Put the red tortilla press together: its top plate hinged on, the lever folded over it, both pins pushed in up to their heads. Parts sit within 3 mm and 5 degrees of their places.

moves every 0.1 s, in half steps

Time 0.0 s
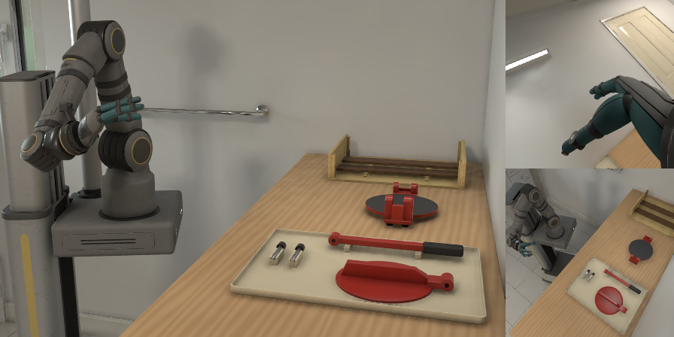C514 R445544537595483528519459411080t513490603i518589604m503590605e416515604

R503500501
Rm500499500
Ri498500500m500484499
Ri496500500m500463488
Ri496500500m501452468
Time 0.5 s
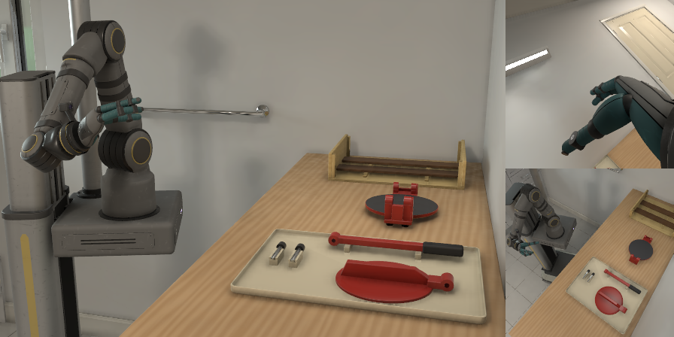C514 R445544537595483528519459411074t513490603i515589604m503563600e416515604

Ri497500500m502463463
Rm502483472
hold
Rm500498494
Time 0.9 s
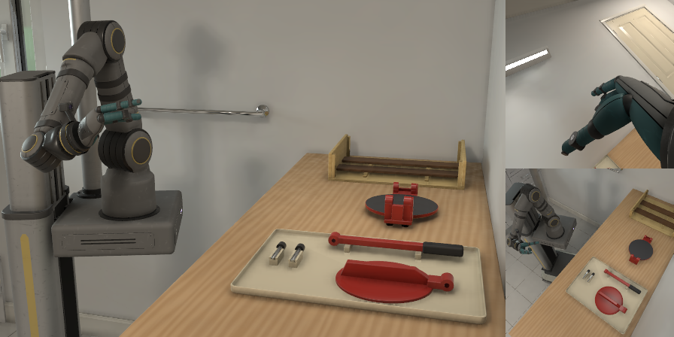C514 R445544537595483528519459411060t513490603i513589604m505537566e416515604

Rm500500496
B501501495
B504504482
B509508465
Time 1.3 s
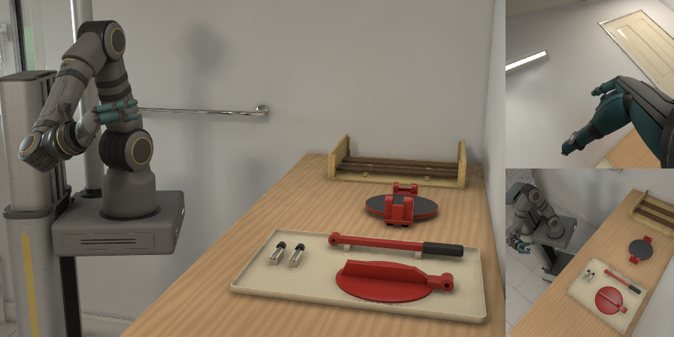C514 R443544537595483524516459410061t513489603i513589604m505537563e416515604

B513511450
B515513440
B516514435
B515514435
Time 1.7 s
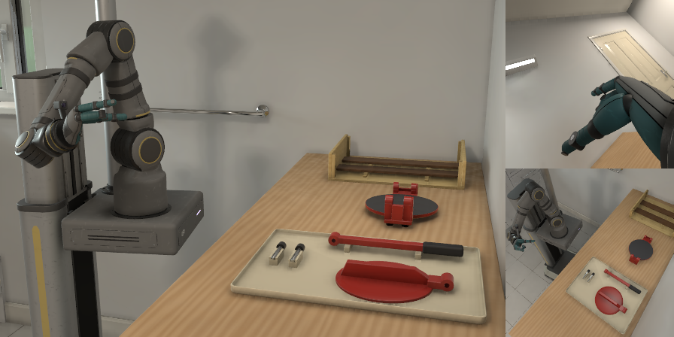C514 R435544538598483507499459409061t513489603i513589604m505537563e420515608

B514512442
B511510454
R502500496 B508507469
B503503486
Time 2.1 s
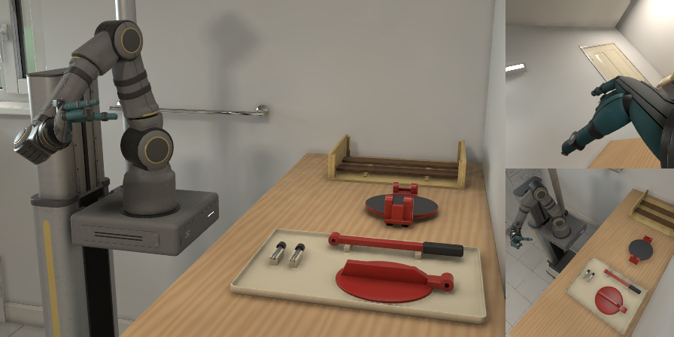C514 R430544539598483495488459410061t513489603i513589604m505537563e424515611

hold
hold
hold
hold
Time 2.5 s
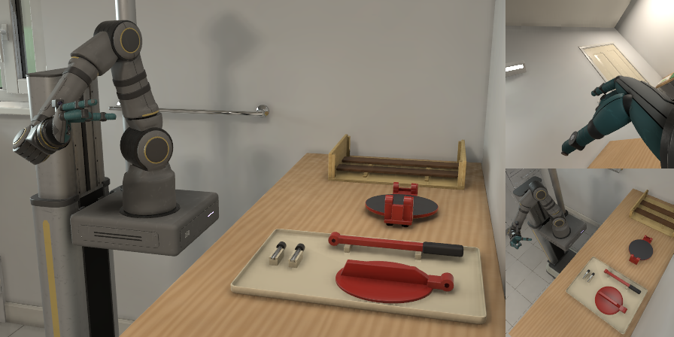C514 R429544539598483495488459410061t513489603i513589604m505537563e424515611

hold
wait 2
R507500496500502503500t500504501i500496501
R512498490502504507500t500508501i499491500
R525498479503508514500t500511496i500488494
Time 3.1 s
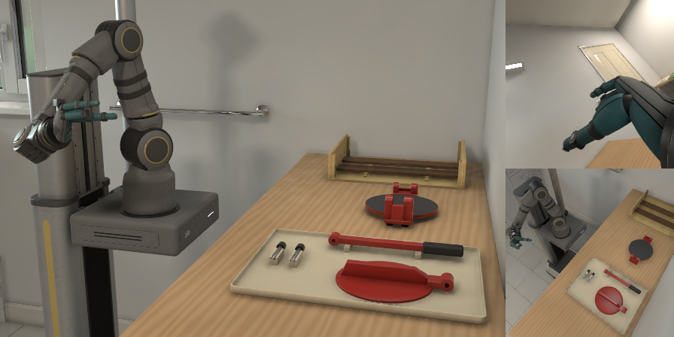C514 R430544538599485493488459409052t513495604i513582605m505537563e424515612

R537496469505510521500t500513490i500486487
R551496457505516530500t500512487i500489487
R561494450507520537500t500510489i500490492
R569494444508522541500t501511494i501490497
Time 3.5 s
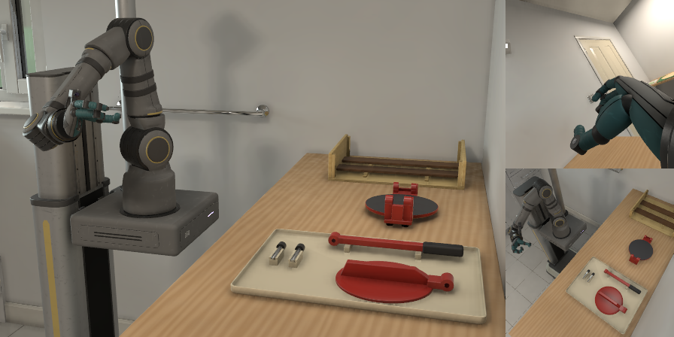C514 R438544531599502485487460409029t513510592i513566592m505537563e430514615

R573496440510522542500t501510498i501495500
R577498438510522542500t500505499i500495500e556500534
R580502438508524544500t500502500e556502531
R584504439508524544500i500498500
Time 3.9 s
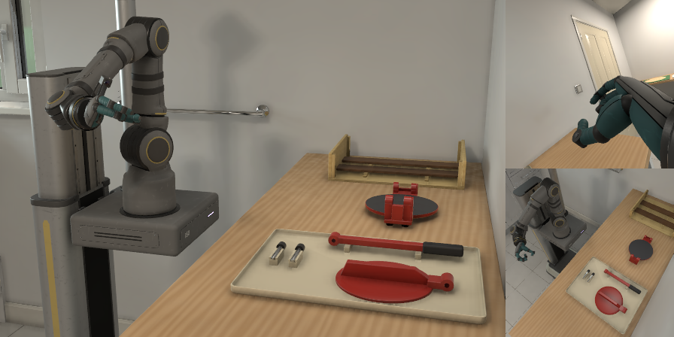C514 R450544520593526474485461409019t514517591i514560591m505537563e438514620

R589508441510524542500t500501500
R593514442511524544500t500499500i500499500
R596518442511524544500t500502499i501496499m500500499
R602526444511522544500t500502500i500499500
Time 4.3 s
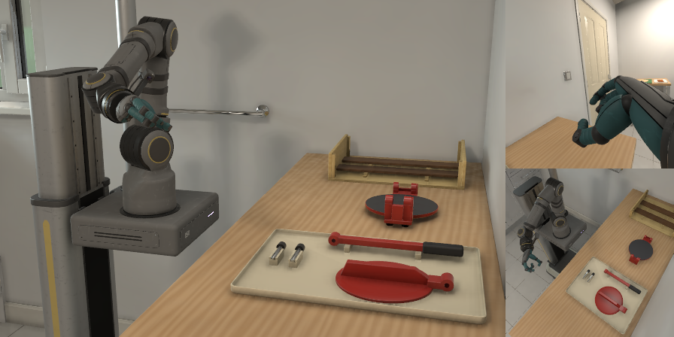C514 R465548510580549465483464408017t514518590i514558591m505537562e444514624

R606532449510522542500i500501500
R612540454511522541500
R612546462510522536500
R594538473508518529500
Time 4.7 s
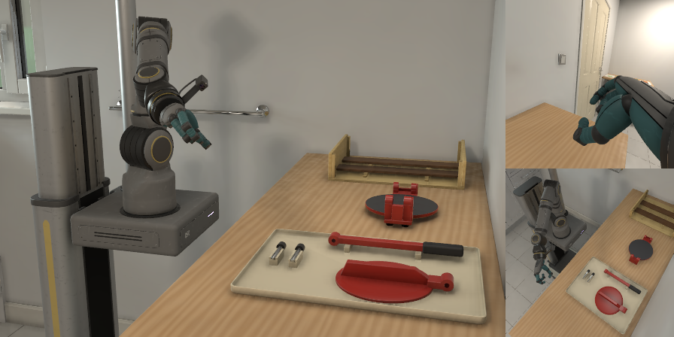C514 R482555503563567460480465409016t514519591i514560591m505537562e441514620

R569538488509512522500
R549532494508508515500e470502459
R541520494503506511500e459504456
R535510492499506507500e449508449
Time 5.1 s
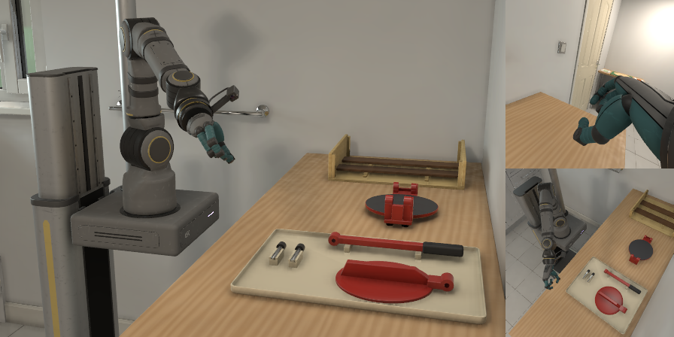C514 R490560501554574460479466408016t514519591i514560591m505537562e436514613

R537508493499504507500
R547518494502506510500
R572536496505508515500
R599554500508510521500
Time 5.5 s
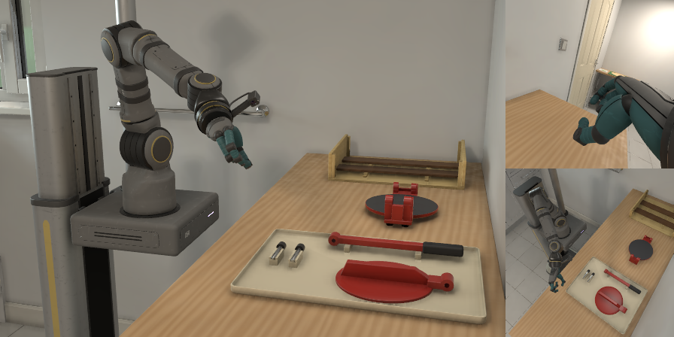C514 R498564500548578459477466409016t514519591i514560591m505537562e429517602

R618568506509512522500
R625574513509512522500
R627574523508512521500
R625572530508510518500
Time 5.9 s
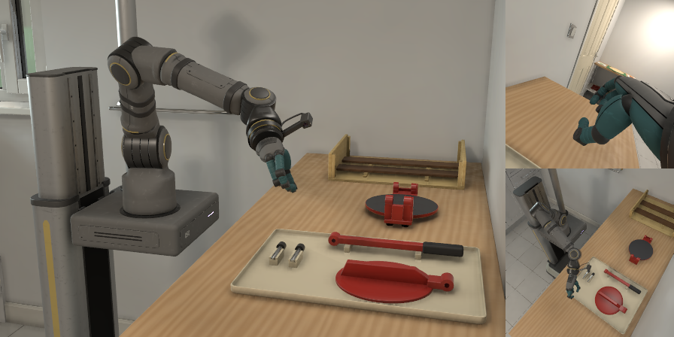C514 R518576502535585461475468409016t514519591i514560591m505537562e437526584

R624570537506508517500
R622568543506508514500
R620568547505508513500e612576471
R619568549505508510500
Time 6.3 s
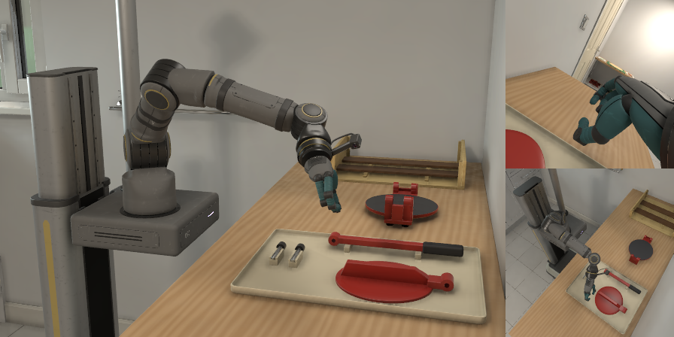C514 R538587509526589463473469409016t514519591i514560591m505537562e454537576

R615570550505506510500
R606572548503506508500
R592570542502504507500
R570564533502504504500
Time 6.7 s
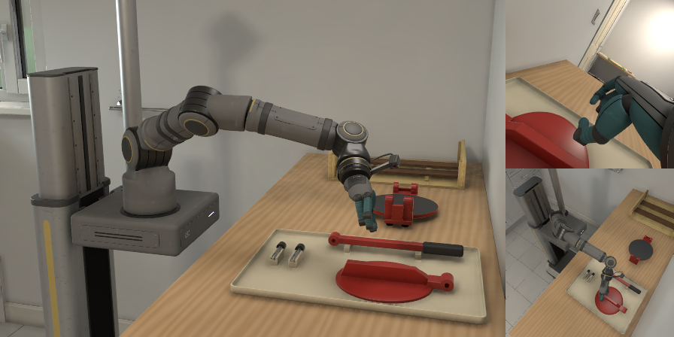C514 R554599516520591464472470409016t514519591i514560591m505537562e473551577

R543550521
R523536511501500501500
R510520504
hold
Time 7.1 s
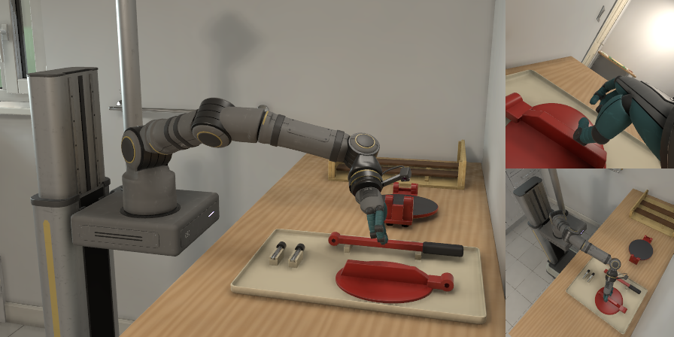C514 R559605518519591464471471409016t514519591i514560591m505537562e479557579

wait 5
R499498499
hold
hold
hold
R503506500
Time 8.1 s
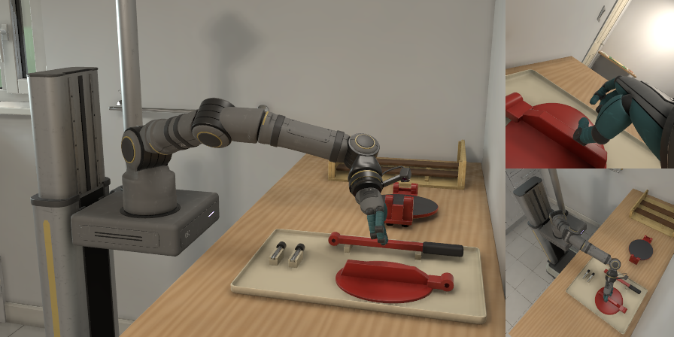C514 R559605518520591465472471409016t514519591i514560591m505537562e479558579

R506516503
R513536504
R516552504499500499500
R514564502
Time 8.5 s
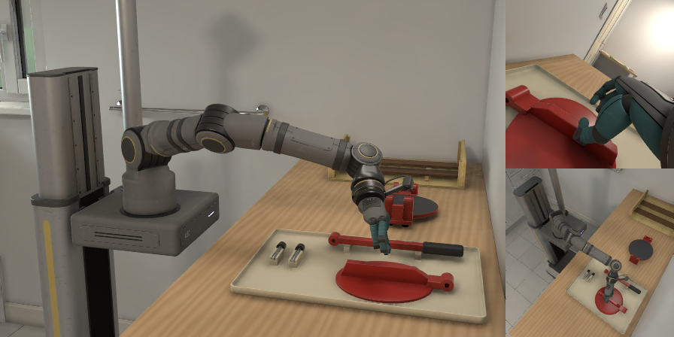C514 R561611519520591464471471409016t514519591i514560591m505537562e481561580

R510566504
R504556501
R501542501
hold
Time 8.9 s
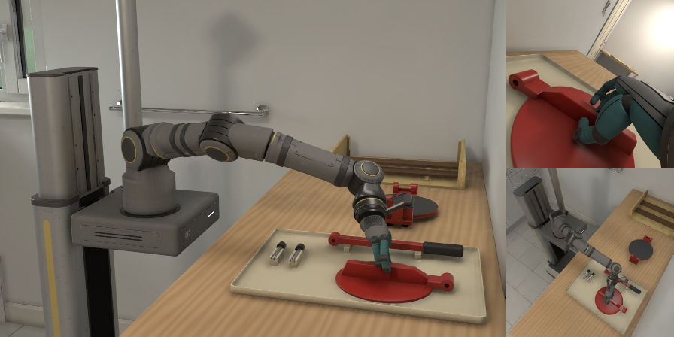C514 R561619519520591464471470409017t514519591i514560591m505537560e483566580

hold
R501514501t501504500i501495500m500499502
hold
Rt501504500
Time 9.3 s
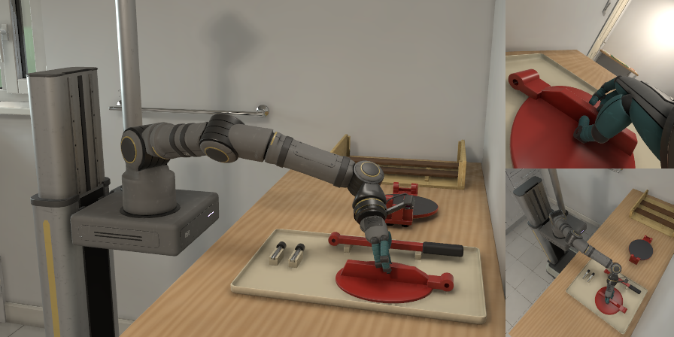C514 R561619519520591464471470409012t514522591i515556591m505537560e484566580

Rt500503500i500495500
Rt500498500
Ri500495500
Ri501495500
Ri501495500
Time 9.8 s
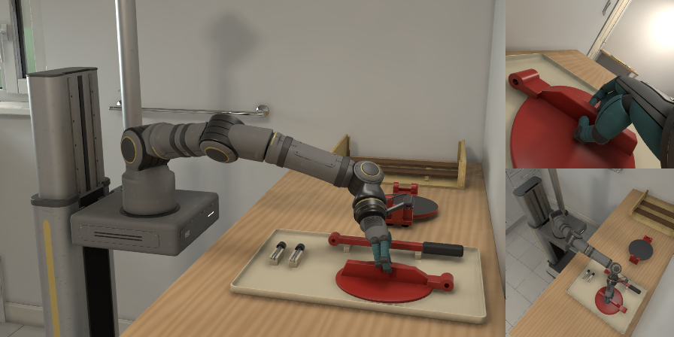C514 R561619519520591464471470409010t514520591i515550592m505537560e484566580

Rt500502499i500498499
Rt501510496i502492495m500499501
Rt502518492i503485489m500499499
Rt503523488i505481485m500500498
Ri504480485m500500498
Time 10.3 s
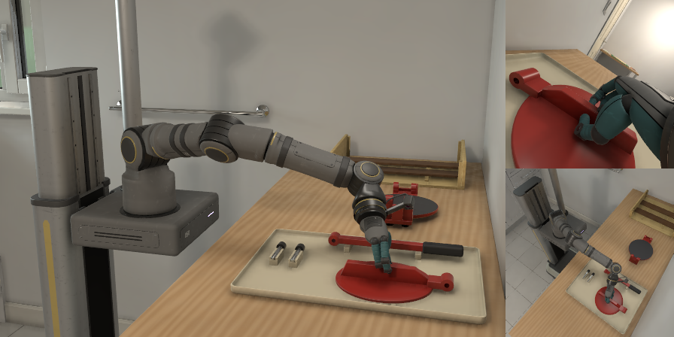C514 R561619519520591464471471409007t515524590i515550591m506538557e484566580

Rt502523487i504478484m500500498
R500506500t502522488i505478484m500500498
R501502499m500500498
R500490497
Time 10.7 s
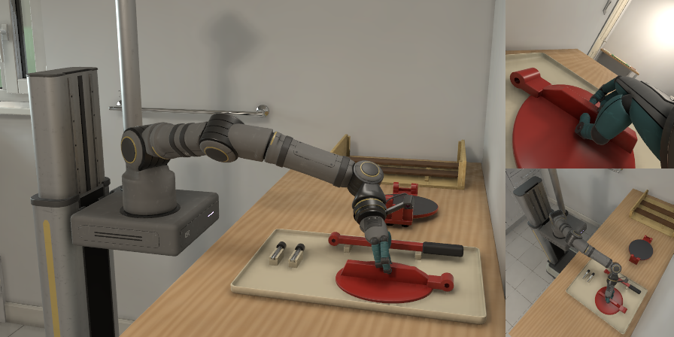C514 R562619519520591465471471409006t515525590i515550592m506538555e483566580

R500474497i505477483m500500498
R500458497
R500444500t502522485i505478482
R497442500
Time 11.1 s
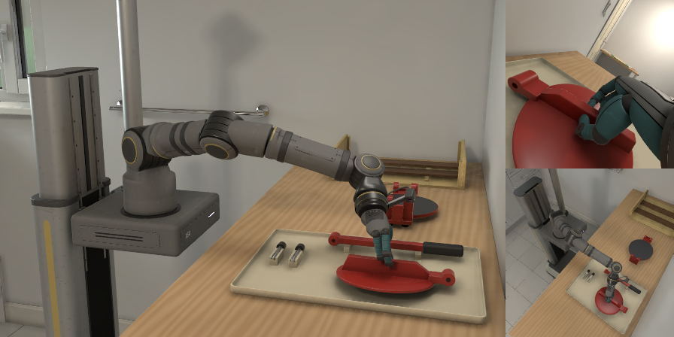C514 R562614519520591465472471409006t514524592i515548592m506538553e483564580

R497446503t503524483m500500499
R497460503
R497470503
hold
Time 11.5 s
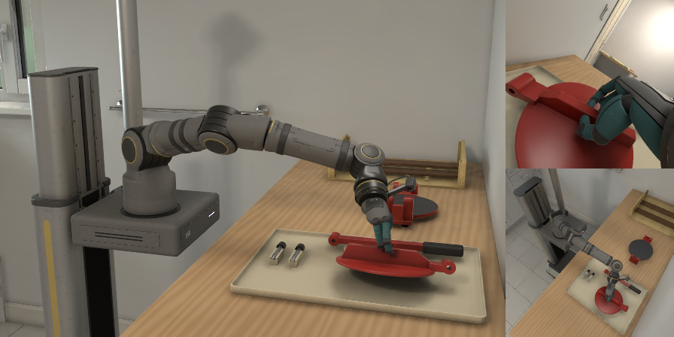C514 R562610519520591464471470409006t513525593i516548592m506538552e482561581

hold
hold
hold
hold
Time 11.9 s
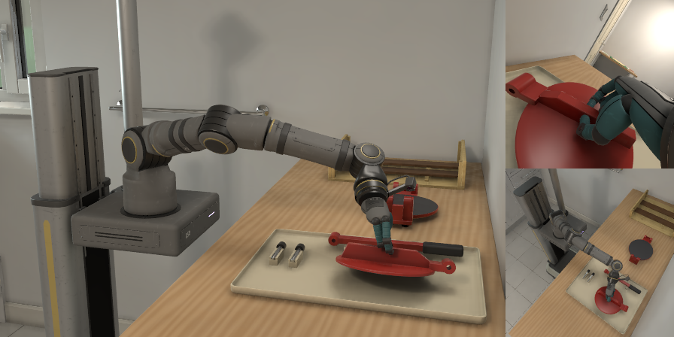C514 R562610519520591464471470409006t513525593i516548592m506538552e482561581

R497488503
hold
R496488504
hold
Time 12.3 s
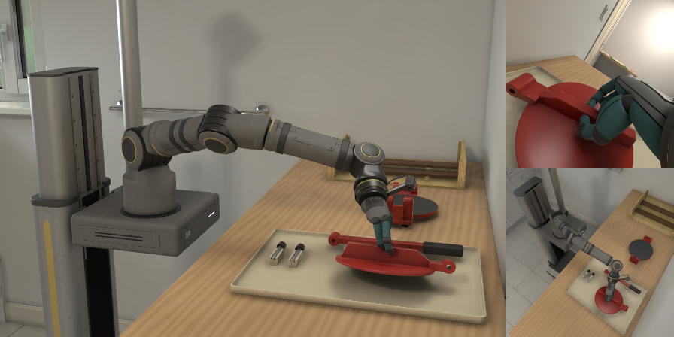C514 R562609519520591464472470409006t513525593i516548592m506538552e482561581

hold
hold
R497484503t505523482i505480483
R499474504
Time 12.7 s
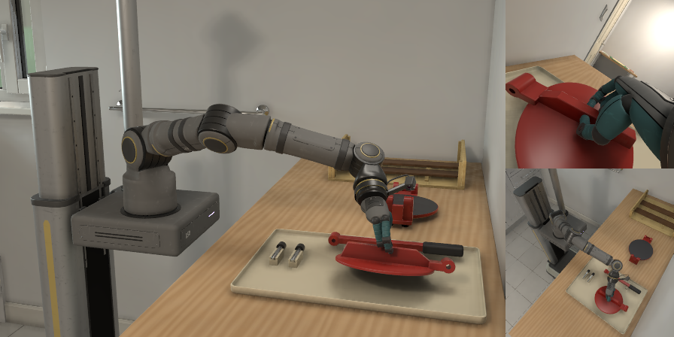C514 R562609519520591464472470409006t513525593i515548593m506538552e482561581

R502462513500494500500
R505448521500488500500
R510434534499480501500
R513424545499474501500
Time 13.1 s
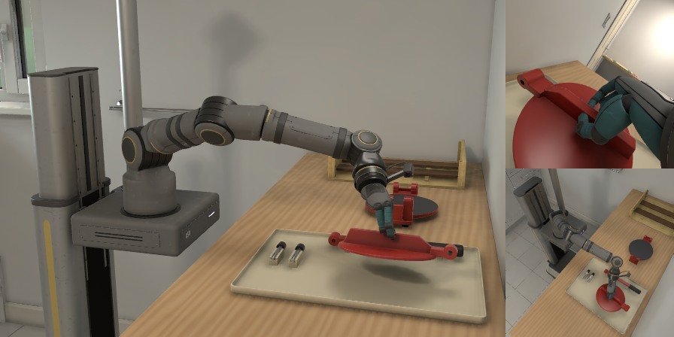C514 R563602523522591465478470407005t516525593i515548593m506538552e480557581

R520416563499466501500e467444500
R525412578499462501500e465444503
R533420594497456500500e468444508
R537434606497456500500
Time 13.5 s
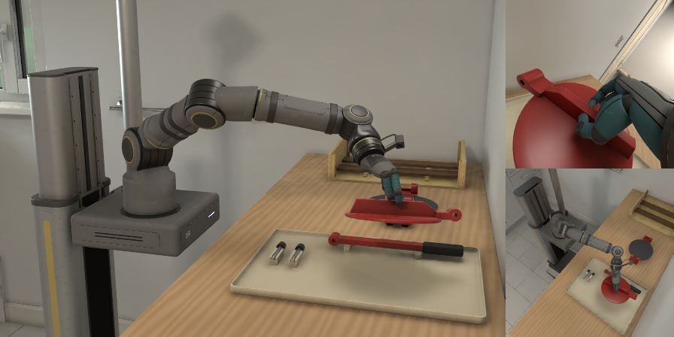C514 R568590535528591470499469405005t516525593i515548593m506538552e475548581

R539452616499456501500
R539464622499456501500
R539474625499454501500
R538482623499454501500
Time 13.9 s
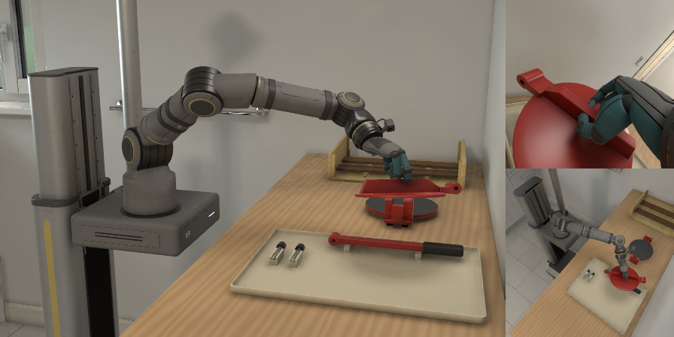C514 R576586555534591477524468408005t516525593i515548593m506538552e473541584

R537486625500454500500
R534488625499456499500
R531490628499456499500e505494510
R528490628500456500500e507498510
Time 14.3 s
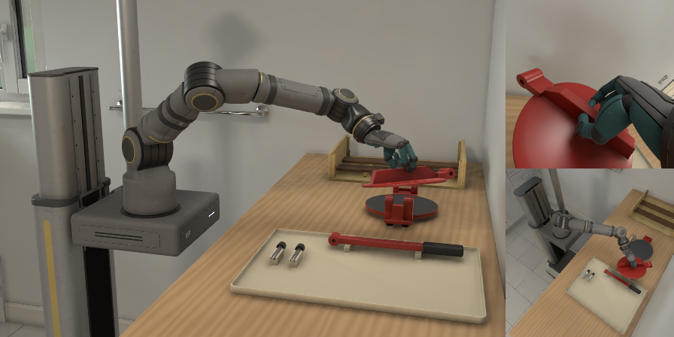C514 R582585576539591485546467418005t516525593i515548593m506538552e473539587

R527490626500456500500
R524490627500454500500
R522490628500454500500
R518492627499454501500
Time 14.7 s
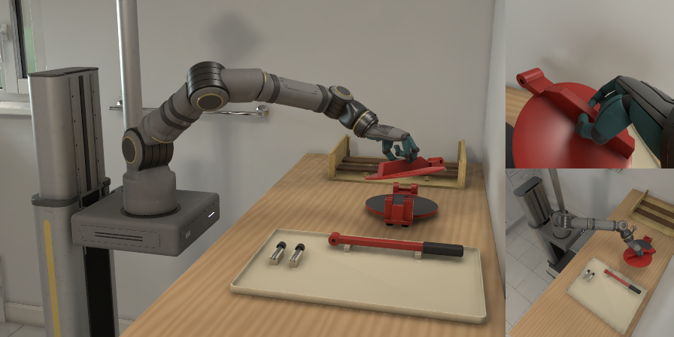C514 R587585597541591496566467432005t516525593i515548593m506538552e475539589

R518496627500456500500
R517500625500456500500t501523482i505480484
R515510624500456500500e527520512
R512522616500456500500e530526509
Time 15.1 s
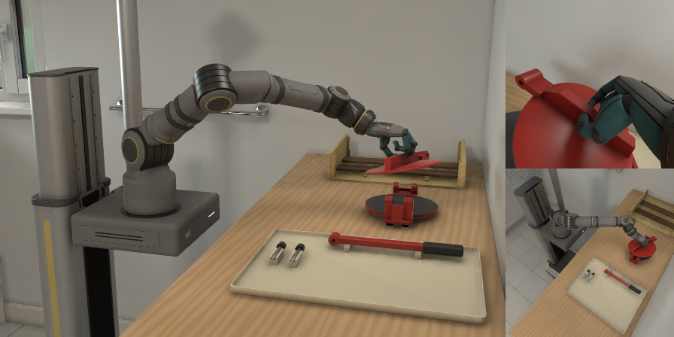C514 R591588619541591505581467451005t516525593i515548593m506538552e478540592

R509538596500460500500
R507552572500464500500
R501556545500472500500
R501552525500480500500
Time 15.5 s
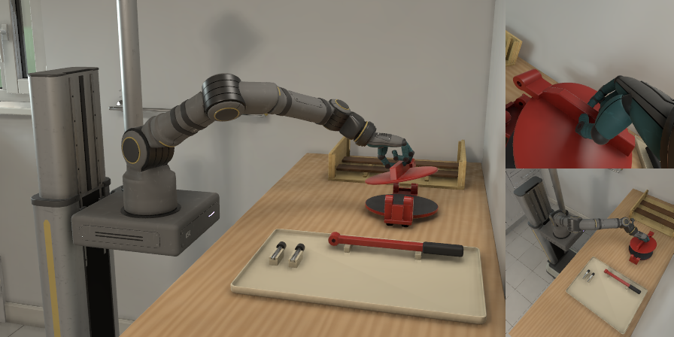C514 R592597631539591513589467468005t515525593i515548593m506538552e483546593

R498538511500488500500
R496524504
R494508500
hold
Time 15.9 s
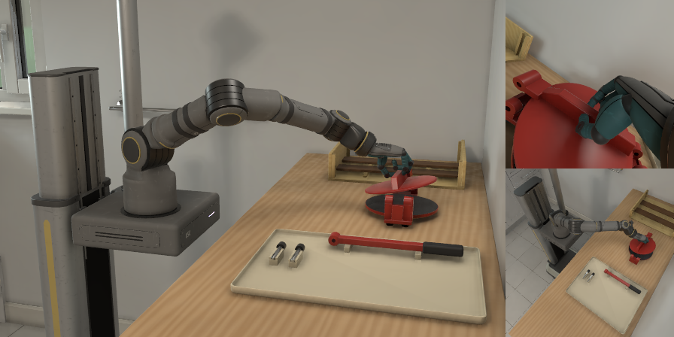C514 R592603632538591514590467471005t515525593i515548593m506538552e484548592

hold
hold
hold
hold
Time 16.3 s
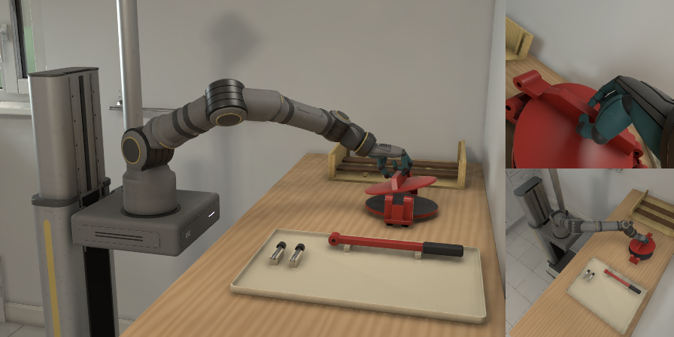C514 R592603632538591514590467471005t515525593i515548593m506538552e484549592

R496490496
hold
R496488496
hold
hold
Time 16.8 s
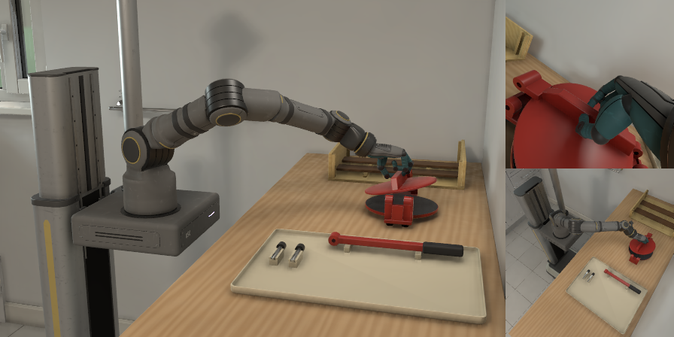C514 R592603632538591514590467471005t515525593i515548593m506538552e484548592

hold
hold
R497492497503502500500t501523481
R497492494503506500500
R498496493507512498500
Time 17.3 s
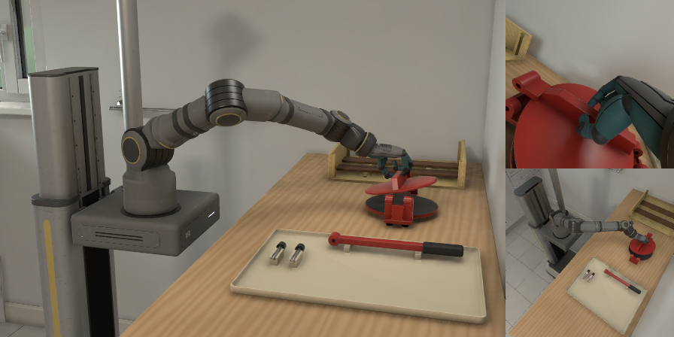C514 R592603632538591515590468470005t515525592i515549593m506538552e484549592

R498498490510516498500
R498502490510516498500
R497506492510514498500
R497510494506508500500i505478481
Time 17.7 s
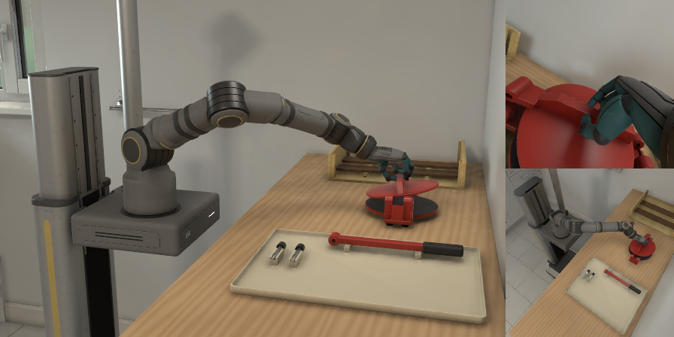C514 R593605630540590516586469461005t512526592i515549594m506538552e485550592

R496514496500498500500
R496512496496488502500
R497506497493480502500
R497498497493474502500
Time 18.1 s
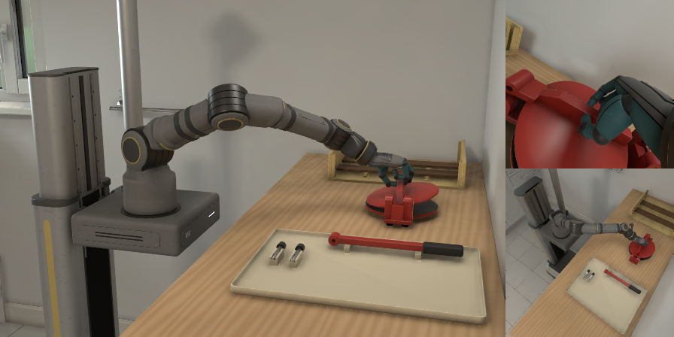C514 R593608630539591517588469464005t513526592i515549594m506538552e486551591

R497492497490470502500e494504486
R496490499490468502500e494502486
R496490499490468505500e497500492
R498492496495474509500e501496501
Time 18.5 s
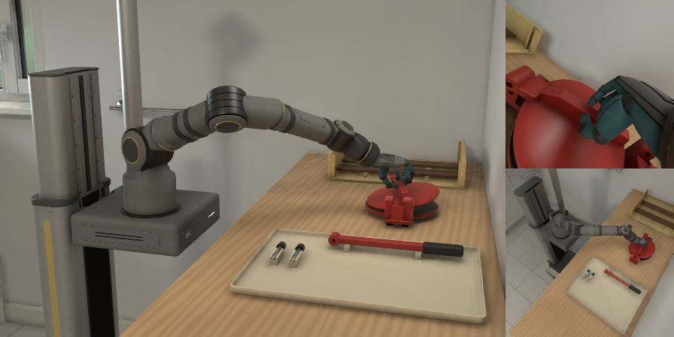C514 R593609630534592518593469482004t513526592i516549594m506538552e485552589

R501494496499484516500e506500508
R504494496505496521500
R504496498509506525500
R503498497512512525500
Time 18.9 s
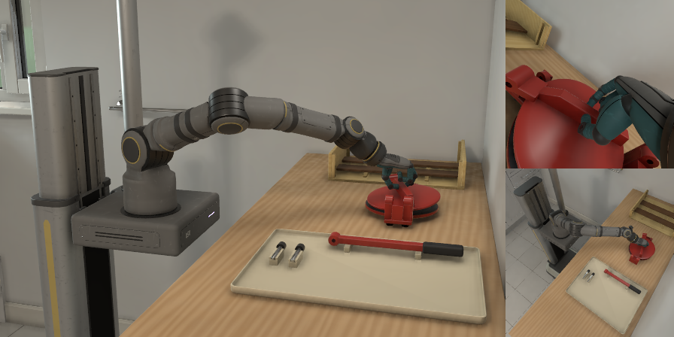C514 R594610630523595521597480486004t513526592i516549594m506538552e486553591

R501500499512516522500
R500504497510516515500t505521483
R499504499506514508500
R496508496503512503500
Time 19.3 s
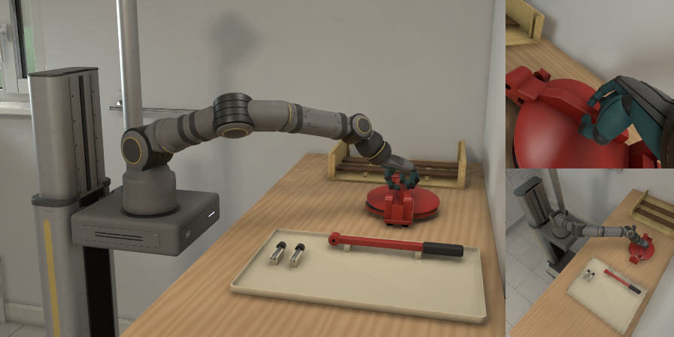C514 R594611630515595526597491477004t512527592i516549594m506538552e489556593

R496514496501512501500
R496516496501510501500
R497516497501508501500
hold
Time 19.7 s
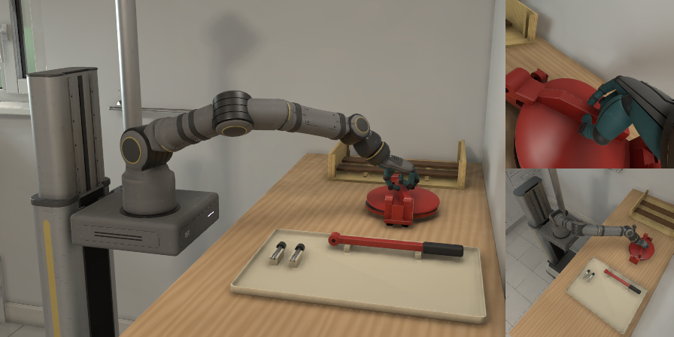C514 R594611630517595526596490473004t512527591i516550594m506538552e489555593

hold
hold
hold
R499512499499502501500
R499508499497502497500
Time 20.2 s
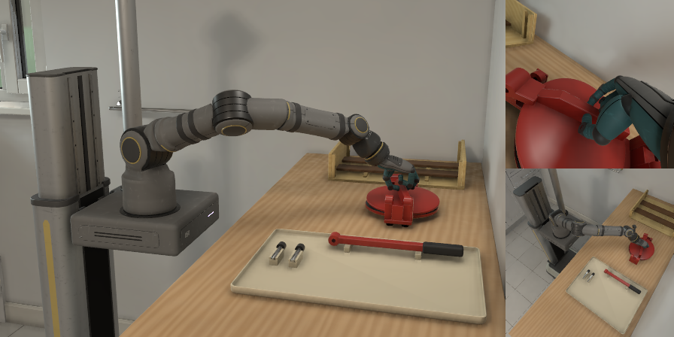C514 R594611630518595526595490472004t512527591i516551594m506538552e488555593

R497498497496502493500
R497488497495502487500
R497474497495502482500
R496460499494502478500t506520485i505477480
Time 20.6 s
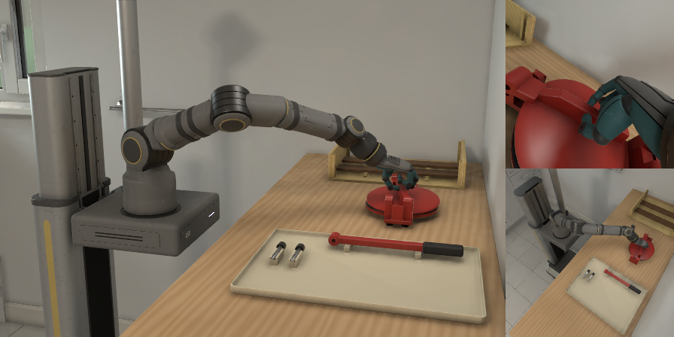C514 R594611629524594523594482472004t513527591i516550594m506538552e487552593

R494452500494500478500
R494452500495500479500
R493462499495500485500
R496472499497500489500
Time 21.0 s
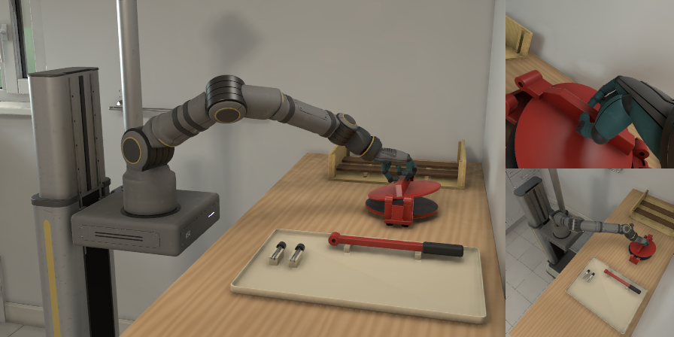C514 R594605630535592520592471472005t516526591i515550594m506538552e484547594

hold
R496486499
hold
hold
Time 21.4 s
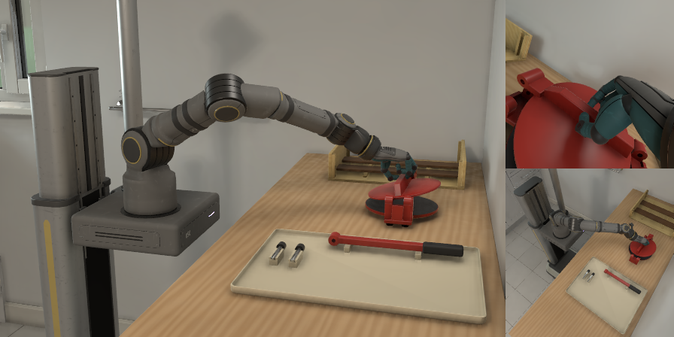C514 R594604630536591520591470473005t516526591i515549594m506538552e484546594

hold
R496490499500504500500
R494490500500508500500
R492490500499514501500
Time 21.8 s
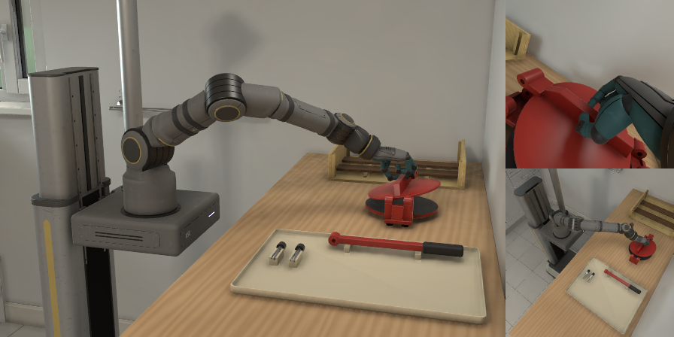C514 R594604630536591519591470470005t516526591i515549594m506538552e484546594

R490492502499518501500
R490492502497520503500
R490494502499518501500
R490496502497514500500
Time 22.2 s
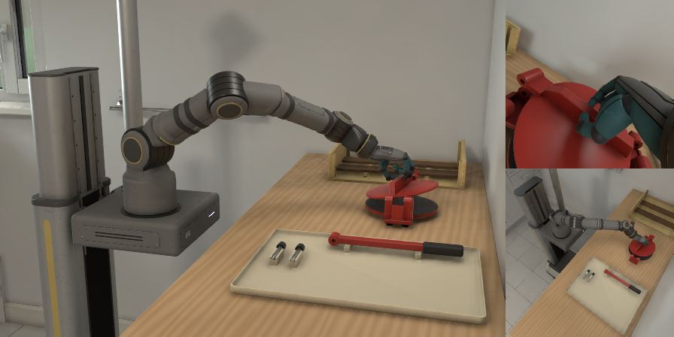C514 R593605630537592514587471461005t516526591i515549594m506538552e485545597

R492500500497506500500
R494504500497498500500
R497504497496488502500
R497502497493480502500t501521485
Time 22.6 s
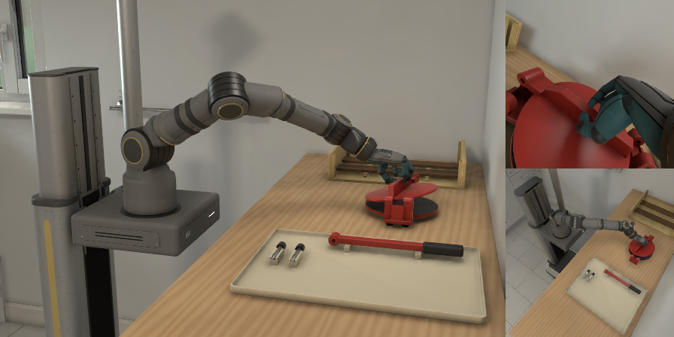C514 R593607630536592512588471463005t516526591i515549594m506538552e485546597

R497496497493474502500
R497492497490468502500
R497490497490466502500
R497492497492468503500
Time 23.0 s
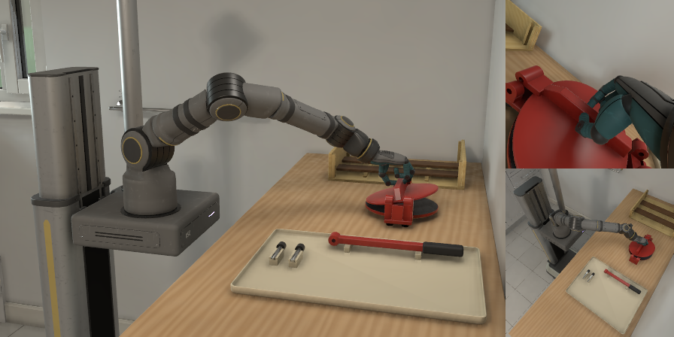C514 R593607630532594513594470481005t516526592i515549593m506538552e485546596

R498494496497476509500
R500496497502484516500
R503496497508494521500
R503500497513504524500
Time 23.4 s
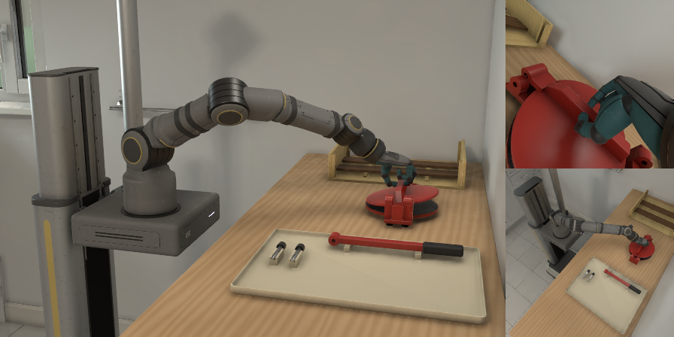C514 R593609630523596517597479488005t517526592i515549593m506538552e486548594

R503504497515512525500t499522483
R500506497515516522500
R499506499513514515500
R497504497510512507500
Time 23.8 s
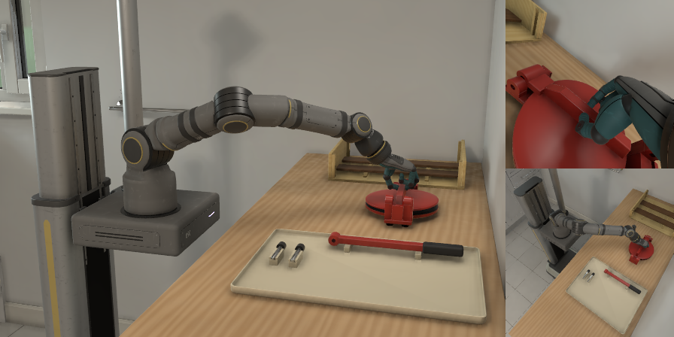C514 R594611630513596523597492479005t516526592i515549593m506538552e488553595

R496504496509510503500
R496502496506510500500
R496500496504508498500
R497496497504506498500
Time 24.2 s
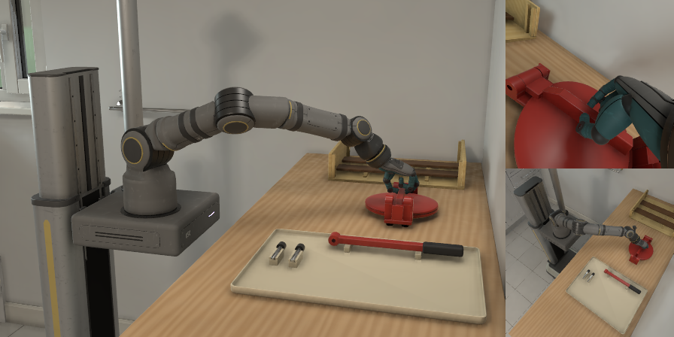C514 R594613630514596526596493474005t515526592i515549593m506538552e489553595

hold
hold
hold
R496500499t500518489i504482486
Rt500506497i501493496
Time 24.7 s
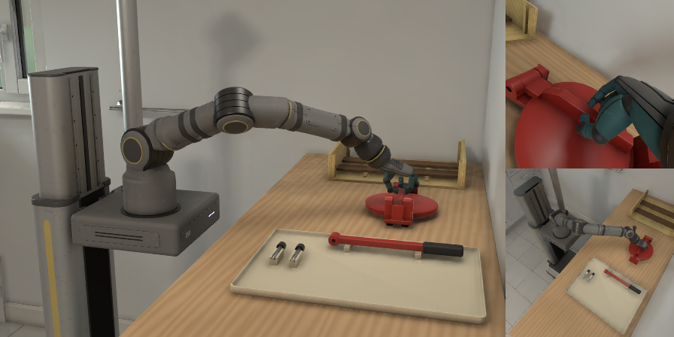C514 R594613630515595527596493472005t515526592i515549593m506538552e489553595

Rt500499500i500501500
Rt500498500i500501500
R497500497t500498500i500502500
Rt500497500i500502500
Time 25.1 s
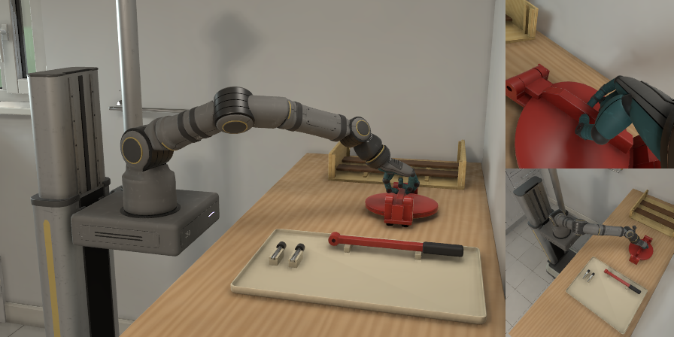C514 R593613630515595527596493473008t515524592i515552594m506538552e489553595

Rt500495500i499505499m500500502
Rt500492500i499511497m500499505
Rt499495499i499509498
Ri499505499m500500505
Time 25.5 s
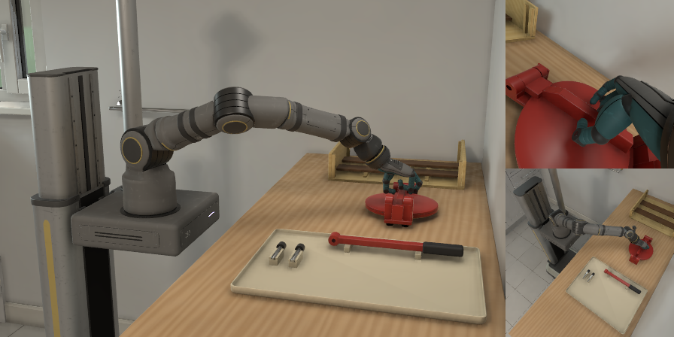C514 R593614629515595527596493473019t514517591i514561592m506537557e489553595

Rt499500499m500500505
R499492499i500499500
R499482499t500501500m500499503
R500464500
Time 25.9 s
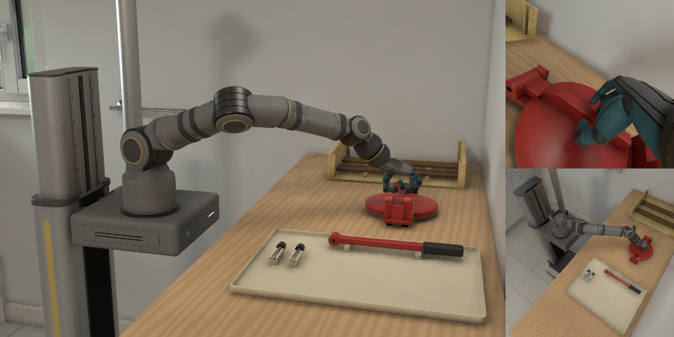C514 R593612629515595527596493472019t514517591i514561592m506537562e489553595

R500450500
R500438500
R499436499
R499446499
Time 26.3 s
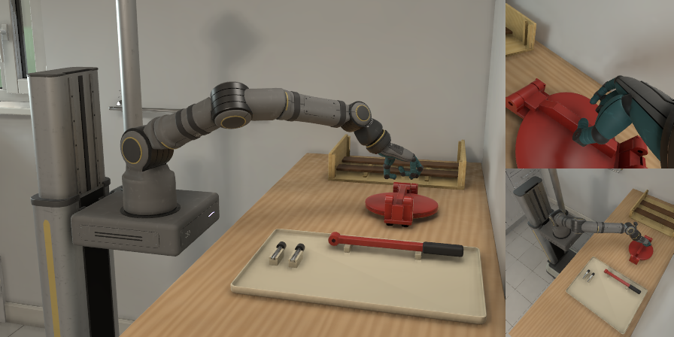C514 R593603630515595527596493473018t514518591i514561592m506536562e487551595

R499462499
R500478500
hold
hold
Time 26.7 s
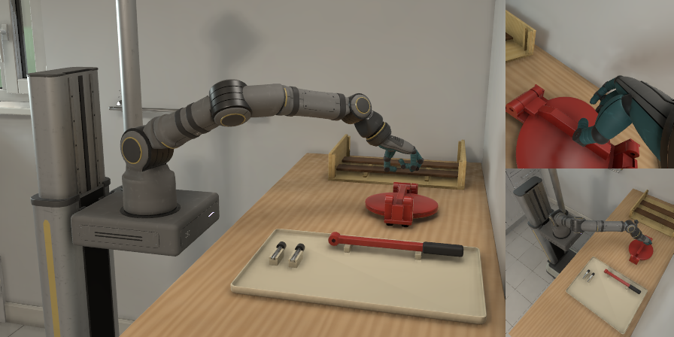C514 R593599630515595527596493473018t514518591i514561592m506536562e487549595

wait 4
R501502499
hold
hold
hold
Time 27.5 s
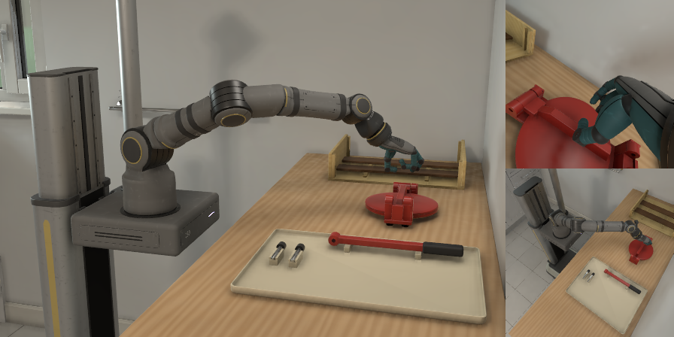C514 R594600630515595527596493473018t514518591i514561592m506536562e487550596

hold
Rt500500501i500501501m500500501
Rt500495507i500507508m499501510
Rt501485513i501517513m498508527
Rt499476512i503523511m498532540
Rt499477506i504518505m499551533
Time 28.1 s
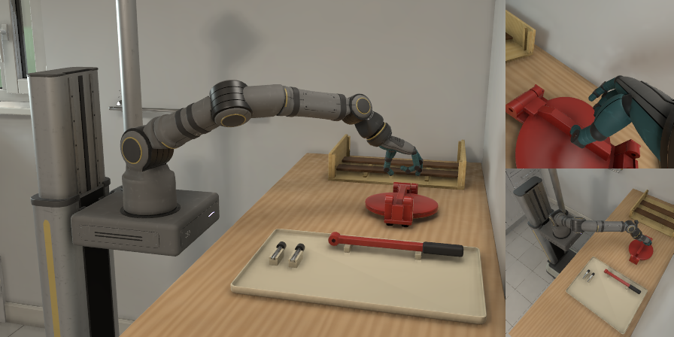C514 R594600630515595527596493473043t514505603i514578605m504543589e487550596

Rm500539517
Rt499493498i502504499m500524502
Rm500511499
hold
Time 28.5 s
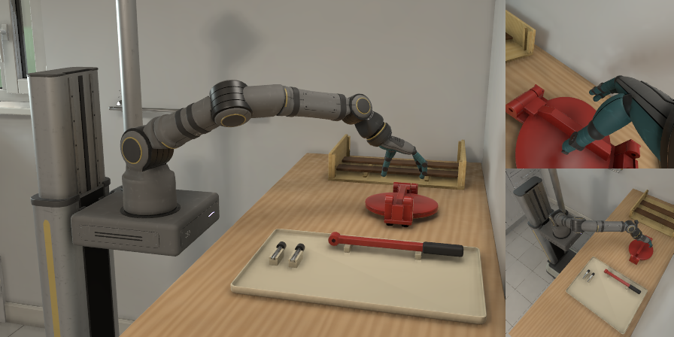C514 R594600630515595527596493473080t513490603i518588605m503585605e487550596

hold
R498492493500502500500t500507502i500498501m500498500
R495486487499504499500t500513502i500492501m500491500
R492482473499512499500t500516501i500488500m500488500
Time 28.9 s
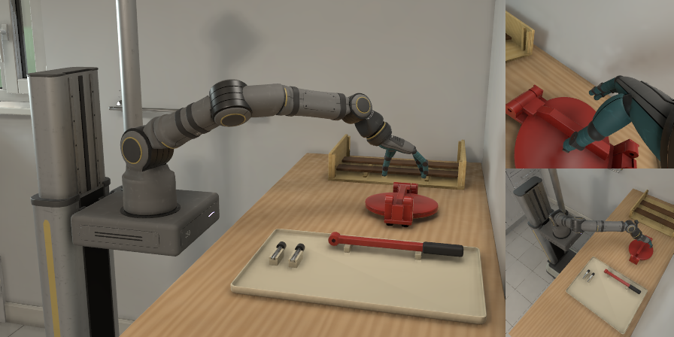C514 R593599629515595526596493472078t513495604i518585606m503586605e487549595

R489484462497522497500t500512500i500489500m500488500
R486488445494534497500t500510500i500491500m500488500
R482492437493540496500t500511500i500489500m500488500
R479494429493546496500t500507500i500489500m500488500
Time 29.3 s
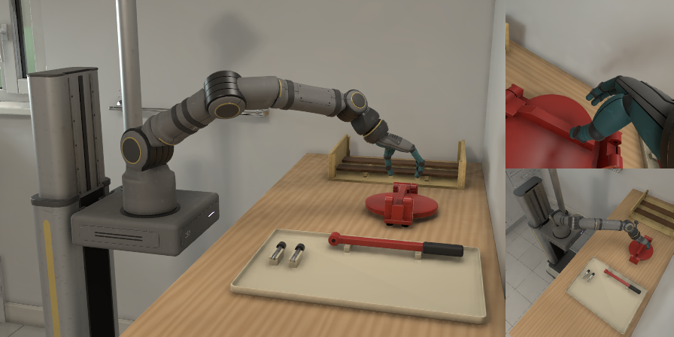C514 R591597621520596521590491457048t513510605i518571606m503571605e483544596

R479496426493548496500t500505500i500491500m500495500
R479498423491550497500t500504500m500495500
R479498423491550497500
R479500426491550497500t500503499i500496499
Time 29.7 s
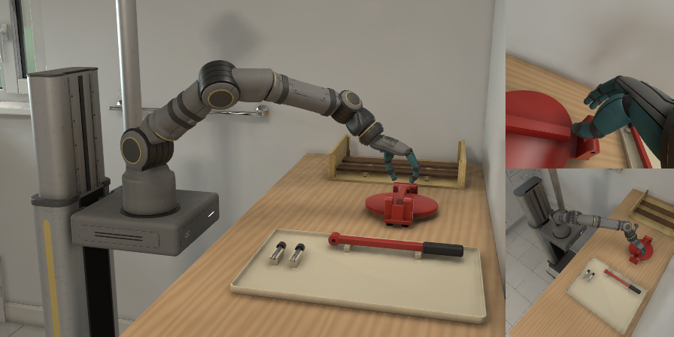C514 R588597609526596511575487435034t513515605i518562606m503563605e481539598

R479500426491550497500t501511498i500492498m500495499
R481500424491550497500t500501500i500500499m500499500
R481498424491548497500i500503501
R481498424493548496500
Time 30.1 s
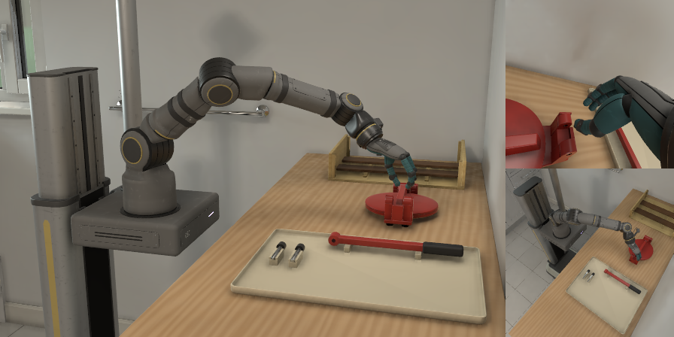C514 R585597596529596499553482417028t513520604i518560605m503561605e481538600

R479500423493548496500m500501500
R479500423493550496500
R481500424493550496500t500499500
R481500424493550496500
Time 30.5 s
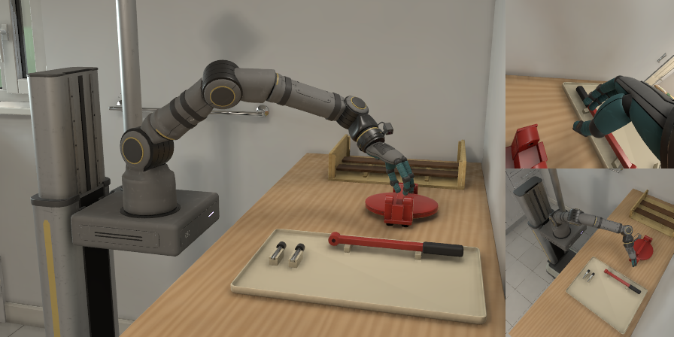C514 R582597583530595487528478406031t513518605i518562606m503561605e483540601

R481504421493550496500
R481504421493550496500
R481506421493548496500
R481508424491548495500
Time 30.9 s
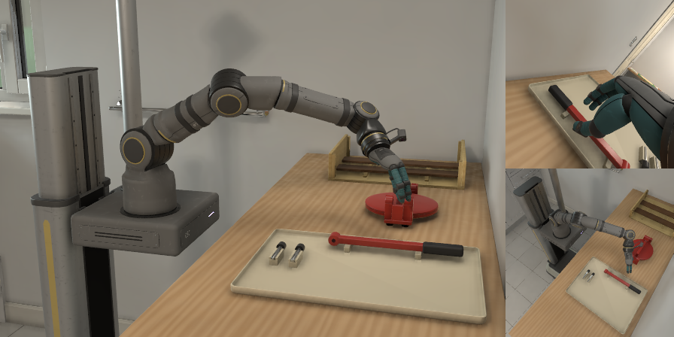C514 R579597570526593475500474403032t512517605i518562606m503561605e487545601

R482512426491548495500
R484518435491542497500
R485522442493536499500
R490524461496522499500
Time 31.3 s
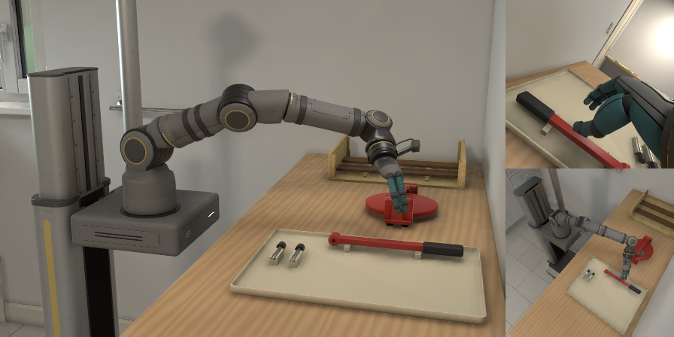C514 R576600559521592466476471407032t512517605i518562606m503561605e492554602

R494524475
R495518487499504499500
hold
hold
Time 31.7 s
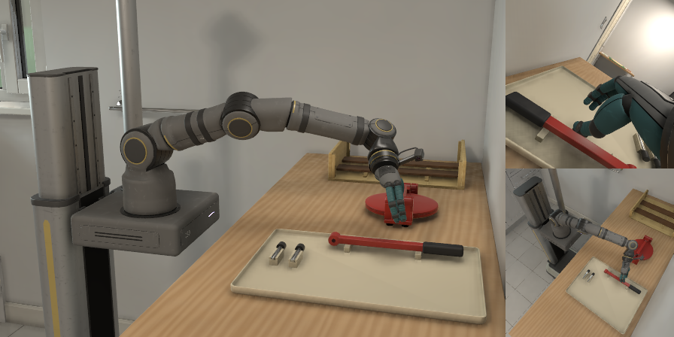C514 R575603555519591464471470409032t512517605i518562606m503561605e493558602

hold
hold
R501506499
R501514499
R503532500
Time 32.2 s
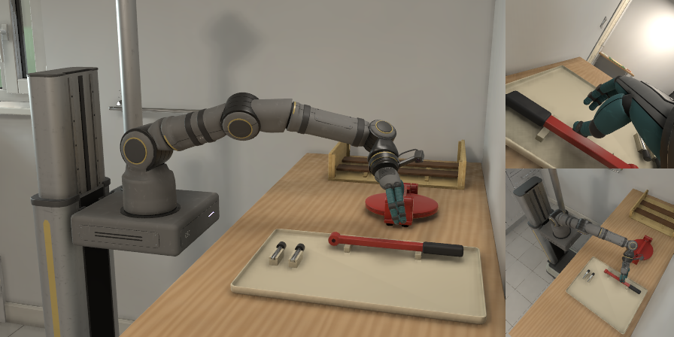C514 R575604555519591463471470409032t512517605i518562606m503561605e493558602

R503548500
R503560500
R501562499
R500552500
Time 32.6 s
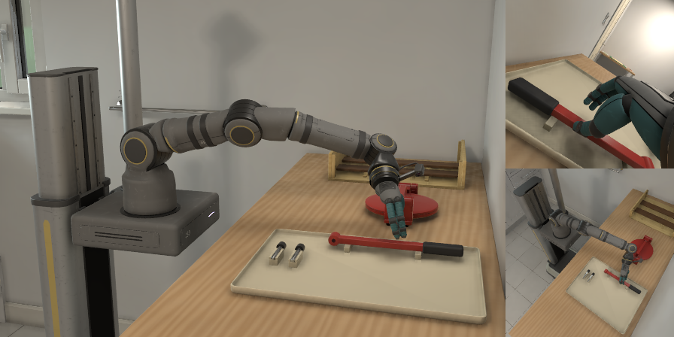C514 R575613555519591463471470409032t512517605i518562606m503561605e495562602

R500536500
R499520499
R499508499
hold
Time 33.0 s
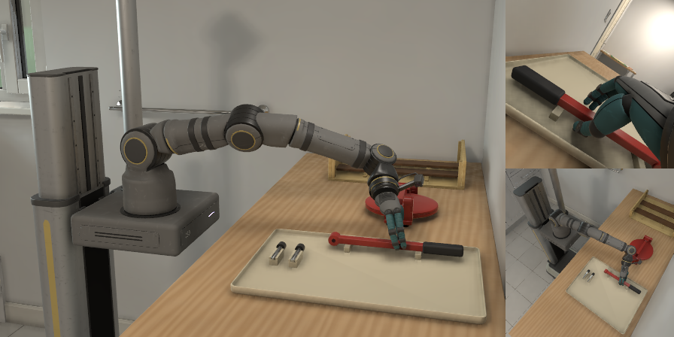C514 R576618555520591463471470409032t512517605i518562606m503561605e495565602

Rt500503500i500495500m500497500
Rt500505500i500493500m500495500
Rt500505500i500493499m500495500
Rt500505500i500493499m500495500
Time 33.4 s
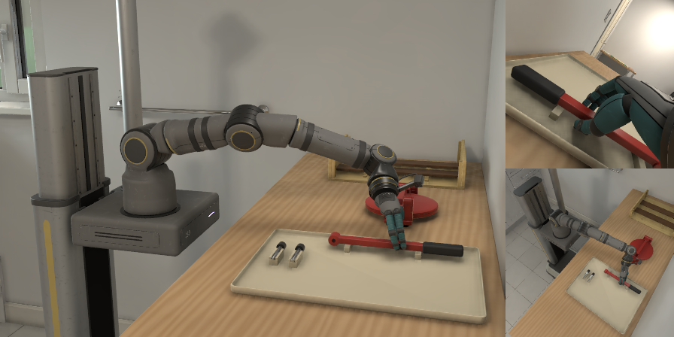C514 R575618555519591463471470409023t513521605i518556606m503557605e495565602

Rt500504500i500494500m500495500
Rt500504500i500497500m500495500
Rt500499500i500501500m500495500
Rt500499500m500495500
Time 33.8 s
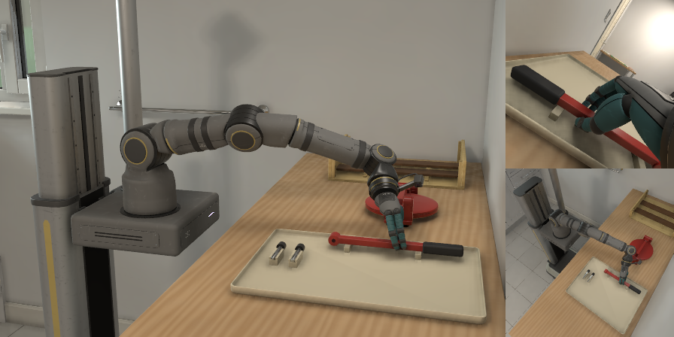C514 R575618555519591463471470409017t513523605i518554606m503552606e495565602

Rt500504499i500495499m500499499
Rt501512497i500490498m500497498
Rt502518495i499487496m500495497
Rt502518494i499487495m500494497
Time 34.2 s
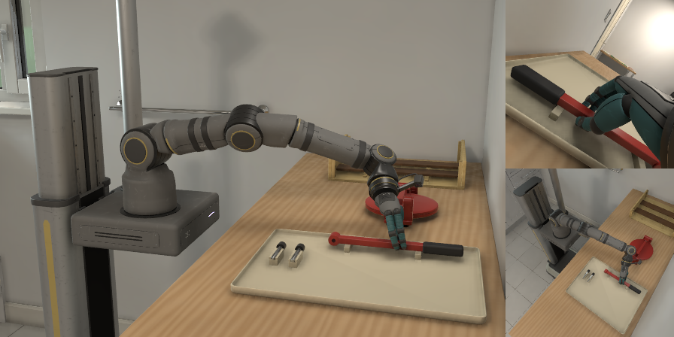C514 R575618555520591463471470409014t513525604i517552606m503552605e495565601

R500498500i499487495
R500494500m501494497
R500486500m501494498
R500472500
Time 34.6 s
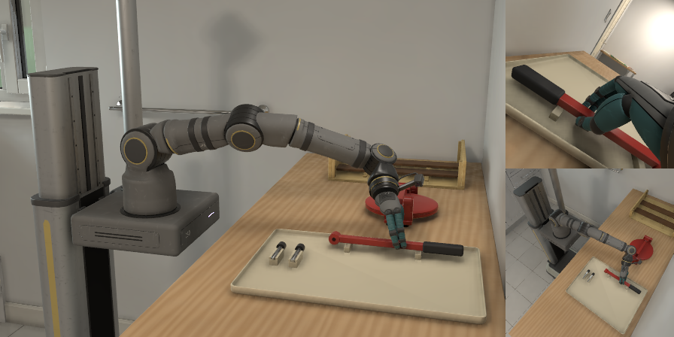C514 R576617555519591464471470409013t513525604i517551605m504551605e495565602

R499458499
R499448499
R497444500
R499454501
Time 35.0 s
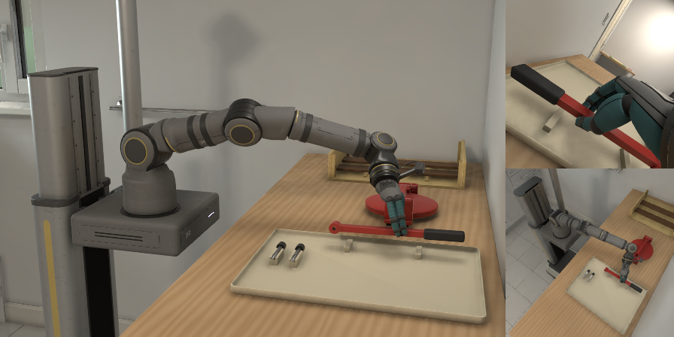C514 R576609555520591463471470409013t513525604i517551605m504551605e495561602

R497466500
R499480499
hold
hold
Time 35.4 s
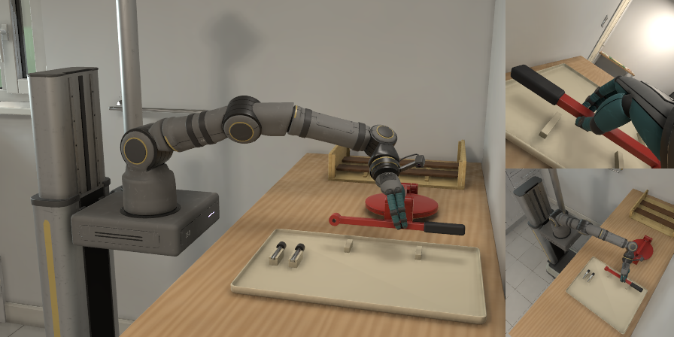C514 R576607555519591463471470409013t513525604i517551605m504551605e494560602

hold
hold
R499490501
R500482503
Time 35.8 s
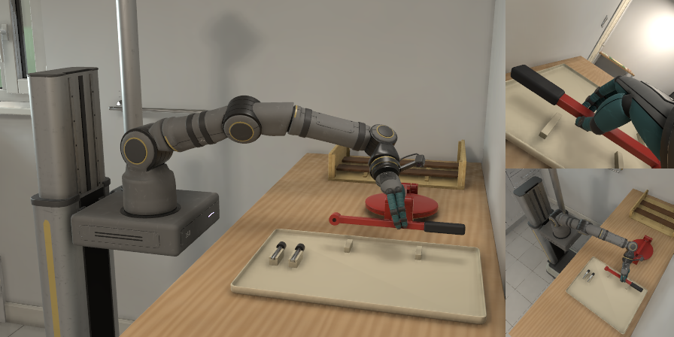C514 R576606555519591463471470409013t513525604i517551605m504551605e494560602

R500472508499494501500
R500466514499486501500
R502456521499478501500
R504450531499470499500
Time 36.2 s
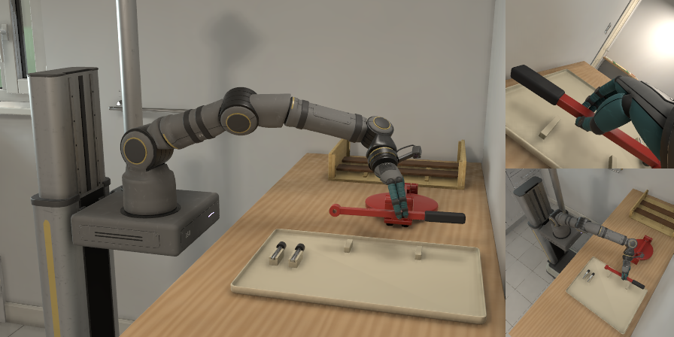C514 R576601558522591464479469407013t513525604i517551605m504551605e492555601

R507450548499462499500
R511454565500456500500
R514462576499454501500t501518494m500496499
R515472583499452501500
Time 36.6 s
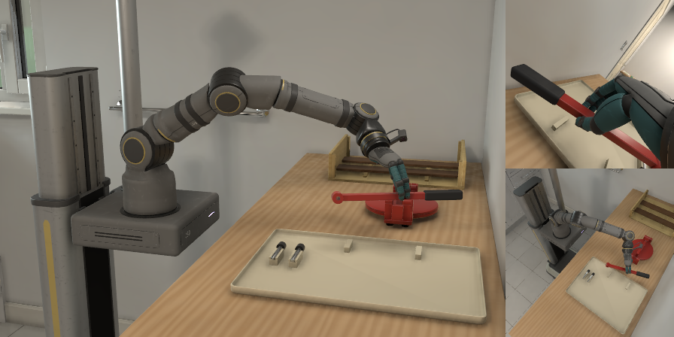C514 R579594568530590470502468405013t512525604i517551605m504551605e486544601

R517482584499452501500
R517486587500450500500
R517490587499450499500
R518492589499450499500
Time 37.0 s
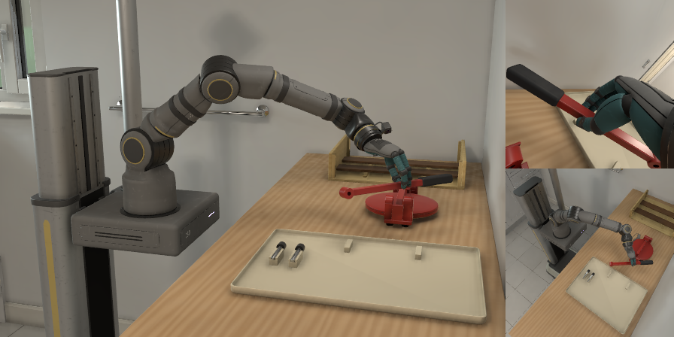C514 R582592583537590478528467410013t511525604i517551605m504551606e481537603

R518494589499450499500e482480499
R518496589500450500500
R518498586500450500500
R518498586500450500500t504518494m500495497
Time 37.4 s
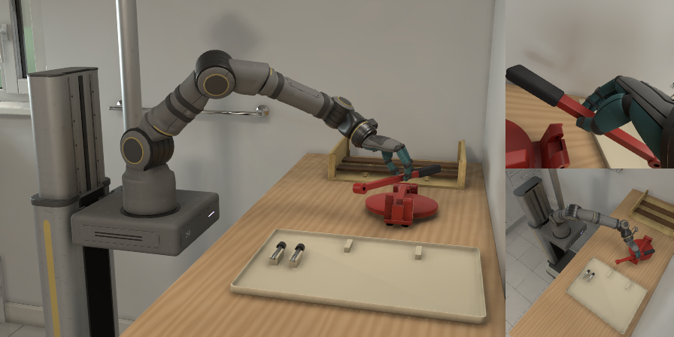C514 R586592598542590489552466422013t511525604i517550605m504551606e478534603

R518498586499450499500
R517498587499450499500
R520498587499450499500
R520500587499450499500
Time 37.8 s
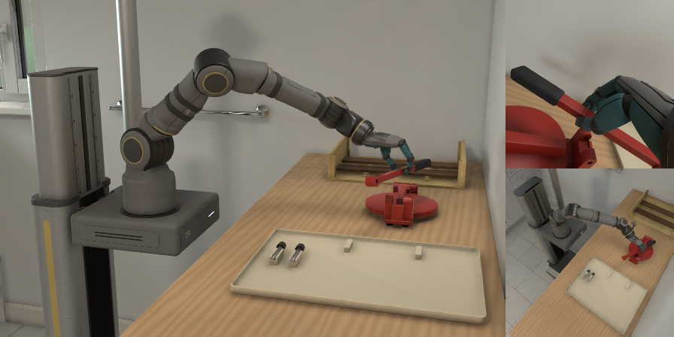C514 R589592613544590500572465440013t513525604i517550605m503551605e478533603

R518502586501452499500
R518504583501452499500
R517506576501456499500
R516510567500460497500
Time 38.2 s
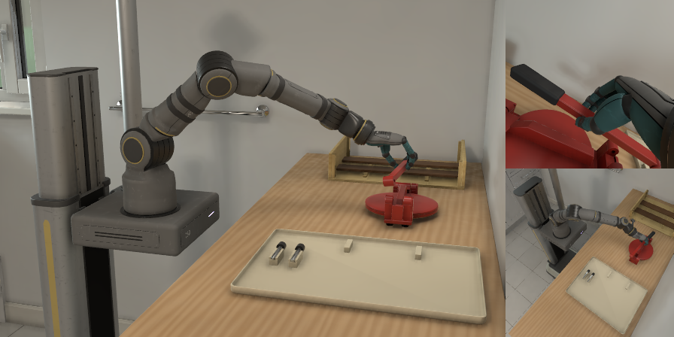C514 R592594627543590512585465461013t513525604i517550605m503551605e479535603

R513514556500468497500m500496499
R508520544500476500500
R505520527500486500500
R503518514
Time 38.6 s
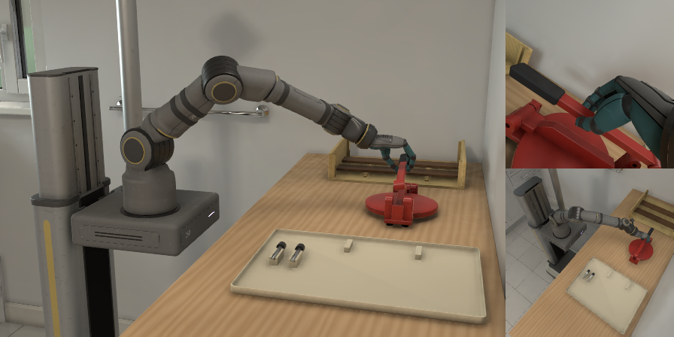C514 R594597634541589517589464472013t513525604i517551605m503551605e482537604

R500510506
hold
hold
hold
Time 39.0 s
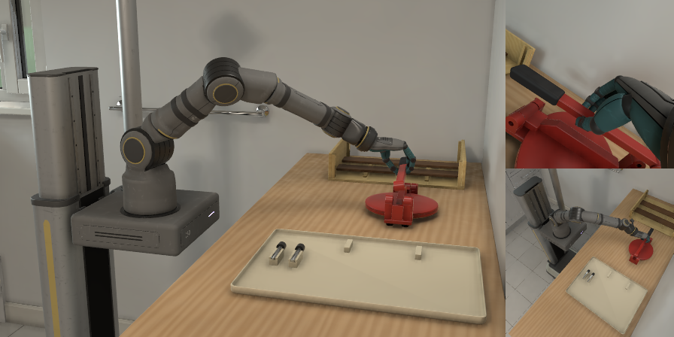C514 R594599635541589517589464473013t513525604i517551605m503551605e483538604

R500498497500498500500
R498500496
R498506496499496501500
R497510497499494501500
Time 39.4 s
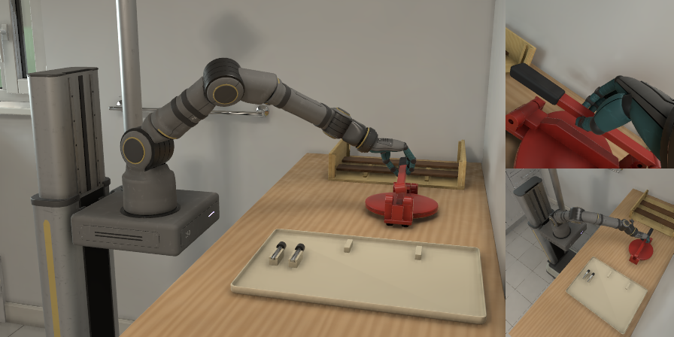C514 R594599635541590518590464474013t513525604i517551605m503551605e483539603

R499512499500496503500
R499510499e505510491
R499506499503504500500
R499504499503508500500
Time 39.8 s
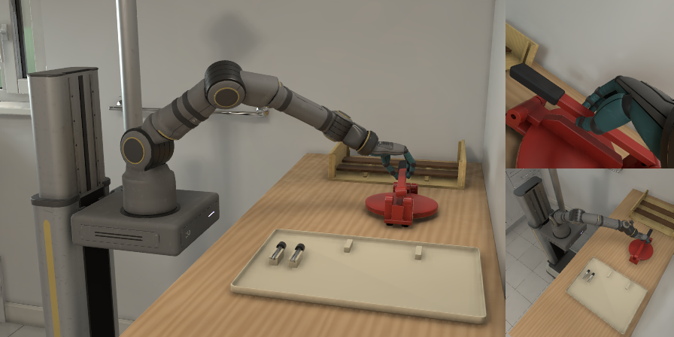C514 R594602634540590518590465474013t513525604i517550605m503551605e484540602

R499502499504510498500
R497500500504510498500
R497498500504510498500
R499498499504510501500
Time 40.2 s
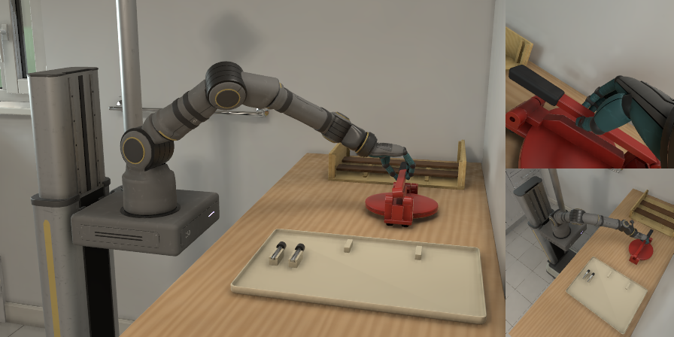C514 R594602635542589518588465468013t512525604i517550605m503551605e484540602

R500500497506508508500
R501502496506504514500
R504504496505500518500
R503506497505496518500
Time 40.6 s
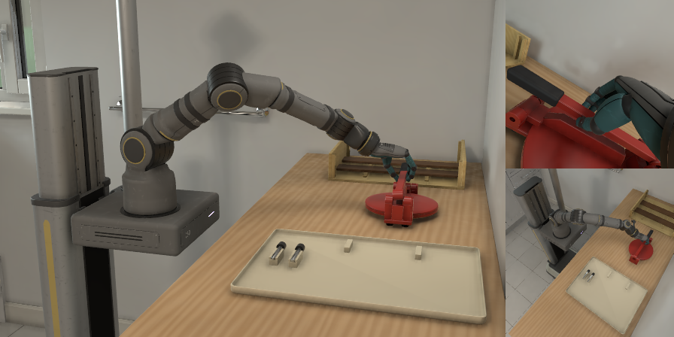C514 R594603634535592520590473466013t512525604i517550605m503551606e485541603

R501510499505494515500
R501512499502492510500
R500514497500494506500
R500516497500494503500
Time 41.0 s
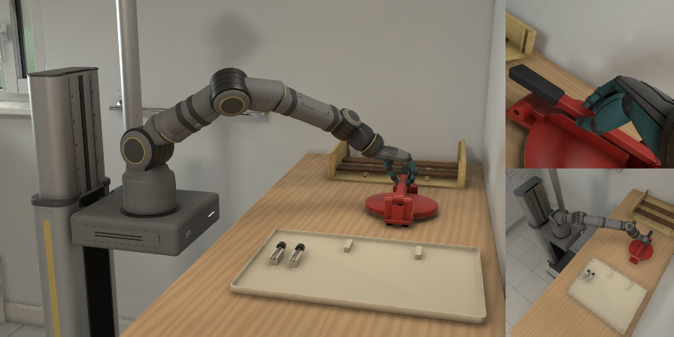C514 R595606634529593522593479469013t512525604i517551605m503551605e487544602

R500512497
R498510496
hold
hold
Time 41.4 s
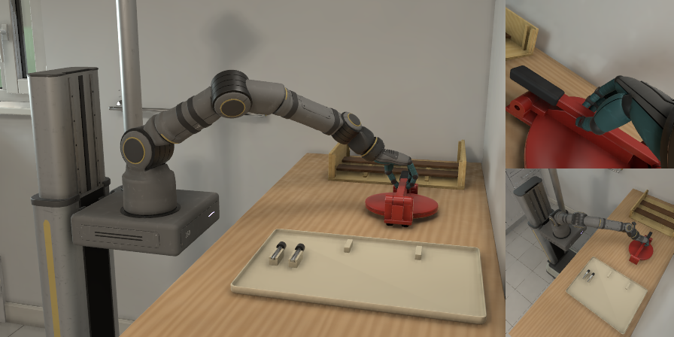C514 R595608634528593522593479470013t512525604i517551605m503551605e487545602

R499498499
hold
hold
R499500499t501510497i500494498m500498499
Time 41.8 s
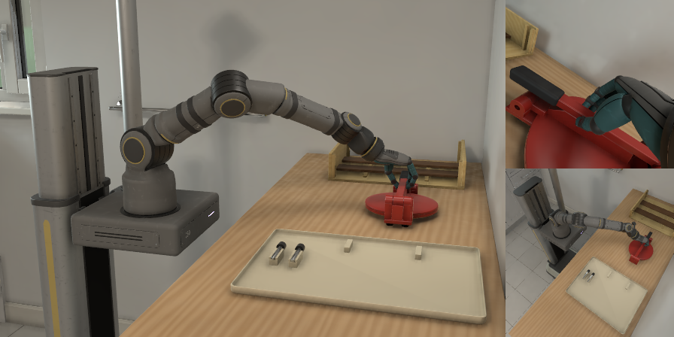C514 R595608634528593522593479470013t512525604i517551605m503551605e487545602

Rt501500500i500499500m500499500
Rt500499500i500501500m500501500
Rt500498500i500501500m500502500
Rt500498500i500502500m500503500
Rt500497500i500502500m500503500
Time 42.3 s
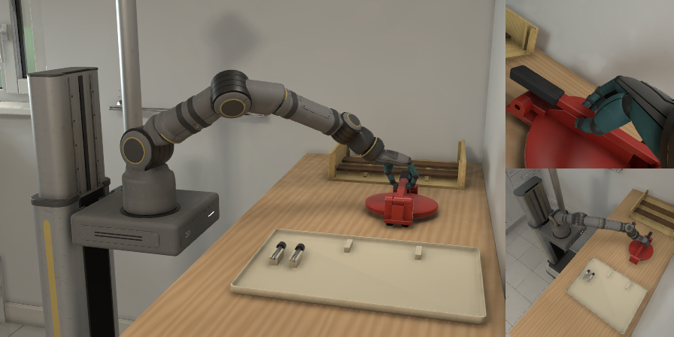C514 R595608634528593522593479470019t512522605i517553606m503554606e487545602

Rt500493500i500509500m500509500
Ri500509500m500509500
hold
Rt500498500
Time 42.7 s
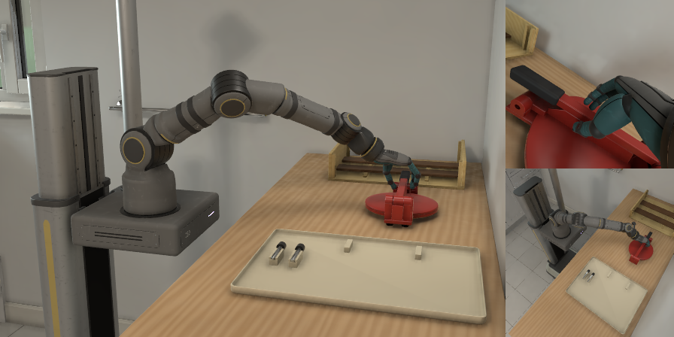C514 R595608634528593522593479470034t512516605i517562606m503563606e487545602

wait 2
R500496500
R500488500
R500474500
R499456499
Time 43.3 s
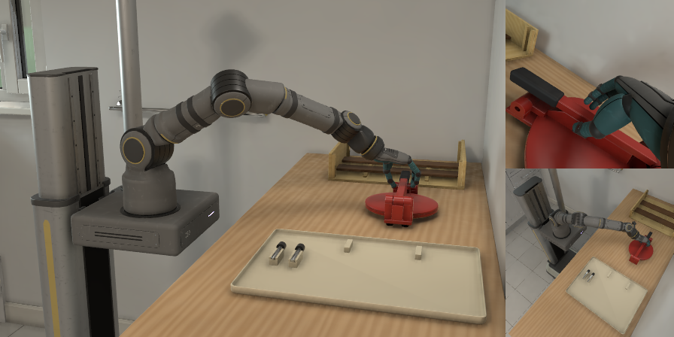C514 R595606634528593522593479470034t512516605i517563606m503563606e487545602

R499444499
R499436499
R499442499
R500454497
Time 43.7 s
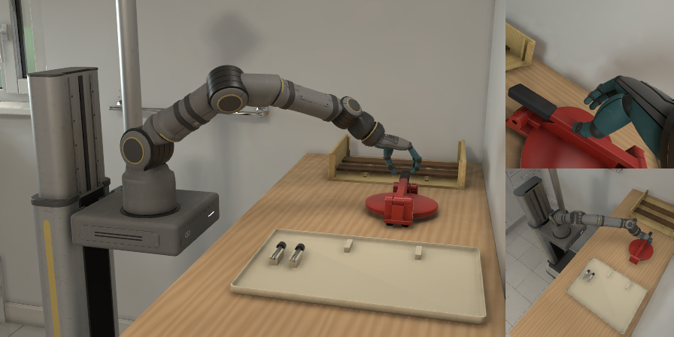C514 R594597634528593522593479470034t512516605i517563606m503563606e485542601

R500470497
R500484500
hold
hold
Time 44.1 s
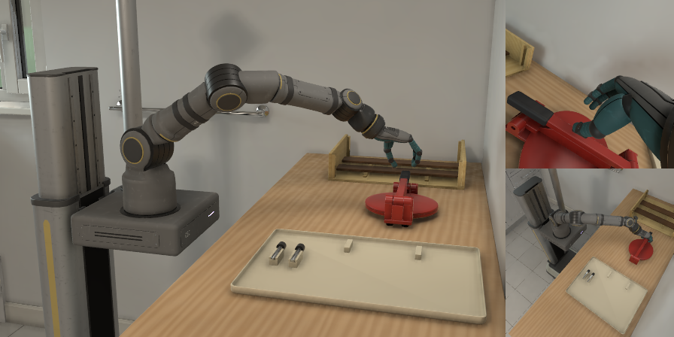C514 R595594634528593522593479470034t512516605i517563606m503563606e484541601

hold
Ri500501500m500499499
Rt500494501i499508501m500492496
Rt500485501i497517501m501481483
Rt500478500i496522499m502476467
Rt501479498i497518497m502482463
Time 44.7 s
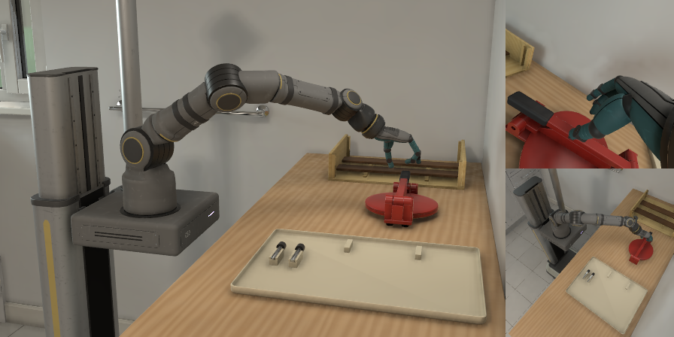C514 R595594634528593522593479470046t512503606i515579607m504544589e484541601

Rm501493475
Rm500498489
Rm500500496
hold
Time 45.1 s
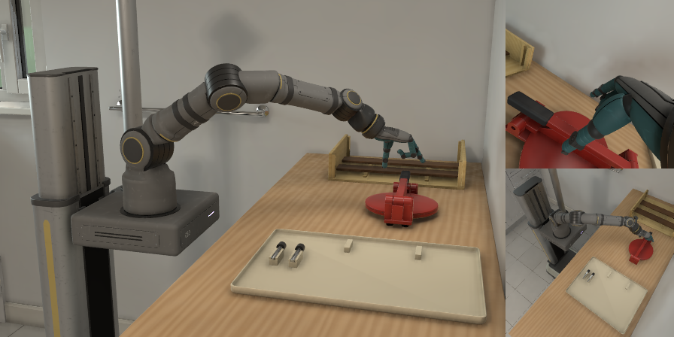C514 R595594634528593522593479470059t513490603i513586605m505537563e484541601

R497496497t499505501i499494500
R493490493500502500500t499511501i499489500
R484484488499508501500t500516501i500489500
R475484482499518501500t500513500i500494499
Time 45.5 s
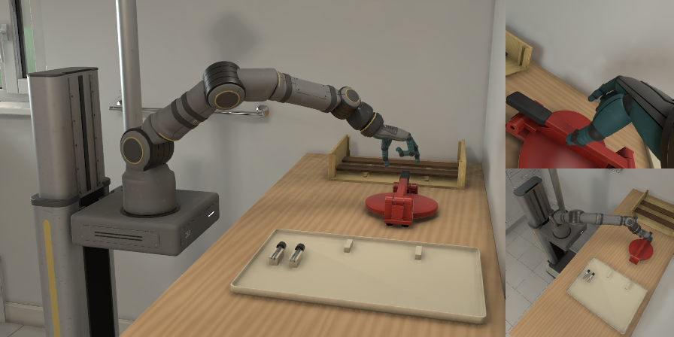C514 R593592633528594521592480468040t513502605i513574606m505537563e483540601

R468488478499528504500t500511500i500494499
R461490474497538506500t500512500i500490500
R455492472497544506500t500512500i500489500
R451494468497548506500t500501500i500499500
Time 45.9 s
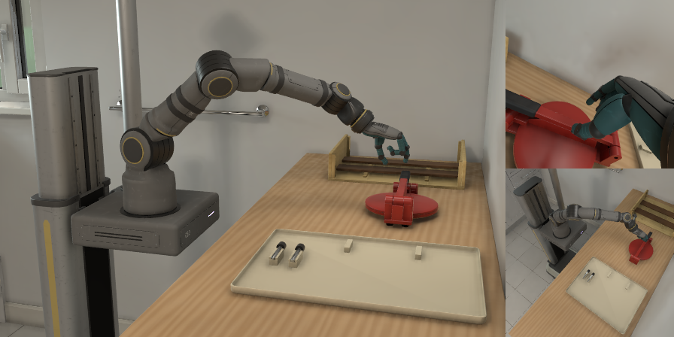C514 R587591629530594514584481449022t513515605i513564606m505537563e479534604

R449496466499550507500t500506499i500494499m500500499
R451496465499550507500t500501500i500496500m500499500
R451498465499550507500t500503500i500495500m500499500
R451500465500548506500t500501500i500498500m500500501
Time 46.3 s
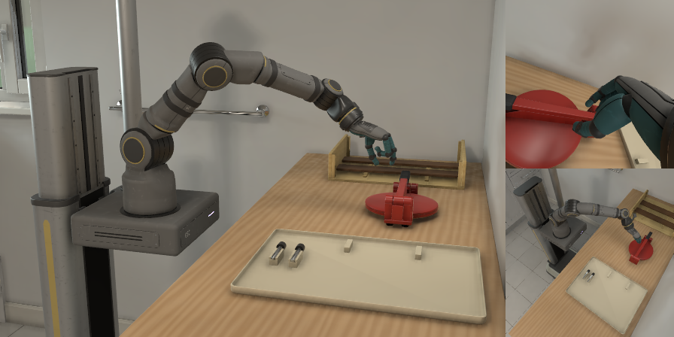C514 R579590623529596506567484428019t513517604i513561605m505536562e476530607

R452500466502548507500t501509498i501491498m500501498
R452500466502550507500t500501500i500498500m500501500
R454502465502550507500t500506499i500493499m500500499
R454502465502550507500t499498501i499504501m500500501
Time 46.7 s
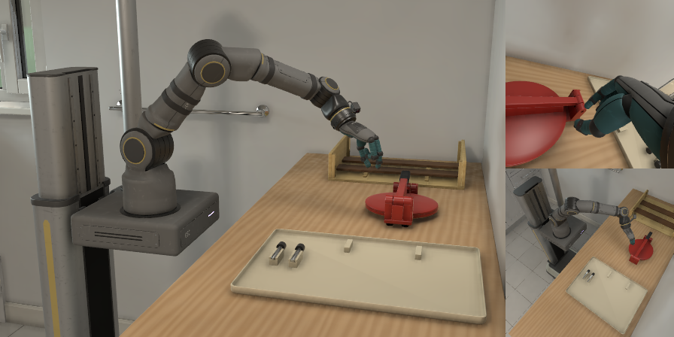C514 R571591617527596499545487412012t513522604i513555605m505537561e475528610

R454502462503550506500
R455502460503550506500t500497501
R455502460503550506500
R456502462504550504500
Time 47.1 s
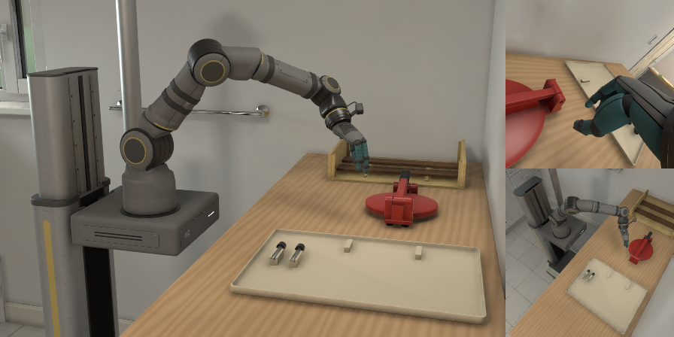C514 R563591611523597494518490402016t513519605i513559605m505537562e475528610

R456504462503550503500
R458504460503548503500
R459504459503548503500
R460504457503550503500
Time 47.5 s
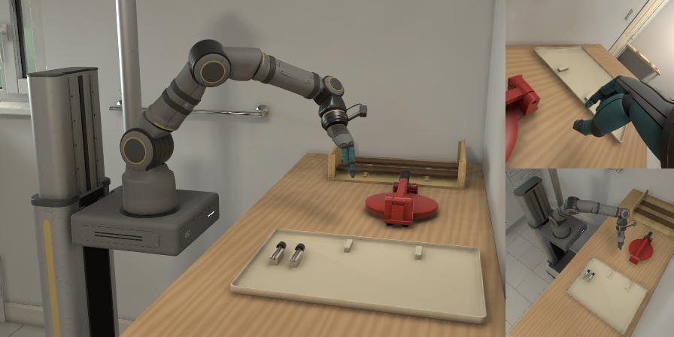C514 R556592605520598490491492401016t513519605i513559605m505537562e475528610

R460504457504550501500
R460504457503550500500
R462504456503550500500
R462504456503550500500
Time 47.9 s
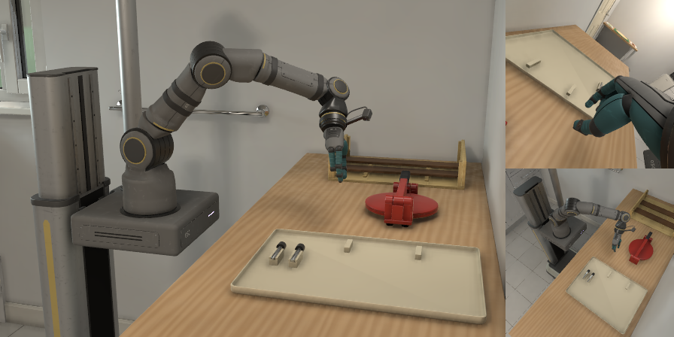C514 R549593598516598487463494407016t513519605i513559605m505537562e476529609

R463504454503550500500
R463504454501548499500
R465504453501548499500
R466504454501550496500
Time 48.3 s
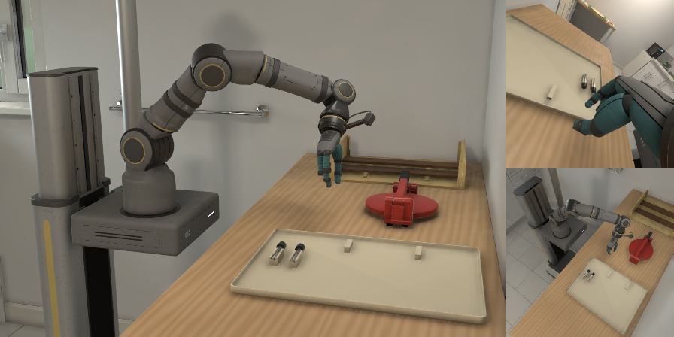C514 R543593590513598484439495421016t513519605i513559605m505537562e476530607

R466504454501550496500
R466504452500550497500
R467504453500550497500
R467506453499550499500
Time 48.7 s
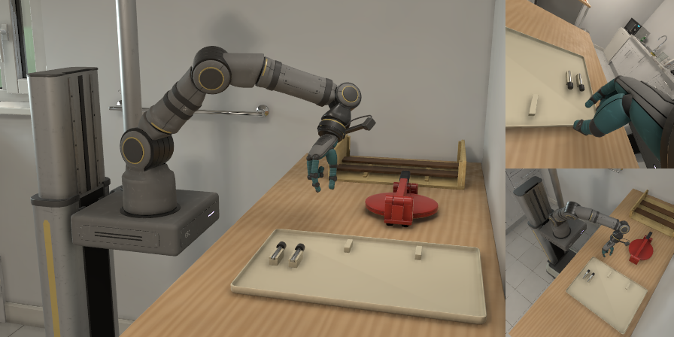C514 R538594583511598481419497442016t513519605i513559605m505537562e477532604

R469506451497550497500
R469506451497548497500
R470506450497548497500
R472506451497548497500
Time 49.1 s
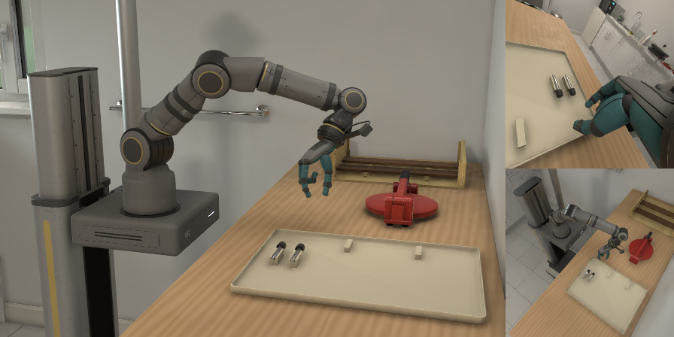C514 R533595574506597477406498466016t513519605i513559605m505537562e477534601

R472506451497550497500
R472508451497550497500
R470508450497550497500
R472510451496548499500
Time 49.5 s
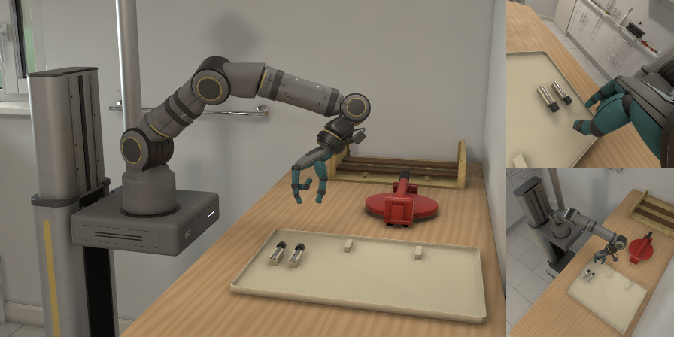C514 R528597567501597474400499494016t513519605i513559605m505537562e478537597

R473512450496548499500
R476514453494548500500
R476516455494546500500
R479520461494540500500
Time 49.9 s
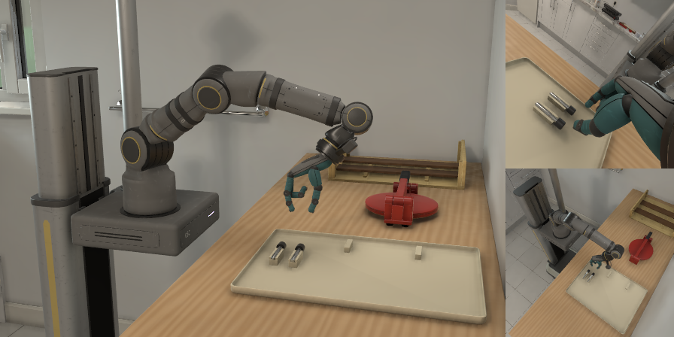C514 R524599559493596472402500521016t513519605i513559605m505537562e479541592

R485522469497530500500
R488524478
R494522486
R496514493
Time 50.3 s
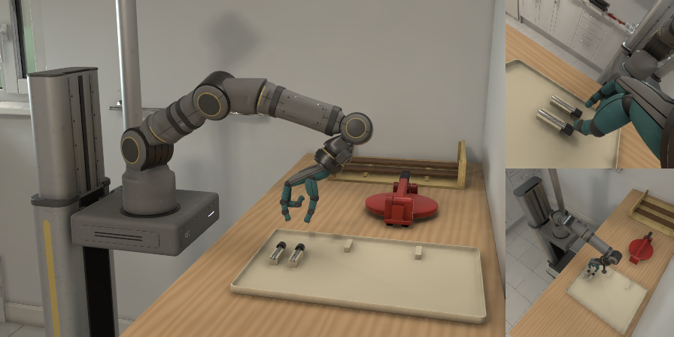C514 R522603555490596472405500531016t513519605i513559605m505537562e480544590

hold
hold
R500500500
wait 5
R500500500
hold
hold
R501506501
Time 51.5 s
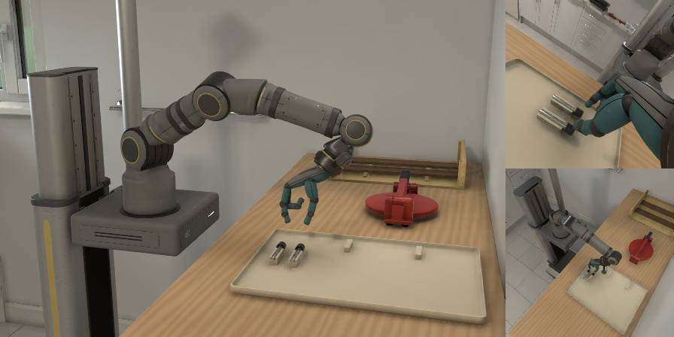C514 R521604555491595472405500531016t513519605i513559605m505537562e480545589

R504516501
R508532500
R510548498499498499500
R510560498
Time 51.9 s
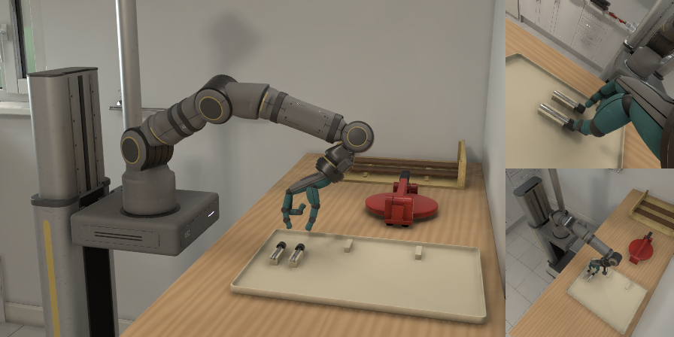C514 R523608555491595472405500531016t513519605i513559605m505537562e481547589

R506562500
R503552500
R501536499501500499500
R499520499
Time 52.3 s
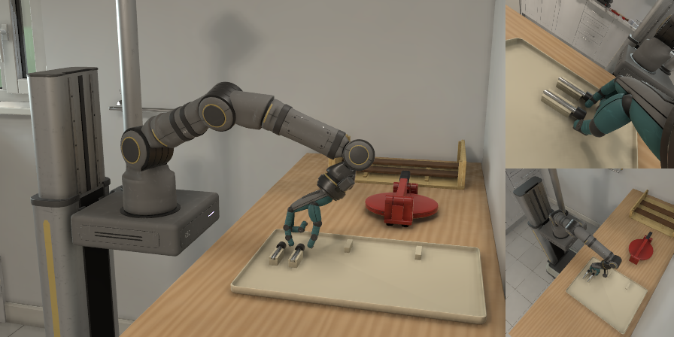C514 R523617555491595471405500530016t513519605i513559605m505537562e483550588

R499510499
hold
Rt500504500i500496500
Rt500507500i500494500
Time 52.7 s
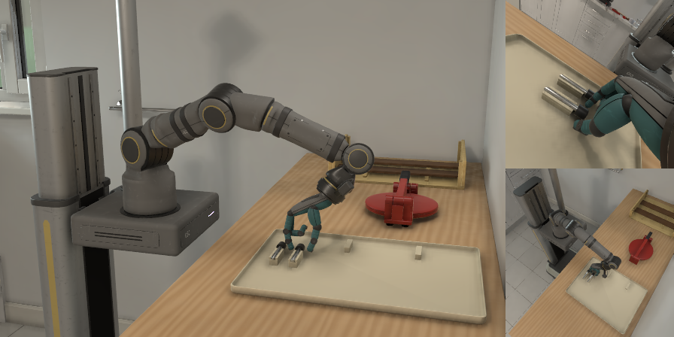C514 R523618555492596472405500530016t513520605i513559606m505537562e483551588

Ri500494500
Rt500505500i501494500
Rt500505500i501494500
Rt500501500
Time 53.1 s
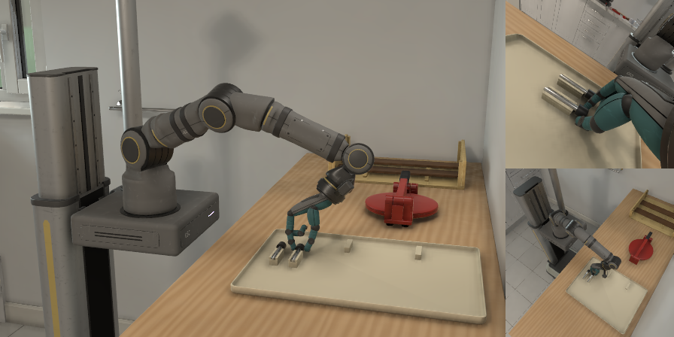C514 R523618555492596472405501530006t513526605i513553606m505537562e483551588

Rt500504498i500495498
Rt501509497i501492497m500500498
R500498500t501511496i501491496m500500497
R500494500t501511497
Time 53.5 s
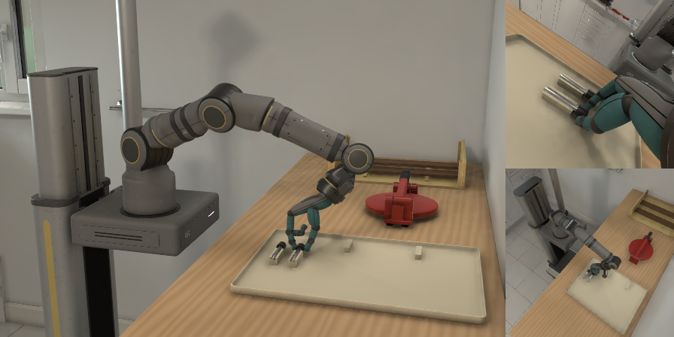C514 R523618555492596472405501530005t513526604i513551605m505537561e483551588

R500486500m500500497
R500472500
R500460500m500500497
R499452499
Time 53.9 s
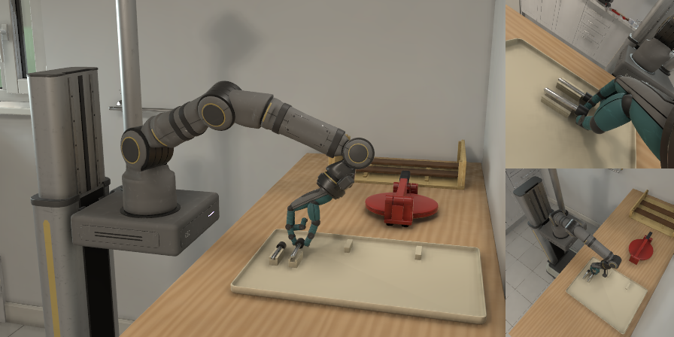C514 R523615555492596472405501530005t513527604i513551605m505537558e482549588

R499452499
R500460500m500500498
R500470500
hold
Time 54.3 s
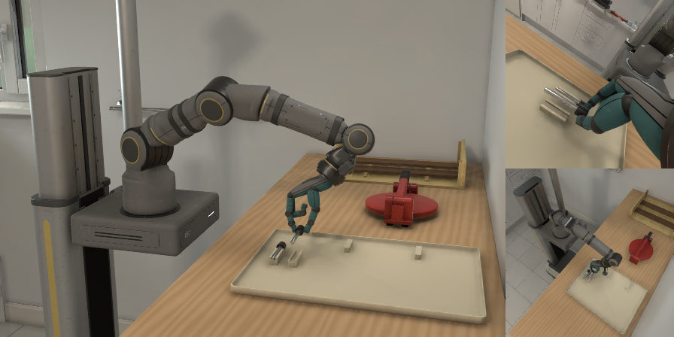C514 R523608555492596472405501530005t513527604i513551605m505537555e481547589

Rm500500498
hold
hold
B500501499
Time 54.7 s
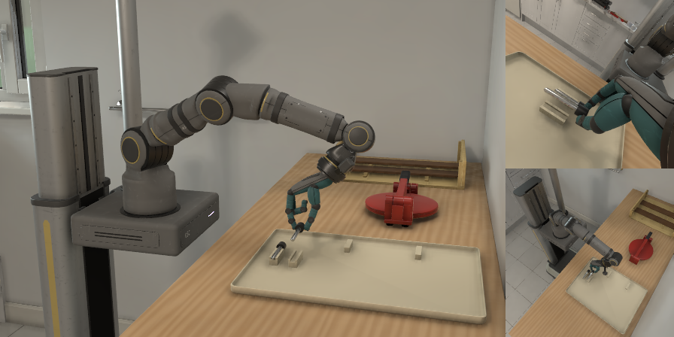C514 R523607555492596472405501530005t513527604i513552605m505537554e481547589

B501508500
B501521500
B502536500
B503548501
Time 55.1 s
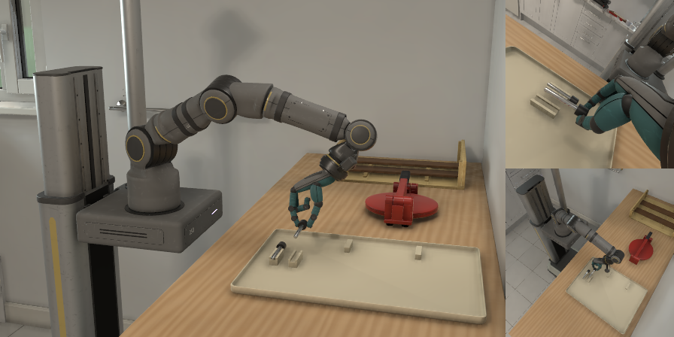C514 R526607563492596472405501530005t513527604i513552605m505537553e484547597

B503555501
B503558500
B503557500
B503552501
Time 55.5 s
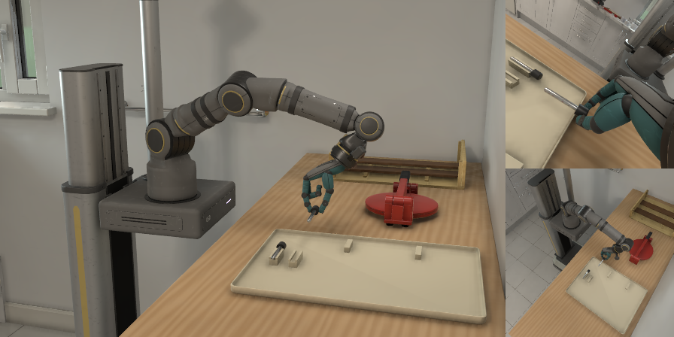C514 R535607586492596472405501530005t513527604i513552605m505537553e493547620

B502542501
B501528500
B501513500
hold
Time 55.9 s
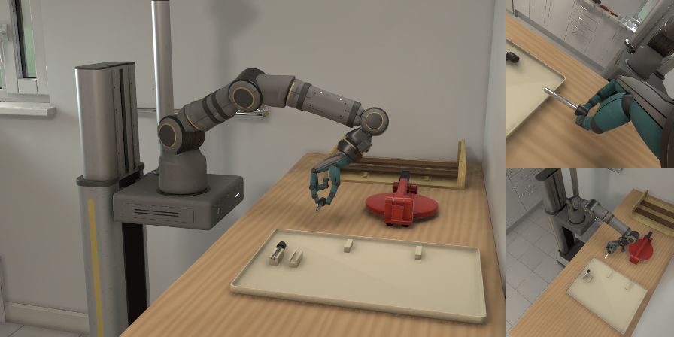C514 R540607599492596472405501530005t513527604i513552605m505537553e498547632

hold
hold
hold
hold
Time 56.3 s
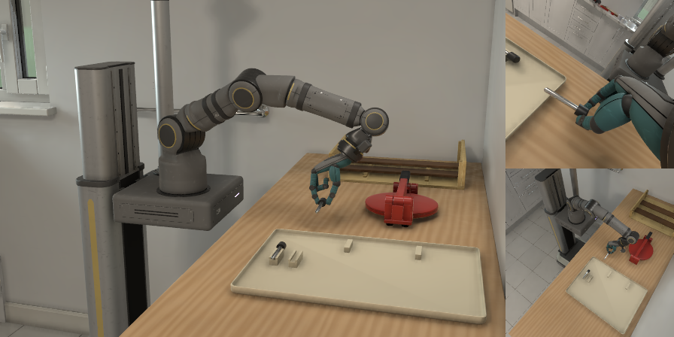C514 R540607598492596472405501530005t513527604i513552605m505537553e498547632

hold
R502492504
R505486510500496500500
R509482522499488499500
R514486535500478497500
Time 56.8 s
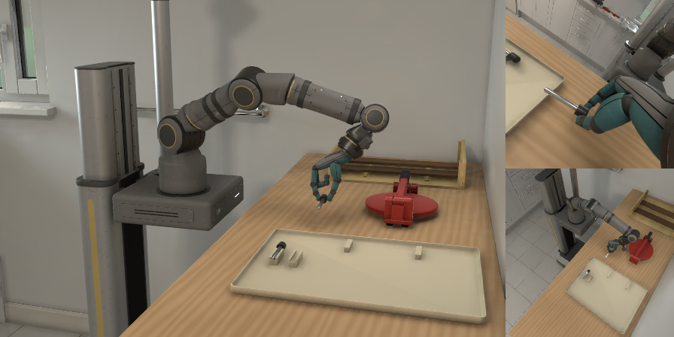C514 R541605601493596471404501527005t513527604i513552605m505537553e497546633

R520490549498468496500
R524492559498460496500
R527496564497454494500
R527498567500452494500
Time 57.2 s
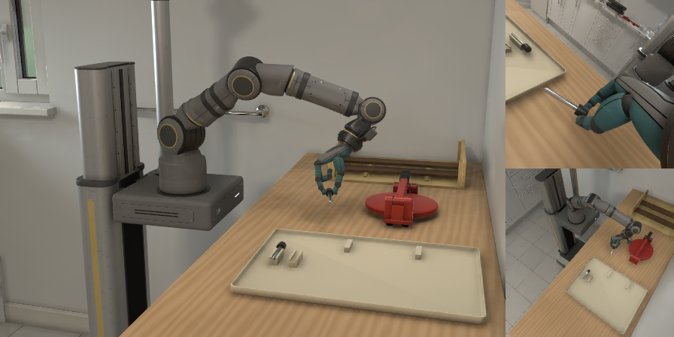C514 R545604610502595470400504504005t513527604i513552605m505537553e496540638

R529502568500452494500
R529504568500452494500
R530506570500452494500
R529506568500452494500
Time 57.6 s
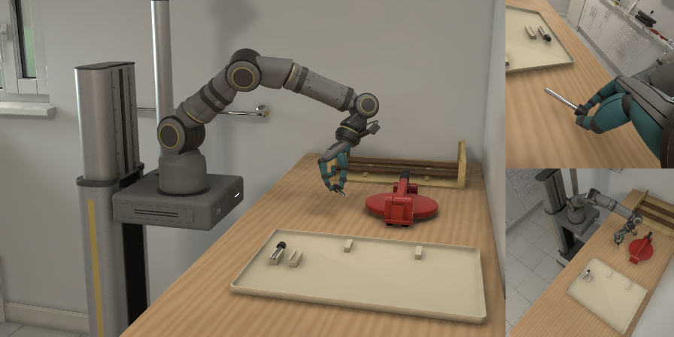C514 R550605621513595472403507477005t513527604i513552605m505537553e495536643

R529506568501452496500
R529506568501450496500
R530508567500450497500
R530508567500450497500
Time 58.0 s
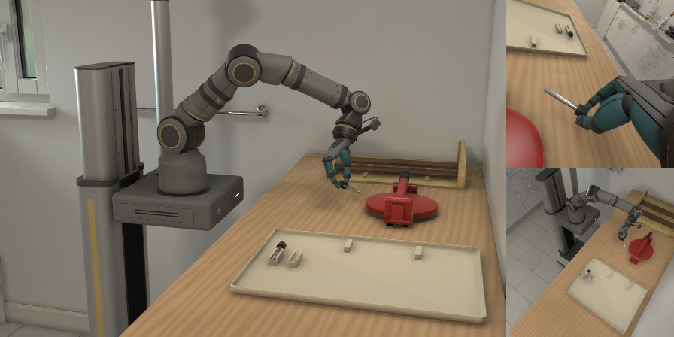C514 R556606633523595477414509451005t513527604i513552605m505537553e494533647

R530510567500452497500
R530510567500452497500
R530510567500452497500
R533510567501450499500
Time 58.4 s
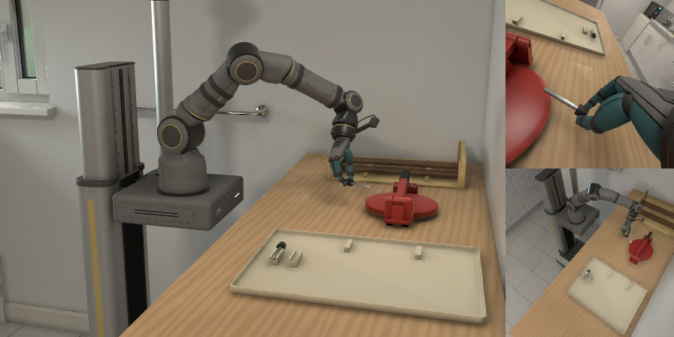C514 R561608645529594484430510429005t513527604i513552605m505537553e495532651

R533512567501450499500
R533512564501450499500
R534514563500452497500
R536516558500454497500
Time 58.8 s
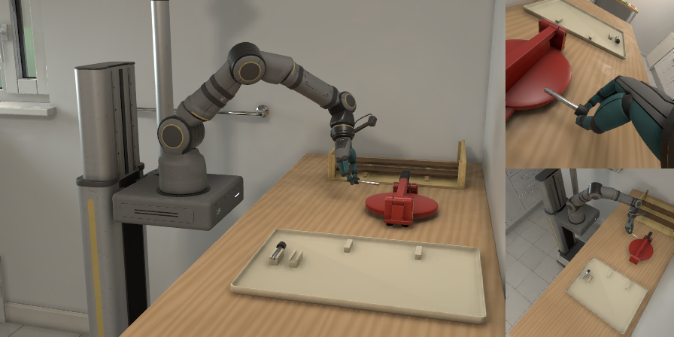C514 R567610656533594493453510412005t513527604i513552605m505537553e496532654

R537516551499458499500
R535516541500464500500
R532516527501476499500
R526516513
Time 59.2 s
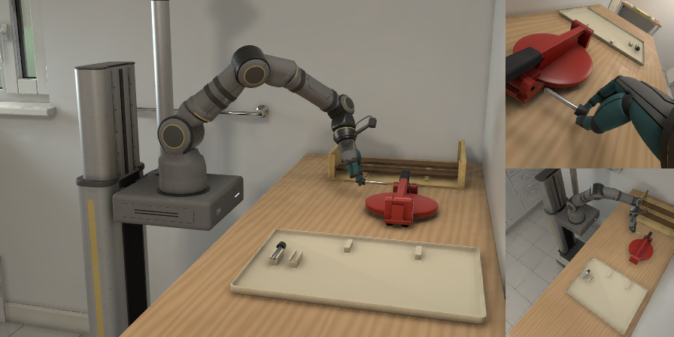C514 R572613662534594499470510405005t513527604i513552605m505537553e498534656

R519512504
R508506500
hold
hold
R501500499
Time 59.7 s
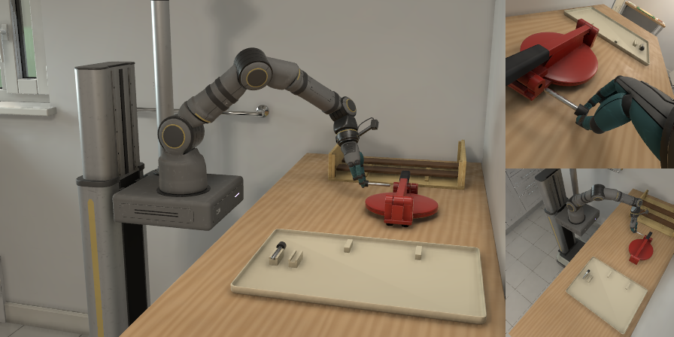C514 R574615663535594500471511405005t513527604i513552605m505537553e500536656

R504500498
R506500497499502501500
R508500497497504500500
R510500495
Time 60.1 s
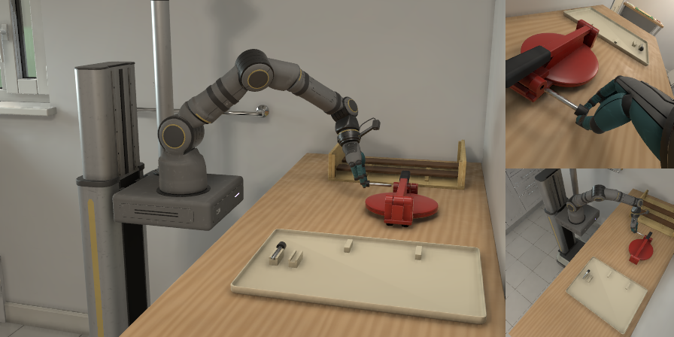C514 R575615663534594499470510405005t513527604i513552605m505537553e500537656

R510500495
R510500495500500500500
R508500497
R506500497
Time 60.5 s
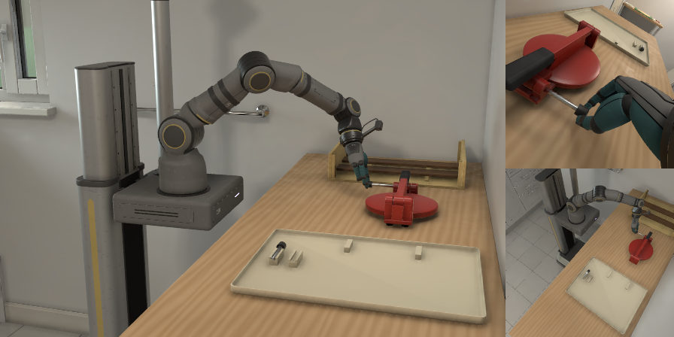C514 R577615662534594498470509405005t513527604i513552605m505537553e502538657

hold
hold
hold
R501498499t500514496i502486496m500501499
R503498497t501516495i503484495
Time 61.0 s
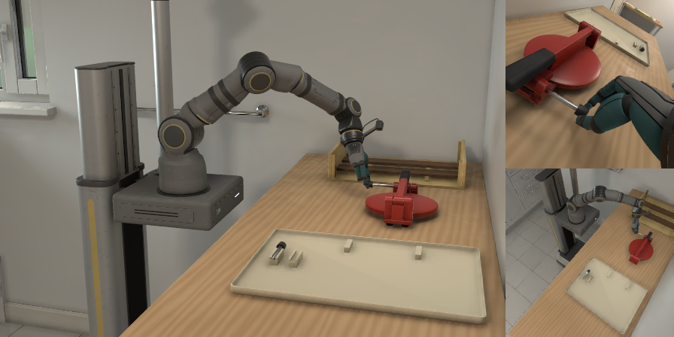C514 R577615662534594498470509405004t513527604i513552605m505538553e502539657

R508498497
R513500495i503484494
R518500492
R524498489
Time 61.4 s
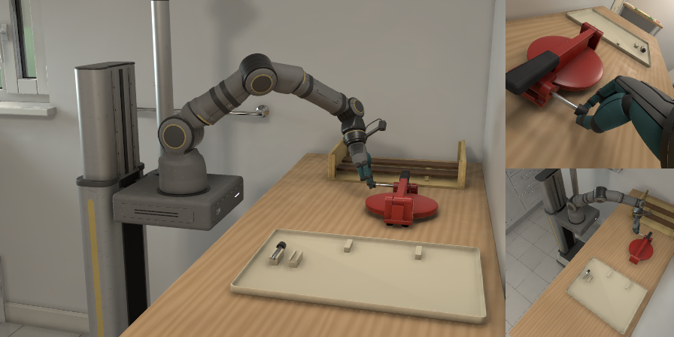C514 R579615661534594498470509405004t513528604i514551606m505538553e503540657

R527498489
R531498491
R532498489
R532500489
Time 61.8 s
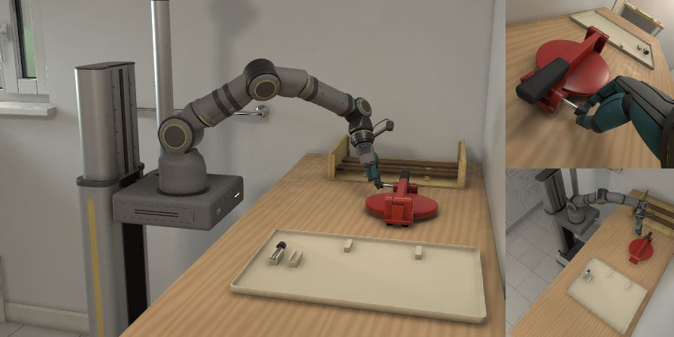C514 R585615660534594498470509405004t513528604i514551606m505538553e505543657

R531500488
R528500491
R524498492
R520498494
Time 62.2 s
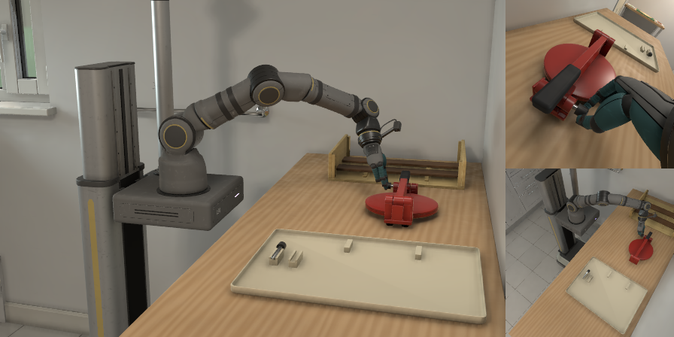C514 R589615658534594498470509405004t513528604i514551606m505538553e508547658

R514498494
R510498495
R506498497
hold
hold
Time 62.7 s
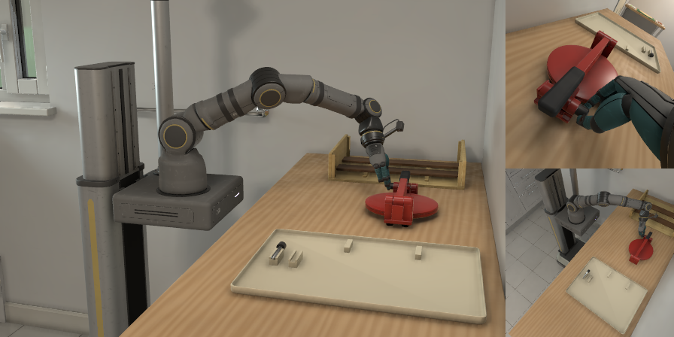C514 R590615658534594498470509405004t513528604i514552606m505538553e509549659

hold
Rt501508498i501492498
Rt501500500i500499500
Rt500499500i500501500
Rt500498500i500501500
Rt500498500i500502500
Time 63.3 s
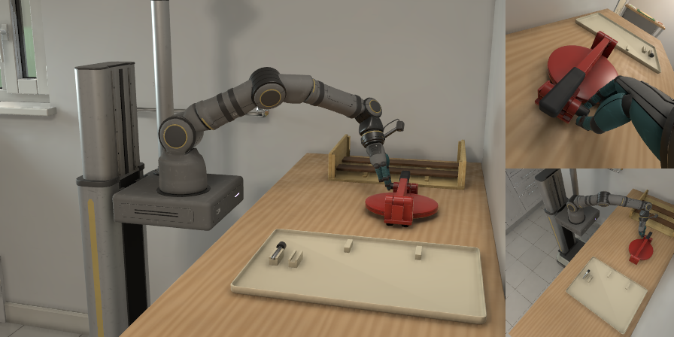C514 R591615658534594498470509405007t512526605i513554606m506538553e509549659

Rt500497500i500502500
Rt500494500i500506499m500499504
Rm500498506
Rm500498506
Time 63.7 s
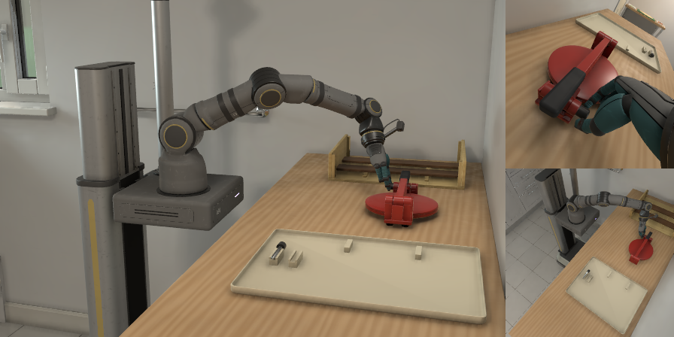C514 R591615658534594498470509405014t512521605i513558605m506537556e509549659

Ri500501500m500500505
R497494500m500500504
R494484500
R489464500m500500502
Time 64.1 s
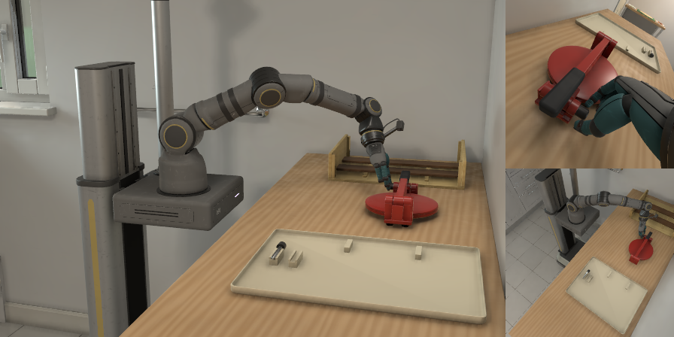C514 R591614658534594498470509405016t512519604i513560605m506536561e509548659

R483440501
R473424488500510500500
R459420464501522501500
R446434438501536501500
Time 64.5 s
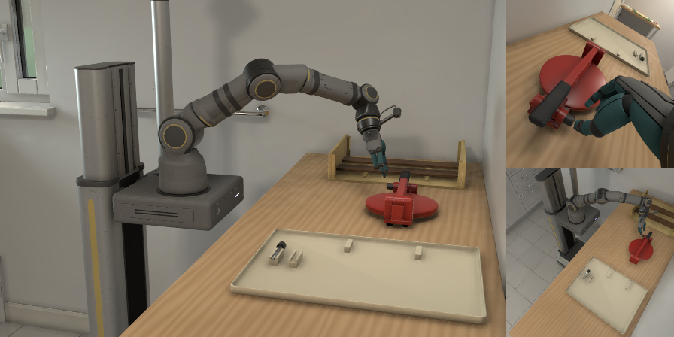C514 R587604656534594497466509407016t512519604i513560605m506536562e505542657

R434454416503542500500
R425476405503546500500
R421488398503548500500
R419494396501548501500
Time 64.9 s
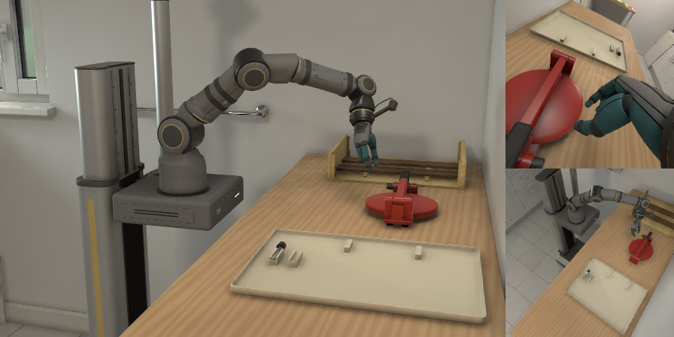C514 R575598642533594490444511418016t512519604i513560605m506536562e498535652

R419498396501548501500
R419498396501548501500
R421500395503548500500
R420500395503548500500
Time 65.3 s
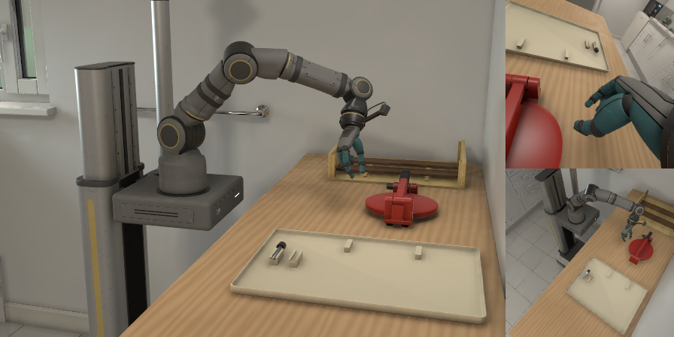C514 R562597625530594482424512436016t512519604i513560605m506536562e491531646

R419500396503548500500
R419500396501548501500
R419500396501548501500
R420500395503548500500
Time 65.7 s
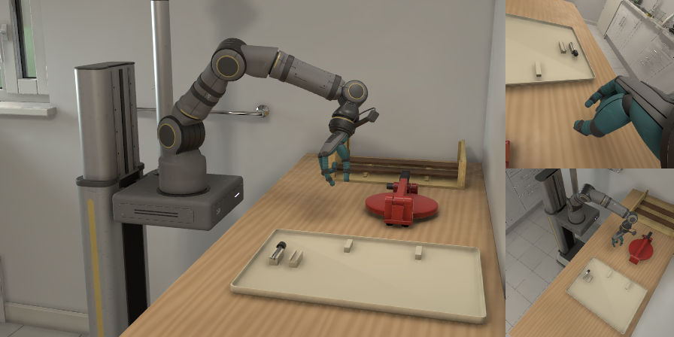C514 R548598607524594476409513460016t512519604i513560605m506536562e486529641

R420500395503548500500
R420500395501548499500
R420500395501548499500
R421500398501548499500
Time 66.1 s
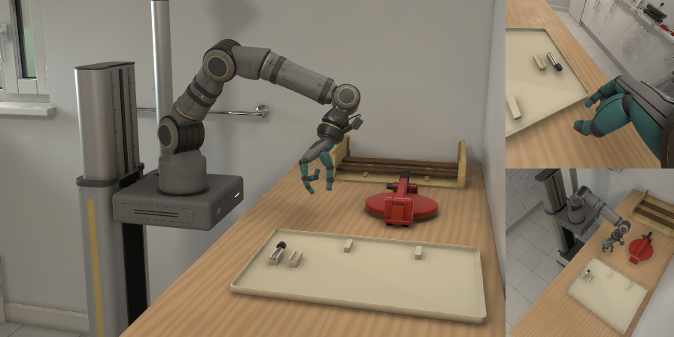C514 R535598590518594472402514486016t512519604i513560605m506536562e482529636

R420500395500548500500
R422504396500546500500
R422508396500546500500
R426514403501544499500
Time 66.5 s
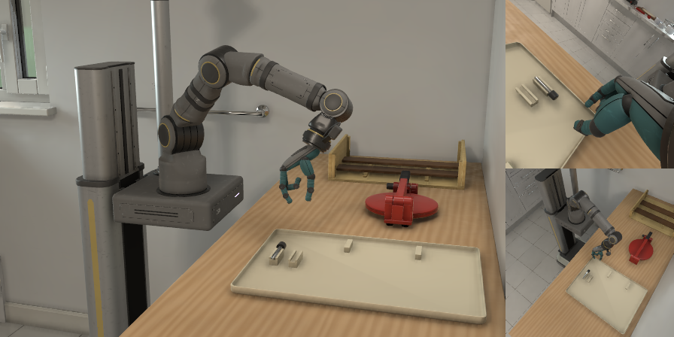C514 R522598573510595469402514513016t512519604i513560605m506536562e480533628

R435520414500540497500
R450526434499530499500
R466528457
R482524478500508500500
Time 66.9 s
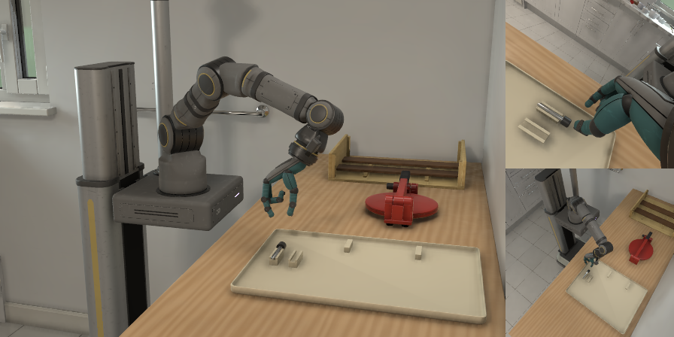C514 R513602561505595468406515531016t512519604i513560605m506536562e480539622

hold
hold
hold
hold
R503506497
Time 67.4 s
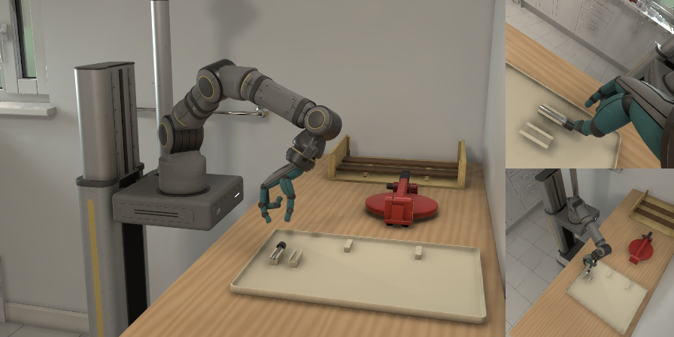C514 R512604559504595468407515532016t512519604i513560605m506536562e480540621

R506514497499498501500
R508532494499496501500
R511546494
R508558494500496500500
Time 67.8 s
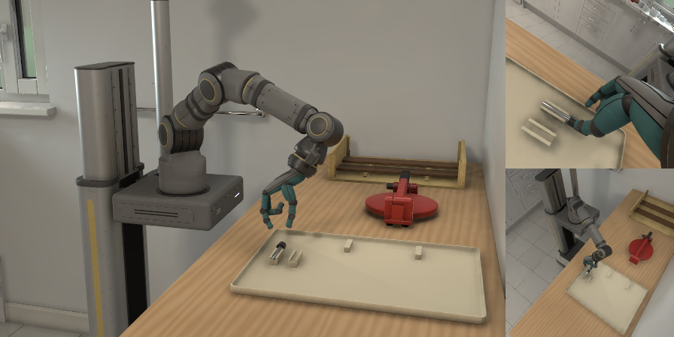C514 R513608559504594467406515531016t512519604i513560605m506536562e481542620

R507560496
R504550498
R503536500
hold
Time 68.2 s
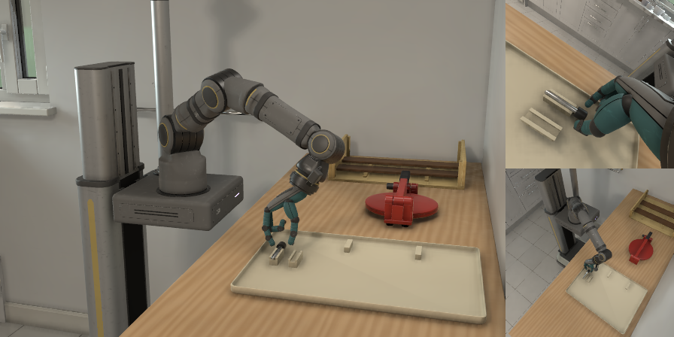C514 R514617558505594468406515530016t512519604i513560605m506536562e482545618

R500508500
hold
Rt501503500i500498500
Rt501505500i500496500
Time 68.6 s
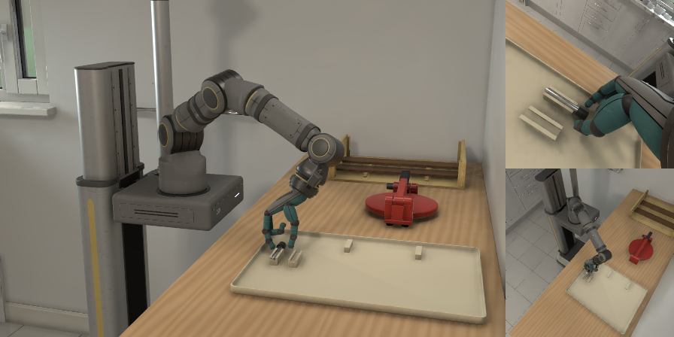C514 R513618558505594467406515530014t512520604i513559605m506536562e482546618

Ri499496500
Rt500505500i499496500
Rt500504500i500495500
Rt500504500i501495500
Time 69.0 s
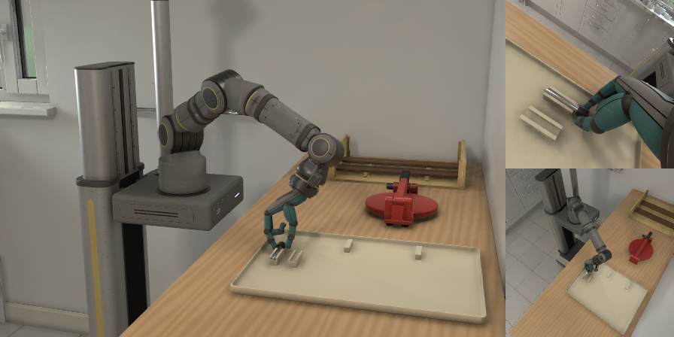C514 R514618558505594467406515530007t513526605i513554605m506536562e482546618

Rt500504500i501495500
Rt500502499i500497499
Rt500506498i500494498m500500499
Rt501510497i501491497m500500497
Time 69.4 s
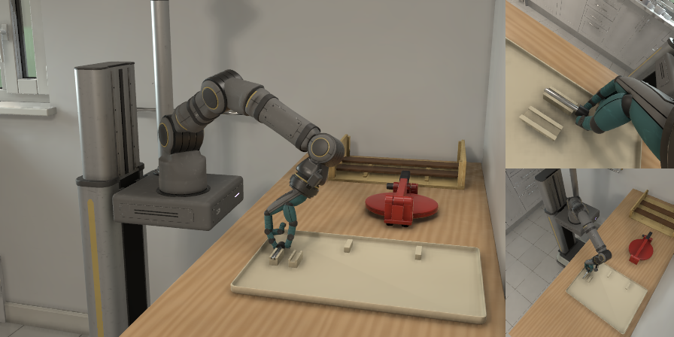C514 R513618558505594467406515530005t513526604i513552605m506536562e482546618

hold
R500494500i502491497m500500497
R500488500m500500497
R500474500
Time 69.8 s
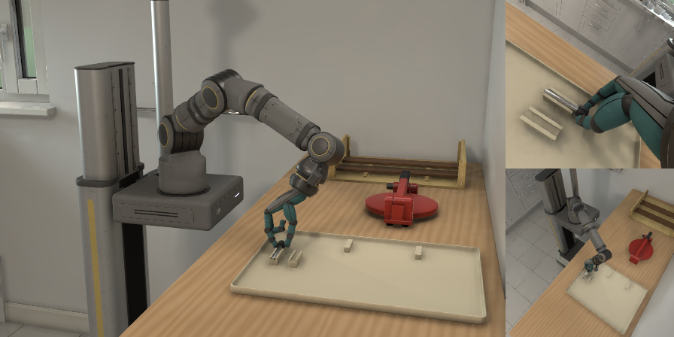C514 R513617558505594468406515530004t513527604i514552605m506537558e482546618

R500462500m500500497
R500452500
R500450500
R500458500m500500498
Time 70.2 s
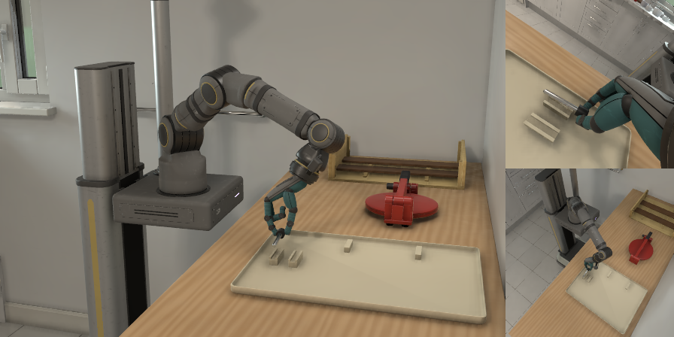C514 R514610558505594467406515530004t513527604i514552605m506537556e481543619

R500470500
hold
Rm500501498
hold
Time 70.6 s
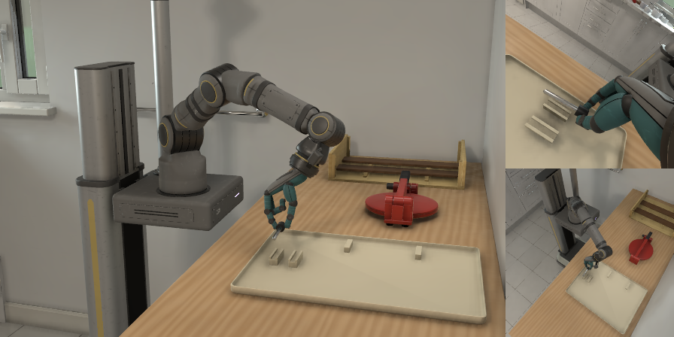C514 R514607558505594468406515530005t513527604i514552605m506537553e481542620

hold
R504492504500498500500
R507486510499496501500
R515482519500488503500
R521484528500480503500
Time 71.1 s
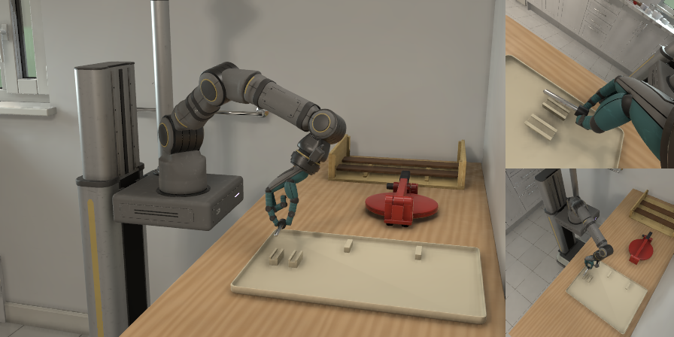C514 R515605559505594467405515527005t513527604i514552605m506538553e481541621

R529490539500468506500
R535492547499460507500
R538496553499456507500
R540498557500454508500
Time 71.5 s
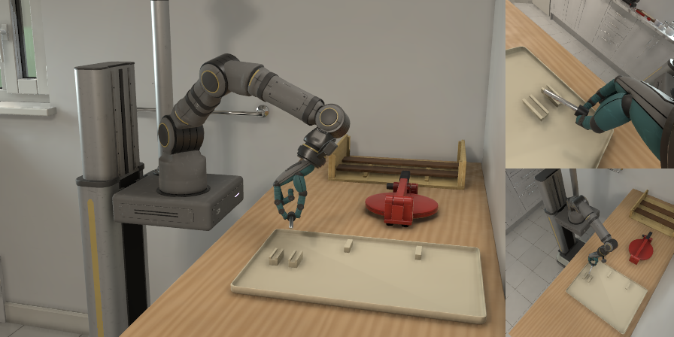C514 R520604566508595468401511508005t513527604i514552605m506538553e481536626

R541500555499454507500
R543500557499452507500
R543500557499454507500
R541500558497452509500
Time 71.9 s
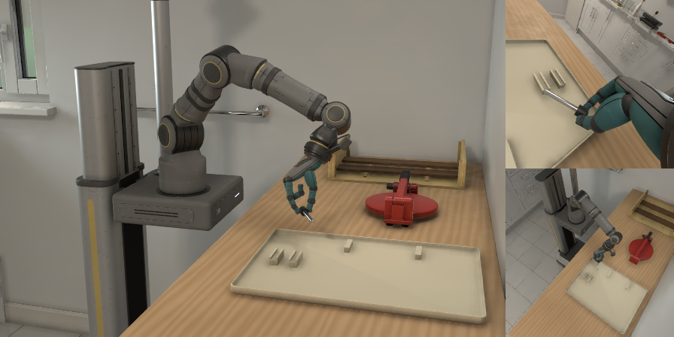C514 R527604576512595471402507481005t513527604i514552605m506538553e481532631

R543498557496452507500
R541498555496452507500
R543500557497454506500
R541500555496454507500
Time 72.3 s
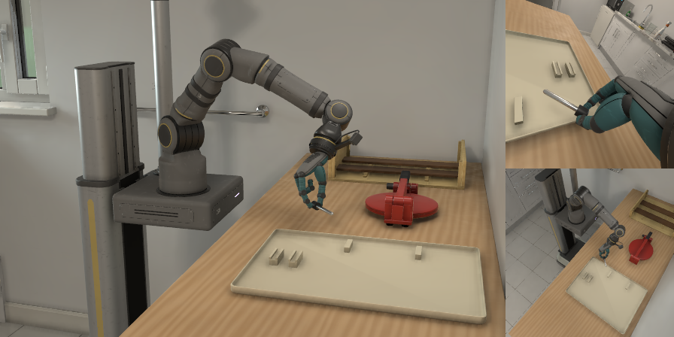C514 R534604585516595472411502455005t513527604i514552605m506538553e481528636

R541500555495452506500
R541500555495452506500t502510497
R541500555493452504500
R543500557494452503500
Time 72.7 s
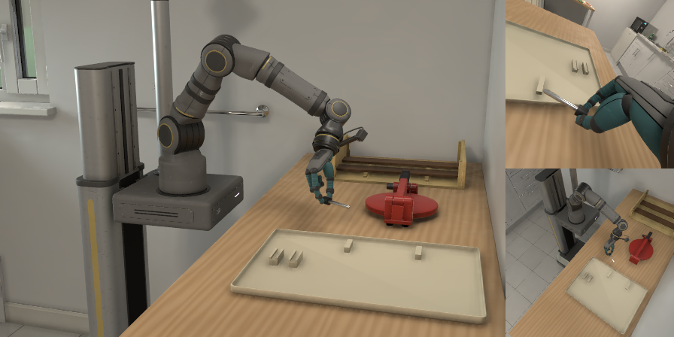C514 R541604594520595474426498433005t514527604i514552605m506538553e481526640

R544502555494452503500
R544504552494452503500
R545506551493454504500
R545506548492454503500
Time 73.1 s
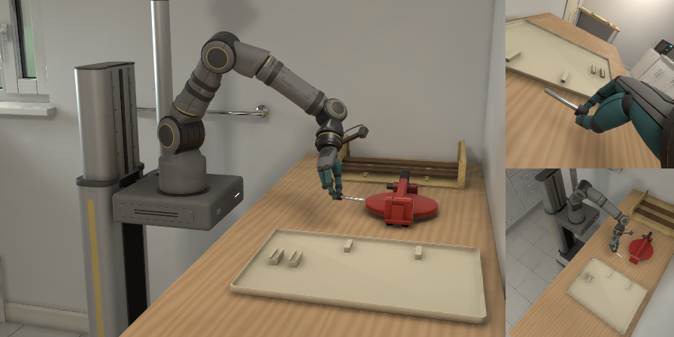C514 R548605603525594477447493415005t514527604i514552605m506538553e481525644

R544508541493460502500
R542510531494466500500
R536514520497478500500
R529514510
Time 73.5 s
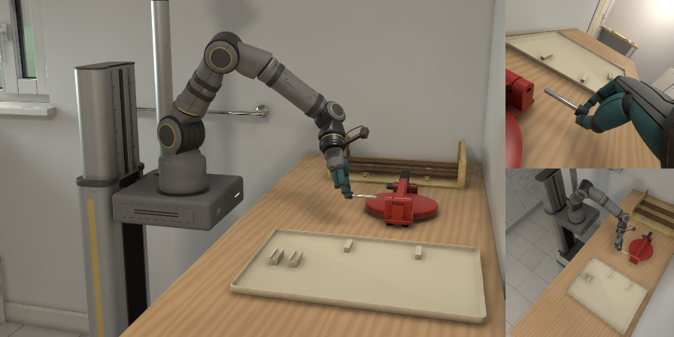C514 R556606609528594479465490407005t514527604i514552605m506538553e482525645

R517510502
hold
hold
R501500499
hold
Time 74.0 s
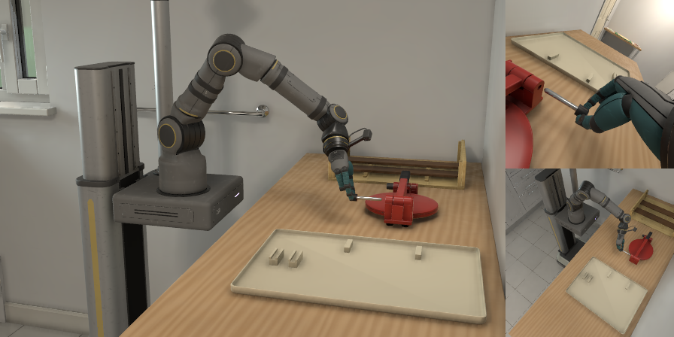C514 R558608610529594480467490406005t514527604i514552605m506538553e484526644

hold
R501500499500498500500
R504498498
R506498497501496501500
R508498497501496501500
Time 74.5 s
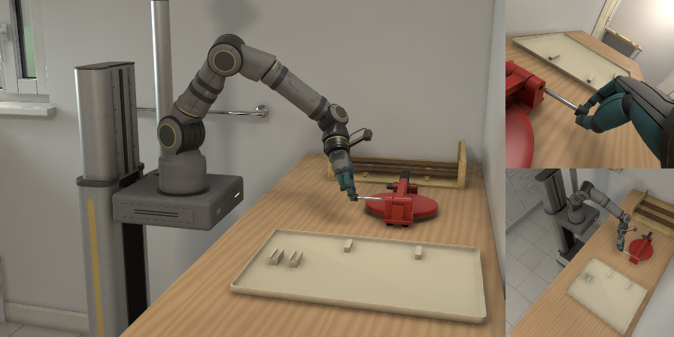C514 R558608610529594480468490406005t514527604i514552605m506538553e484526644

R510500495501496501500
R510500495
R510500495
R508498497
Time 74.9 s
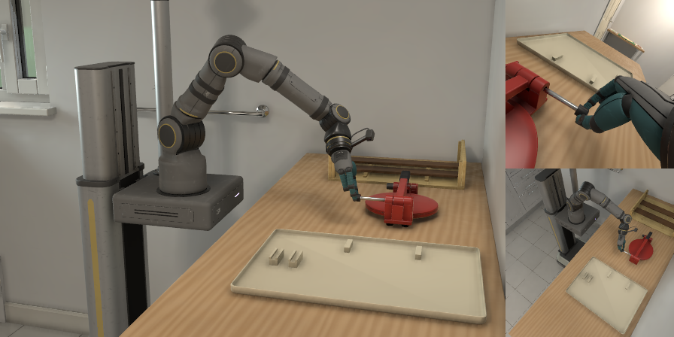C514 R560608609529594481470490405005t514527604i514552605m506538553e485527644

hold
hold
hold
R501500499t501511497i501489497
R504500498t501515495i501485495
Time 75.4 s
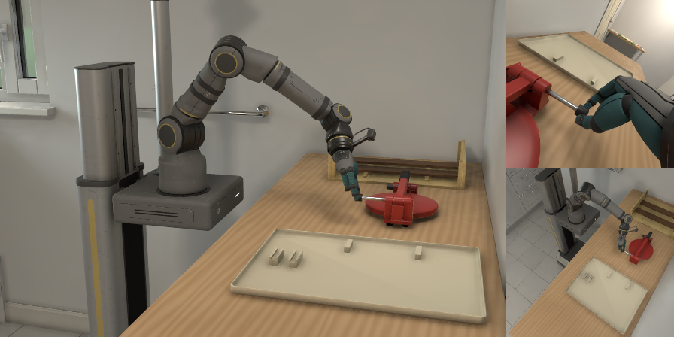C514 R561608609529594481470490405005t514527604i514552605m506538553e485527643

R508500497t501516495i502485495
R513500495t502516494i503484494
R518500492
R522500491
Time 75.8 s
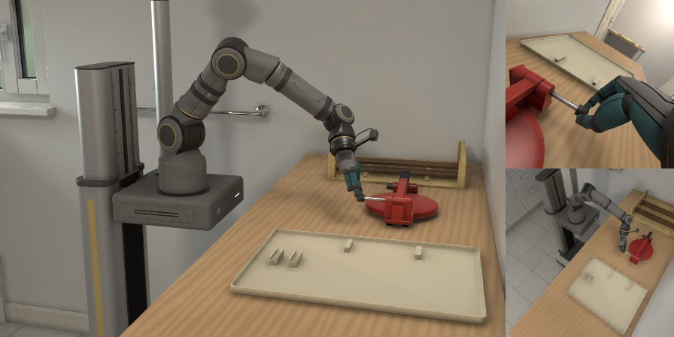C514 R563608608529594481470490405004t514528604i513552605m506538552e486528643

R527500489
R529498489
R532498489
R532500489
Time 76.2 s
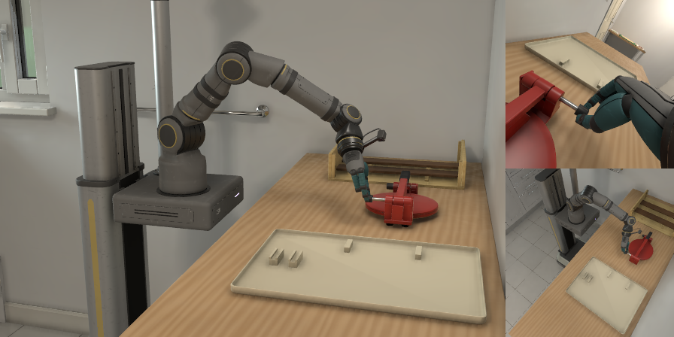C514 R567608607528594481470490405004t514528604i513552605m506538552e490531642

R531500488
R529500489
R525500491
R520498494
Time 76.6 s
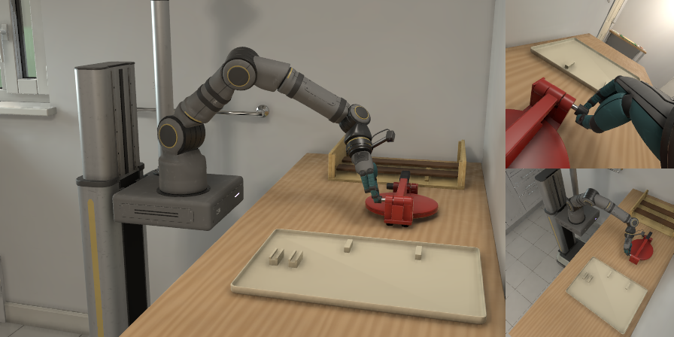C514 R572608605528594481469490405004t514528604i513552605m506538552e493535641

R515498495
Rt500516494
hold
hold
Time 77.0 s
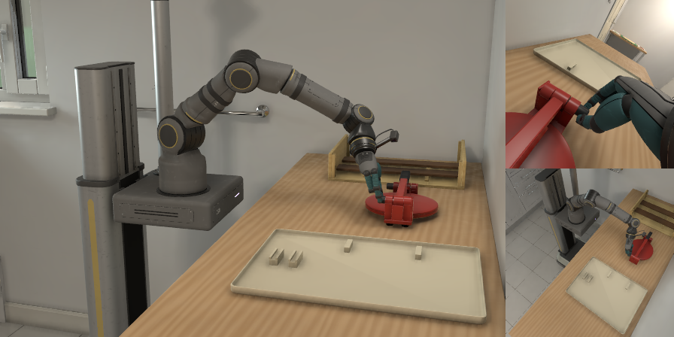C514 R574608605528594481470490405004t513528604i513552605m506538552e494536641

R501500499
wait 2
Rt501508498i501492498
Rt501500500i500499500
Rt500499500i500501500
Rt500499500i500501500
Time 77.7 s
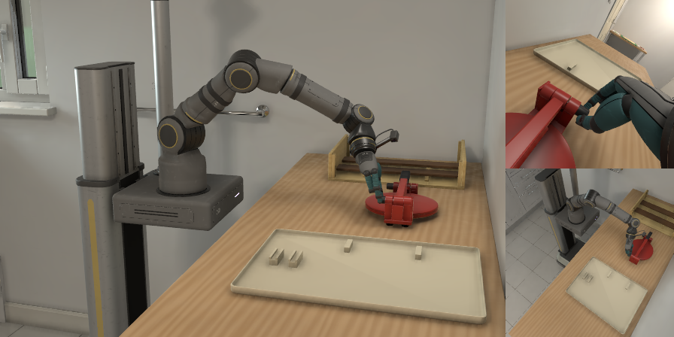C514 R574608605529594481470490405007t513526604i513554606m506538552e494536641

Rt500498500i500502500
Rt500497500i500502500
Rt500492500i500507500m500499504
Ri500506500m500500505
Rm500500506
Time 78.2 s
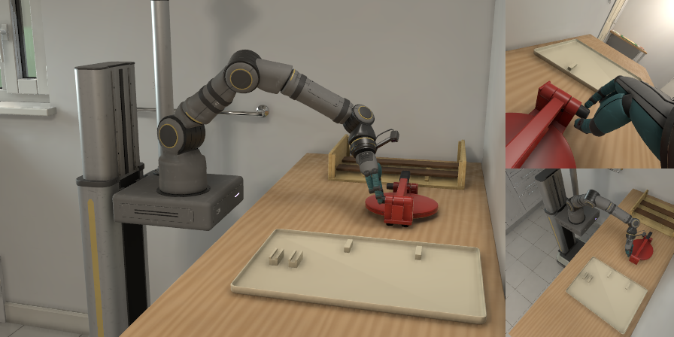C514 R574608605529594481470490405015t513520604i513560606m506537555e494536641

Rm500500505
Rm500500505
hold
R500494500
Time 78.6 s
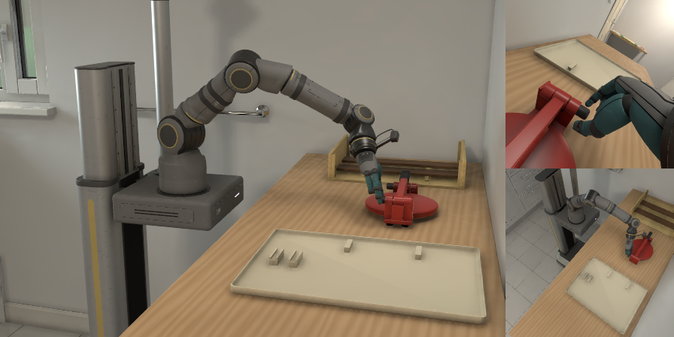C514 R574608605529594481470490405018t513518604i513561606m506537561e494536641

R496486502
R489470503
R478450506
R463426510t500495500i500504499
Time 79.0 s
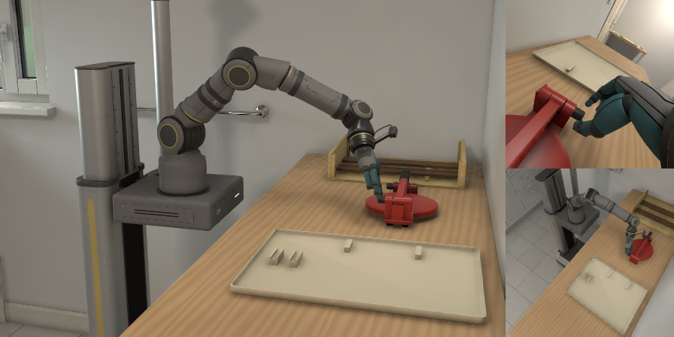C514 R573604605529594481470490405018t513518604i513561606m506537562e492534641

R448408514t500489500i500510499
R444402516t500488500i500512500
R445408517t500491500
R455426513
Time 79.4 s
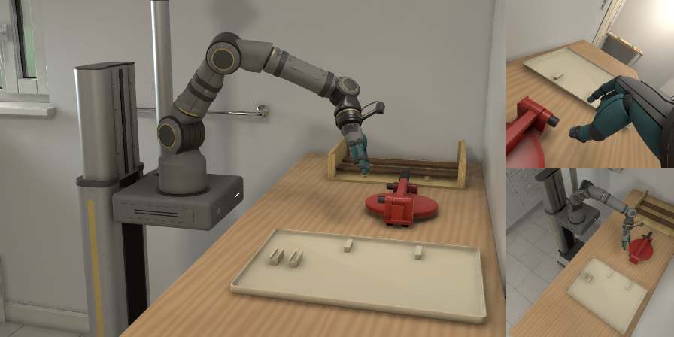C514 R564589608529594481470490405035t513507604i513572606m506537562e482524646

R468446508
R480468503
R490484502
hold
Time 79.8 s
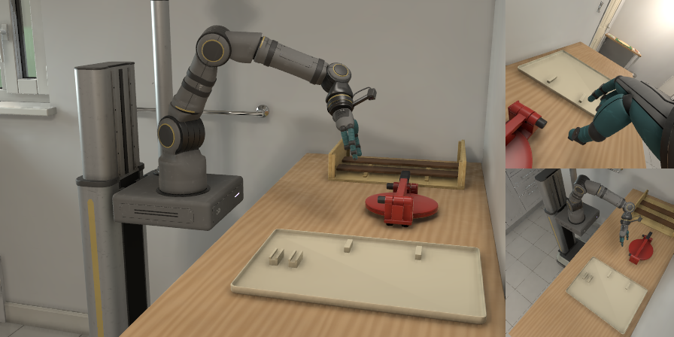C514 R560582609529594481470490405037t513505604i513574606m506537562e476521649

hold
hold
hold
hold
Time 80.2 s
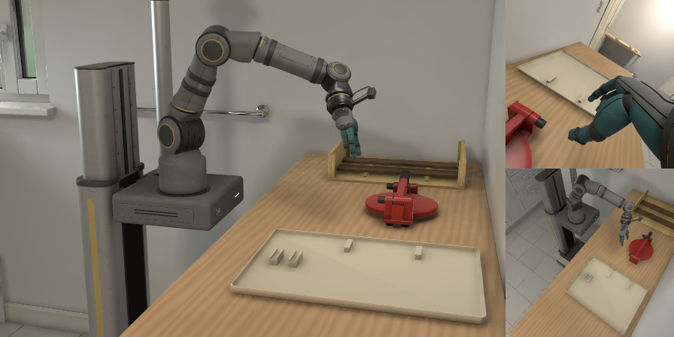C514 R560582609529594481470490405037t513505604i513574606m506537562e476521649

hold
hold
hold
hold
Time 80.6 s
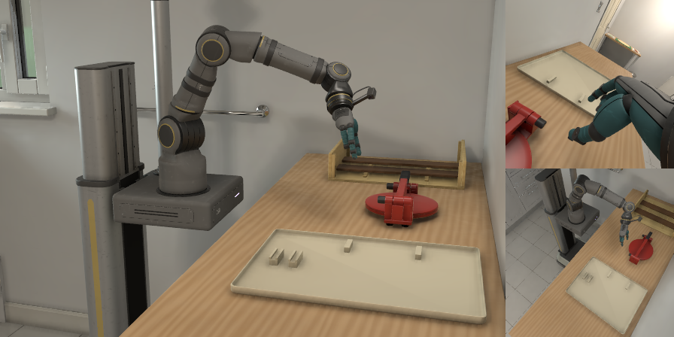C514 R560582609529594481470490405037t513505604i513574606m506537562e476521649

done
